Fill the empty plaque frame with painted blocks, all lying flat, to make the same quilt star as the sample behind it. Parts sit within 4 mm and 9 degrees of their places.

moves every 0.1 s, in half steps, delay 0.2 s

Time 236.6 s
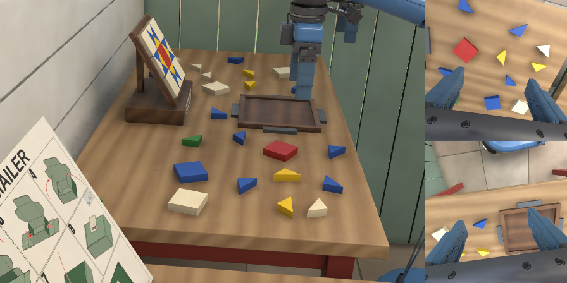C525 R587596611500600500498500400094e662561604 L543596508500600500497500400094e621551500

hold
R500504500 L500504500
R500514500e500514500 L500514500e500514500
R500528500e500530500 L500528500e500530500
R500540500e500540500 L500540500e500540500
R500548500e503542500 L500548500e503542500
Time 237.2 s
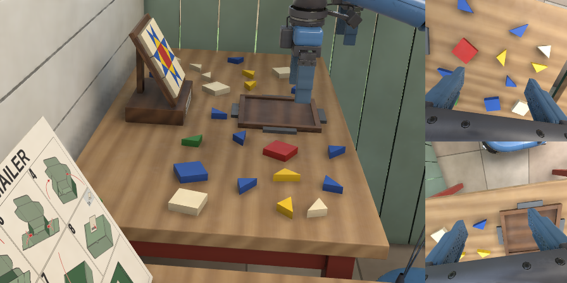C525 R587599611500600500498500400094e663562604 L543599508500600500497500400094e621552500

R500548500e503542500 L500548500e503542500
R500544500e503540500 L500544500e500540500
R500538500e500540500 L500538500e500540500
R501540498e500540500 L500538500e500540500
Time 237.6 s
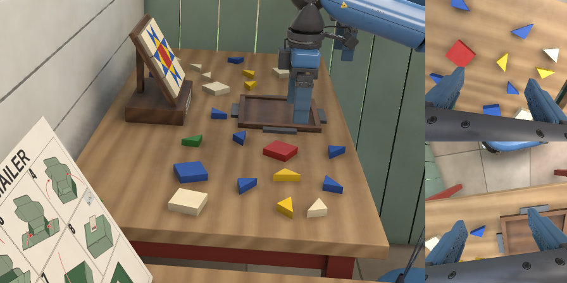C525 R586609611500600500498500400094e663571604 L543609508500600500497500400094e622561500

R500538500e500540500 L500538500e500540500
R500538500e500540500 L500538500e500540500
R500538500e500540500 L500538500e500540500
R500540500e500540500 L501540498e500540500
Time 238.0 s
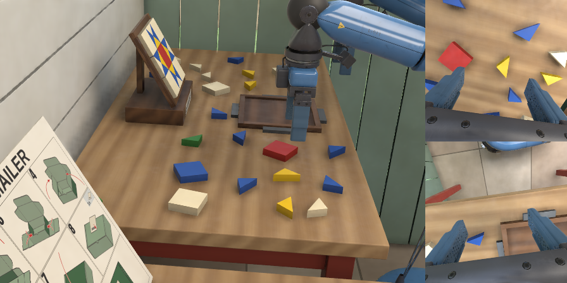C525 R587618611500600500498500400094e663580604 L543618508500600500497500400094e621570500

R502536501e500540500 L503538500e500540500
R502532501e500540500 L502534501e500540500
R500526500e497540500 L500526500e497538500
R500514500e497524500 L500512500e497524500
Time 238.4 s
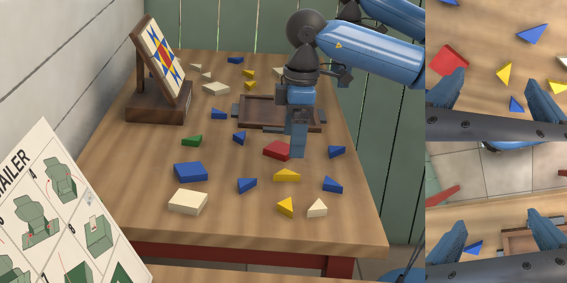C525 R587626611500600500498500400094e663589604 L543626508500600500497500400094e622579500

hold
hold
hold
hold
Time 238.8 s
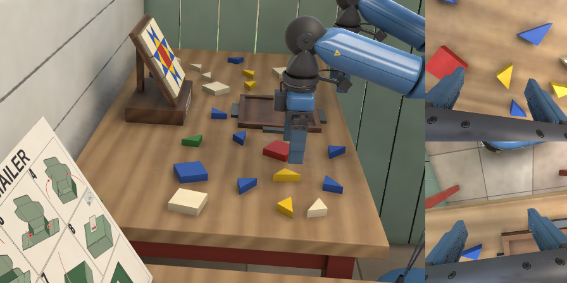C525 R586629611500600500498500400094e662594604 L543629508500600500497500400094e621584500

R486504525500496500476
R472506551500492500500
R461508576500488500500
R453510592500484500500
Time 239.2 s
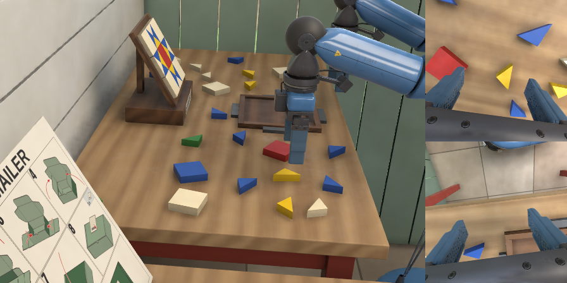C525 R585630615500600500500500400094e661594605 L543629508500600500497500400094e621584500

R449508599502484501500
R449506599502484501500 L500500500
R449502599502484501500
R449498599503484500500
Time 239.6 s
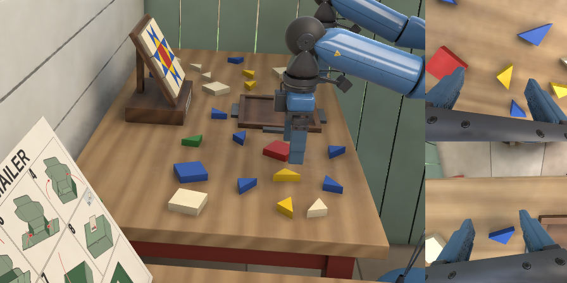C525 R574632635500600499511499401070e649592609 L543629508500600500497500400094e621584500

R449498599503484500500
R451500596502484501500
R459508582502486501500
R468516563502490501500
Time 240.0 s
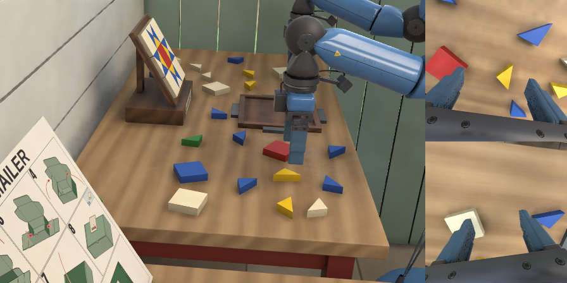C525 R563632657501600499523499403070e635587619 L543629508500600500497500400094e621584500

R482512534502494501500
hold
hold
R500498497
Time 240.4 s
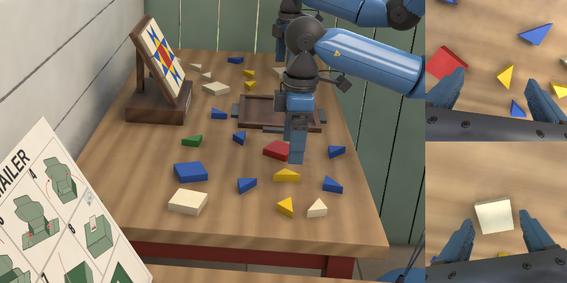C525 R558635668500600499530499405070e626582627 L543629508500600500497500400094e621584500

hold
hold
R499520502
R498536503500498500478
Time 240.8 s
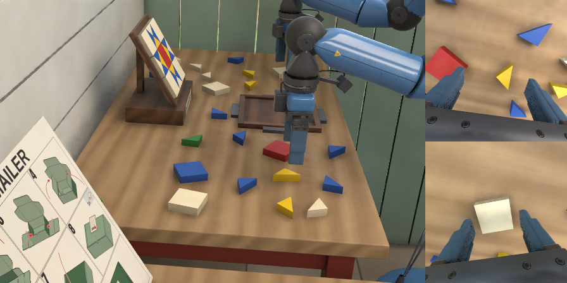C525 R558634668500600500530500405070e626582627 L543629508500600500497500400094e621584500

R499526502
R499508502
hold
hold
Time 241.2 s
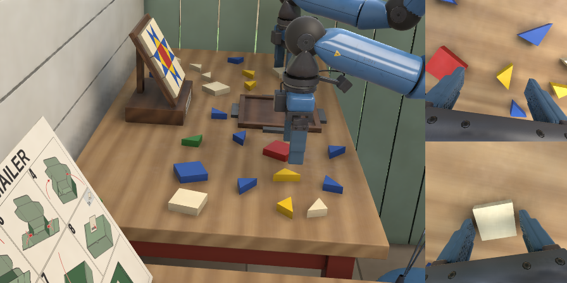C525 R557639668500600500531500405062e626582627 L543629508500600500497500400094e621584500

hold
hold
R502480477500504500504
R503462450500508500500
R504464418500512500500
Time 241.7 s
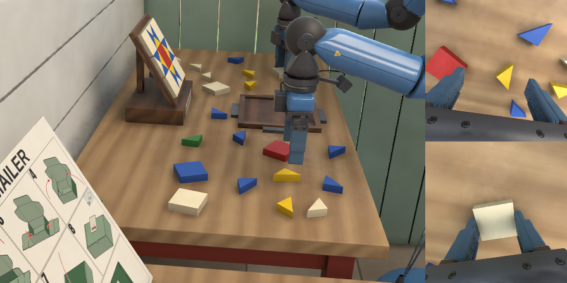C525 R557639668500600500530500405055e626582627 L543629508500600500497500400094e621584500

R504476391498518499500
R507488378498520499500
R505498376500520500500
R505502376500520500500
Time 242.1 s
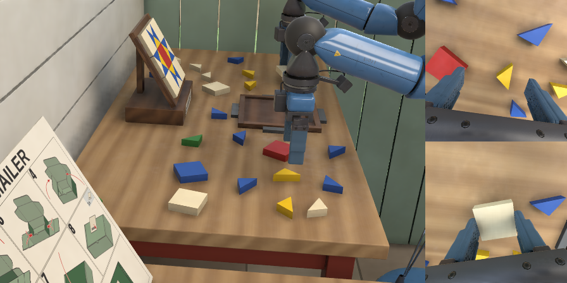C525 R558632648500600500520500402055e630586619 L543629508500600500497500400094e621584500

R505500379498520499500
R505500379497520500500
R505500379497520500500
R505500396498518499500
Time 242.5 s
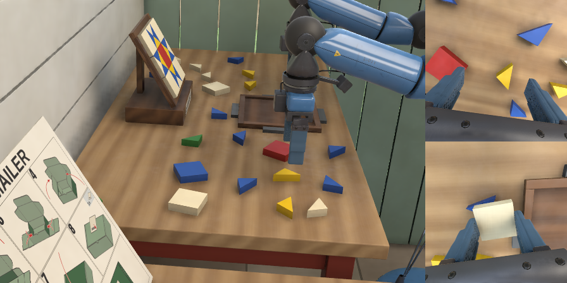C525 R559632621500600501505501400055e636589610 L543629508500600500497500400094e621584500

R504500421498514499500
R502500457
R500500487
hold
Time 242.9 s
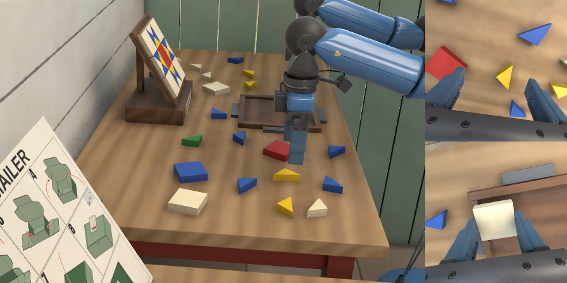C525 R560632601500600500493500400055e637590604 L543629508500600500497500400094e621584500

hold
R500518503
R499534504
R504528505
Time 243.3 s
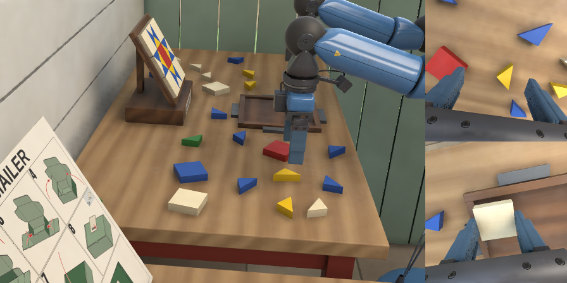C525 R559633601500600500493500400055e637590603 L543629508500600500497500400094e621584500

R504514505
hold
R502500501
hold
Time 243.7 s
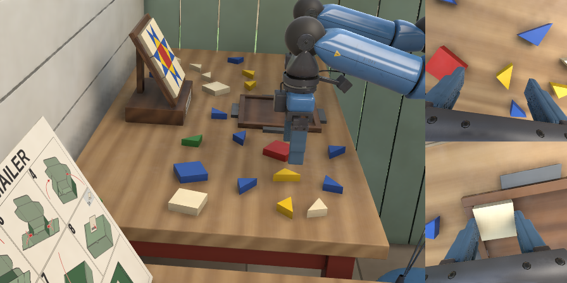C525 R560638602500600500493500400055e639590603 L543629508500600500497500400094e621584500

hold
R500500500500500500515
R502500501500500500507
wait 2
R500500500
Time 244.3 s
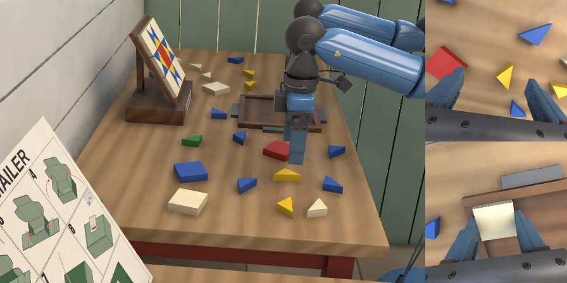C525 R560638602500600500493500400058e639590604 L543629508500600500497500400094e621584500

hold
hold
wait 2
R499482504 L492500471500510500476
R498464513500498500508 L481500438500520500500
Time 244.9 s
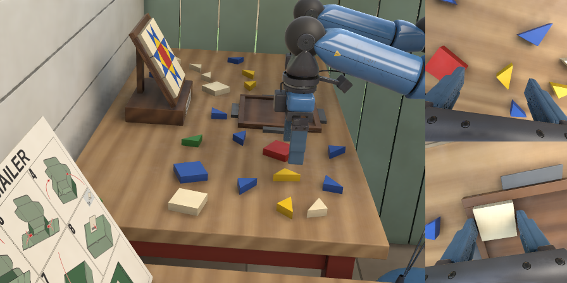C525 R560638602500600500493500400062e639590604 L543629508500600500497500400094e621584500

R492460544500492500500 L472502411500528500500
R484466578500486500500 L465502394500534500500
R479480599500484500500 L462500387500538500500
R479494609500482500500 L463500390499538502500
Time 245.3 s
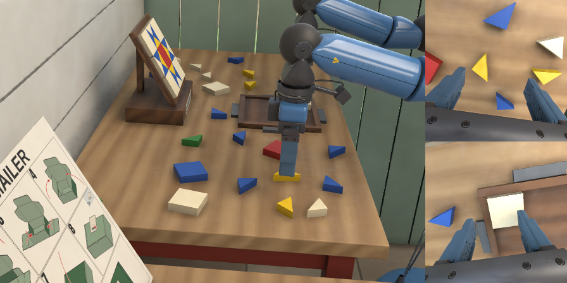C525 R559631609500600500497500400070e637590605 L538629493500600500481500402084e618582496

R477500610502482501500 L470500407499530502500
R477500610503482500500 L478500429499522502500
R479498612503482500500 L489498462499514502500
R479498612500482500500 L497498488
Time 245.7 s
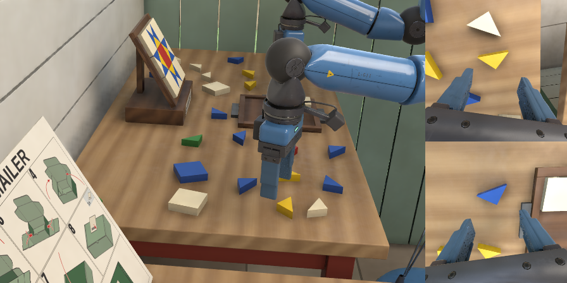C525 R554630633500600499511499401070e631587612 L530630471500600501457501410070e610576487

R477500610500480500500
R477500610502482501500
R477500610502482501500
R478498606502482501500
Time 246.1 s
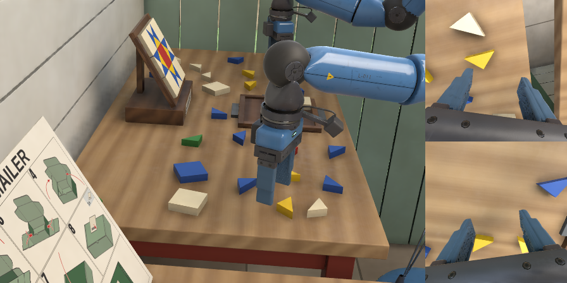C525 R549630657501600499525499403070e622581623 L530630468500600500453500412070e608575484

R482498591502484501500
R486498569502488501500
R491498538
hold
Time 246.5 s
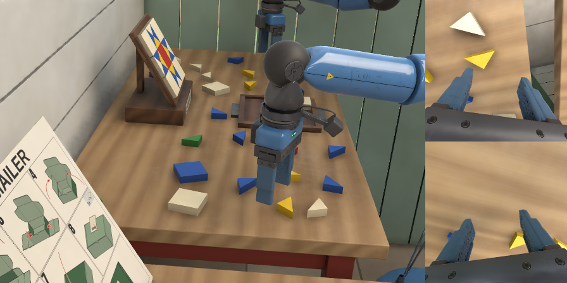C525 R545630679500600499537499407070e614571636 L529630468500600500453500412070e608575485

hold
hold
hold
hold
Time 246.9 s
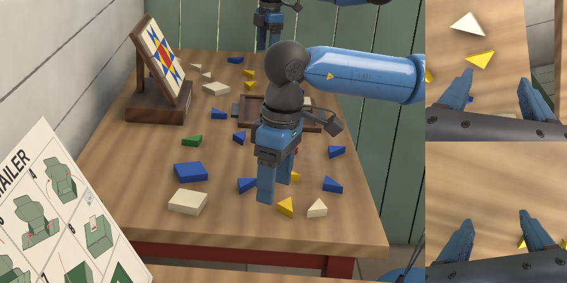C525 R545630682500600500538500408070e612568639 L530630468499600500453500412070e608575485

B501499500
B504497502
B508495504
B513492506
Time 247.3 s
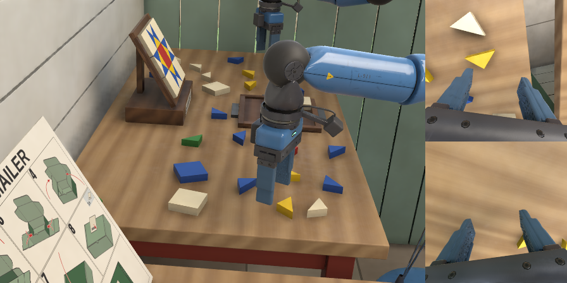C525 R544630682500600500538500408070e612568639 L529630468499600500453500412070e608575485

B517488508
B520486510
B524484512
B527482513
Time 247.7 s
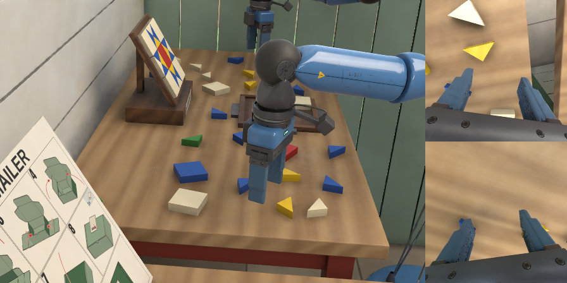C525 R535630683500600500540500408070e605568641 L525630469499600500455500411070e604575487

B529481514
B530480515
B532479516
B533478516
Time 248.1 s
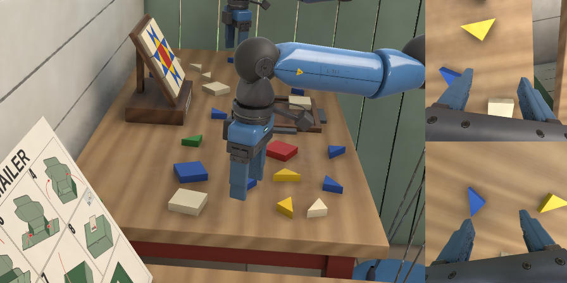C525 R518630685500600500544500410070e590568646 L517630471499600500459500409070e595575492

B533478516
B532479516
B531480515
B529481514
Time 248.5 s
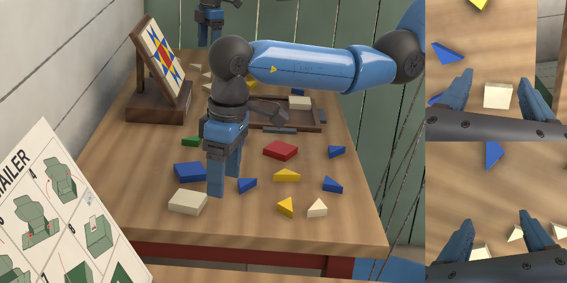C525 R497630687500600500548500412070e571568651 L506630473500600500463500407070e584575497

B526482513
B523484512
B521486510
B517488508
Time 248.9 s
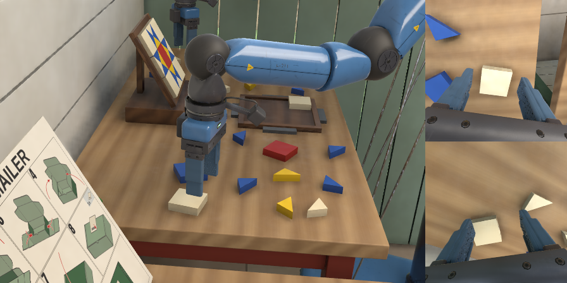C525 R479630687500600500552500415070e554568654 L497630474500600500467500406070e573575502

B513491506
B508494505
B504497502
L504498498500500500500
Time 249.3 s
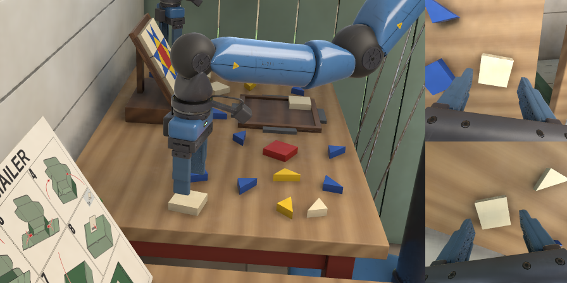C525 R469630687500600500554500416070e544568656 L492630474500600500469500405070e567575504

hold
hold
hold
hold
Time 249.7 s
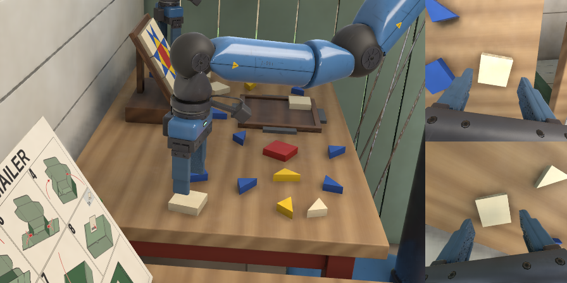C525 R469630687500600500554500416070e542568657 L492630474500600500470500405070e566575505

R499524504
R500546507
R501544506
R500532503500500500478
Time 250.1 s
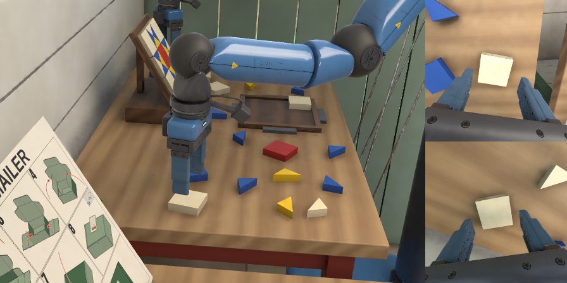C525 R468634688500600500554500416070e542568657 L492630474500600500469500405070e566575505

R502518501
R500506500
hold
hold
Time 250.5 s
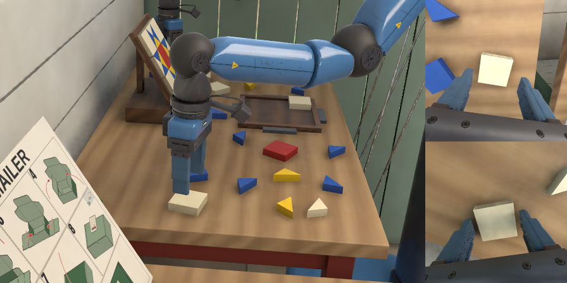C525 R468640688500600500554500416070e541566658 L492630474500600500469500405070e566575505

hold
hold
hold
R513480482500502500504
R530462460500508500500
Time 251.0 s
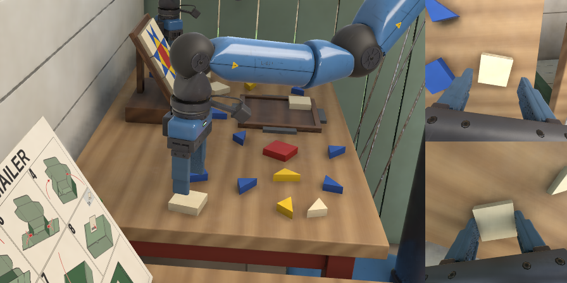C525 R468640688500600500554500416055e541566658 L492630474500600500469500405070e566575505

R552464434500514500500
R568476413500518500500
R575490404500520500500
R575498404498522499500
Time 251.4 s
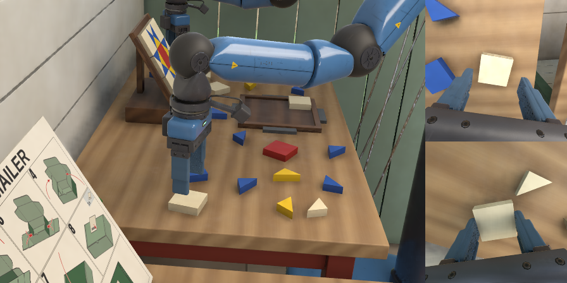C525 R476633678499600500548501412055e549575652 L492630474500600500470500405070e566575505

R575502404497522498500
R573502402498522499500
R574502401498522499500
R576500402498520499500
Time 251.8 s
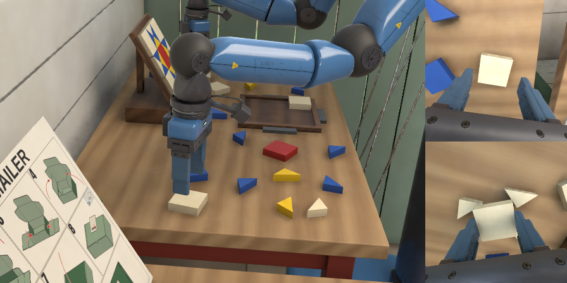C525 R492632657499600500533500406055e567587641 L492630474500600500470500405070e566575505

R575500404498520499500
R575502404498522499500
R573502402498522499500
R573500402498520499500
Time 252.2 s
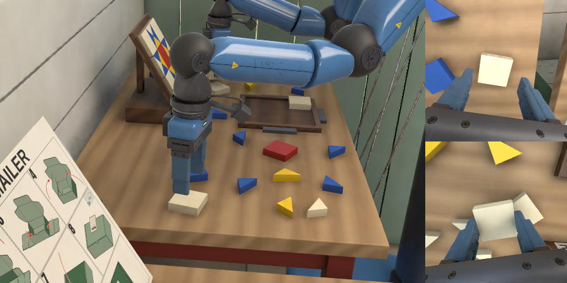C525 R508632635499600500517500402055e584592633 L492630474500600500470500405070e566575505

R575500404498520499500
R573500405498520499500
R563500420498518499500
R548502439498514499500
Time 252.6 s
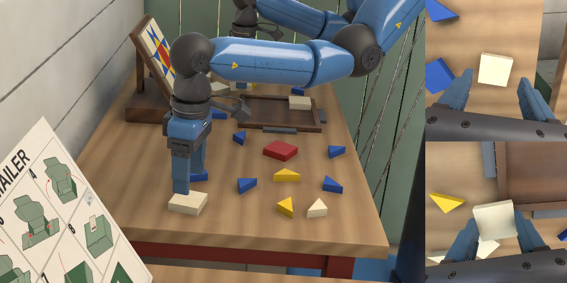C525 R524632614499600501502501400055e598594632 L492630474500600500469500405070e566575505

R528502466498508499500
R508500489
hold
hold
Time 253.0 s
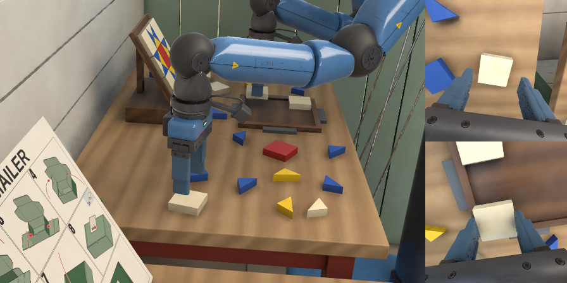C525 R532632603499600500493500400055e603594633 L492630474500600500469500405070e566575505

R501518498
R501534498
R499528502
R496514505
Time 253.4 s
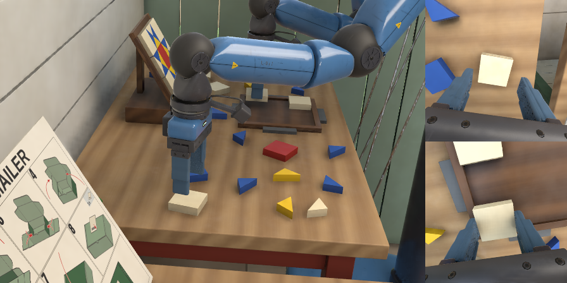C525 R532635603500600500493500400055e603594633 L492630474500600500469500405070e566575505

R498506503
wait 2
R500500500500500500514
R500500500500500500507
hold
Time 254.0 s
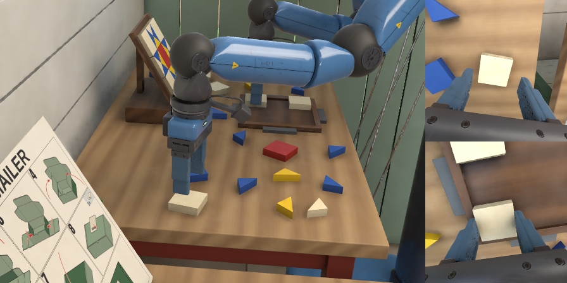C525 R531638604500600500493500400055e604594634 L492630474500600500469500405070e566575505

hold
hold
hold
hold
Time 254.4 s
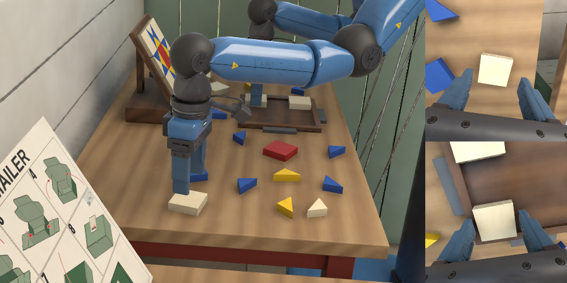C525 R531638603500600500493500400062e604594634 L492630474500600500469500405070e566575505

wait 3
R498482503500498500500
R490466510500492500508
R470468527500476500500
R452478544500458500500
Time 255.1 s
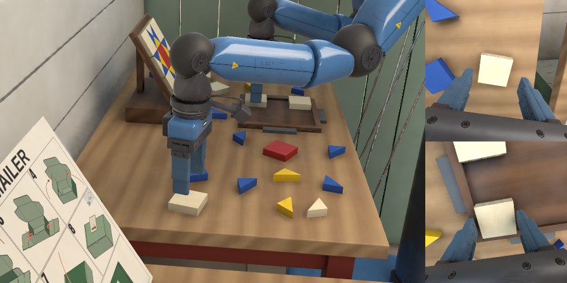C525 R531636604500600500495500400062e604594633 L492630474500600500469500405070e566575505

R440488553500448500500
R435498556502446501500
R431502558502444501500
R435504556502444501500
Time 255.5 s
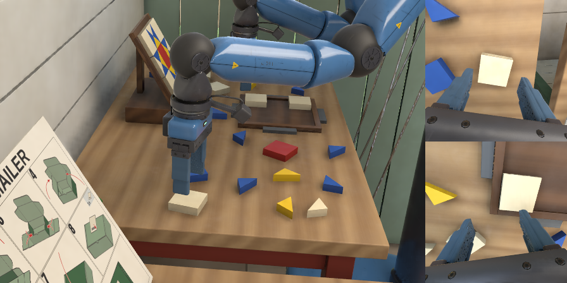C525 R520632614500600499527499404070e597594631 L492630474500600500469500405070e566575505

R447508548502454501500
R460514537502464501500
R477510520502480501500
R492502507
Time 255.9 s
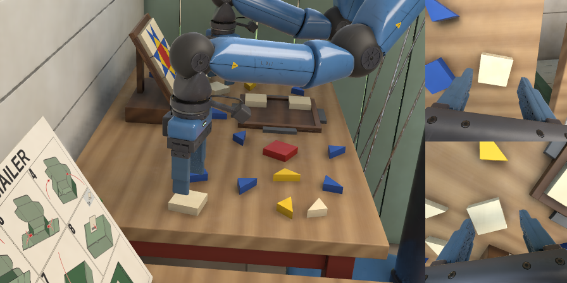C525 R507633625500600499560500420070e586593631 L492630474500600500469500405070e566575505

hold
R501498498500500500500
hold
R500504500
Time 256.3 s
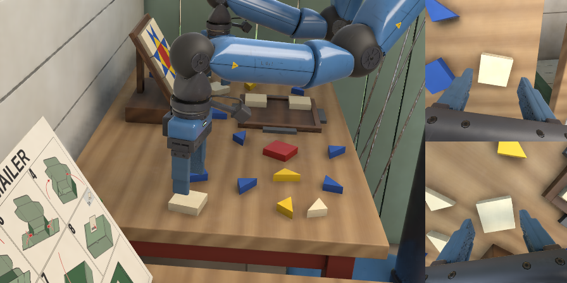C525 R505634627500600500565500424070e583592631 L492630474500600500469500405070e566575505

R502520501
R503534500500498500478
R503526500
R501510498
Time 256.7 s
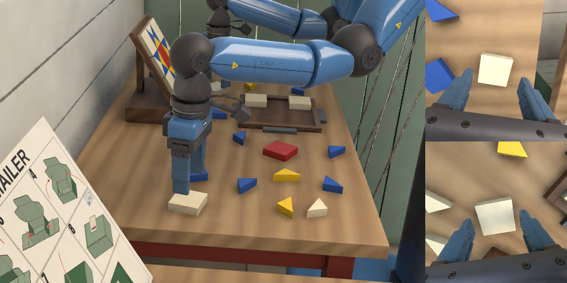C525 R505637627500600500565500424070e584592631 L492630474500600500469500405070e566575505

R500502500
hold
hold
hold
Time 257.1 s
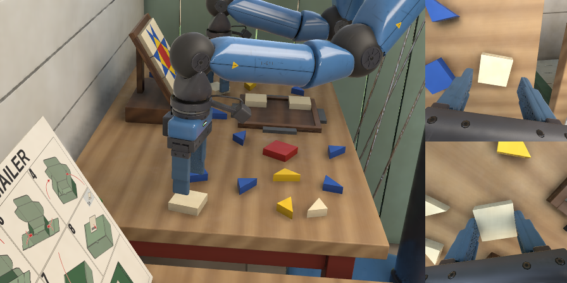C525 R506640627500600500566500425055e585592632 L492630474500600500469500405070e566575505

R500500500500500500504
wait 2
R506480489500506500500
R515462474500512500500
R529464444500524500500
R540476417500536500500
R545488406498542499500
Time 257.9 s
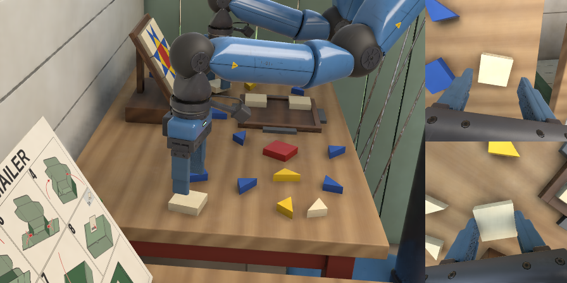C525 R507636624499600500562500422055e585593631 L492630474500600500469500405070e566575505

R546496405498542499500
R546500405498542499500
R548500406498542499500
R548500406498542499500
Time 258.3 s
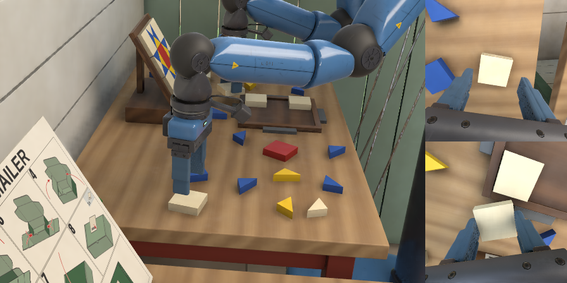C525 R516632605499600501537501407055e590593629 L492630474500600500470500405070e566575505

R547500408498540499500
R539500422498534499500
R530500440498526499500
R515500466497516500500
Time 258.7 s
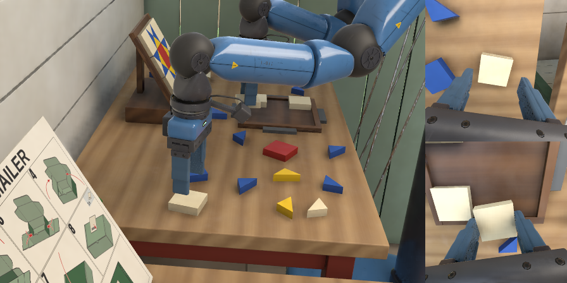C525 R526632584500600501506501400055e591593626 L492630474500600500469500405070e566575505

hold
R500500500
hold
R500502500
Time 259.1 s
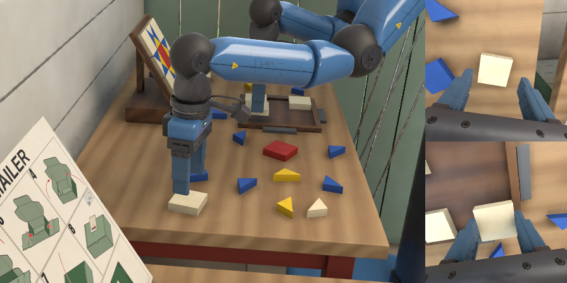C525 R530632576500600500493500400055e591593624 L492630474500600500469500405070e566575505

R503516500
R503530500
R500528497
R496516495
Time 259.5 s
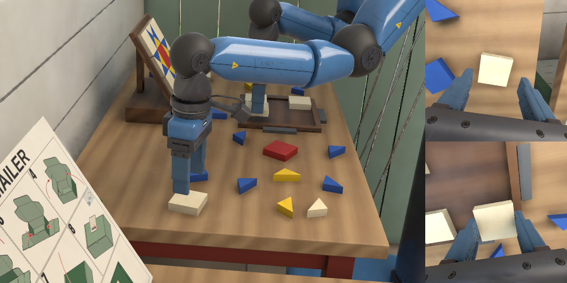C525 R530634576500600500493499400055e591593624 L492630474500600500469500405070e566575505

hold
hold
R500500500500498500500
hold
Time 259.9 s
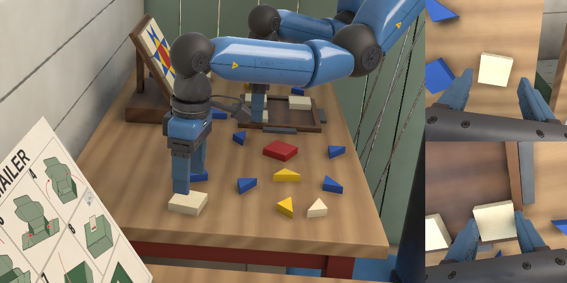C525 R530638575500600500493500400055e591593624 L492630474500600500469500405070e566575505

R500500500500500500500
R500500500500500500514
R500500500500500500507
hold
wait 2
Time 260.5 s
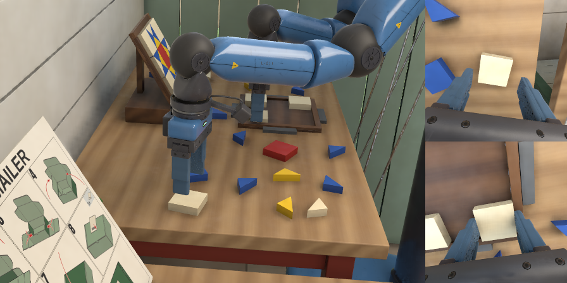C525 R530638575500600500494500400059e591593624 L492630474500600500470500405070e566575505

hold
hold
hold
R499482504 L500516503
R498466513500500500479 L498530506
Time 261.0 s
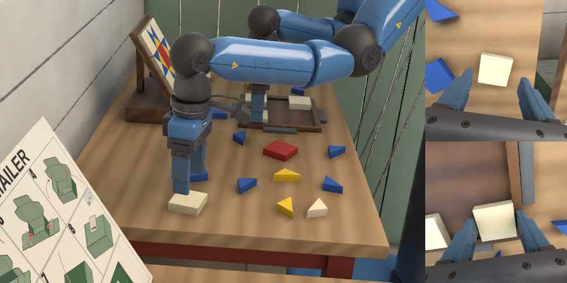C525 R530638575500600500494500400062e591593624 L492630474500600500469500405070e566575505

R492468544 L499524504
R486480575
R483490592
R480496600
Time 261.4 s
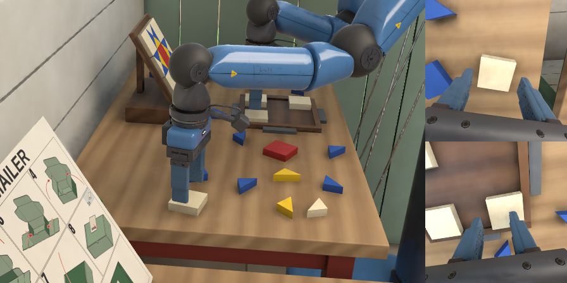C525 R528632582500600500494500400041e592593625 L492634475500600500470500405070e566575505

R481500603
R479500604
R479502604
R479502602
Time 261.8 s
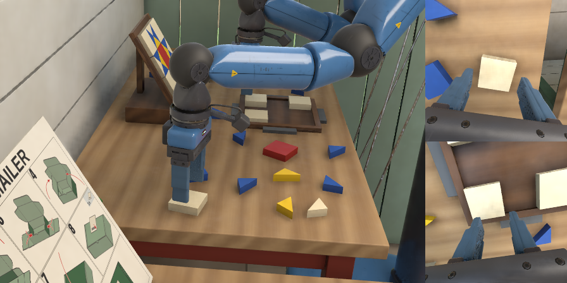C525 R524632604500600499494499400041e596594630 L492634475500600500469500405070e566575505

R481500603
R482500601
R482500587
R485500566
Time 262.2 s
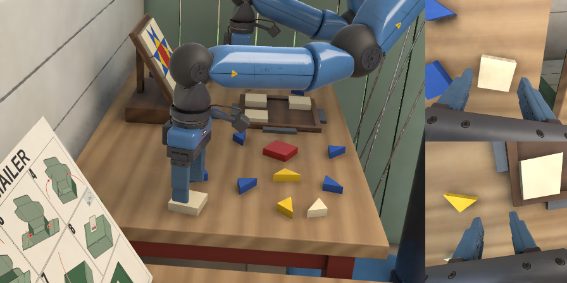C525 R520632626500600499494499400041e597594632 L492634475500600500470500405070e566575505

R492500537
hold
R499498502
hold
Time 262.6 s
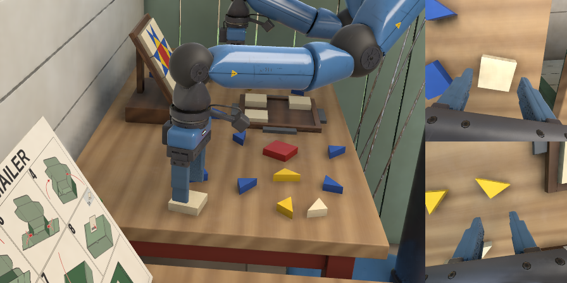C525 R518632638500600499494499400041e595594633 L492634475500600500469500405070e566575505

R500500500
hold
L499510502
L500528500
L500532500500500500478
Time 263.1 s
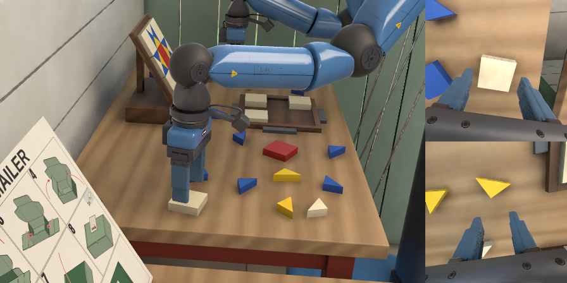C525 R518632638500600500494500400041e595594633 L492634475500600500469500405070e566575505

L500518500
L500504500
hold
hold
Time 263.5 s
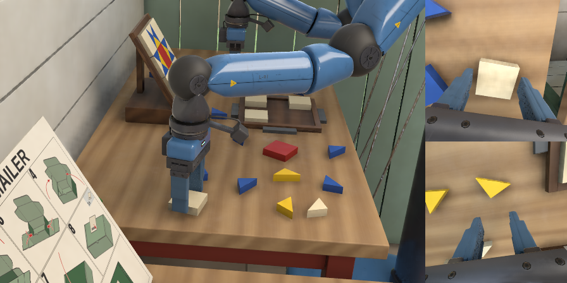C525 R518632638500600500494500400041e595594633 L492640475500600500470500405070e566575505

hold
hold
L511480518
L527460540500498500500
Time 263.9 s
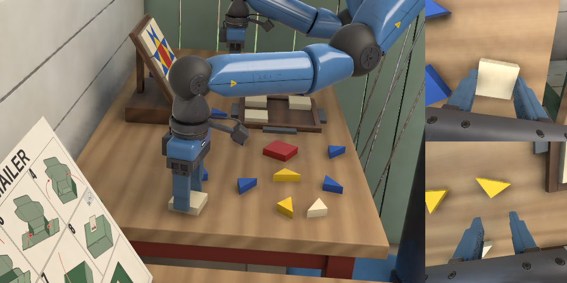C525 R518632638500600500494500400041e595594633 L492639475500600500470500405055e566575505

L546464569500494500504
L560476590500492500500
L567488600501494498500
L566498602501494498500
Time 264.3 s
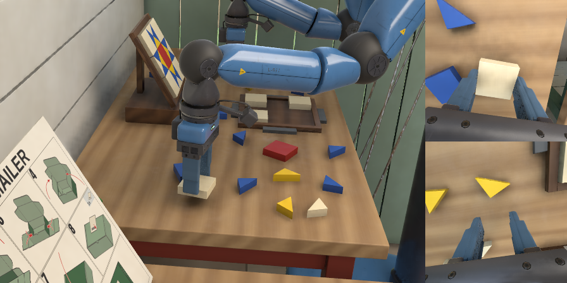C525 R518632638500600500494500400041e595594633 L497634483499600500472500404055e573581510

L566502602501492498500
L567502600501492498500
L567500600501494498500
L566500602501494498500
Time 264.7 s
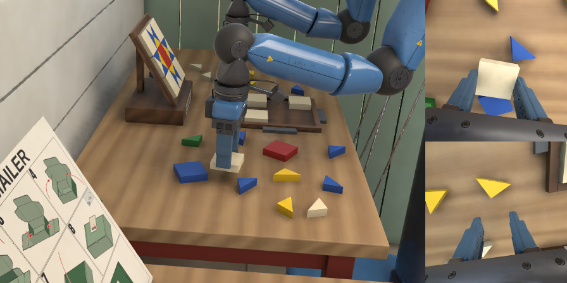C525 R518632638500600500494500400041e595594633 L512632505499600499477499403055e589589520

L566500602501492498500
L567500600502492501500
L567502600502492501500
L567502600501494498500
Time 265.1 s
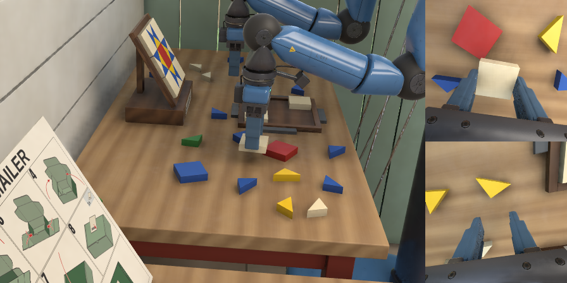C525 R518632638500600500494500400041e595594633 L526632527500600499482499402055e604593526

L566500599501494498500
L566500602503492500500
L566500602503492500500
L564500598501494498500
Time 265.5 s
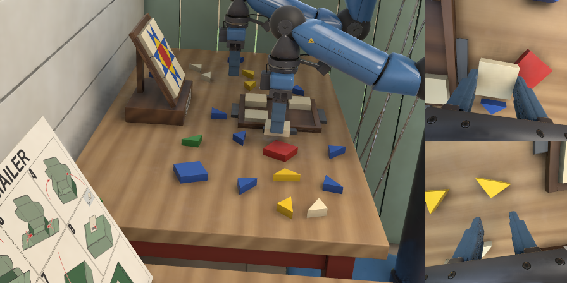C525 R518632638500600500494500400041e595594633 L541632549499600499487499401055e615594527

L555500584501494498500
L542500564
L524500535
L508500513501498498500
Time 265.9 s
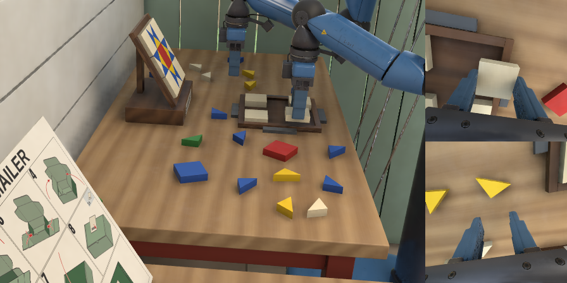C525 R518632638500600500494500400041e595594633 L555632569499600499492499400055e618594526

hold
hold
L498516499
L498530499
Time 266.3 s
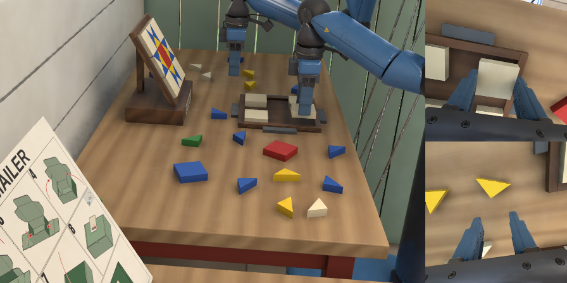C525 R518632638500600500494500400041e595594633 L558632574500600500494500400055e618594526

L502526497
L504514495
L502506497
L501502498
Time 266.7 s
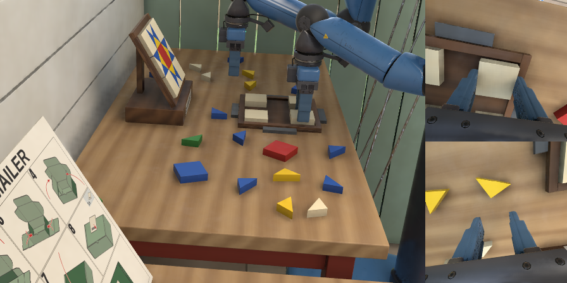C525 R518632638500600500494500400041e595594633 L558637574500600500494500400055e619594525

hold
hold
L500500500500500500514
L500500500500500500507
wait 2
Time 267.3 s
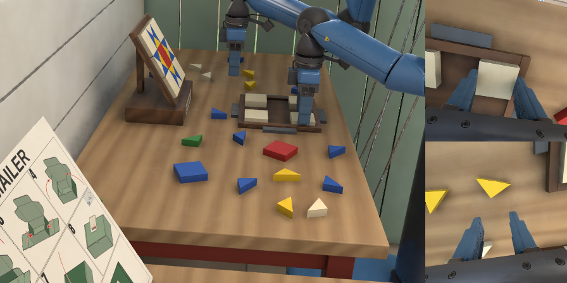C525 R518632638500600500494500400041e595594633 L558638573500600500494500400055e620594525

hold
hold
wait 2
L498482496500502500500
L495466486500506500508
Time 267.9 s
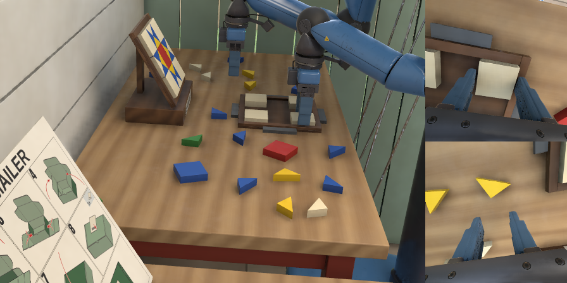C525 R518632638500600500494500400041e595594633 L558638573500600500494500400062e620594525

L482470457500518500500
L469482424500530500500
L460490403500536500500
L456496395500538500500
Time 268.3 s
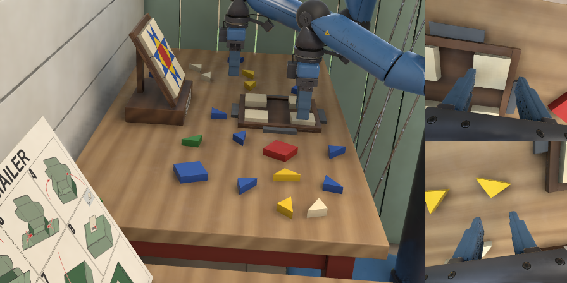C525 R518632638500600500494500400041e595594633 L556633569500600500487500401062e620594525

L455500394499540502500
L455502396499540502500
L462510411497536500500
L472516431497528500500
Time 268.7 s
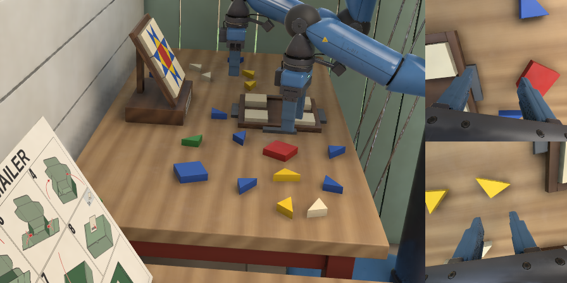C525 R518632638500600500494500400041e595594633 L547632547500600501459501409070e621594525

L484512461
L495504486499504502500
hold
hold
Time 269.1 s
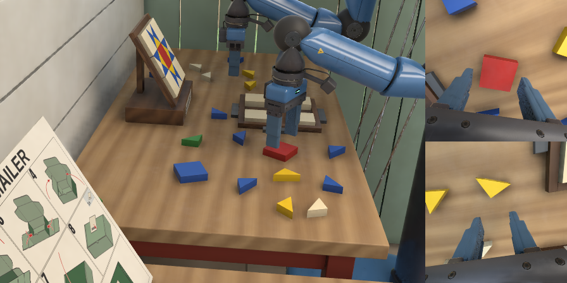C525 R518632638500600500494500400041e595594633 L540634532500600501442501419070e618594526

L499518502
L499536502500500500478
L500528500
hold
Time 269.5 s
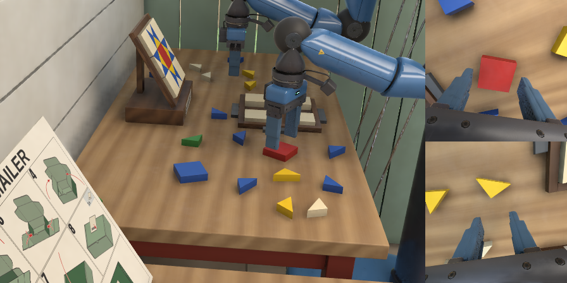C525 R518632638500600500494500400041e595594633 L540636532500600500442500419070e618594526

hold
L500500500
hold
hold
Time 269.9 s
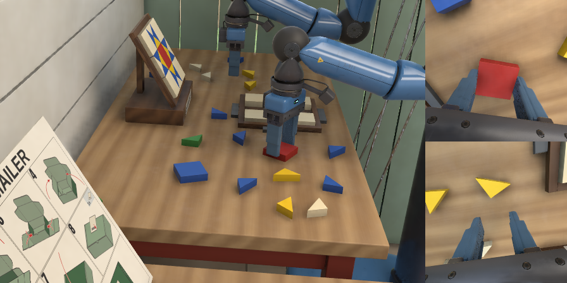C525 R518632638500600500494500400041e595594633 L540639532500600500442500419055e619594526

L500500500500500500504
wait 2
L502480521500494500500
L502462547500488500500
L505464574500480500500
L508478593500474500500
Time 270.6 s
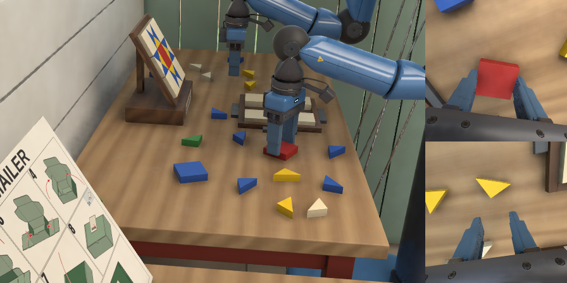C525 R518632638500600500494500400041e595594633 L540638533500600500443500418055e619594526

L507488600500472500500
L507496600501472498500
L507500600503472500500
L507500600503470500500
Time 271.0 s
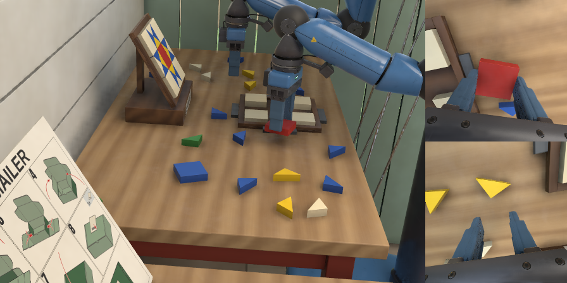C525 R518632638500600500494500400041e595594633 L542632552499600499459499409055e615594527

L507500600503470500500
L506500599501472498500
L506500585500476500500
L504500565502482501500
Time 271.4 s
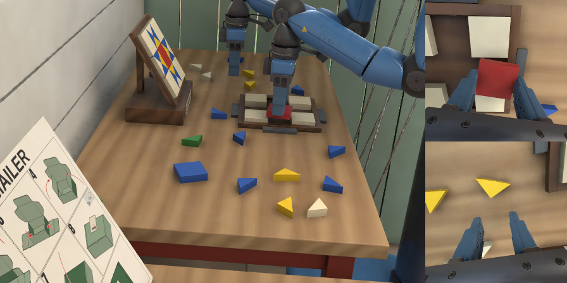C525 R518632638500600500494500400041e595594633 L543632574500600500480499402055e609593532

L504500535503490500500
L502498511
hold
hold
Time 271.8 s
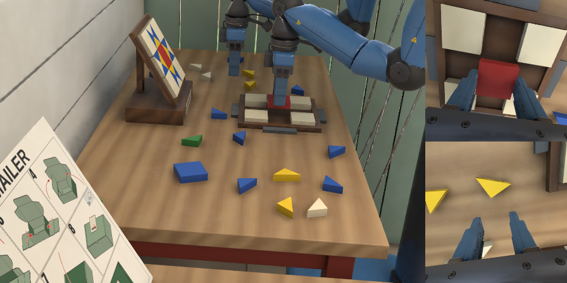C525 R518632638500600500494500400041e595594633 L545632589500600500493500400055e604592538

L500518497
L501532498
L501528498
L500514500
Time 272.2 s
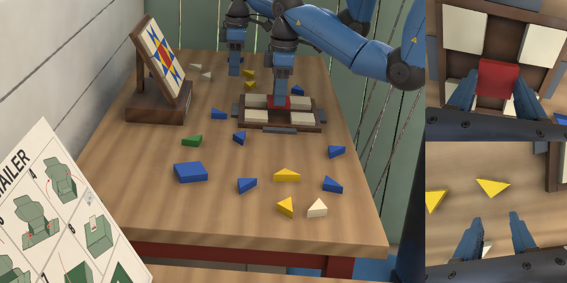C525 R518632638500600500494500400041e595594633 L544634588500600500494500400055e604592538

L500506500
hold
hold
L500500500500500500515
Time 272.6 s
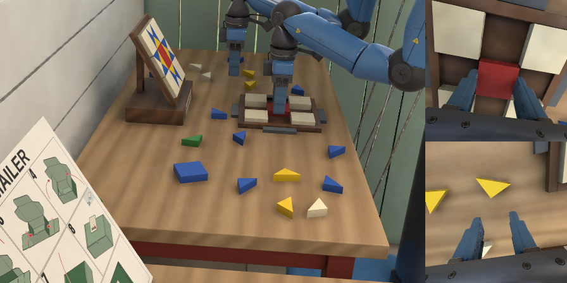C525 R518632638500600500494500400041e595594633 L545638588500600500494500400055e605592537

L500500500500500500507
hold
hold
hold
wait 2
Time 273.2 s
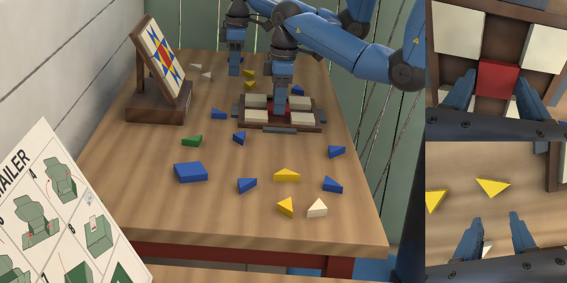C525 R518632638500600500494500400041e595594633 L545638588500600500494500400062e605592537

hold
L501482496
L499466484500500500479
L499470452
L497482418500496500500
L495490396
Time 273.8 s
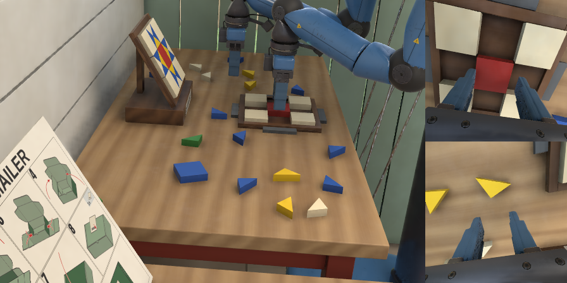C525 R518632638500600500494500400041e595594633 L544633586499600500493500400062e605592537

L495496386498496499500
L495500384497494500500
L493502382497494500500
L493500382497496500500
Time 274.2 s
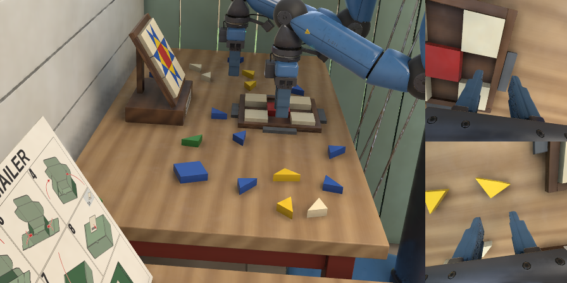C525 R518632638500600500494500400041e595594633 L543632562500600501497501400041e612594529

L495500384499496502500
L495500384500494500500
L494500381498494499500
L494500381497496500500
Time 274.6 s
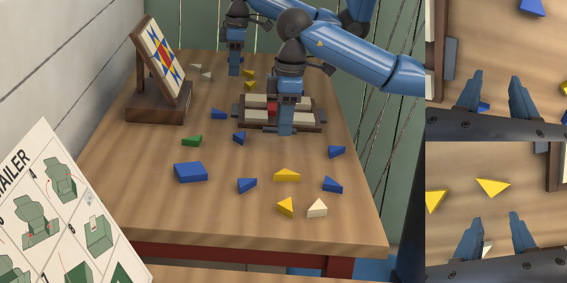C525 R518632638500600500494500400041e595594633 L542632537500600501500501400041e618594526

L493502385497496500500
L493510402497496500500
L496518425497496500500
L497512458
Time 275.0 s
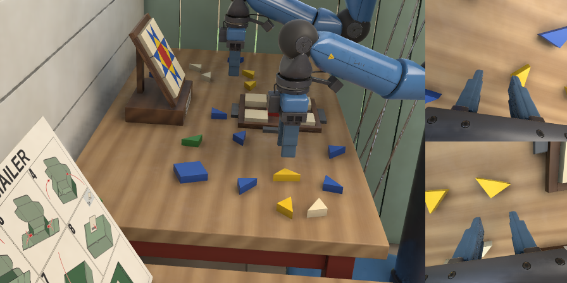C525 R518632638500600500494500400041e595594633 L540632512500600501504501400041e617594526

L498504486
hold
hold
L500516500
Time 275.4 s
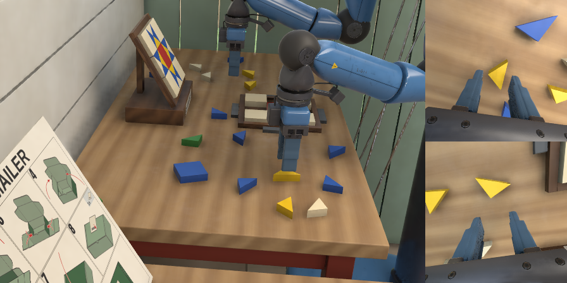C525 R518632638500600500494500400041e595594633 L540634504500600500505500400041e615594525

L501530498500500500478
L503524500
L500508500
hold
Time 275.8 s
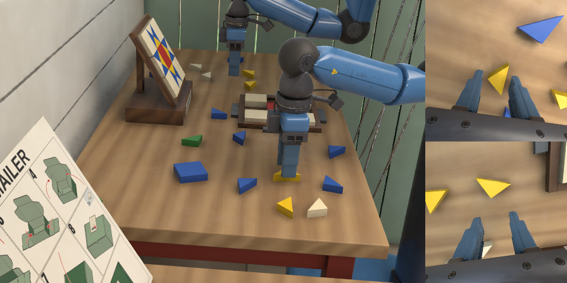C525 R518632638500600500494500400041e595594633 L540638504500600500505500400041e616594525

hold
L500500500
hold
L500500500500500500504
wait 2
L501480508
L502462521
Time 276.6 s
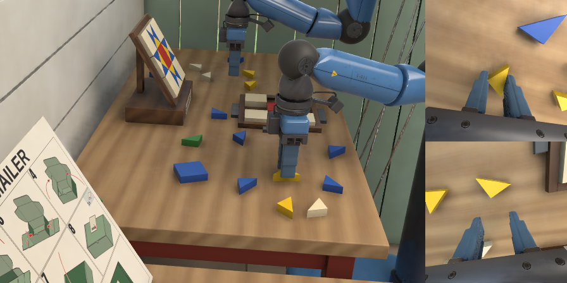C525 R518632638500600500494500400041e595594633 L540639504500600500505500400026e616594525

L502464554500502500500
L504478588500504500500
L505488606500504500500
L507496610501504498500
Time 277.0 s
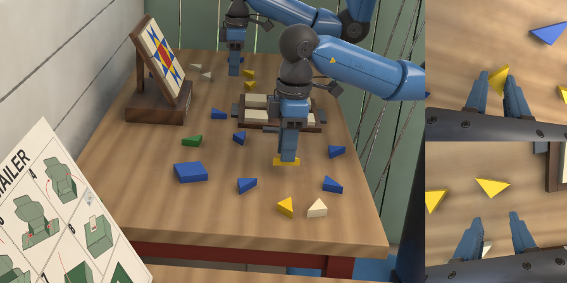C525 R518632638500600500494500400041e595594633 L540632513499600500504500400026e616594526

L508500613503504500500
L507502615503504500500
L505500614503504500500
L505500614503504500500
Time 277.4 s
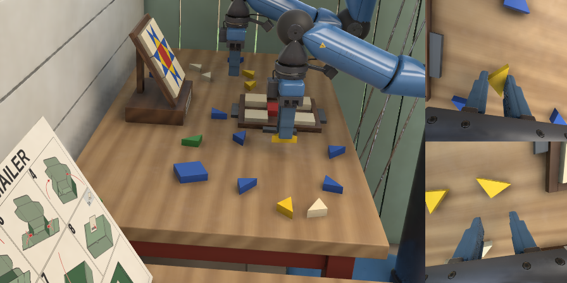C525 R518632638500600500494500400041e595594633 L542632537500600499501499400026e618594526

L505500614502504501500
L505500614500504500500
L505500614501504498500
L505500614503504500500
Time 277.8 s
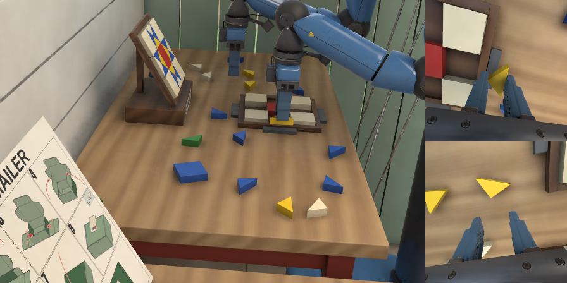C525 R518632638500600500494500400041e595594633 L543632562499600499498499400026e614594528

L507500615503504500500
L506500612503504500500
L504500595502504501500
L502500574
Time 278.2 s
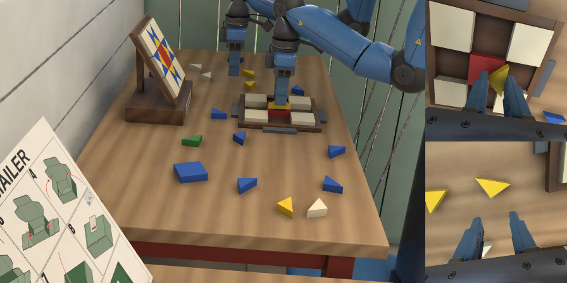C525 R518632638500600500494500400041e595594633 L545632587500600499495499400026e605593536

L502500541501502498500
hold
L500498500
hold
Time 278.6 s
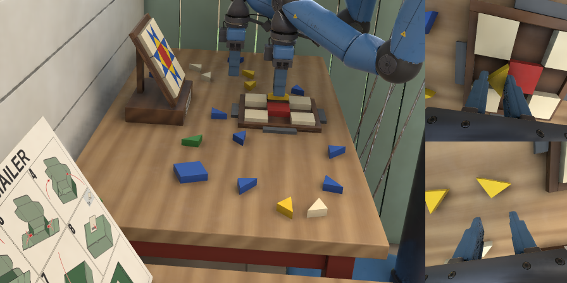C525 R518632638500600500494500400041e595594633 L545632600500600500493500400026e600590544

L500502500
L500512500
L501520498
L502520494
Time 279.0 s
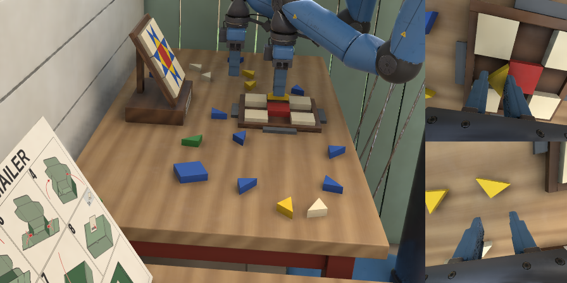C525 R518632638500600500494500400041e595594633 L545632600500600500493500400026e600590544

L500516493
hold
L501502498
hold
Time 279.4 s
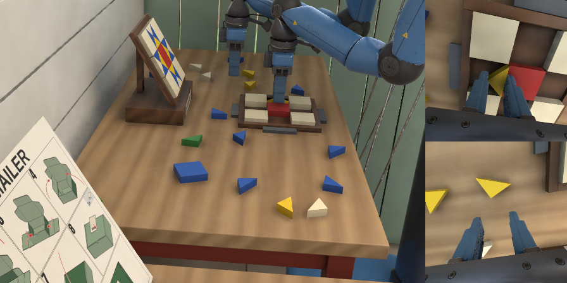C525 R518632638500600500494500400041e595594633 L546636599500600500493500400026e601591543

hold
L500500500500500500514
L500500500500500500507
hold
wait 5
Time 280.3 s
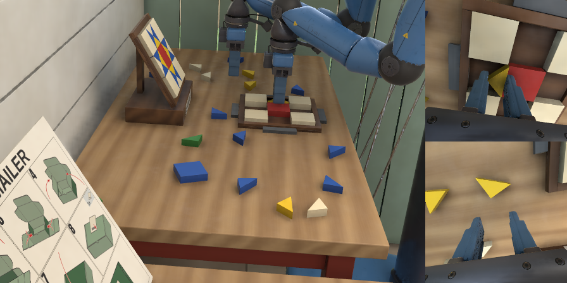C525 R518632638500600500494500400041e595594633 L546636599500600500493500400026e601591543

hold
hold
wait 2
R502500531500496500500 L492482477
R505500566500490500500 L484466451500500500508
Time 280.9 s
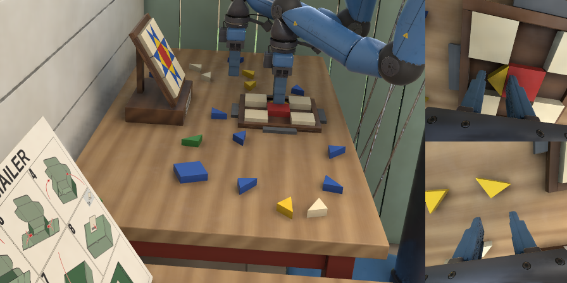C525 R518632638500600500494500400041e595594633 L546636599500600500493500400033e601591543

R508498593500486500500 L477476428
R509498612500482500500 L470492410
R509500622503480500500 L467500400
R509500622503482500500 L468500399
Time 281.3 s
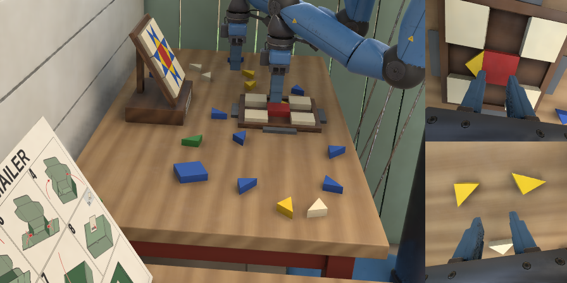C525 R519632654500600499502499400041e594594634 L541632586500600500493500400040e602592539

R509500622501482498500 L468500399
R509500619502482501500 L465500399
R508508603502484501500 L467500400
R506516579503488500500 L469500402
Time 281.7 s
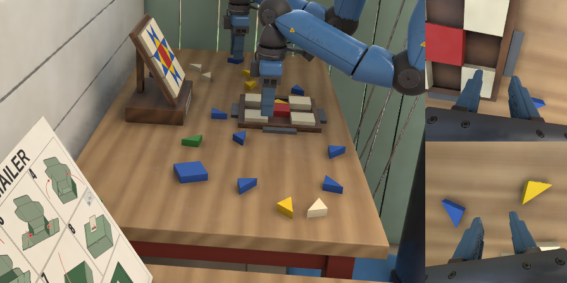C525 R521632680500600499516499401041e589593640 L534632564500600501493501400041e604593533

R503512542503492500500 L474500415
R502504514 L478500433
L488500463
R500498500 L496500489
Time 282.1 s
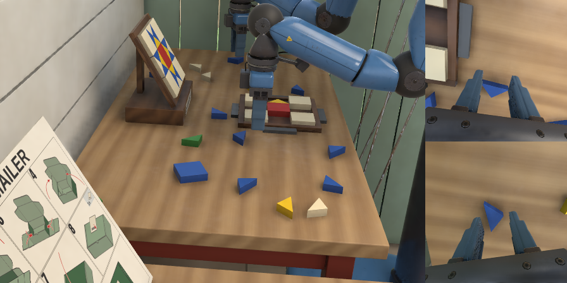C525 R523634694500600499524499403041e584591646 L528632545500600501493501400041e604593529

hold
hold
hold
hold
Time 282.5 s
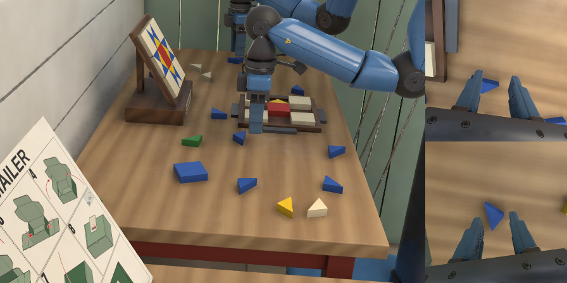C525 R523634694500600500524500403041e584591646 L526632542500600500493500400041e603593529

R500516497
R501530498500498500478
R500524500
hold
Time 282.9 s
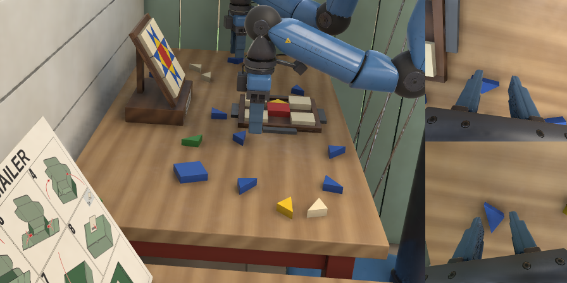C525 R523637694500600500524500403041e585592646 L526632542500600500493500400041e603593529

R500502500
hold
hold
hold
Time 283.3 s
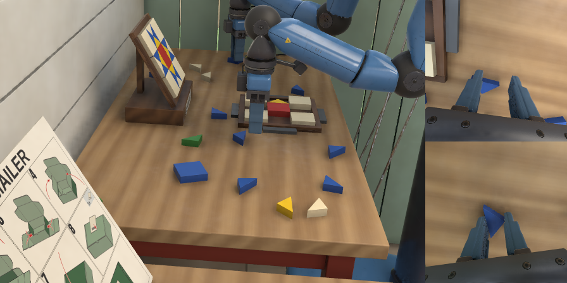C525 R522639694500600500525500403027e585592645 L526632542500600500493500400041e603593529

hold
R506480479500492500504
R510462453500482500500
R519464422500468500500
R525476394498458499500
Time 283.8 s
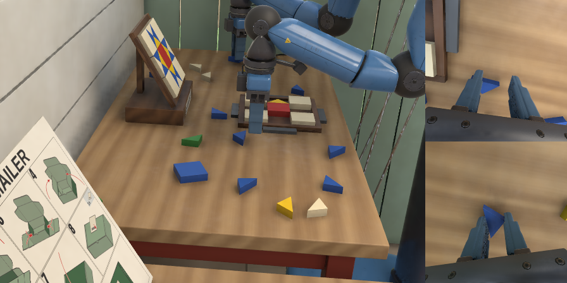C525 R523636691499600500529500404026e586592644 L526632542500600500493500400041e603593529

R527488383498454499500
R527498383498454499500
R527502383498454499500
R526500382498452499500
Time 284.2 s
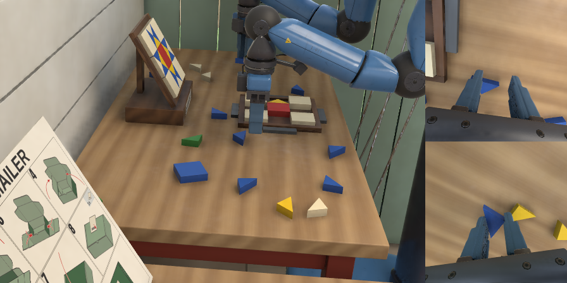C525 R528631668500600501557500418027e596594635 L526632542500600500493500400041e603593529

R525500384499452502500
R527500383497454500500
R529500382497454500500
R526502382497454500500
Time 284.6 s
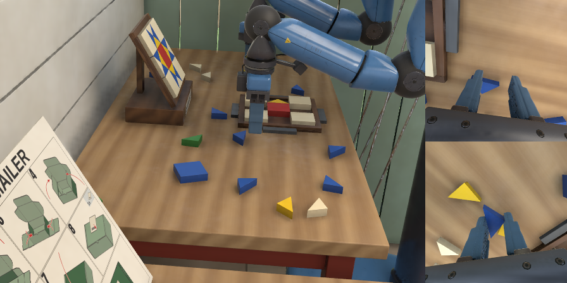C525 R534632642500600501582501443027e609594631 L526632542500600500493500400041e603593529

R526502382498454499500
R526500385498454499500
R523500402498460499500
R516500425498470499500
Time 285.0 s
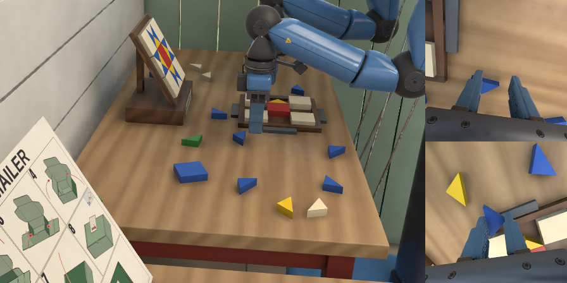C525 R540632617500600501597501475027e615593635 L526632542500600500493500400041e603593529

R508500459497484500500
R501500486
R500500497
hold
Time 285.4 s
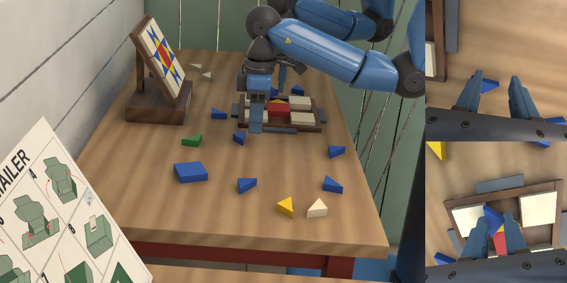C525 R543632604499600500600501494027e612593638 L526632542500600500493500400041e603593529

R500502500
R501512498
R501522498
R498522496
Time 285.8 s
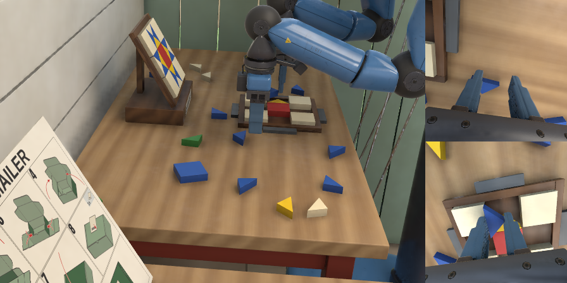C525 R542632603499600500600501493027e612593638 L526632542500600500493500400041e603593529

R496516495
R498508496
hold
hold
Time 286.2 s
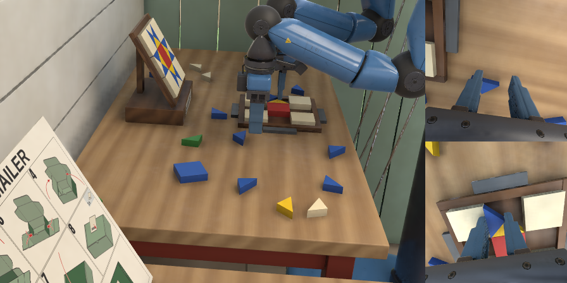C525 R542636603500600500600500493027e612593638 L526632542500600500493500400041e603593529

hold
R500500500500500500515
R500500500500500500507
hold
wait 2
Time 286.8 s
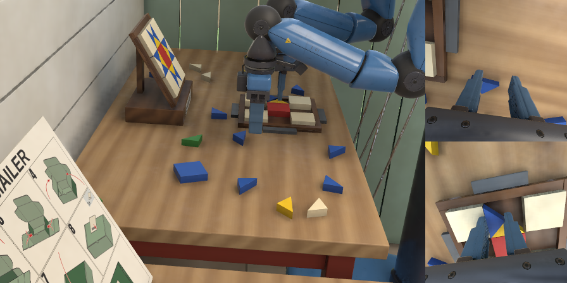C525 R542637603499600500600501493033e612593638 L526632542500600500493500400041e603593529

hold
hold
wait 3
R514482518500494500500
R527466540500488500508
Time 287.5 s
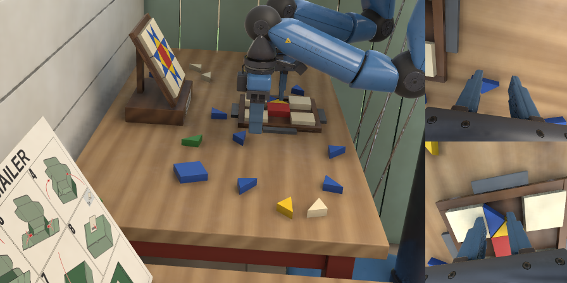C525 R542637603499600500600501493034e612593638 L526632542500600500493500400041e603593529

R543474560500482500500
R553492572501476498500
R554500578500474500500
R552504577500476500500
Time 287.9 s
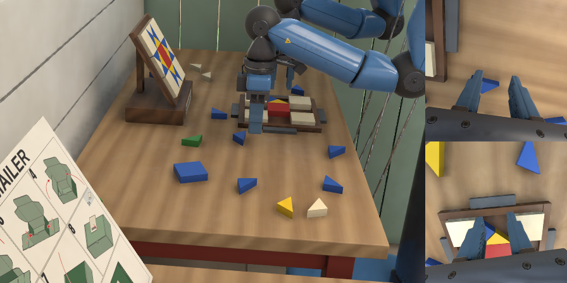C525 R549632612500600500600500504041e620592640 L526632542500600500493500400041e603593529

R545510564503480500500
R534516548503484500500
R520512527502490501500
R506504509
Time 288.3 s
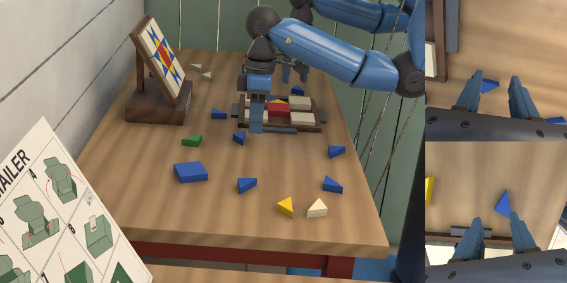C525 R560633627500600500598500521042e637587638 L526632542500600500493500400041e603593529

hold
hold
R499516502
R499532502500498500478
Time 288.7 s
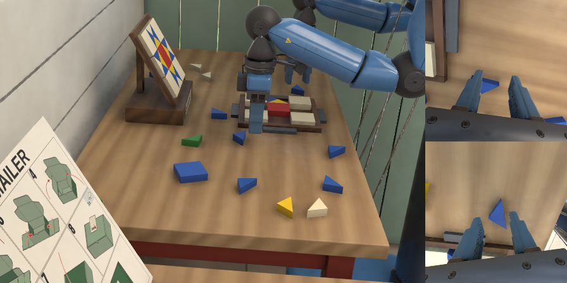C525 R562634629499600500597501524042e641585636 L526632542500600500493500400041e603593529

R500524500
R500508500
R500502500
hold
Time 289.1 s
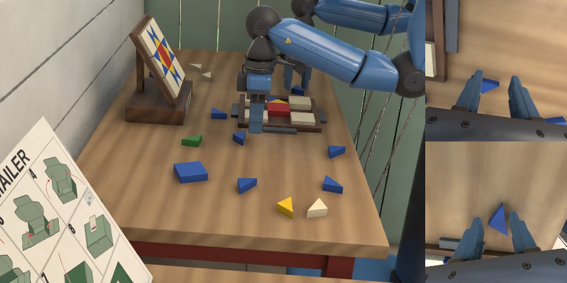C525 R561639630500600500597500525035e641585635 L526632542500600500493500400041e603593529

hold
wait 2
R494480485500504500500
R485462466500512500500
R475464446498518499500
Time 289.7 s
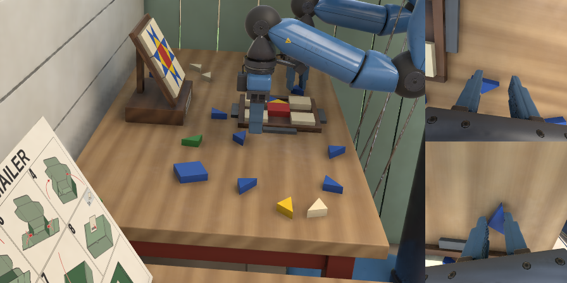C525 R561639629500600500597500524026e641585635 L526632542500600500493500400041e603593529

R468476429498524499500
R464488421498528499500
R464496421498526499500
R470500433498522499500
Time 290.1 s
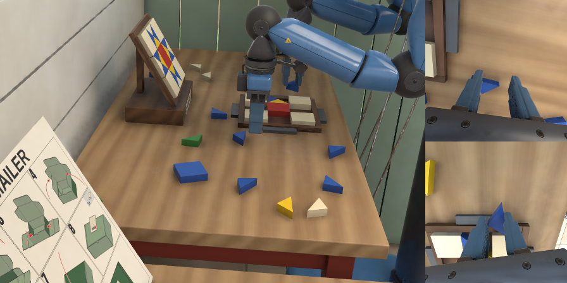C525 R555632617500600500600500509026e631588642 L526632542500600500493500400041e603593529

R478500449500518500500
R488500473500510500500
hold
hold
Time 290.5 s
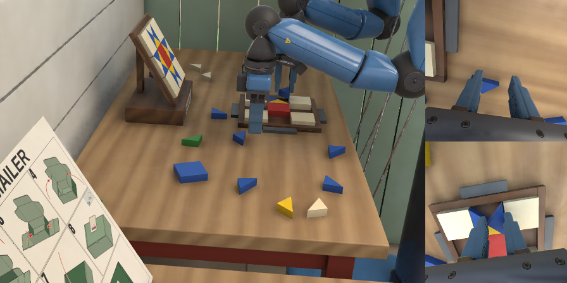C525 R549632603500600501600500494026e617592641 L526632542500600500493500400041e603593529

hold
R503512500
R503522500
R502522497
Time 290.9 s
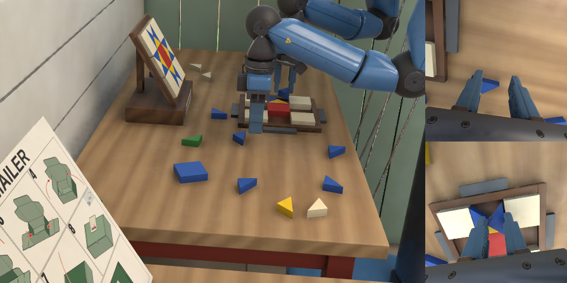C525 R549632603500600500600500493026e616592641 L526632542500600500493500400041e603593529

R504516495
R502508497
R501502498
hold
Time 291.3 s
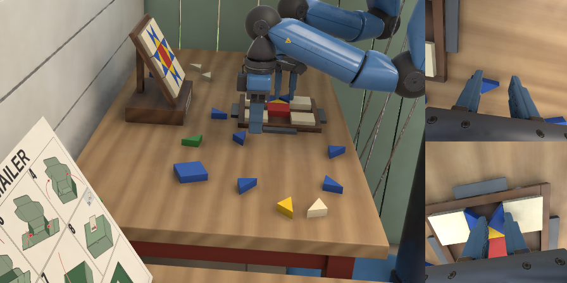C525 R550636603500600500600500493026e617592642 L526632542500600500493500400041e603593529

hold
R500500500500500500515
R500500500500502500507
hold
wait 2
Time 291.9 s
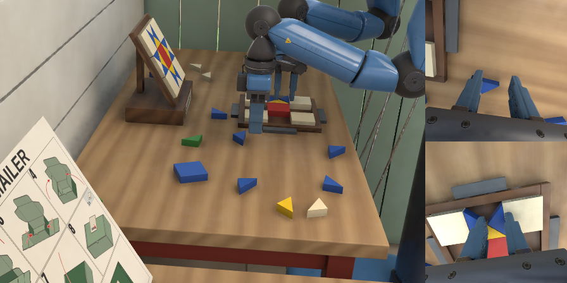C525 R550637602500600500600500493036e617592642 L526632542500600500493500400041e603593529

hold
hold
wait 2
R487482520500504500500
R472466544500512500508
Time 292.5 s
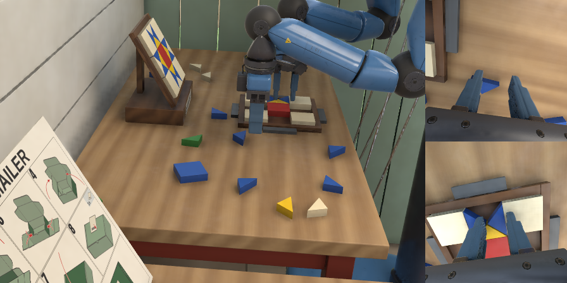C525 R550637602500600500600500493033e617592642 L526632542500600500493500400041e603593529

R454474571500520500500
R442490591500526500500
R437500600500528500500
R439502599502528501500
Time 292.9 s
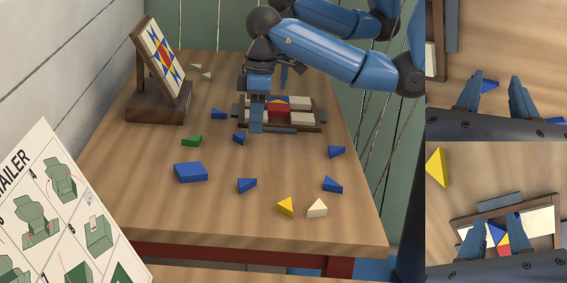C525 R542632614500600500598500482040e617593638 L526632542500600500493500400041e603593529

R448510586502524501500
R460516567502518501500
R477512538503512500500
hold
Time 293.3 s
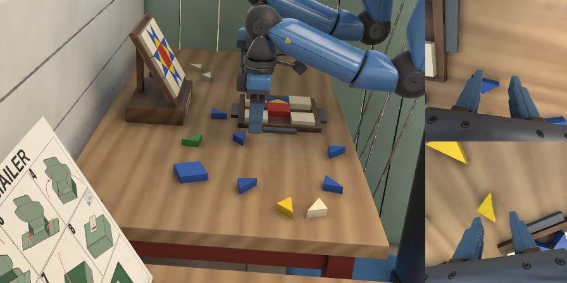C525 R530633634500600499593500463041e609594633 L526632542500600500493500400041e603593529

hold
hold
hold
hold
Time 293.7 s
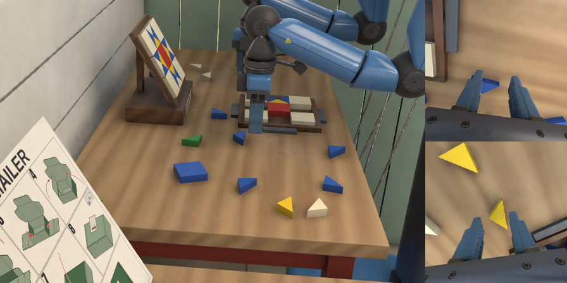C525 R529634637500600500592500460041e606594632 L526632542500600500493500400041e603593529

R502518501
R503532500500500500478
R503524500
R500508500
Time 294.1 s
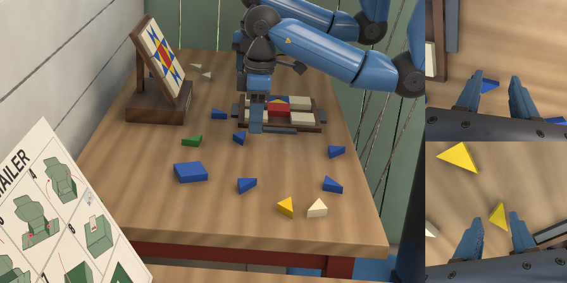C525 R529637637500600500592500460041e606594632 L526632542500600500493500400041e603593529

R500502500
hold
hold
hold
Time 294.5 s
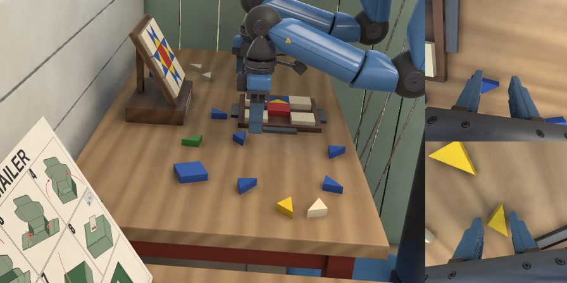C525 R529639637500600500592500460041e607594632 L526632542500600500493500400041e603593529

hold
hold
R504478478500494500500
R506460452500490500500
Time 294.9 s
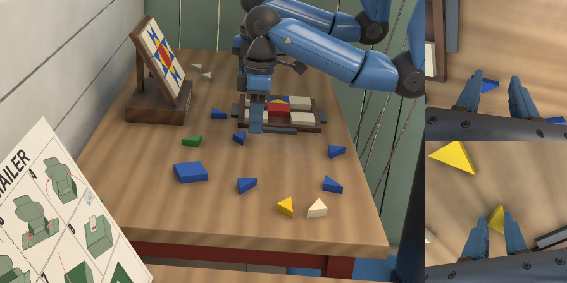C525 R529639637500600500592500460026e607594632 L526632542500600500493500400041e603593529

R508464426500486500504
R509478404500480500500
R511490396498478499500
R512496394497478500500
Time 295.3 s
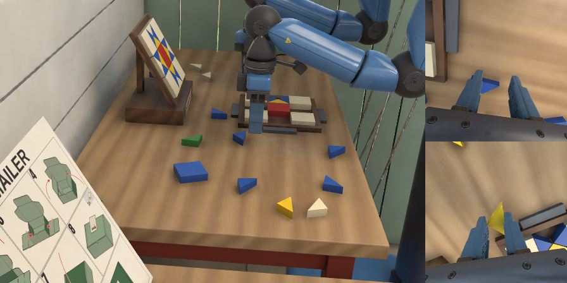C525 R530633624500600501595500468026e607594633 L526632542500600500493500400041e603593529

R512500394497478500500
R511500398498480499500
R509500412498482499500
R506500432498486499500
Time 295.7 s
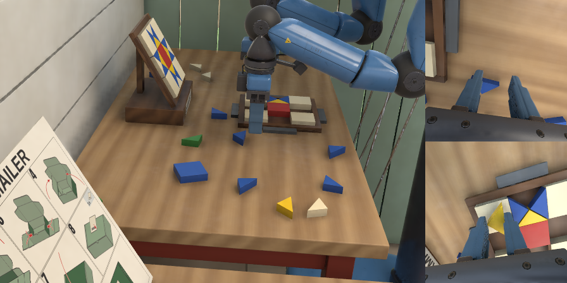C525 R532632601500600501599501485026e603594633 L526632542500600500493500400041e603593529

R503500462
R501500488
hold
hold
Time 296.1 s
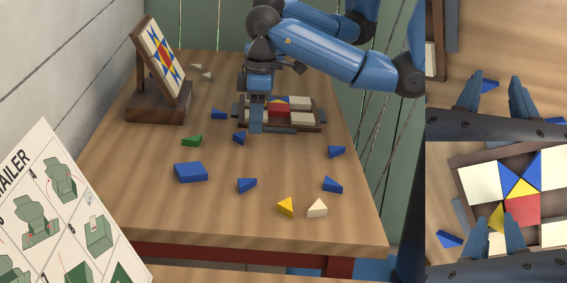C525 R533632589500600500600500493026e598594631 L526632542500600500493500400041e603593529

hold
R501512498
R501522498500498500500
R506520499
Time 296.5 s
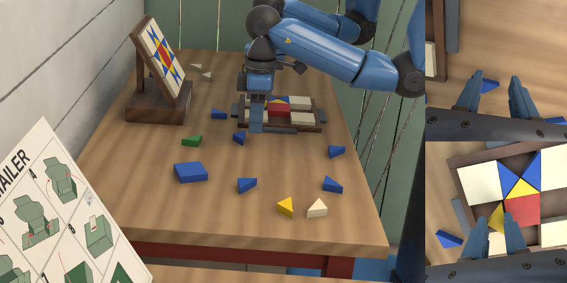C525 R533632589500600500600500493026e598594631 L526632542500600500493500400041e603593529

R507514500
R504508501
hold
hold
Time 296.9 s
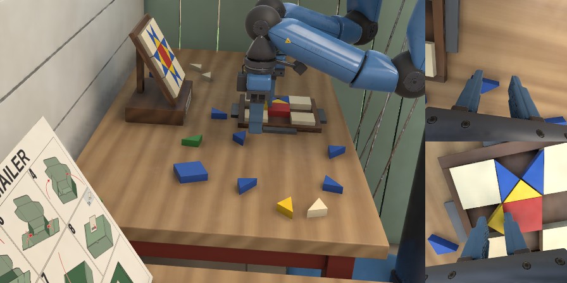C525 R534636589500600500600500494026e600594632 L526632542500600500493500400041e603593529

R500498500500500500515
R500498500500500500507
R500500500
hold
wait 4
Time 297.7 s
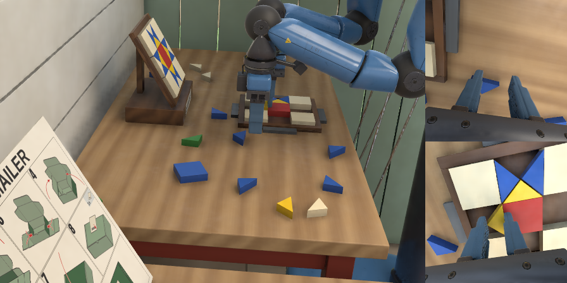C525 R534636589500600500600500494030e600594632 L526632542500600500493500400041e603593529

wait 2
R482482517500506500500
R464466535500514500508
R441474556500520500500
R426492572500524500500
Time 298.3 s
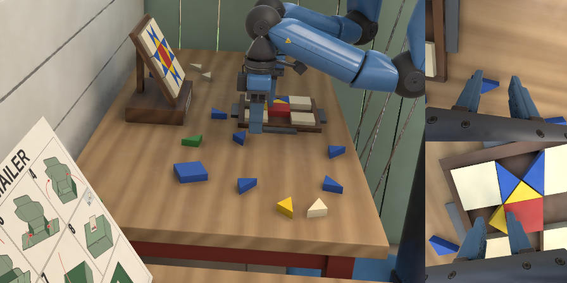C525 R533635591500600500600500492033e599594631 L526632542500600500493500400041e603593529

R418500579502528501500
R417500580502528501500
R417500580502528501500
R418500579502528501500
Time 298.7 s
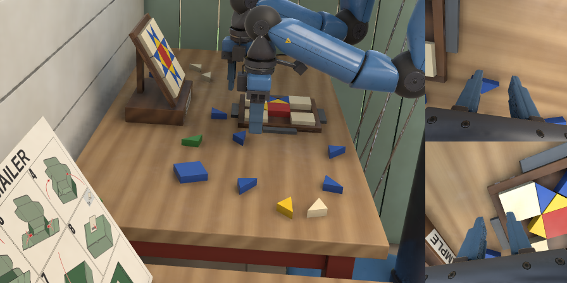C525 R518632605500600499597500474033e591593629 L526632542500600500493500400041e603593529

R418498579502528501500
R417498580500528500500
R416500579500528500500
R420502577502528501500
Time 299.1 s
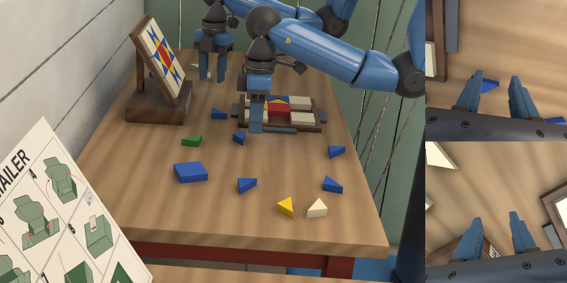C525 R500632623500600500589500454041e578591630 L526632542500600500493500400041e603593529

R431508566502524501500
R447516550502518501500
R471512528
hold
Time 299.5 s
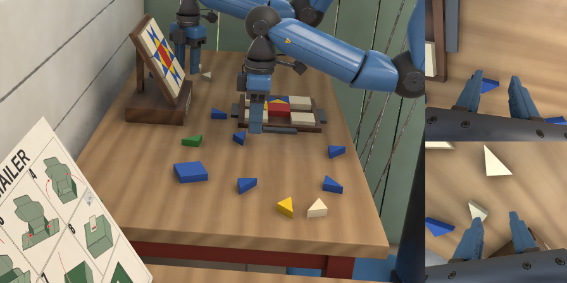C525 R483633639501600499578499437041e562585635 L526632542500600500493500400041e603593529

hold
hold
hold
hold
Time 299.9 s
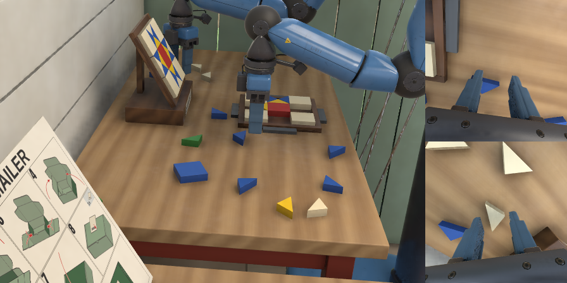C525 R480634643500600500576500434041e559583636 L526632542500600500493500400041e603593529

R498518499
R501532498500500500478
R501524498
R501508498
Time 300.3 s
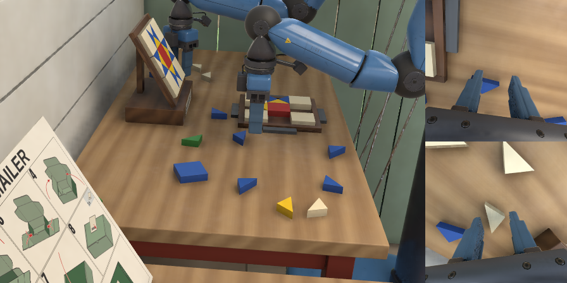C525 R480637643500600500576500434041e559583636 L526632542500600500493500400041e603593529

R500500500
hold
hold
R500500500
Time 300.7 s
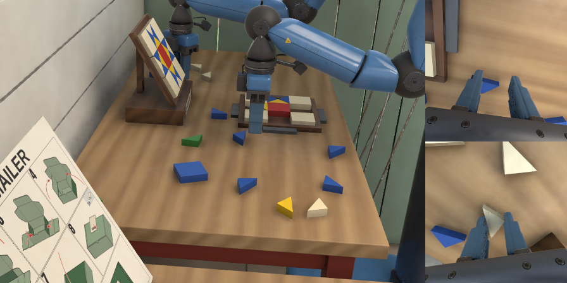C525 R480639643500600500576500434027e559584636 L526632542500600500493500400041e603593529

hold
R500500500500500500504
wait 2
R520480490500508500500
R542462477500518500500
R570464463500528500500
R592476451500536500500
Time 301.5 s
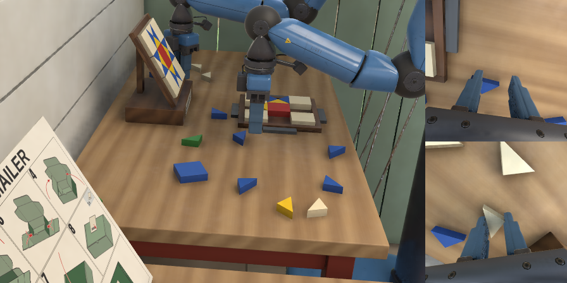C525 R481637642500600500574500433027e561584636 L526632542500600500493500400041e603593529

R602488447498540499500
R602496447500540497500
R601502445500540497500
R600502447498540499500
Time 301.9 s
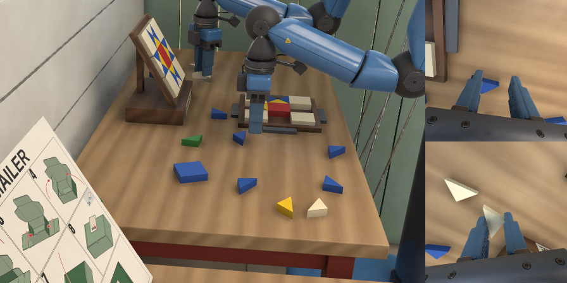C525 R499632632499600500555501416027e577591632 L526632542500600500493500400041e603593529

R601500448498540499500
R602500447498540499500
R602502447498540499500
R600502447498538499500
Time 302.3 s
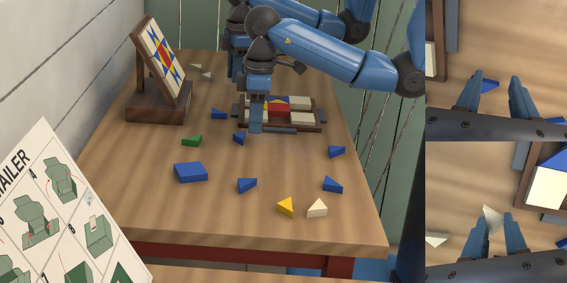C525 R521632621499600500527500404027e597594632 L526632542500600500493500400041e603593529

R584500455498532499500
R564500465498526499500
R536500482498516499500
R512500494
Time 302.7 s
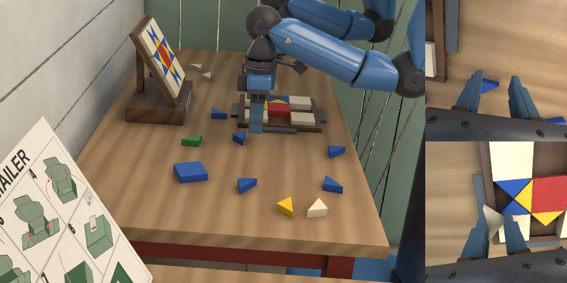C525 R541632609499600500500500400027e614593637 L526632542500600500493500400041e603593529

hold
hold
R501512498
R502522497
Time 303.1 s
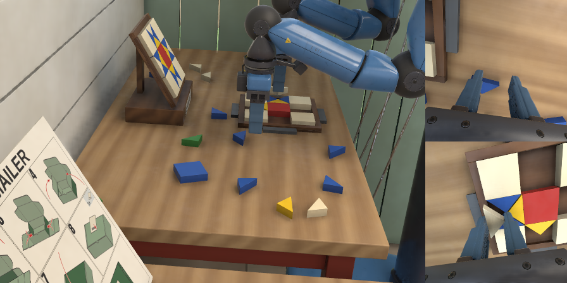C525 R546632607500600500493500400027e616593639 L526632542500600500493500400041e603593529

R502518497
R501508496
R499506494
R500508497
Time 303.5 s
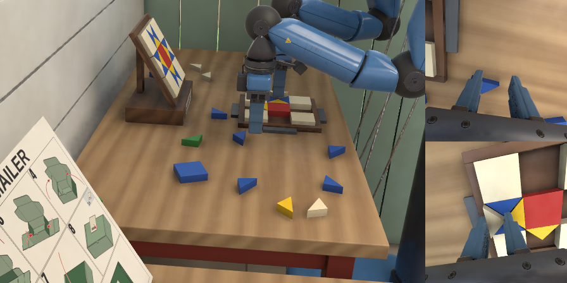C525 R546635607500600500493500400027e617592640 L526632542500600500493500400041e603593529

hold
hold
hold
R500500500500500500514
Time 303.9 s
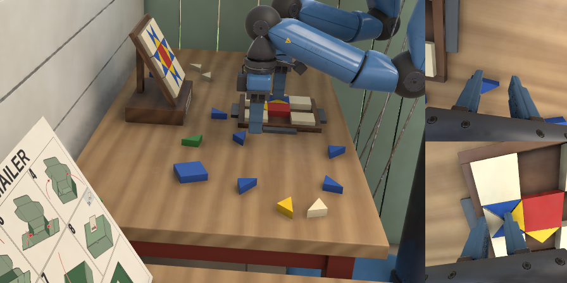C525 R546636606500600500493500400027e617592640 L526632542500600500493500400041e603593529

R500500500500500500507
hold
hold
hold
hold
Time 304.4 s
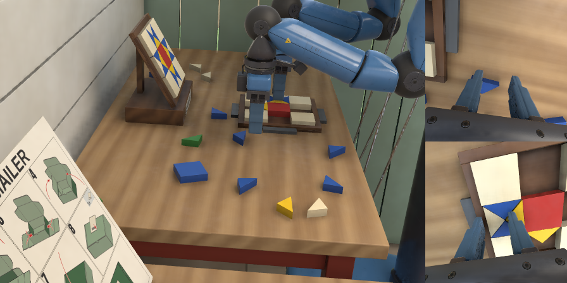C525 R546636606500600500493500400041e617592640 L526632542500600500493500400041e603593529

hold
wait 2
R495482524500510500500
R487468550500522500508
R480476573500534500500
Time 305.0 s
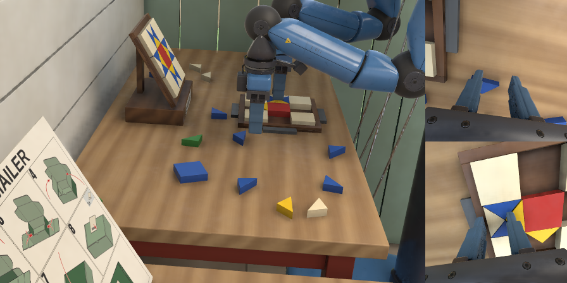C525 R546636606500600500493500400034e617592640 L526632542500600500493500400041e603593529

R477490590501542498500
R476498599501546498500
R475500601502546501500
R475500601502546501500
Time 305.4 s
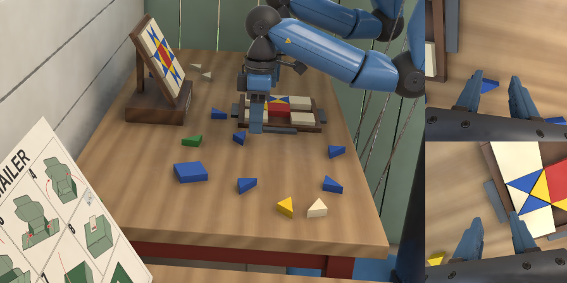C525 R542632621500600499470499405042e618592636 L526632542500600500493500400041e603593529

R473500600503546500500
R473500600503546500500
R475502596503544500500
R479510584503538500500
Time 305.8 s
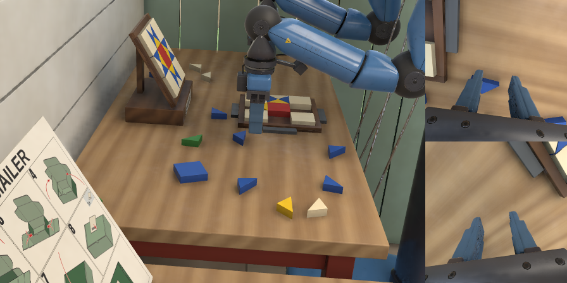C525 R537632643500600499439499421042e613593631 L526632542500600500493500400041e603593529

R484516565503530500500
R491512536502516501500
hold
hold
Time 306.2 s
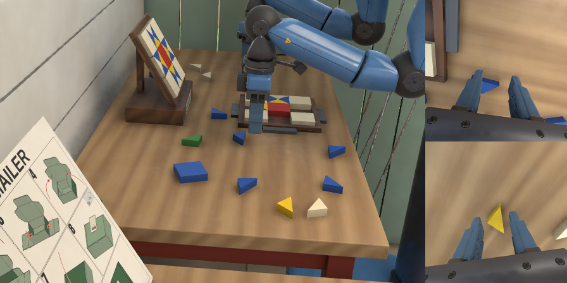C525 R532634661500600499419500441042e604594631 L526632542500600500493500400041e603593529

R501498498501500498500
hold
hold
R500518500
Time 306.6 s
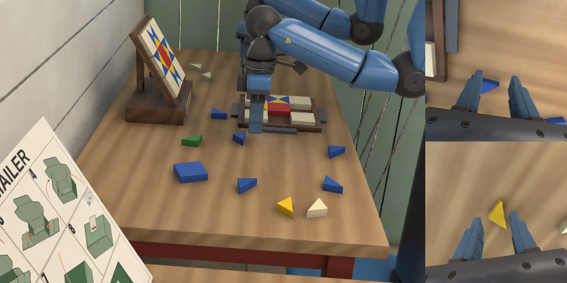C525 R532634662500600500418500443042e603594632 L526632542500600500493500400041e603593529

R500532500500500500478
R503524500
R500510500
R500502500
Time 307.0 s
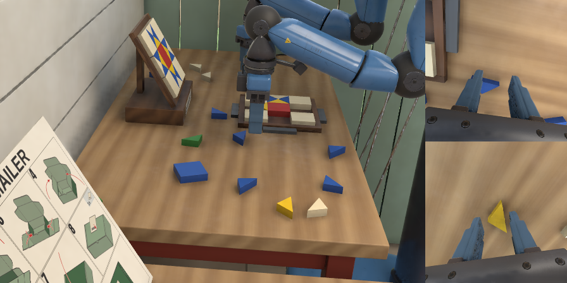C525 R532638662500600500418500443042e604594631 L526632542500600500493500400041e603593529

hold
hold
hold
hold
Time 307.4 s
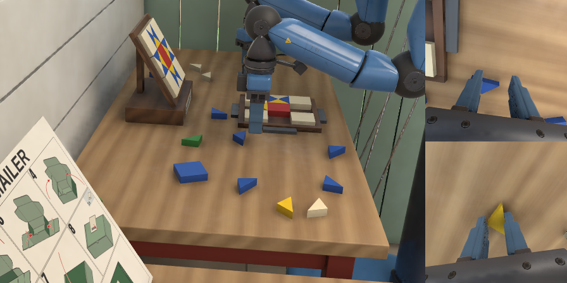C525 R532639662500600500418500443027e604594631 L526632542500600500493500400041e603593529

hold
R507480480500506500504
R515462454500512500500
R526464422500518500500
R535478399499526502500
R537490390499528502500
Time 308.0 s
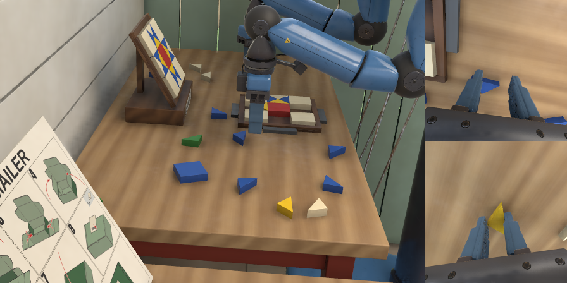C525 R533635657500600500415500447026e607594631 L526632542500600500493500400041e603593529

R538496389498528499500
R538500389497530498500
R538502389497530500500
R537500388497530500500
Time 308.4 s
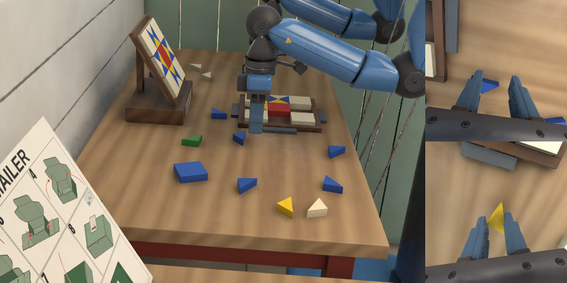C525 R541632634500600501406500465027e619592632 L527632542500600500493500400041e603593529

R537500388497530500500
R537500388497530500500
R535500389497528500500
R531500406497524498500
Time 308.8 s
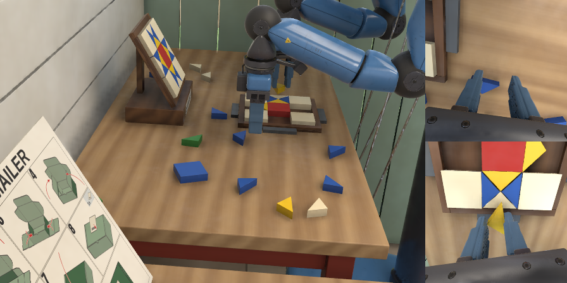C525 R549632610499600501401500487027e620592641 L526632542500600500493500400041e603593529

R524500428497518498500
R514500461498510499500
R505500486
hold
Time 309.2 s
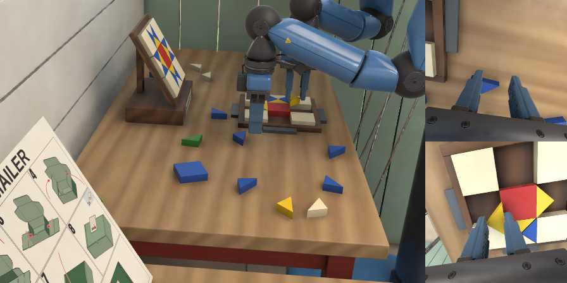C525 R556632590500600500400500505027e612593643 L526632542500600500493500400041e603593529

R500500500
R500502500
R501512498
R501522498
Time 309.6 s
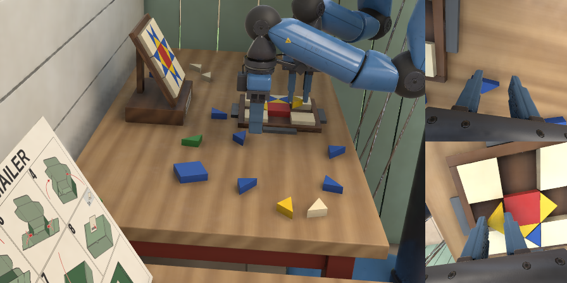C525 R556632588500600500400500506027e611593642 L526632542500600500493500400041e603593529

R497520498
R493514500
hold
hold
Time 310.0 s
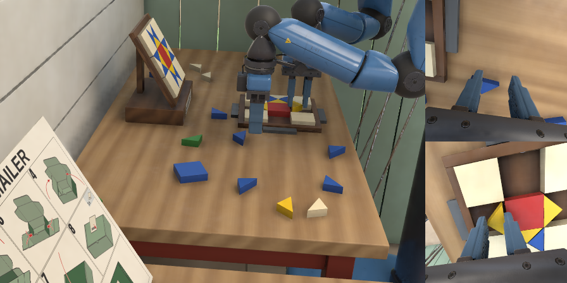C525 R556635588500600500400500506027e612593643 L526632542500600500493500400041e603593529

hold
R500500500500502500500
hold
hold
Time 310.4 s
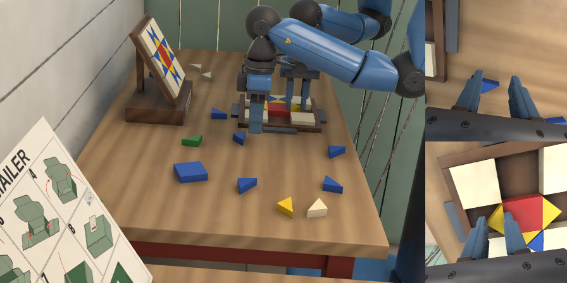C525 R555636588500600500400500507027e611593643 L526632542500600500493500400041e603593529

R500500500500500500515
R500500500500500500507
hold
hold
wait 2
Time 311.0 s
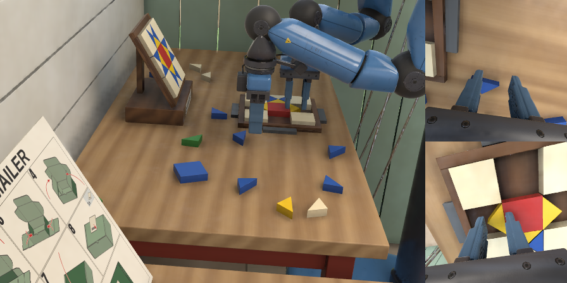C525 R555637588500600500400500507038e611593642 L526632542500600500493500400041e603593529

hold
hold
R484482515 L496500472500486500500
R461466536500500500508 L490500443500470500500
R434474555 L487498418500456500500
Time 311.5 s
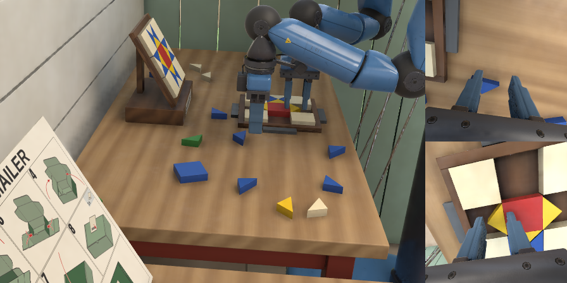C525 R555636588500600500400500507034e611593642 L526632541500600500494500400041e603593529

R413492570 L483498402500446500500
R404498578 L482500397500442500500
R404500581 L482500394499444502500
R404500581 L483500395499444502500
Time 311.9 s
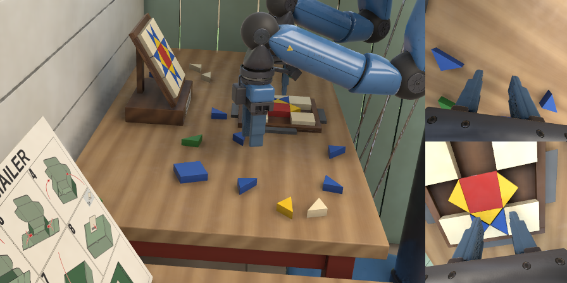C525 R540632601500600499400500507042e609594637 L523632522500600501530500405041e601592526

R402500581 L484500398498444499500
R402500581 L486508412498452499500
R406500579 L488516433499464502500
R420498567 L492512464499480502500
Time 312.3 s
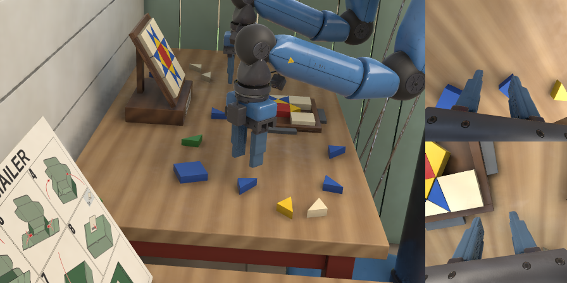C525 R519632619500600499400501507042e597594632 L519632500500600501566500425041e595591520

R439498552 L498502489
R467498530
R490498510
R499500502
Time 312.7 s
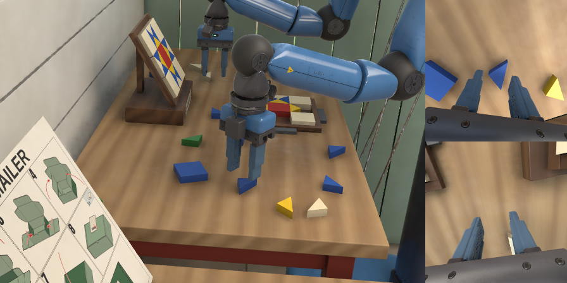C525 R503632632500600499400500507042e581592632 L518634493500600500575501434041e593590518

L500500500
L500504500
L498518499500498500500
L498530499500498500478
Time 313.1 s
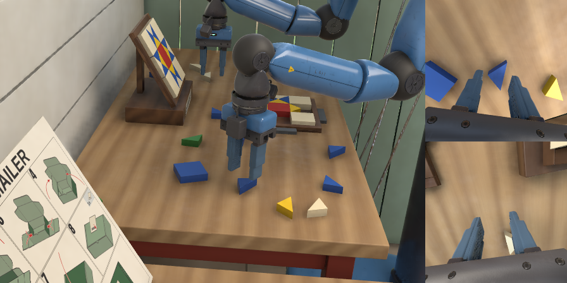C525 R503632633500600500400500507042e580592633 L518634493499600500575501434041e593590518

L500522500
L500508500
hold
hold
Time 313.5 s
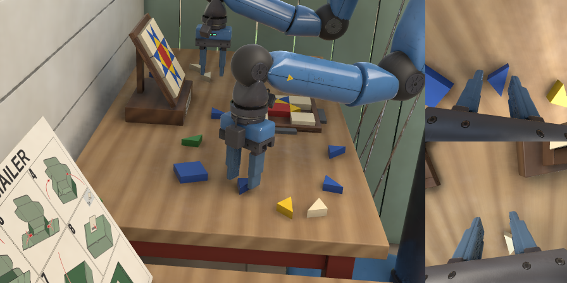C525 R503632633500600500400500507042e580592633 L518639493500600500576500435033e593590518

hold
hold
L502500501500500500504
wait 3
L502480521500506500500
L507460548500514500500
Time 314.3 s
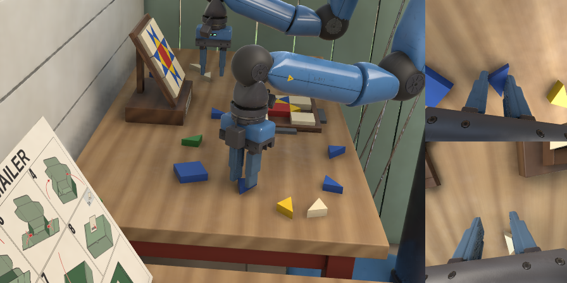C525 R503632633500600500400500507042e580592633 L518639493499600500576501435026e594590518

L510464580500522500500
L513478607500530500500
L514488618500534500500
L515496621501534498500
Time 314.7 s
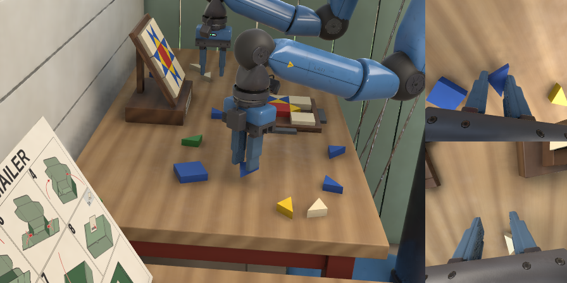C525 R503632633500600500400500507042e580592633 L519633503499600500569500427026e596591521

L515500621501534498500
L513502620501534498500
L515502621503534500500
L515500621503536500500
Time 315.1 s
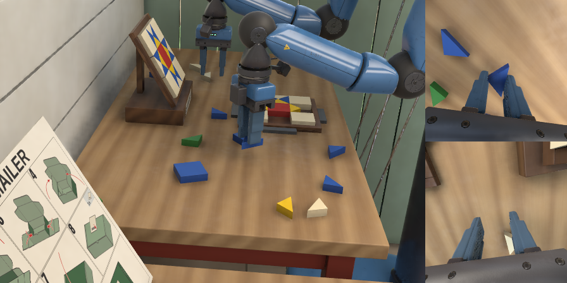C525 R503632633500600500400500507042e580592633 L523632529500600499548499412026e600592527

L515500621500536500500
L515500621500534500500
L513500620503534500500
L511500618503534500500
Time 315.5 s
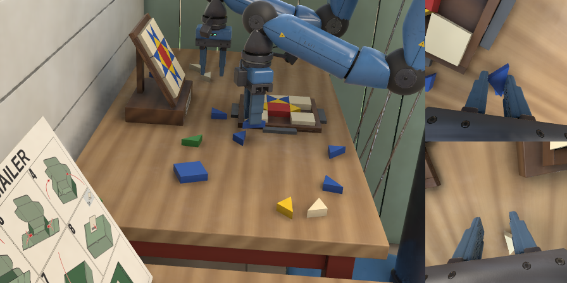C525 R503632633500600500400500507042e580592633 L526632556500600499523499403026e600592532

L511500603502528501500
L510498577500522500500
L504498541501512498500
L500500513
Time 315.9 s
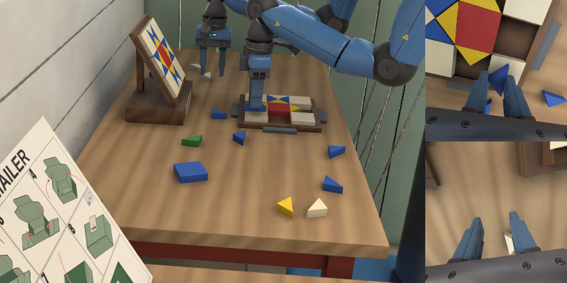C525 R503632633500600500400500507042e580592633 L529632581499600499499499400026e596590540

hold
hold
L500510500
L500520500
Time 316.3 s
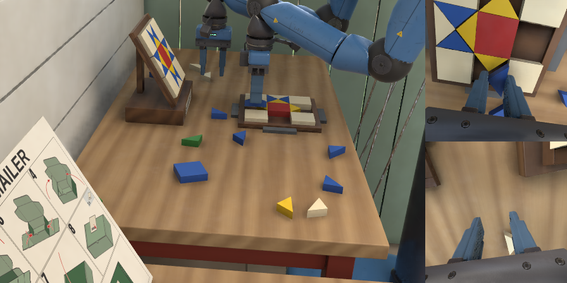C525 R503632633500600500400500507042e580592633 L530632586500600500493500400026e594589542

L504522498
L505516496
hold
L501500498
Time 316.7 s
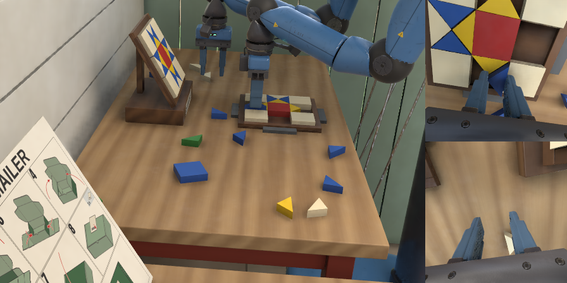C525 R503632633500600500400500507042e580592633 L530635586500600500494500400026e595590542

hold
L500500500500502500500
hold
hold
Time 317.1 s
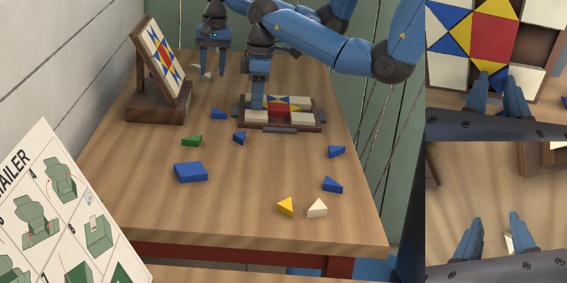C525 R503632633500600500400500507042e580592633 L530636585500600500493500400026e596590541

L501500498500500500514
L501500498500500500507
hold
hold
hold
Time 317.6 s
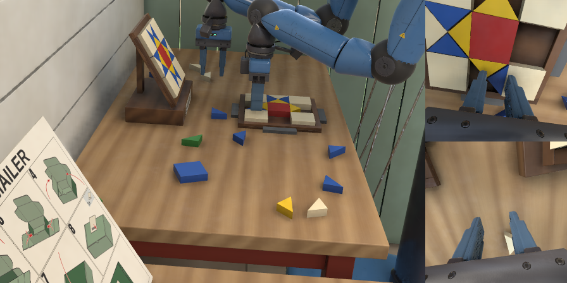C525 R503632633500600500400500507042e580592633 L530636585500600500493500400037e596590541

hold
hold
hold
L482482497500514500500
L462466491500532500508
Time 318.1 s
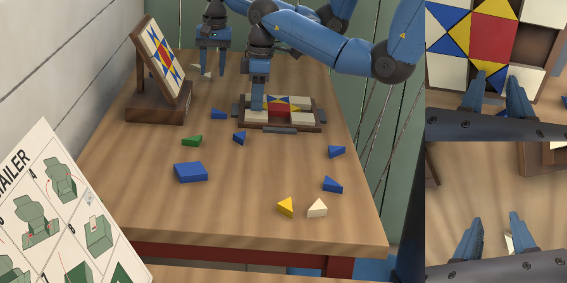C525 R503632633500600500400500507042e580592633 L530636585500600500493500400033e596590541

L442474487500546500500
L432492484500554500500
L429502484500558500500
L431506486500558500500
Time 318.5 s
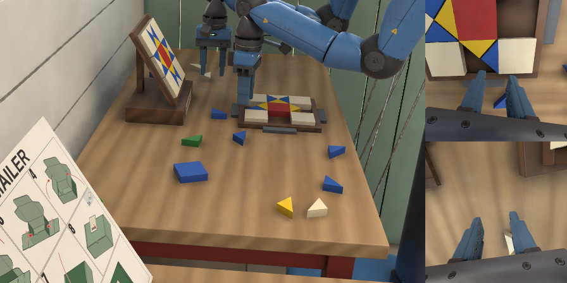C525 R503632633500600500400500507042e580592633 L521632583500600500466500406034e590588543

L441510486499550502500
L454510488500538503500
L476506495502522501500
L494502498
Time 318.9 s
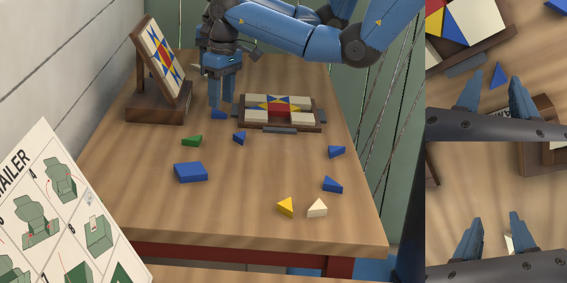C525 R503632633500600500400500507042e580592633 L507634580500600500432500426041e579583545

L501500498499500502500
hold
hold
L500516503
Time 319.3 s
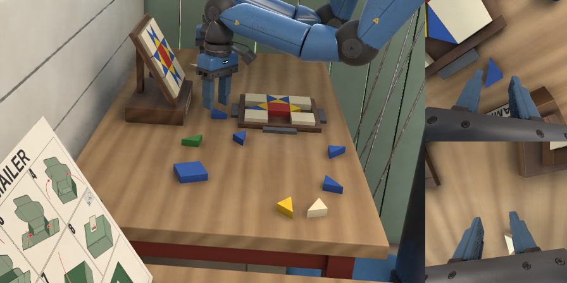C525 R503632633500600500400500507042e580592633 L505634579500600500428500431041e577582545

L500530503500500500478
L502524501
L500508500
hold
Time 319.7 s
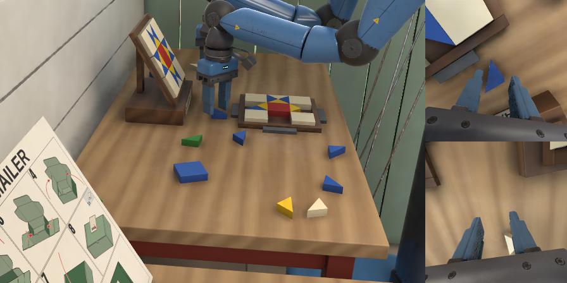C525 R503632633500600500400500507042e580592633 L505638580500600500428500431041e577582545

L500500500
hold
hold
hold
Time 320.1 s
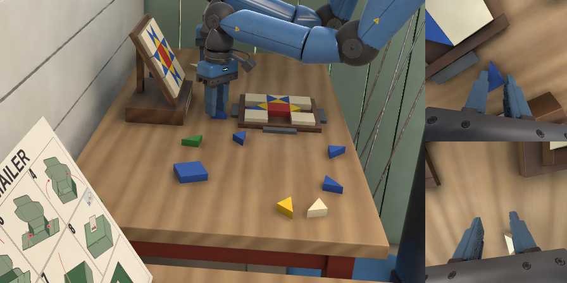C525 R503632633500600500400500507042e580592633 L505639580500600500428500431026e577582545

L500500500500500500504
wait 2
L506480502500496500500
L514462505500488500500
L538464519500468500500
L565478534500446500500
L580490543500434500500
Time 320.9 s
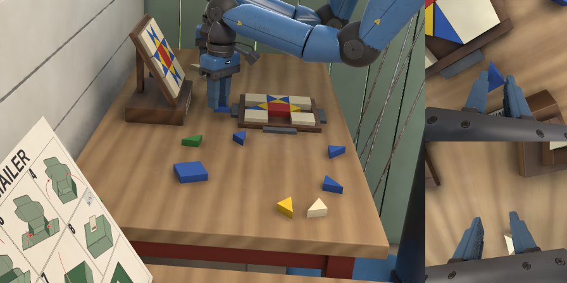C525 R503632633500600500400500507042e580592633 L507634581499600500433500425026e578583545

L584496545501430498500
L572500537501438498500
L556500529501452498500
L531500516501474498500
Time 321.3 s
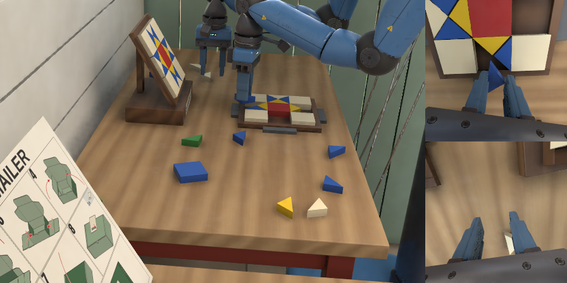C525 R503632633500600500400500507042e580592633 L524632590499600500477500403026e588587546

L509500504
hold
hold
L500512500
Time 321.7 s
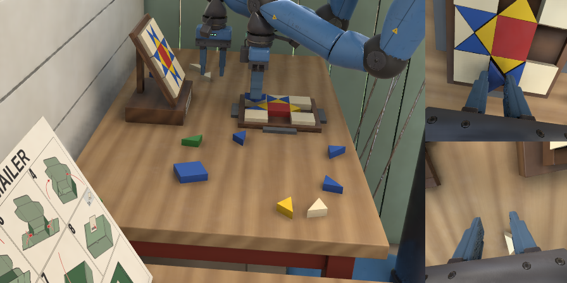C525 R503632633500600500400500507042e580592633 L530632593500600500493500400026e593588545

L501522498
L506522499
L508516503
hold
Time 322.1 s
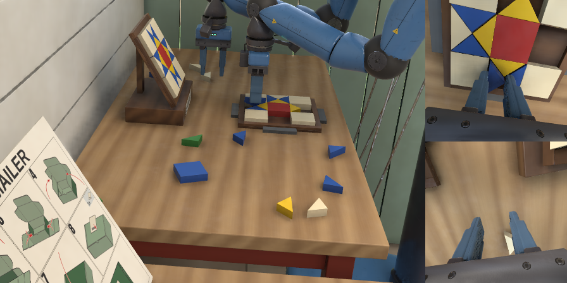C525 R503632633500600500400500507042e580592633 L530635592500600500493500400026e593589545

hold
hold
L500500500500500500514
L500500500500500500507
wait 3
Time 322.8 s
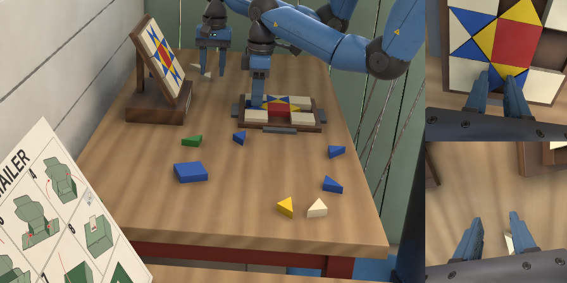C525 R503632633500600500400500507042e580592633 L531636593500600500493500400026e594589544

hold
hold
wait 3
R480498517500494500500 L502482477500508500500
R456498535500486500500 L504466451500518500508
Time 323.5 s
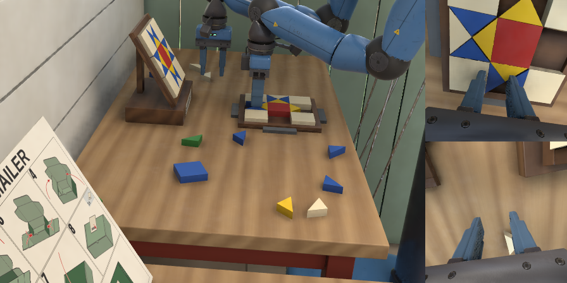C525 R503632633500600500400500507042e580592633 L531636593500600500493500400033e594589544

R434500548500482500500 L505476426500528500500
R420500553500480500500 L507494410498534499500
R412498551500478500500 L509500402498538499500
R409498544502476501500 L507500400500538500500
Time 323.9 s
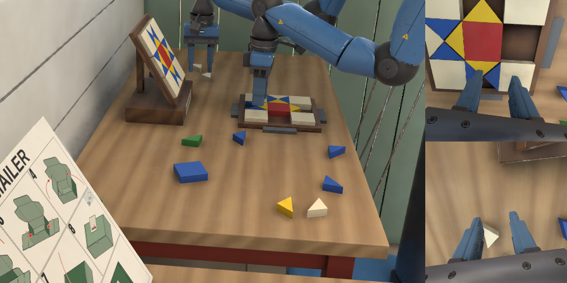C525 R492632641500600500400500497042e572589634 L532632581500600501477500403041e597590540

R405498537502476501500 L510500400499538502500
R404500531502478501500 L510500403497536500500
R416506522499482502500 L507502418498532499500
R433514512499486502500 L505502436498524499500
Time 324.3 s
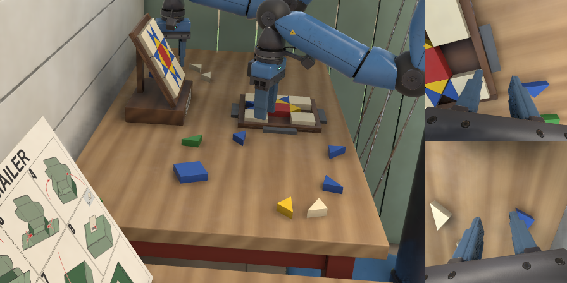C525 R471632651501600500402501479042e553580639 L534632559499600501450500413041e605593531

R464510505502492501500 L504500465497512500500
R489502502
R500500500
L500498500500500500500
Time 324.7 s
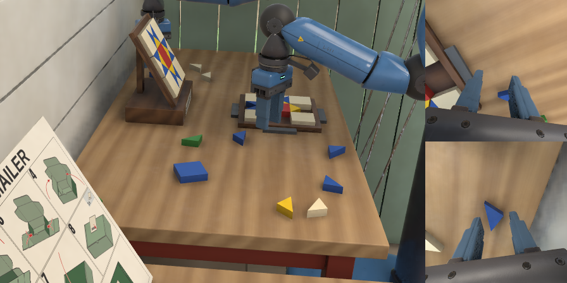C525 R460634653501600500404501471042e538568642 L534632548500600500438500421041e609594528

hold
hold
R501518498
R501532498500500500478
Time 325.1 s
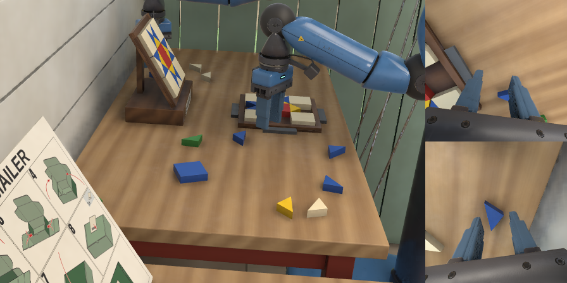C525 R460634653500600500404500471042e538568642 L534632548500600500438500422041e609594528

R501524498
hold
hold
R502500501
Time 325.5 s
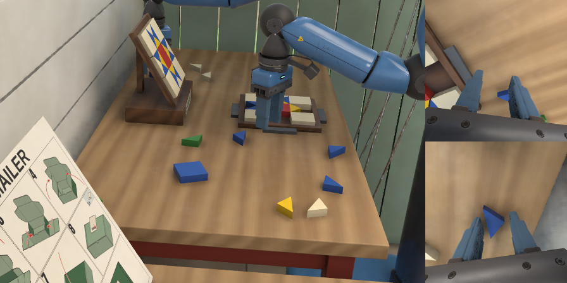C525 R460639653500600500404500471042e538568642 L534632548500600500438500421041e609594528

hold
hold
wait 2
R518480489500494500500
R542462474500486500500
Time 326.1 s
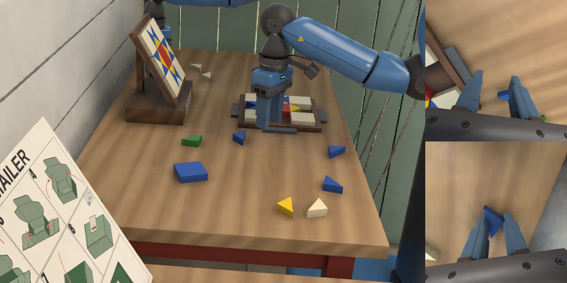C525 R460639653500600500404500471026e538568642 L534632548500600500438500421041e609594528

R570464457500476500500
R592476444498468499500
R602488437498466499500
R604498435500466500500
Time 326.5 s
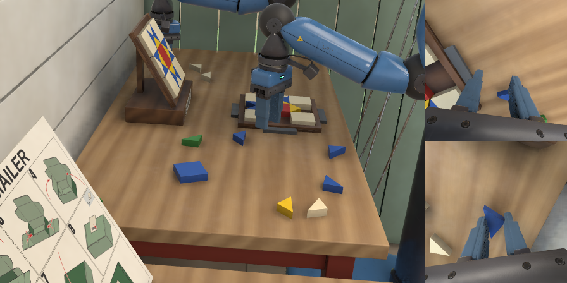C525 R468633648499600500408500461026e548577638 L534632548500600500438500421041e609594528

R602502437501464498500
R601502438500464497500
R601500438500466497500
R604500438498466499500
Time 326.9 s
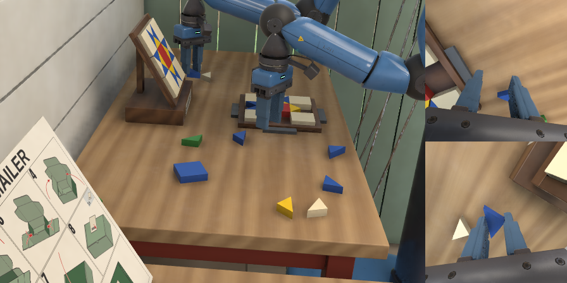C525 R490632634499600500421499438026e569588633 L534632548500600500438500421041e609594528

R604500438498464499500
R602500437498464499500
R602502437500464497500
R602502437501464498500
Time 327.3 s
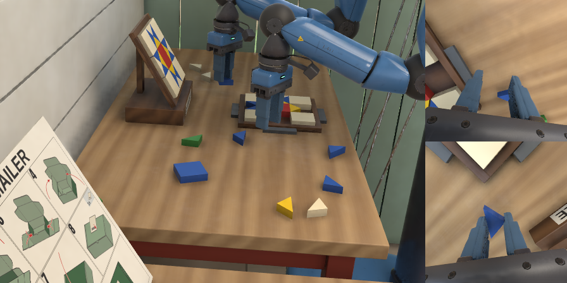C525 R513631620499600500440500420026e589593631 L534632548500600500438500421041e609594528

R602500437500464500500
R601500438498466499500
R602500437498466499500
R598500439498466499500
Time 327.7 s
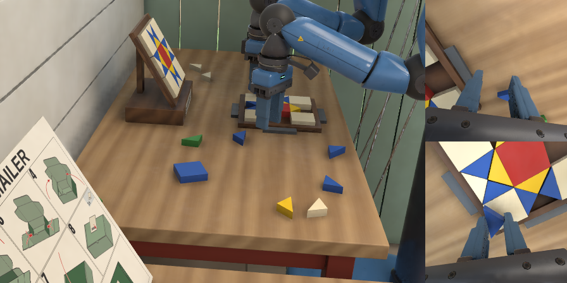C525 R535632606499600501464501407026e607594635 L534632548500600500438500421041e609594528

R584500448498470499500
R566502459497478498500 L500500500
R537502478500488497500
hold
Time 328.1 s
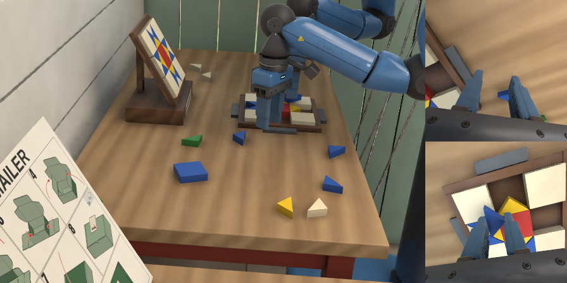C525 R555631594499600501488501401026e614592644 L534632548500600500438500421041e609594528

R501500498498498499500
hold
hold
R503510500
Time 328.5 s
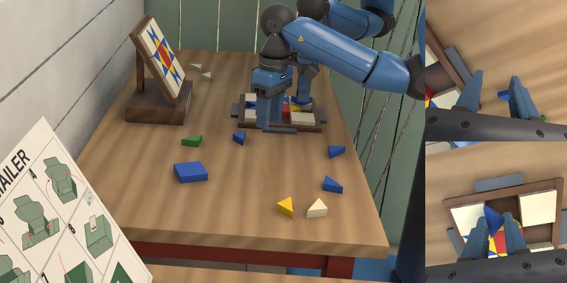C525 R560632591500600500493500400026e614592646 L534632548500600500438500421041e609594528

R503522500
R499522502
R495516504
R496508502
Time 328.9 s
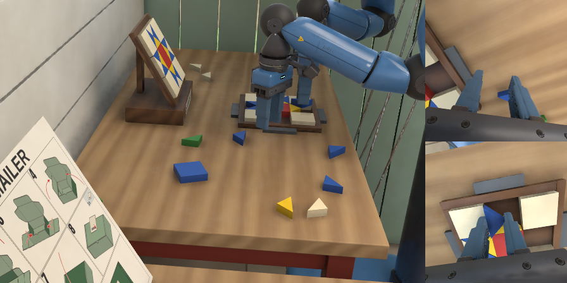C525 R560634591500600500494500400026e615592646 L534632548500600500438500421041e609594528

hold
hold
R500500500500500500514
R500500500500500500507
hold
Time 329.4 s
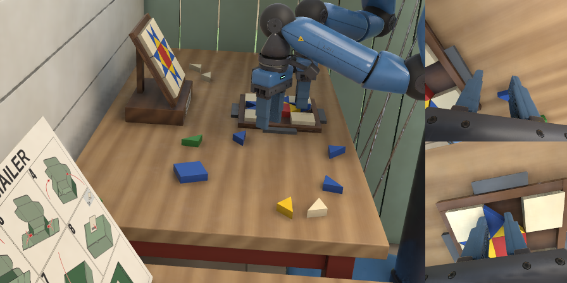C525 R559636591500600500493500400026e615592646 L534632548500600500438500421041e609594528

hold
hold
hold
hold
hold
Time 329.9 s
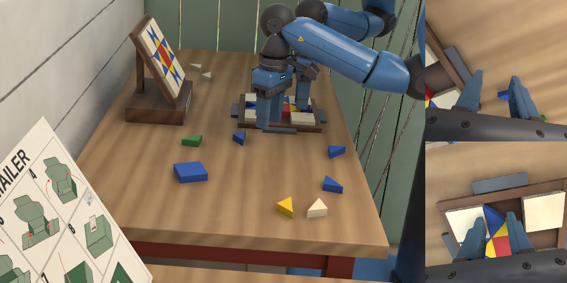C525 R559636591500600500493500400033e615592646 L534632548500600500438500421041e609594528

R486482519500506500500 L502500471500510500500
R467466540500512500508 L502500441500522500500
R449474562500518500500 L502500417500532500500
R434492578502522501500 L503500400500538500500
R428498586502526501500 L503500390500540500500
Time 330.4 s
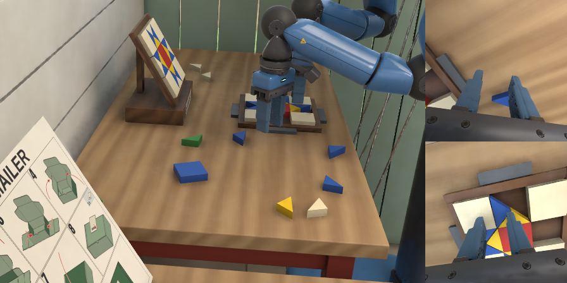C525 R556633595500600499489499401033e616592645 L534632541500600500432500427041e610594527

R426500589502526501500 L503500390497540500500
R426500592502526501500 L503498390497540500500
R427500590503526500500 L501498391497540500500
R426500589503526500500 L503500390497540500500
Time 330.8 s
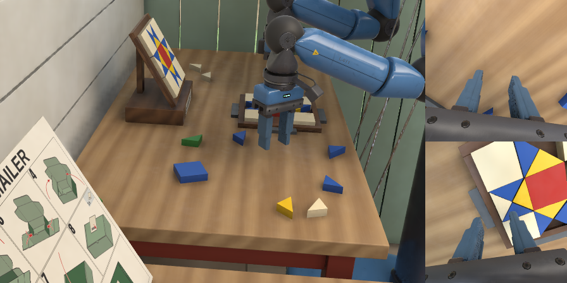C525 R541632614500600499471499404041e615593637 L535632518500600501413500450041e612594525

R426498589502526501500 L503500390498540499500
R427498590502526501500 L501500391498540499500
R428500589502526501500 L500500393497540500500
R439500574502522501500 L501508408499534502500
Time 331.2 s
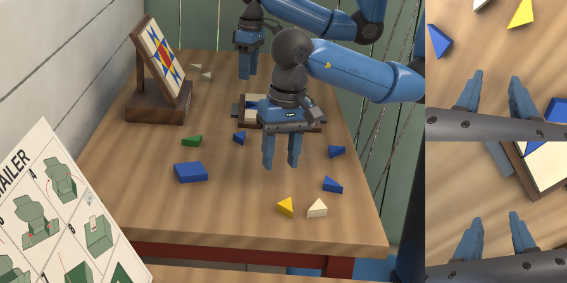C525 R525632633500600499453499412041e602594633 L535632494500600501402500478041e607593522

R452498557503516500500 L503516430500526500500
R473498532503508500500 L502512461498514499500
R492498511502504501500
L501498498
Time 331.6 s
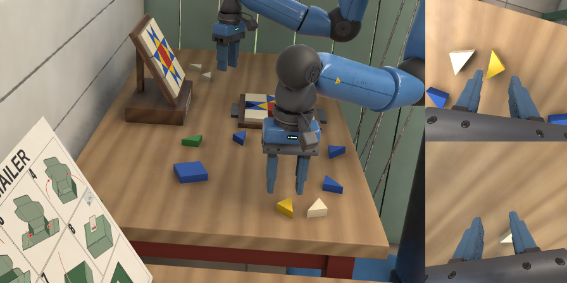C525 R512632649501600499439500420041e588593635 L536634474500600501400500504041e602592516

L500498500499500502500
hold
L500502500
L500518500
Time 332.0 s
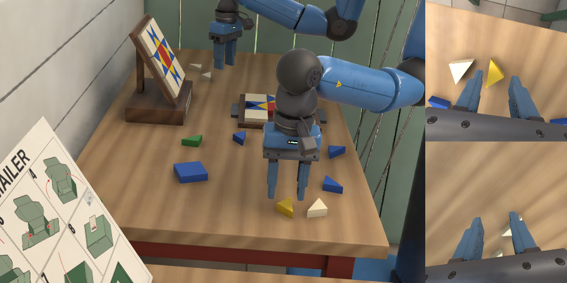C525 R511632651500600500438500422041e587593635 L536634473500600500400500506041e601592515

R500500500 L500530500500500500478
L500522500
L500508500
hold
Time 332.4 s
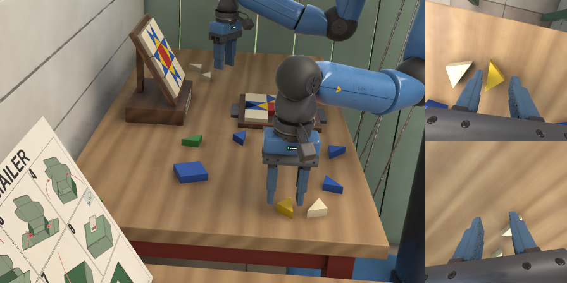C525 R511632651500600500438500421041e587593635 L536638473500600500400500506041e602592516

hold
hold
hold
hold
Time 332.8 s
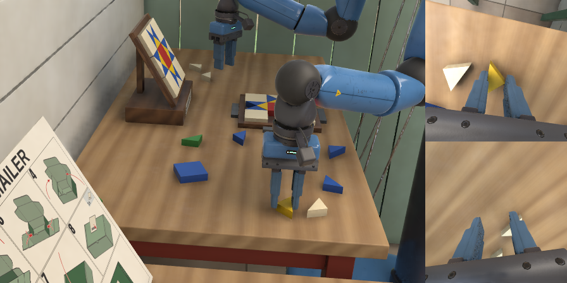C525 R511632651500600500438500421041e587593635 L535639473500600500400500506026e602592516

L502480514500494500504
L505462534500486500500
L506464569500470500500
L508478603501456498500
L510490620501450498500
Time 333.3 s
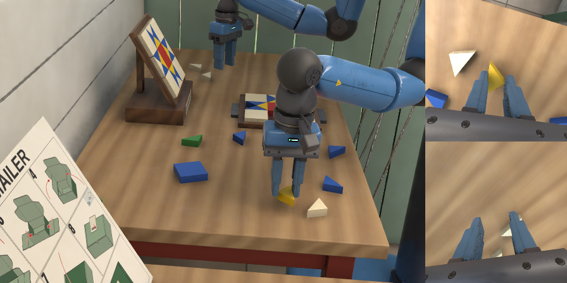C525 R511632651500600500438500421041e587593635 L536634478499600500400499497026e603592517

L509496622500448500500
L507500620502448501500
L509502619503448500500
L510502620503448500500
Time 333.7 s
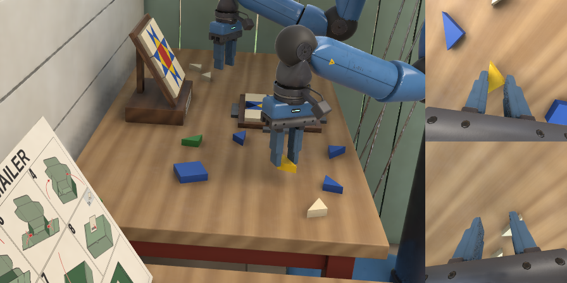C525 R511632651500600500438500421041e587593635 L538631504500600499408499460026e612594524

L509500622503448500500
L509500622503448500500
L509500622502448501500
L507502620502448501500
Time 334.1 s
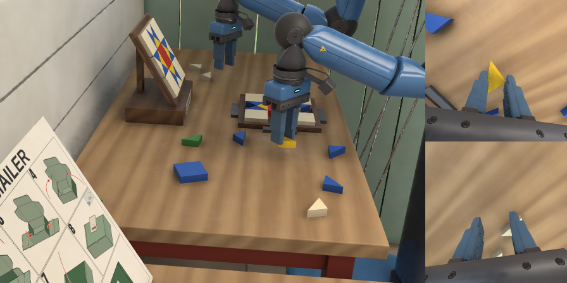C525 R511632651500600500438500421041e587593635 L540632530500600499431499428026e617594526

L507502620503448500500
L507500620503448500500
L506500619503450500500
L506500602503458500500
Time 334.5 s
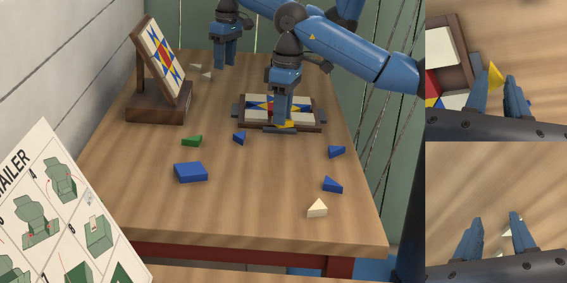C525 R511632651500600500438500421041e587593635 L542632556500600499464499407026e615594527

L507500578503466500500
L502500544502480501500
hold
L500500500
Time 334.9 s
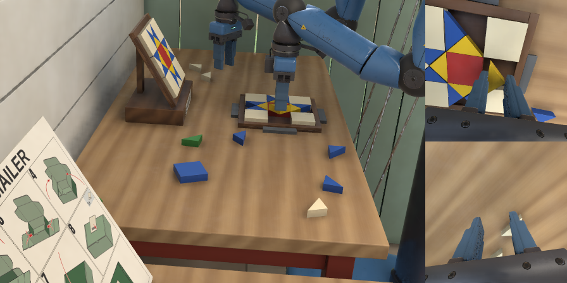C525 R511632651500600500438500421041e587593635 L544632576500600499492499400026e608593532

hold
L500502500
L502512501
L503520500
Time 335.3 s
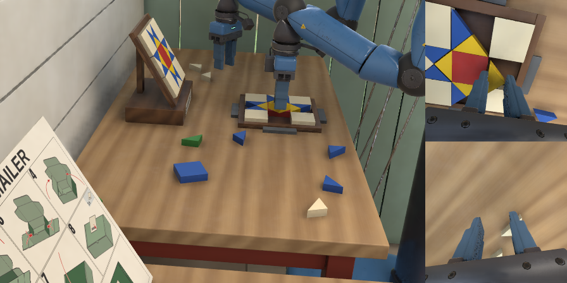C525 R511632651500600500438500421041e587593635 L544632577499600500493500400026e608593533

L502520501
L501514506
L501508506
hold
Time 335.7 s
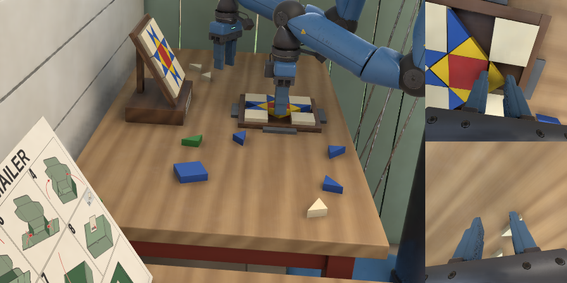C525 R511632651500600500438500421041e587593635 L544636577500600500493500400026e609593532

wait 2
L500498500500500500514
L500498500500500500507
hold
L500500500
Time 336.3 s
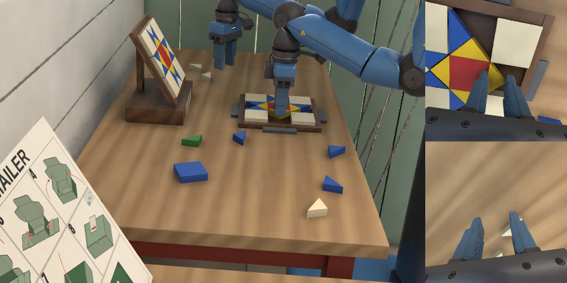C525 R511632651500600500438500421041e587593635 L544636578499600500493500400026e609593533

hold
hold
hold
hold
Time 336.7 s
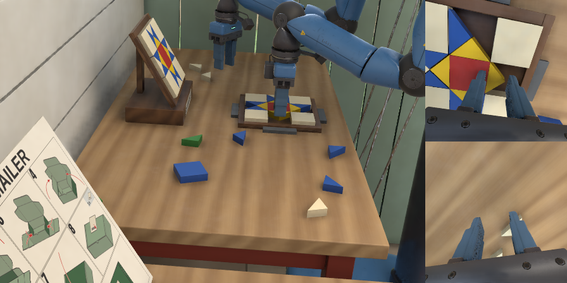C525 R511632651500600500438500421041e587593635 L544636578499600500493500400033e609593533

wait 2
L505482476500508500500
L510468450500518500508
L516476422500526500500
L520492403500534500500
L522500394498538499500
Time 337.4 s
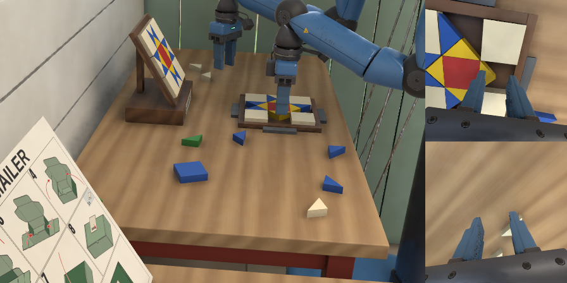C525 R511632651500600500438500421041e587593635 L545633573499600500487500401033e611594531

L520500393498538499500
L519500394498538499500
L521500396497538500500
L522502394499536502500
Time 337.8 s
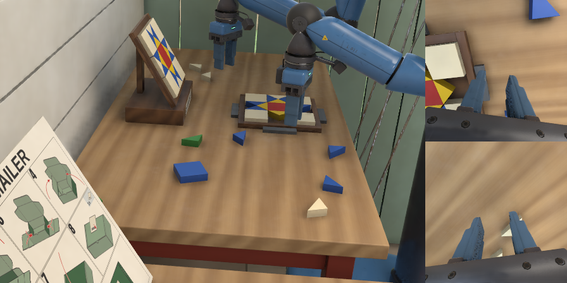C525 R511632651500600500438500421041e587593635 L549632550500600501460500408033e622594524

L520502393500536500500
L520500393497538500500
L520500393497538500500
L520500393497538500500
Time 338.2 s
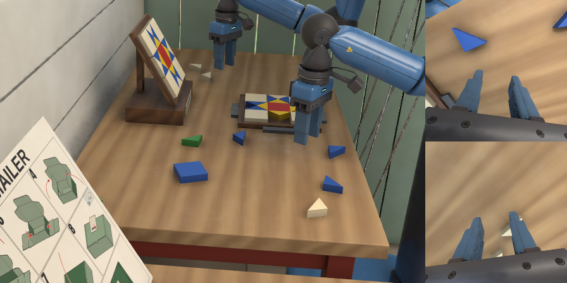C525 R511632651500600500438500421041e587593635 L554632527500600501436501423041e631593526

L519502394497536500500
L517510410496530499500
L514518431497524498500
L507514460498514499500
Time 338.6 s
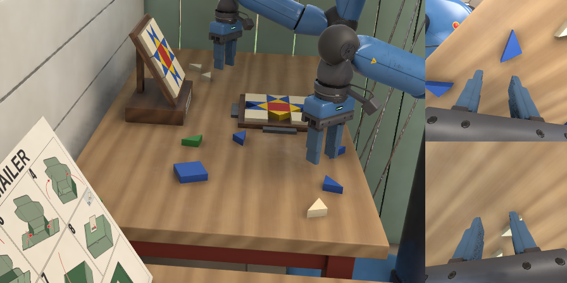C525 R511632651500600500438500421041e587593635 L558632504499600501417500444041e631593531

hold
hold
hold
L500516500
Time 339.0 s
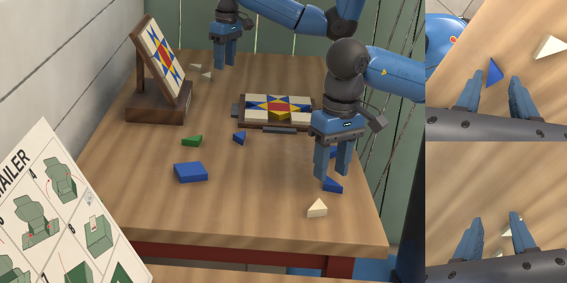C525 R511632651500600500438500421041e587593635 L560634494500600501411500454041e628593532

L500530500500500500478
L500524500
hold
L500502500
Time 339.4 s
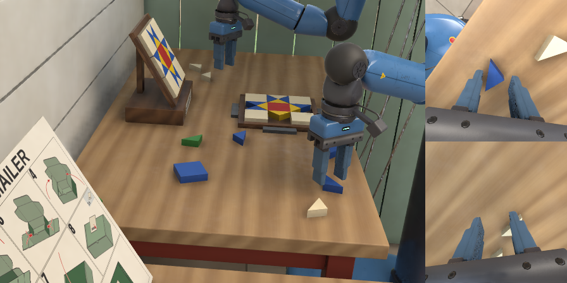C525 R511632651500600500438500421041e587593635 L560638494500600500411500454041e629593532

hold
hold
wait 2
L496480519500482500500
L490462543500460500500
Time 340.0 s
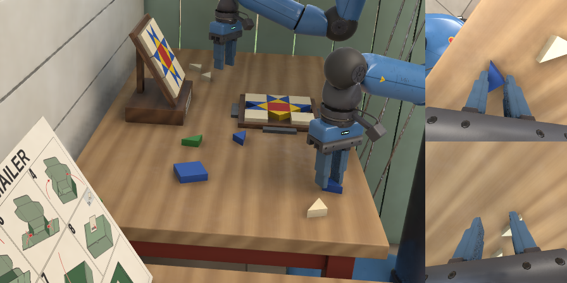C525 R511632651500600500438500421041e587593635 L560639494500600500411500454026e629593532

L486464562500444500500
L482478574500432500500
L481490578502428501500
L481496578503426500500
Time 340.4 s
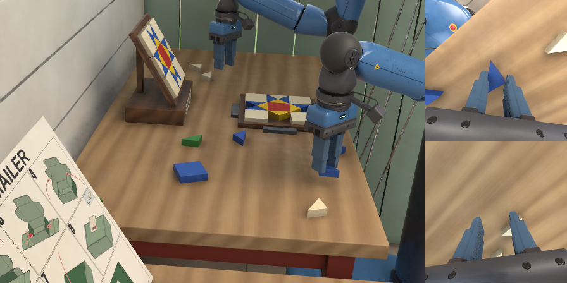C525 R511632651500600500438500421041e587593635 L558633502500600499427499432026e630593531

L481500578503426500500
L480500577502426501500
L480500577502426501500
L481500578503426500500
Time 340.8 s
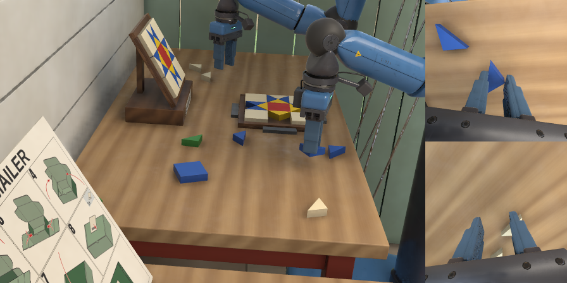C525 R511632651500600500438500421041e587593635 L554632520500600499473499404026e631593527

L480500580503426500500
L478500579502426501500
L478498579502426501500
L480500577502426501500
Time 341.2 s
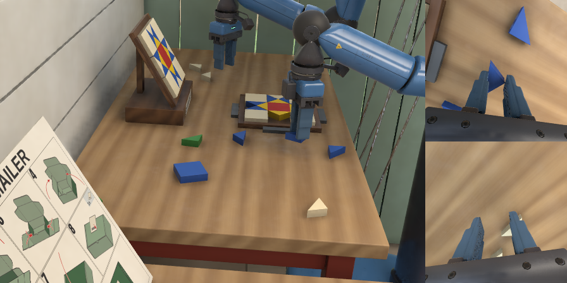C525 R511632651500600500438500421041e587593635 L550632537500600499529499404026e626594525

L480500577503426500500
L480500580503426500500
L480498580502426501500
L480498577502428501500
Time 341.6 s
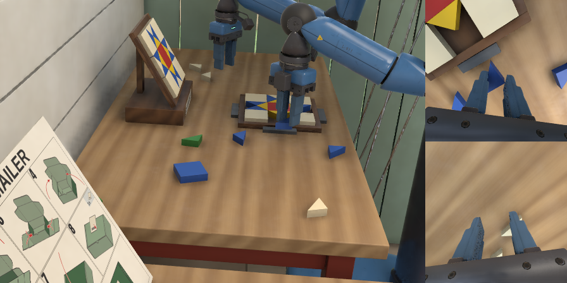C525 R511632651500600500438500421041e587593635 L545632554500600499576500434026e617594526

L482500564502438501500
L487500550500452500500
L494498528500474500500
hold
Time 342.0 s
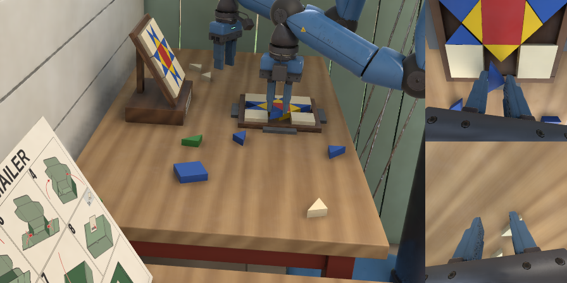C525 R511632651500600500438500421041e587593635 L541632570500600500598500481026e608593532

hold
hold
hold
L500512500
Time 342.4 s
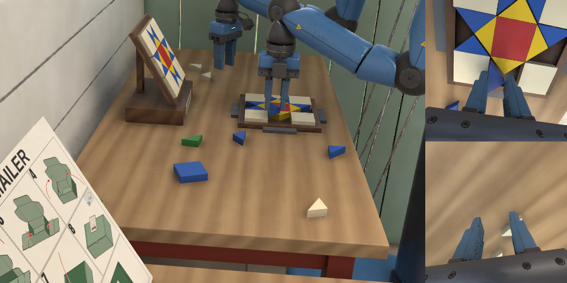C525 R511632651500600500438500421041e587593635 L541632574500600499600500493026e606593533

L500522500
L499522502
L498516506
L499508504
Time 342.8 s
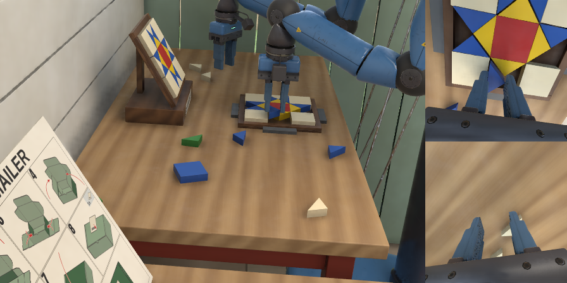C525 R511632651500600500438500421041e587593635 L540634574500600499600500492026e607593533

hold
L500500500
hold
L500500500500498500515
L500500500500498500507
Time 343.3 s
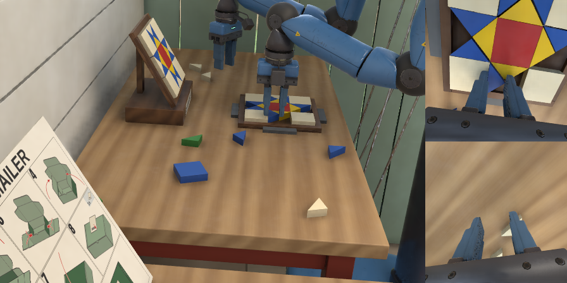C525 R511632651500600500438500421041e587593635 L540636574500600499600500492026e607593533

hold
hold
hold
hold
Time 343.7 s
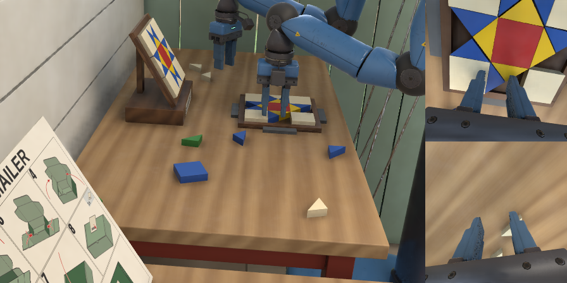C525 R511632651500600500438500421041e587593635 L540636574500600499600500493033e607593533

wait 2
L486482482500502500500
L470466460500504500508
L453474440500506500500
L441492426500508500500
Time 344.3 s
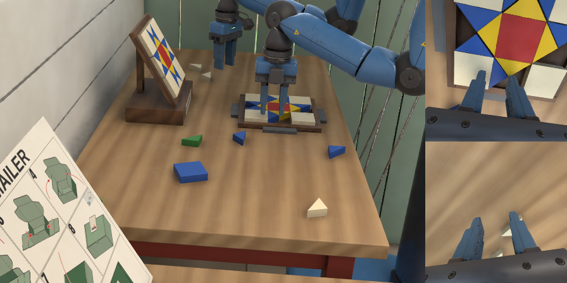C525 R511632651500600500438500421041e587593635 L538634572500600500600500492033e606593533

L439500422500508500500
L439502422500508500500
L448510433500508500500
L460514450499506502500
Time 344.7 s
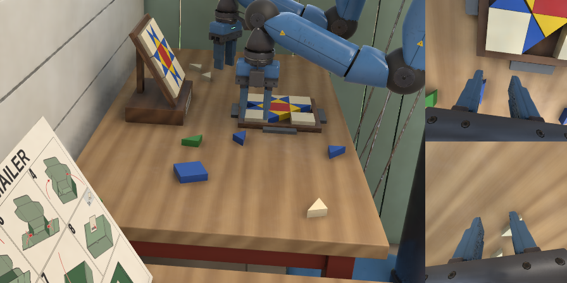C525 R511632651500600500438500421041e587593635 L525632556500600500599500487041e600592532

L479510474
L493504492
hold
hold
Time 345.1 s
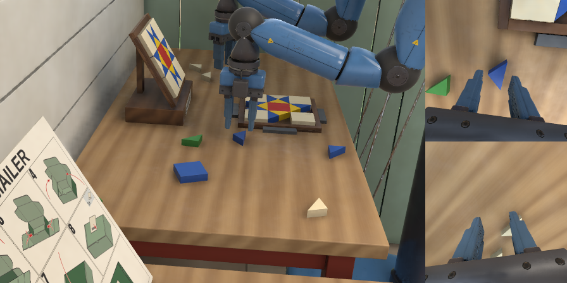C525 R511632651500600500438500421041e587593635 L518634547500600500599500483041e595591531

L502516501
L500532500500500500478
L501524498
L500508500
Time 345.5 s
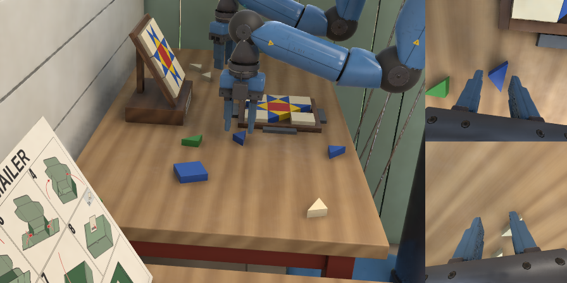C525 R511632651500600500438500421041e587593635 L518637547500600500599500483041e595591531

L500500500500500500500
hold
hold
L500500500
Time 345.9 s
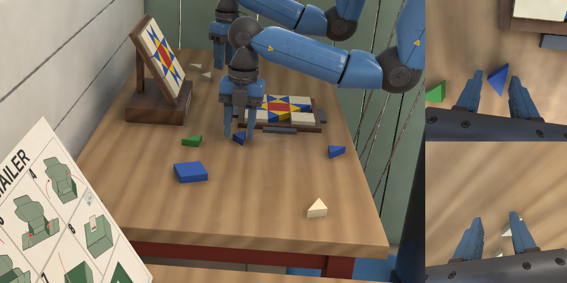C525 R511632651500600500438500421041e587593635 L518639547500600500599500483041e596591531

hold
hold
L512480511500498500500
L528462526500496500504
L556464552500496500500
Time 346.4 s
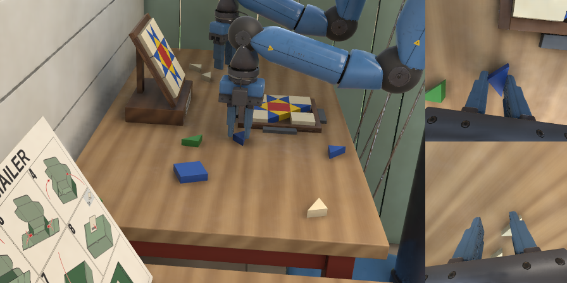C525 R511632651500600500438500421041e587593635 L518639547500600500599500483026e596591531

L580478573501494498500
L590490580501492498500
L589496582501490498500
L576500569501492498500
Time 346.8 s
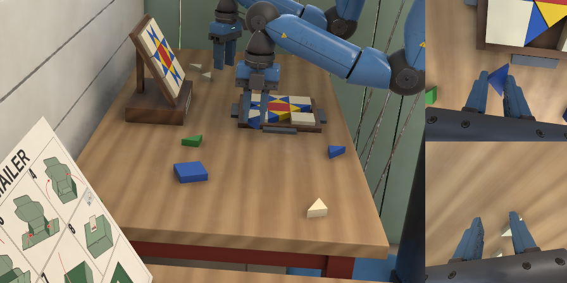C525 R511632651500600500438500421041e587593635 L529632557499600500599501487026e603593531

L557502550501494498500
L531502528
L510500510
hold
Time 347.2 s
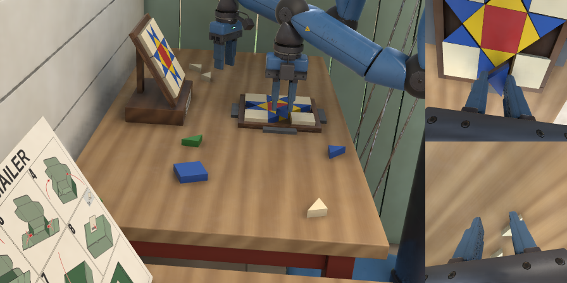C525 R511632651500600500438500421041e587593635 L546632572499600500600501493026e611594530

hold
L500512500
L502522501
L505522504
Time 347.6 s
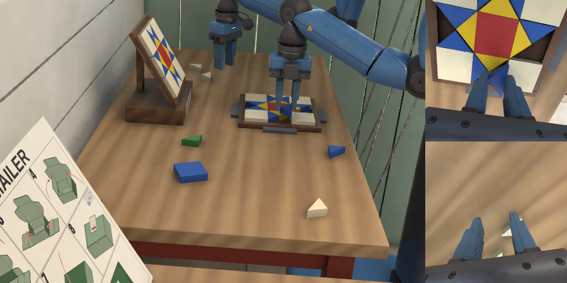C525 R511632651500600500438500421041e587593635 L547632573500600500600500493026e611594530

L505516506
hold
L502502501
hold
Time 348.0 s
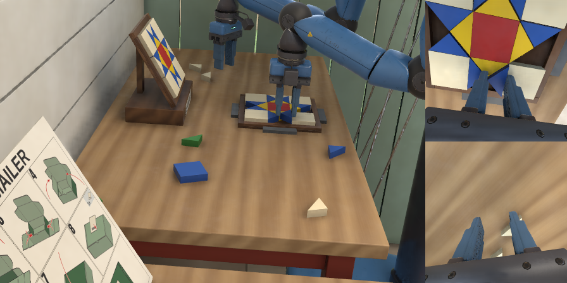C525 R511632651500600500438500421041e587593635 L548636574500600500600500493026e612594530

hold
L500500500500500500515
L500500500500500500507
hold
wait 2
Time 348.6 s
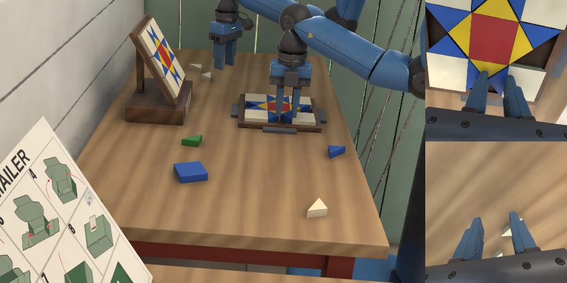C525 R511632651500600500438500421041e587593635 L548636574500600500600500493027e613594530

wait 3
L511482478500512500500
L524468455500526500508
L536476435500536500500
L546492419498544499500
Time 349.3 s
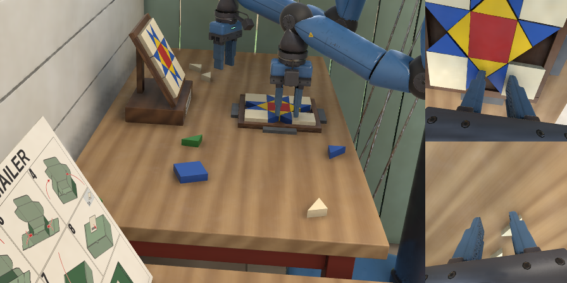C525 R511632651500600500438500421041e587593635 L549635572500600500599500489033e614594529

L549498414497548500500
L549500414499550502500
L548502413500550500500
L546504415498548499500
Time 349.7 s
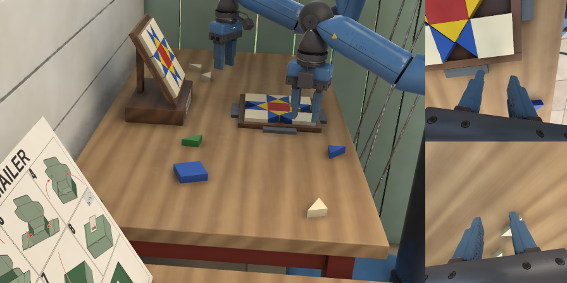C525 R511632651500600500438500421041e587593635 L558632556500600500591500459041e627593522

L538510429498540499500
L531516446497532500500
L517512470497518500500
L506504489
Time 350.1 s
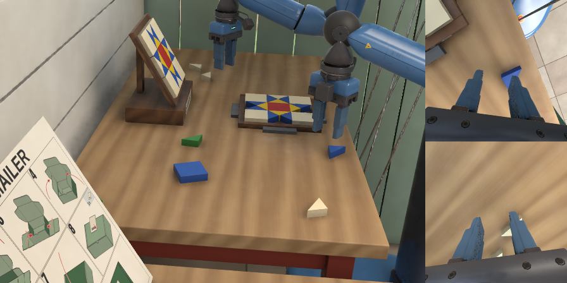C525 R511632651500600500438500421041e587593635 L567633538500600501571501430041e643590520

hold
hold
L500518500
L500532500500500500478
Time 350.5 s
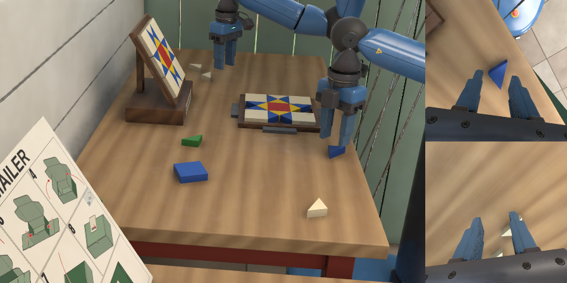C525 R511632651500600500438500421041e587593635 L569634534500600500565500424041e647589521

L501524498
L500508500
hold
L500500500
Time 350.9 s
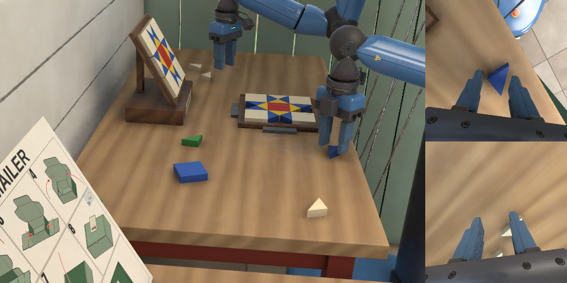C525 R511632651500600500438500421041e587593635 L569639534500600500565500424041e648589521

hold
hold
hold
L500500500500498500504
hold
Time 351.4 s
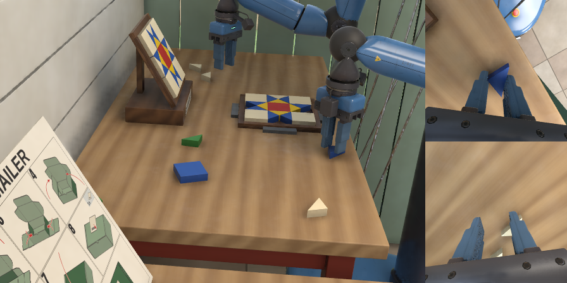C525 R511632651500600500438500421041e587593635 L569639534500600500565500424026e648589521

L500500500500500500500
hold
L499488512500506500500
L493470532500516500500
L487464560500528500500
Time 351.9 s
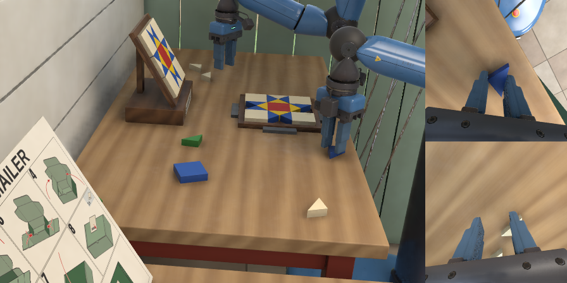C525 R511632651500600500438500421041e587593635 L569639534500600500566500425026e648589521

L481472588501540498500
L477484608501548498500
L476494612501550498500
L478498613501550498500
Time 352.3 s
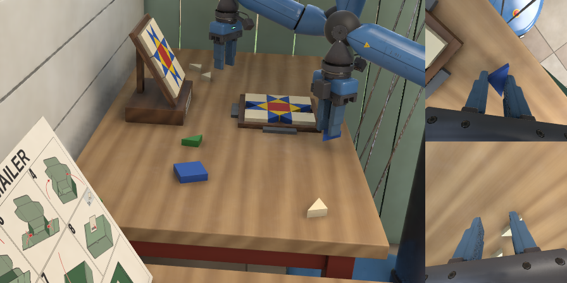C525 R511632651500600500438500421041e587593635 L567633547499600499549500413026e639591517

L478498613503550500500
L478500603503546500500
L482500584502540501500
L489500554502526501500
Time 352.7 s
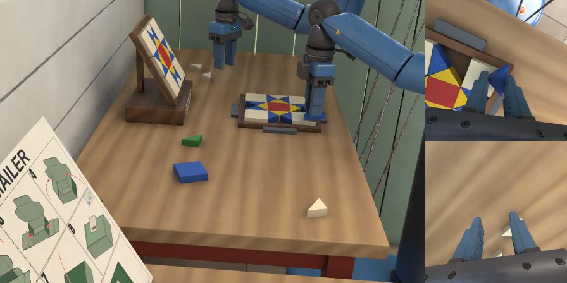C525 R511632651500600500438500421041e587593635 L562632571500600499513499401026e622594523

L495500524
L499500504501502498500
hold
hold
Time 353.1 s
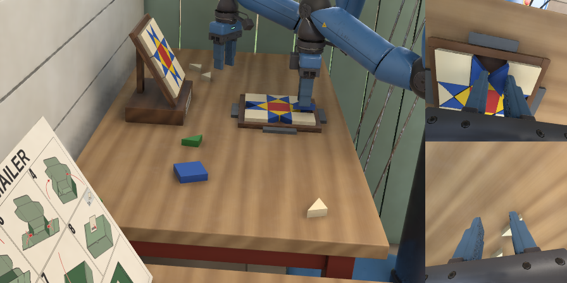C525 R511632651500600500438500421041e587593635 L559632584499600500493500400026e615594529

L500510500
L497522500
L497522498
L495514496
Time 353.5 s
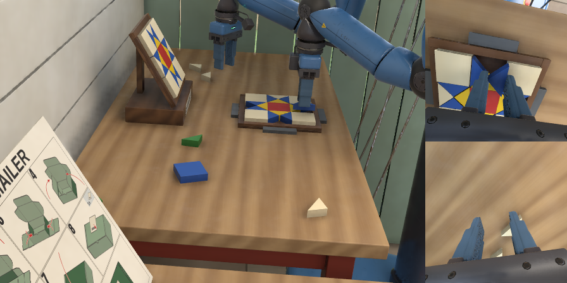C525 R511632651500600500438500421041e587593635 L560633584500600500493500400026e615594529

L495506496
hold
L500500500
hold
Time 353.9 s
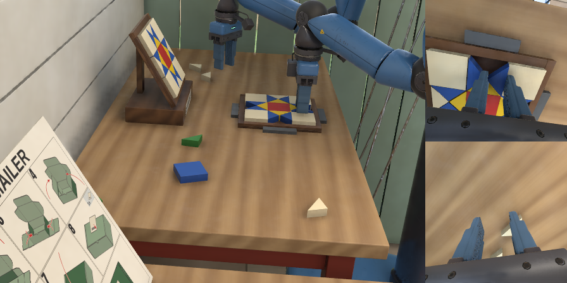C525 R511632651500600500438500421041e587593635 L559636583500600500493500400026e615594529

L500500500500500500515
L500500500500500500507
hold
hold
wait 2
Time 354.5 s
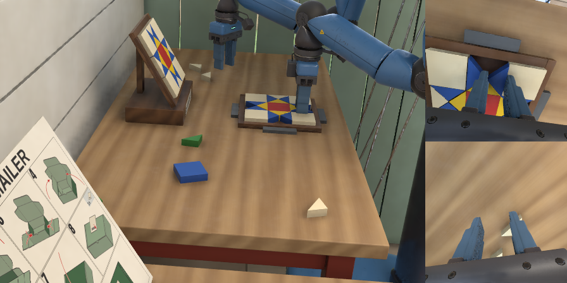C525 R511632651500600500438500421041e587593635 L558636583500600500493500400030e615594529

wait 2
R480500523500506500500 L502482477
R456500549500512500500 L506466449500500500508
R437498570500518500500 L506476425
R427500580500520500500 L508492409
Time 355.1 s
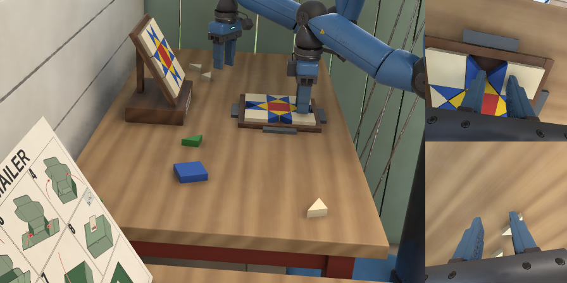C525 R510632653500600500437500423041e585593636 L559635582500600500493500400033e616594528

R434508575502518501500 L509500402
R448514559502514501500 L507500400
R473510532502508501500 L510500400
R493502510 L510500400
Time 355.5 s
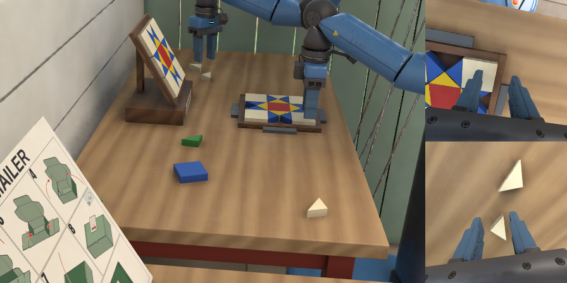C525 R495633669500600500427500432041e570588643 L560632563500600501493501400041e625594521

L511500398
L509500402
L508502416
L505502436
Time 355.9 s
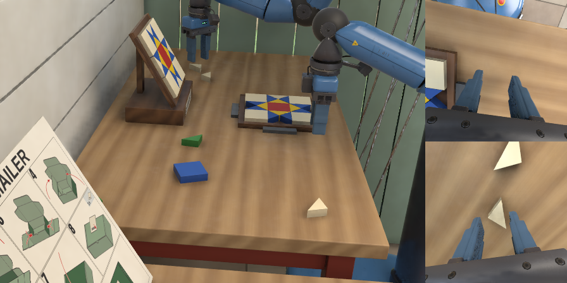C525 R492634673500600500424500435041e566586646 L562632541500600501493501400041e637592521

L502500464
hold
hold
hold
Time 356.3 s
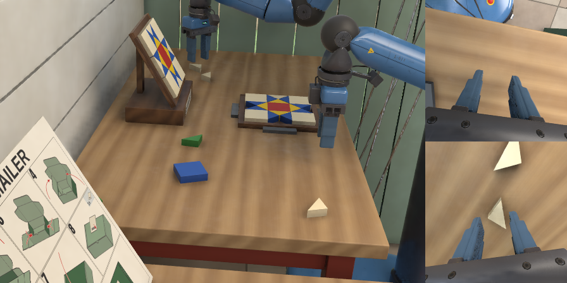C525 R492634673500600500424500435041e566586645 L563632527500600501493501400041e641591526

R501518498500502500500
R501532498500502500478
R503524500
R502508501
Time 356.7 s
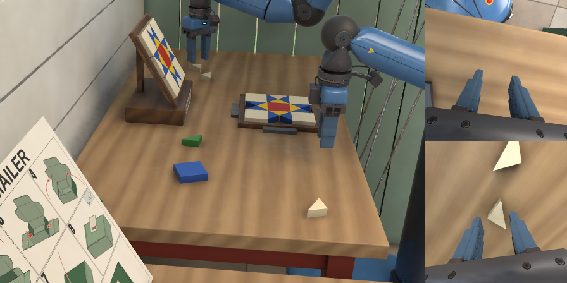C525 R492636673500600500424500435041e566586645 L563632527500600500493500400041e641591526

R500502500
hold
hold
hold
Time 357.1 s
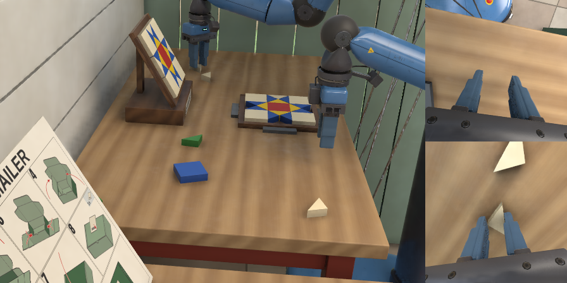C525 R492639673500600500424500435026e567586645 L563632527500600500493500400041e641591526

R500500500500500500504
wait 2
R510480480500496500500
R522462457500490500500
R537464430498484499500
R548476409498480499500
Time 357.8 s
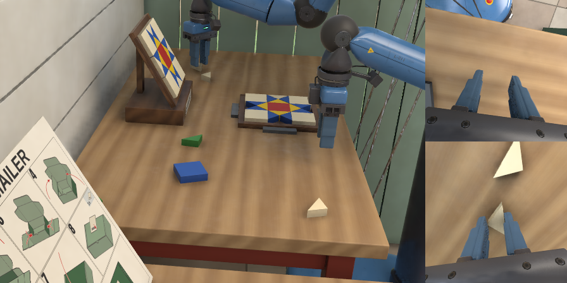C525 R494636670500600500425500433027e568587644 L563632527500600500493500400041e641591526

R552488397500478500500
R553498395498476499500
R554502398498476499500
R551500398498478499500
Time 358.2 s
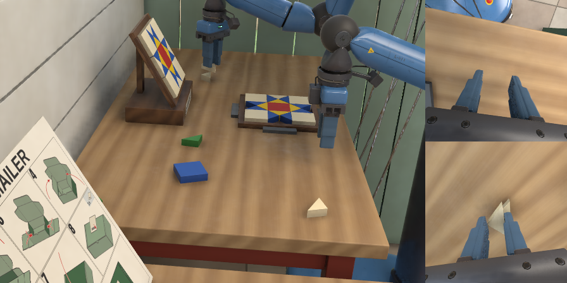C525 R504631650499600501437500423027e579591637 L563632527500600500493500400041e641591526

R552500397498478499500
R553500395498476499500
R553500395498476499500
R552500397498476499500
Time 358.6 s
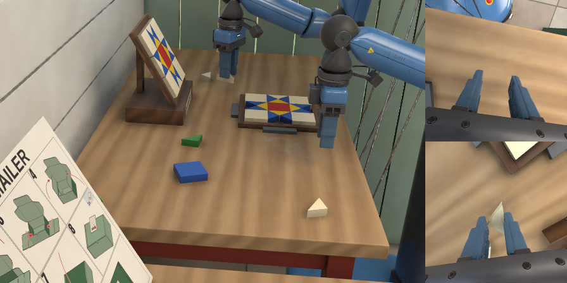C525 R515632627500600501451500413027e591593632 L563632527500600500493500400041e641591526

R552502397498476499500
R552502397497478500500
R553500395497478500500
R553500395498476499500
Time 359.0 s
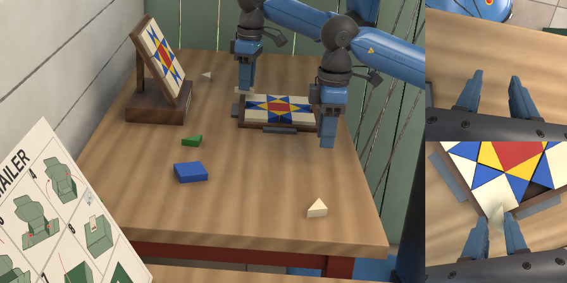C525 R526632604500600501468501405027e598594631 L563632527500600500493500400041e641591526

R552500397498476499500
R550500400498478499500
R543500412498482499500
R533500432498486499500
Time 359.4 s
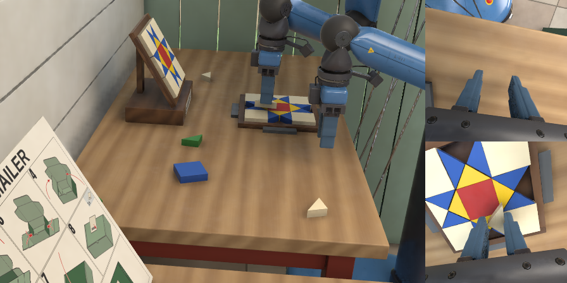C525 R538632582499600501485500401027e598594630 L563632527500600500493500400041e641591526

R519500462498492499500
hold
hold
hold
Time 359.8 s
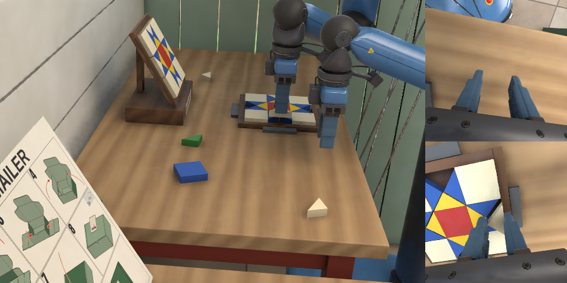C525 R544632570500600500493500400027e596594627 L563632527500600500493500400041e641591526

R500510500
R501520498
R502518501
R501510506
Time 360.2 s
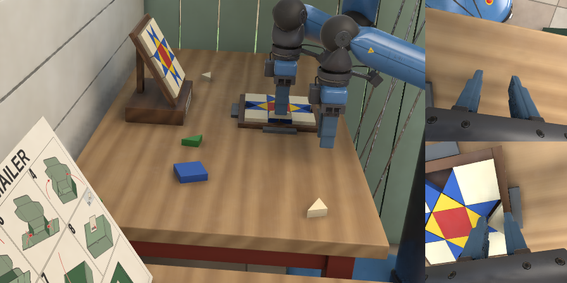C525 R544633570500600500493500400027e596594627 L563632527500600500493500400041e641591526

R501508506
R502508501
hold
R500502500
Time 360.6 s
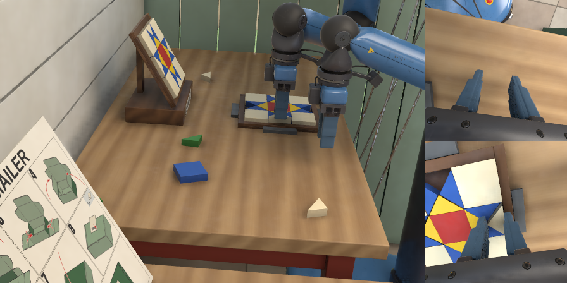C525 R544636571500600500493500400027e597594628 L563632527500600500493500400041e641591526

hold
hold
R500498500500498500514
R500498500500498500507
hold
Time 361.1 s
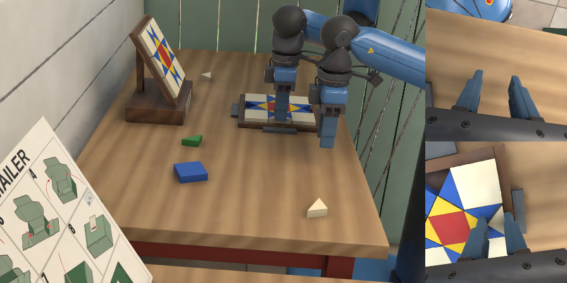C525 R544636571500600500493500400027e597594628 L563632527500600500493500400041e641591526

hold
hold
R500500500
hold
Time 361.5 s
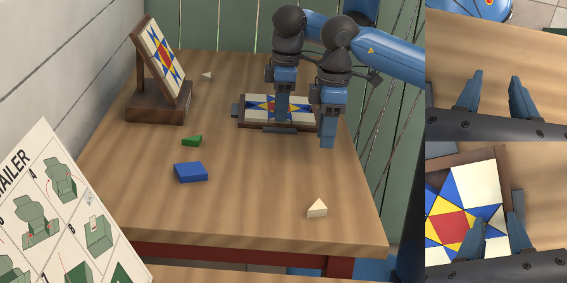C525 R544636571500600500494500400034e597594628 L563632527500600500493500400041e641591526

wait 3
R489482522500490500500
R474468545500474500508
R459476572500458500500
R446492592500446500500
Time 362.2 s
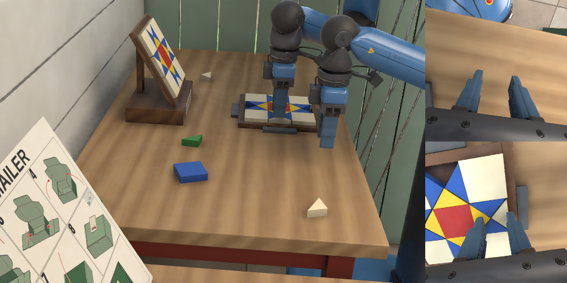C525 R542634574500600500500500400034e597594628 L563632527500600500493500400041e641591526

R441498603502442501500
R439500604502440501500
R441500603502440501500
R441500603502440501500
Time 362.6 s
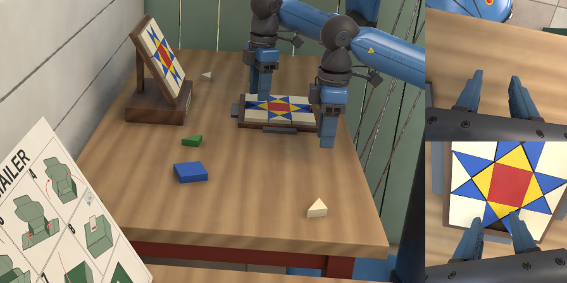C525 R531632594500600499539499408042e598594631 L563632527500600500493500400041e641591526

R439500604502440501500
R438500603502440501500
R438500603503440502500
R439500604503440502500
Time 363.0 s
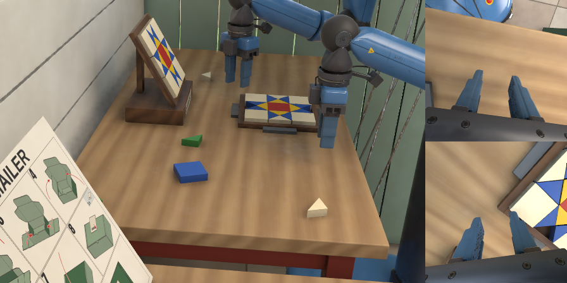C525 R518632617501600499576499435042e594594631 L563632527500600500493500400041e641591526

R439498604502440501500
R440500600502442501500
R448508586502450501500
R462516567502462501500
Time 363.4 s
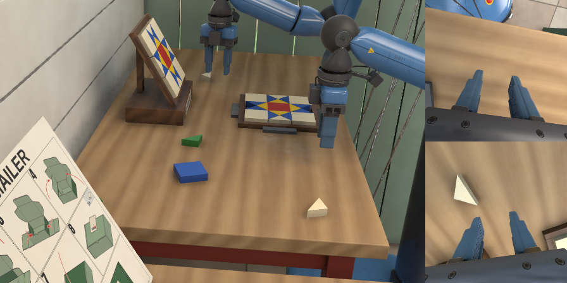C525 R505632639500600499597499475042e584592633 L563632527500600500493500400041e641591526

R480512537502478501500
R492504511
hold
hold
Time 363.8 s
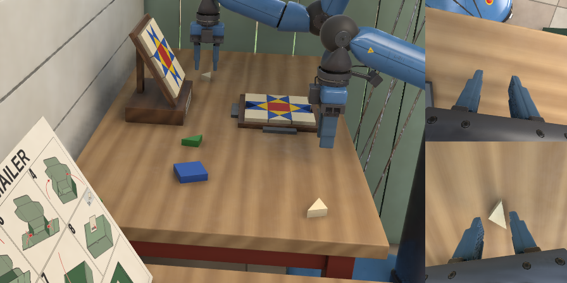C525 R498634651500600499600500499042e575590637 L563632527500600500493500400041e641591526

hold
hold
R500516500
R501530498502500501478
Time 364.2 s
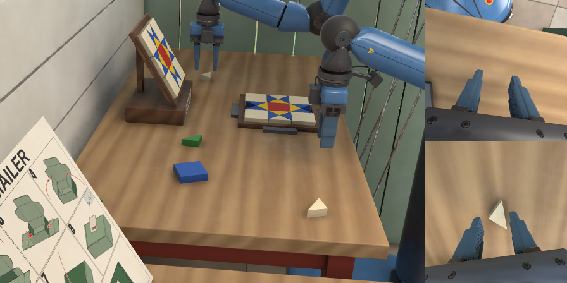C525 R498634651500600499600500499042e575590637 L563632527500600500493500400041e641591526

R501524498
R501510498
hold
hold
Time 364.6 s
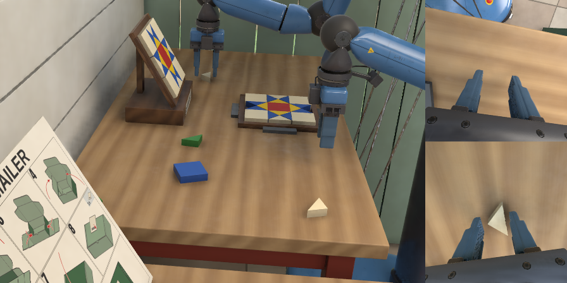C525 R498639651499600500600501499042e576590637 L563632527500600500493500400041e641591526

hold
hold
hold
hold
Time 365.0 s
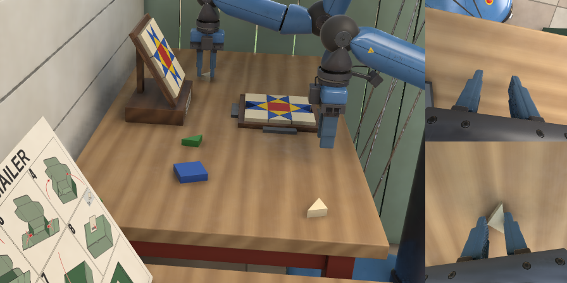C525 R498639651499600500600501499027e576590637 L563632527500600500493500400041e641591526

R516478485500500500504
R535460466
R559466444
R577478428500502497500
R586490419
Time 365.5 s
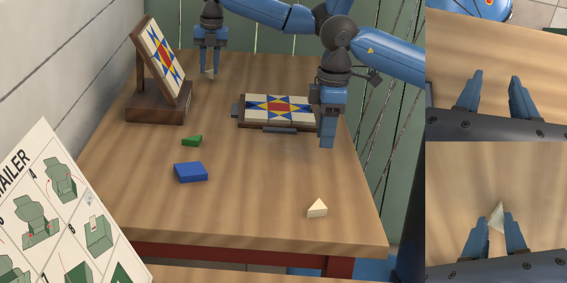C525 R502635647499600500600501499026e580591636 L563632527500600500493500400041e641591526

R585498416498502499500
R585502416
R586502419498502499500
R586500419
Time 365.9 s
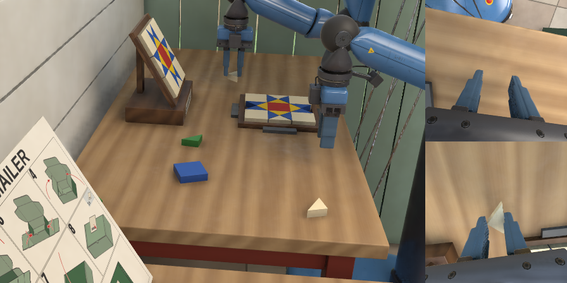C525 R519632630499600501600501497027e596594632 L563632527500600500493500400041e641591526

R585500416498502499500
R585502416498502499500
R585502416498502499500
R586500419498502499500
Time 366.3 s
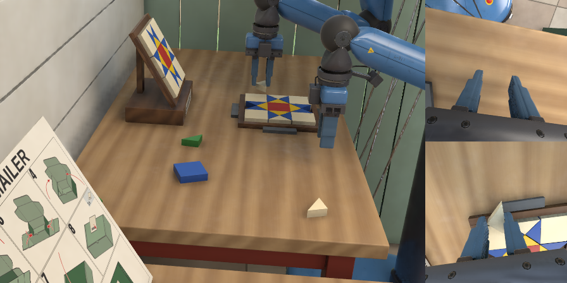C525 R537632612499600501600501496027e611593636 L563632527500600500493500400041e641591526

R584500421498502499500
R572502431497502498500
R554500448497502498500
R530500470
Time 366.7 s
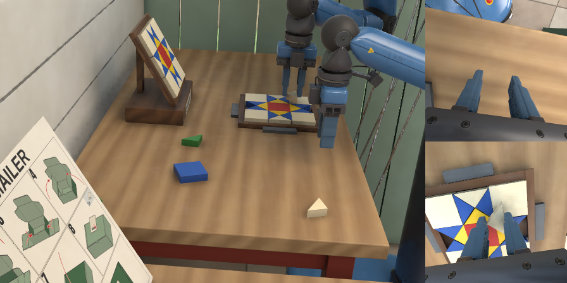C525 R556632594499600501600501495027e615592644 L563632527500600500493500400041e641591526

hold
hold
hold
R501510498
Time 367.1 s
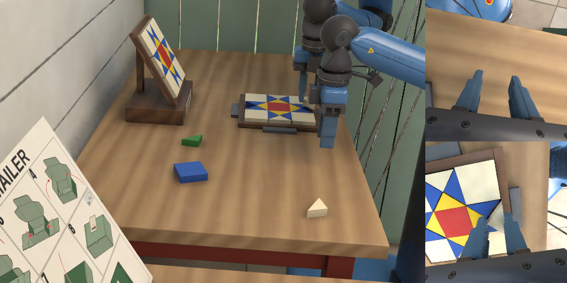C525 R563632587500600500600500494027e613592647 L563632527500600500493500400041e641591526

R502520497
R500518497
R496510499
R496508499
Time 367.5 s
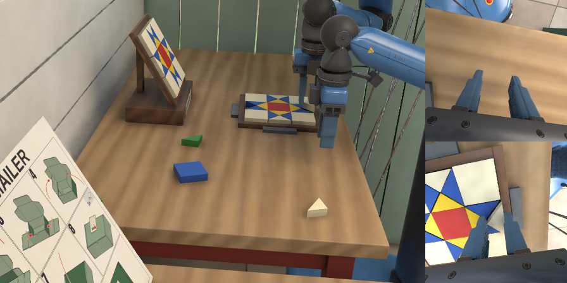C525 R563634587500600500600500494027e613592647 L563632527500600500493500400041e641591526

R497508500
R500504500
hold
R502500501
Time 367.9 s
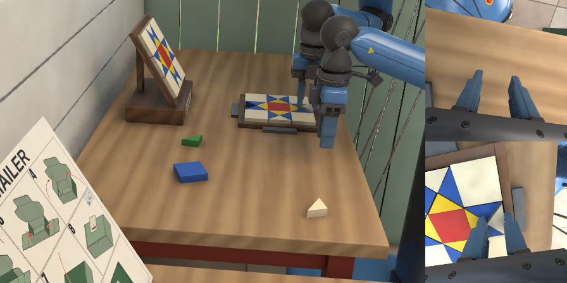C525 R562636587500600500600500494027e613592647 L563632527500600500493500400041e641591526

hold
R500500500500500500515
R500500500500500500507
hold
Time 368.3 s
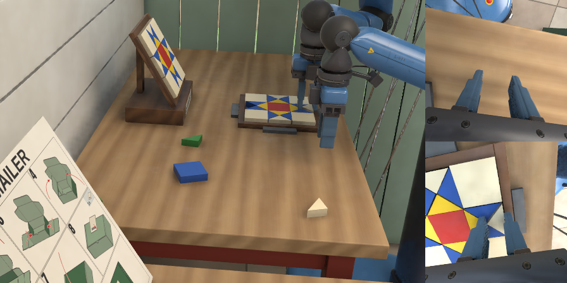C525 R563636587500600500600500494027e613592647 L563632527500600500493500400041e641591526

hold
hold
hold
hold
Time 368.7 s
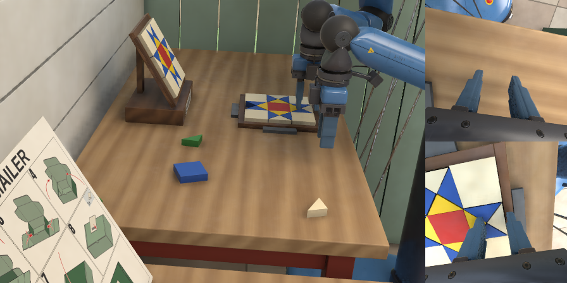C525 R563636587500600500600500494034e613592647 L563632527500600500493500400041e641591526

hold
R499482524 L494500468500484500500
R497466550500500500540 L486500435500464500500
R498476576500500500540 L483498410500448500500
R498492593502500501540 L480500390500438500500
R499500602502500501540 L479500382498432499500
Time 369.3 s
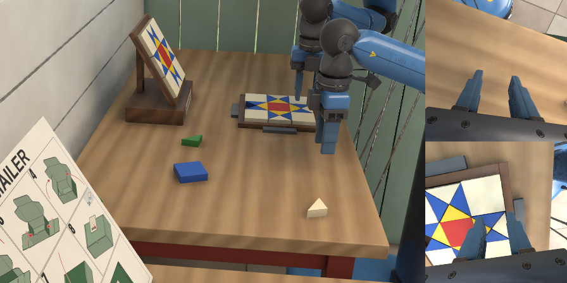C525 R562632594500600499600500494034e617591648 L561632517500600501511501401041e639592528

R499500599502500501540 L477500380498430499500
R498500586502500501540 L475500379497430500500
R496500565502500501537 L479500382497434500500
R498500536 L481508398498442499500
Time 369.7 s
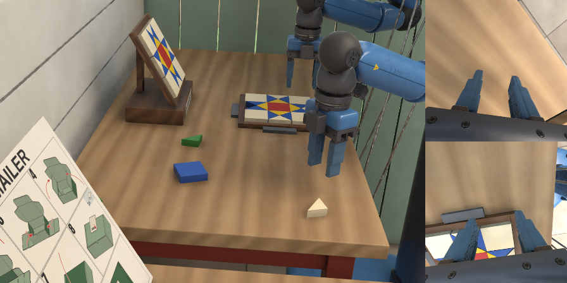C525 R562632616500600499600500494065e633587648 L556632492500600501558501419041e625594530

R500500513 L486516422498456499500
L492512457497476500500
hold
hold
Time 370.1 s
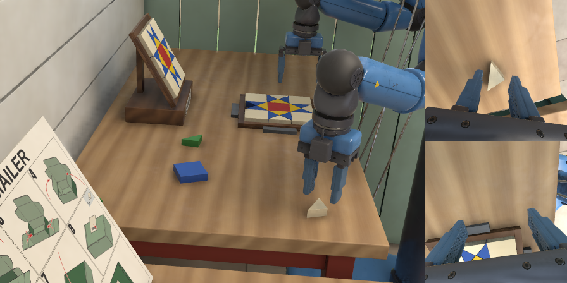C525 R562632622500600500600500494094e639585642 L552634472500600501585500447041e613594522

L499498502500500500500
hold
L500504500
L500518500
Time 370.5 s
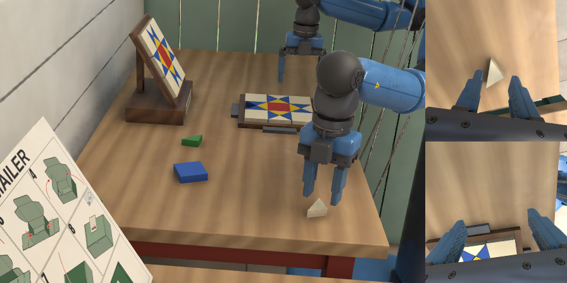C525 R562632622499600500600501494094e639585642 L552634472500600500585500448041e612594521

L501530498500498500478
L501522498
R500500500 L502508501
hold
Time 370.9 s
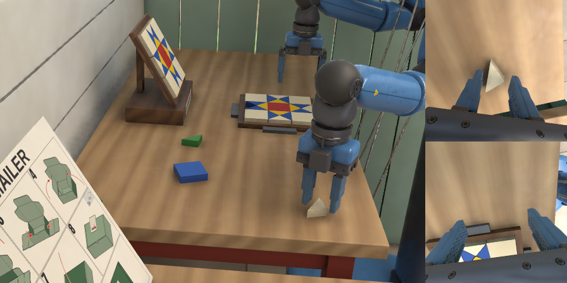C525 R562632622499600500600501494094e639585642 L552639472500600500586500448041e612594521

L500500500
hold
hold
hold
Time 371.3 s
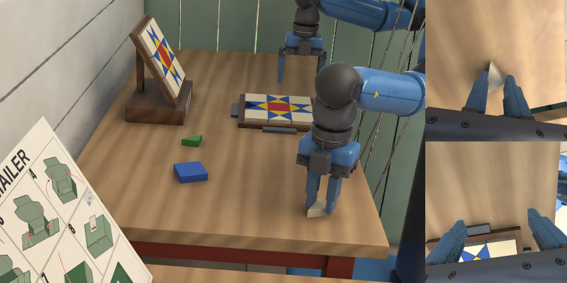C525 R562632622499600500600501494094e639585642 L552639472500600500586500448026e613594522

hold
L494480521500498500504
L490462547500496500500
L483464580500492500500
L477476608500488500500
L474488618500486500500
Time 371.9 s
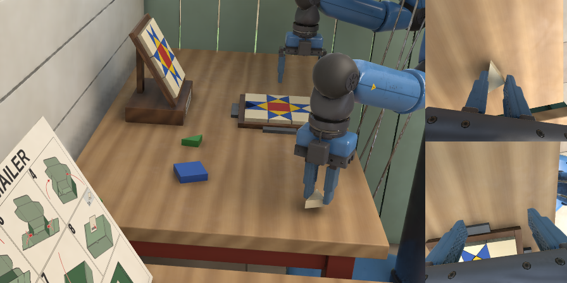C525 R562632622499600500600501494094e639585642 L551635476500600500586500450026e614594523

L474496618503486500500
L474500618503486500500
L474502618502486501500
L473502620502486501500
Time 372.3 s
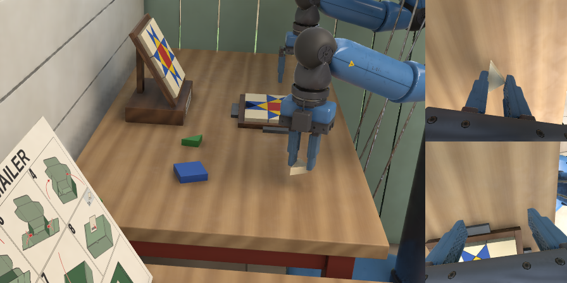C525 R562632622499600500600501494094e639585642 L546631501500600499591499459026e618594526

L473500620503486500500
L473500620503486500500
L473500617502486501500
L473500617502486501500
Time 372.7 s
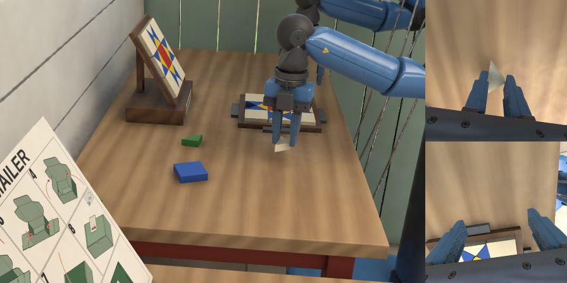C525 R562632622499600500600501494094e639585642 L540632527500600499595499468026e617594526

L473500620503488500500
L473500620503488500500
L473500620502486501500
L472500621502486501500
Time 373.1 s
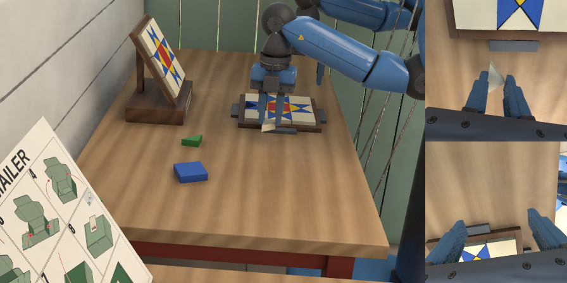C525 R562632622499600500600501494094e639585642 L534632553500600499598500478026e608593529

L473498617503486500500
L476498599503488500500
L481498576502492501500
L490498543502496501500
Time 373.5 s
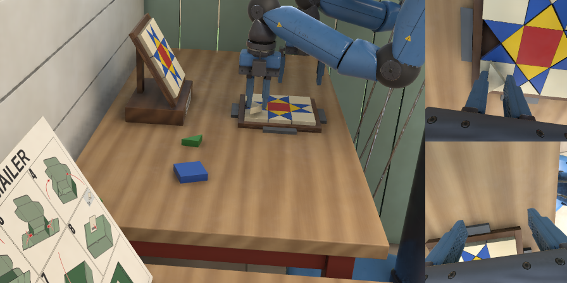C525 R562632622499600500600501494094e639585642 L529632579500600499599500488026e596590539

L496498515502498501500
hold
L500500497
hold
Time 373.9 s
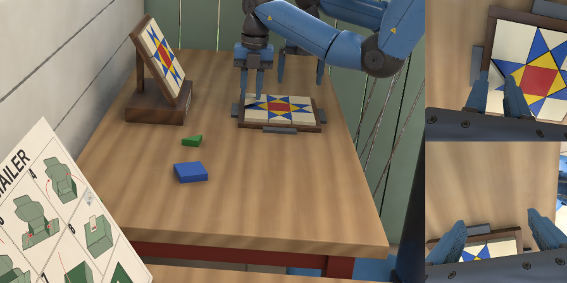C525 R562632622499600500600500494094e639585642 L527632590500600500600500492026e591588545

hold
L497510500
L498520499
L503518500
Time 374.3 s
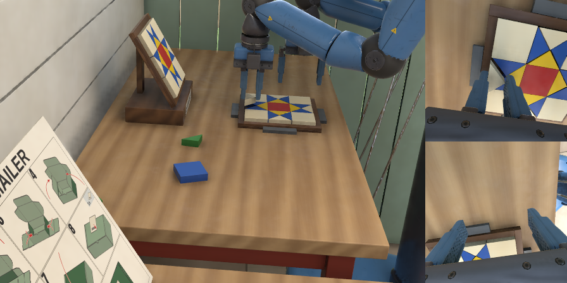C525 R562632622499600500600501494094e639585642 L527632589500600500600500493026e591588545

L507510500
L506508499
L503508500
hold
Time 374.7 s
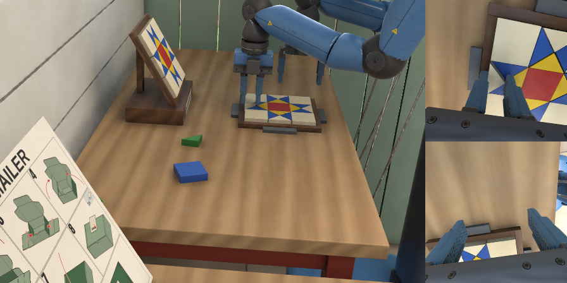C525 R562632622499600500600500494094e639585642 L527635590500600500600500493026e592588544

hold
L500500500
hold
L500500500500500500514
L500500500500500500507
hold
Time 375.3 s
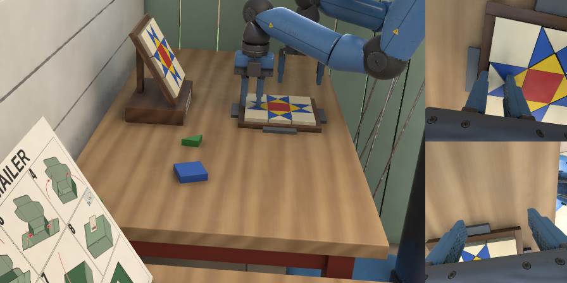C525 R562632622499600500600501494094e639585642 L527636589500600500600500493026e592589544

hold
hold
hold
hold
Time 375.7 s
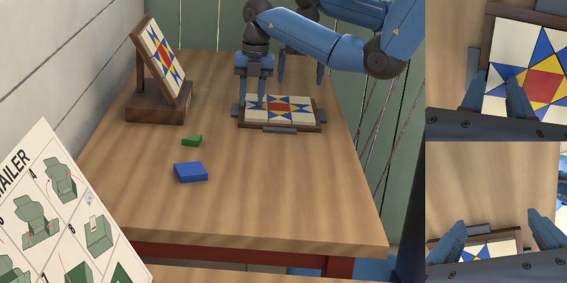C525 R562632622499600500600501494094e639585642 L527637589500600500600500493033e592589544

hold
L495482476
L492466451500500500540
L488466423500500500540
L485474404500500500540
L484482398498500499540
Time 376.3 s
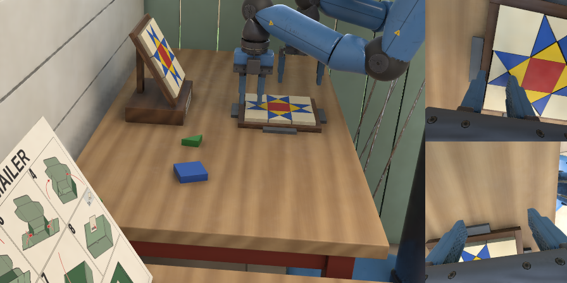C525 R562632622499600500600500494094e639585642 L526633584499600500600501492033e593589542

L482488397498500499540
L482490397
L483490400
L486490415
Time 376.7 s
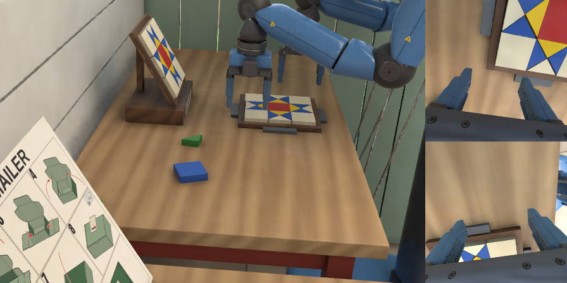C525 R562632622499600500600501494094e639585642 L523628562500600500600500492073e595591535

L489490434
L494494465
L497498490
hold
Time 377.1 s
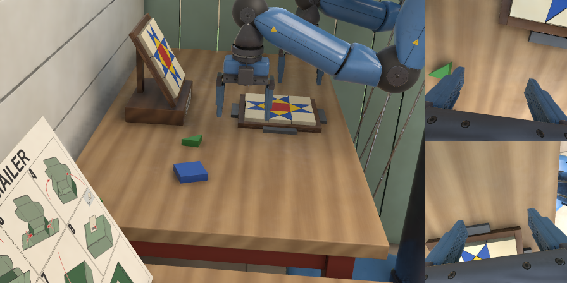C525 R562632622499600500600501494094e639585642 L519626544500600500600500492094e594591530

hold
hold
hold
hold
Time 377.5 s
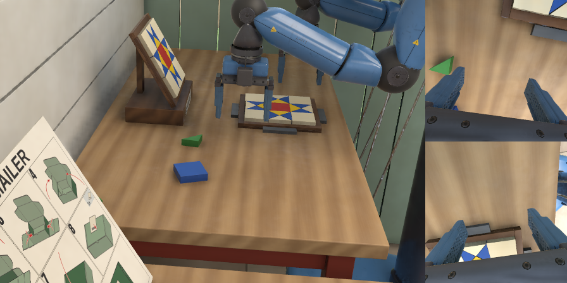C525 R562632622499600500600501494094e639585642 L519626543500600500600500492094e594591530

hold
hold
hold
hold
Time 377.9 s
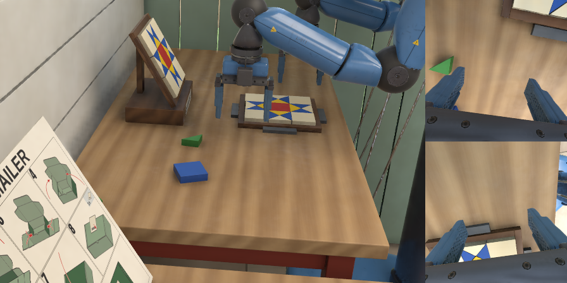C525 R562632622499600500600501494094e639585642 L519626543500600500600500492094e594591530

hold
hold
hold
hold
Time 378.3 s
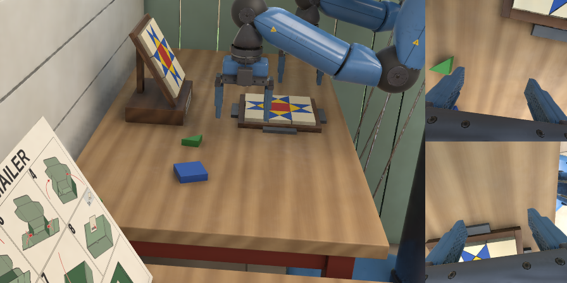C525 R562632622499600500600501494094e639585642 L519626543500600500600500492094e594591530

hold
hold
hold
hold
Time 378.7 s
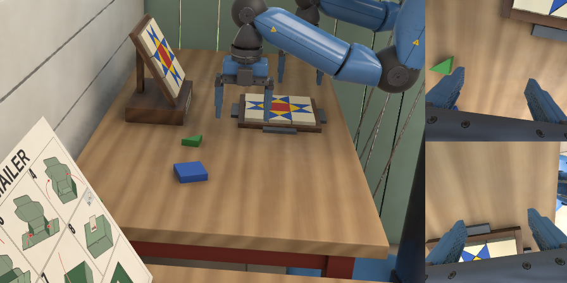C525 R562632622499600500600501494094e639585642 L519626543500600500600500492094e594591530

done
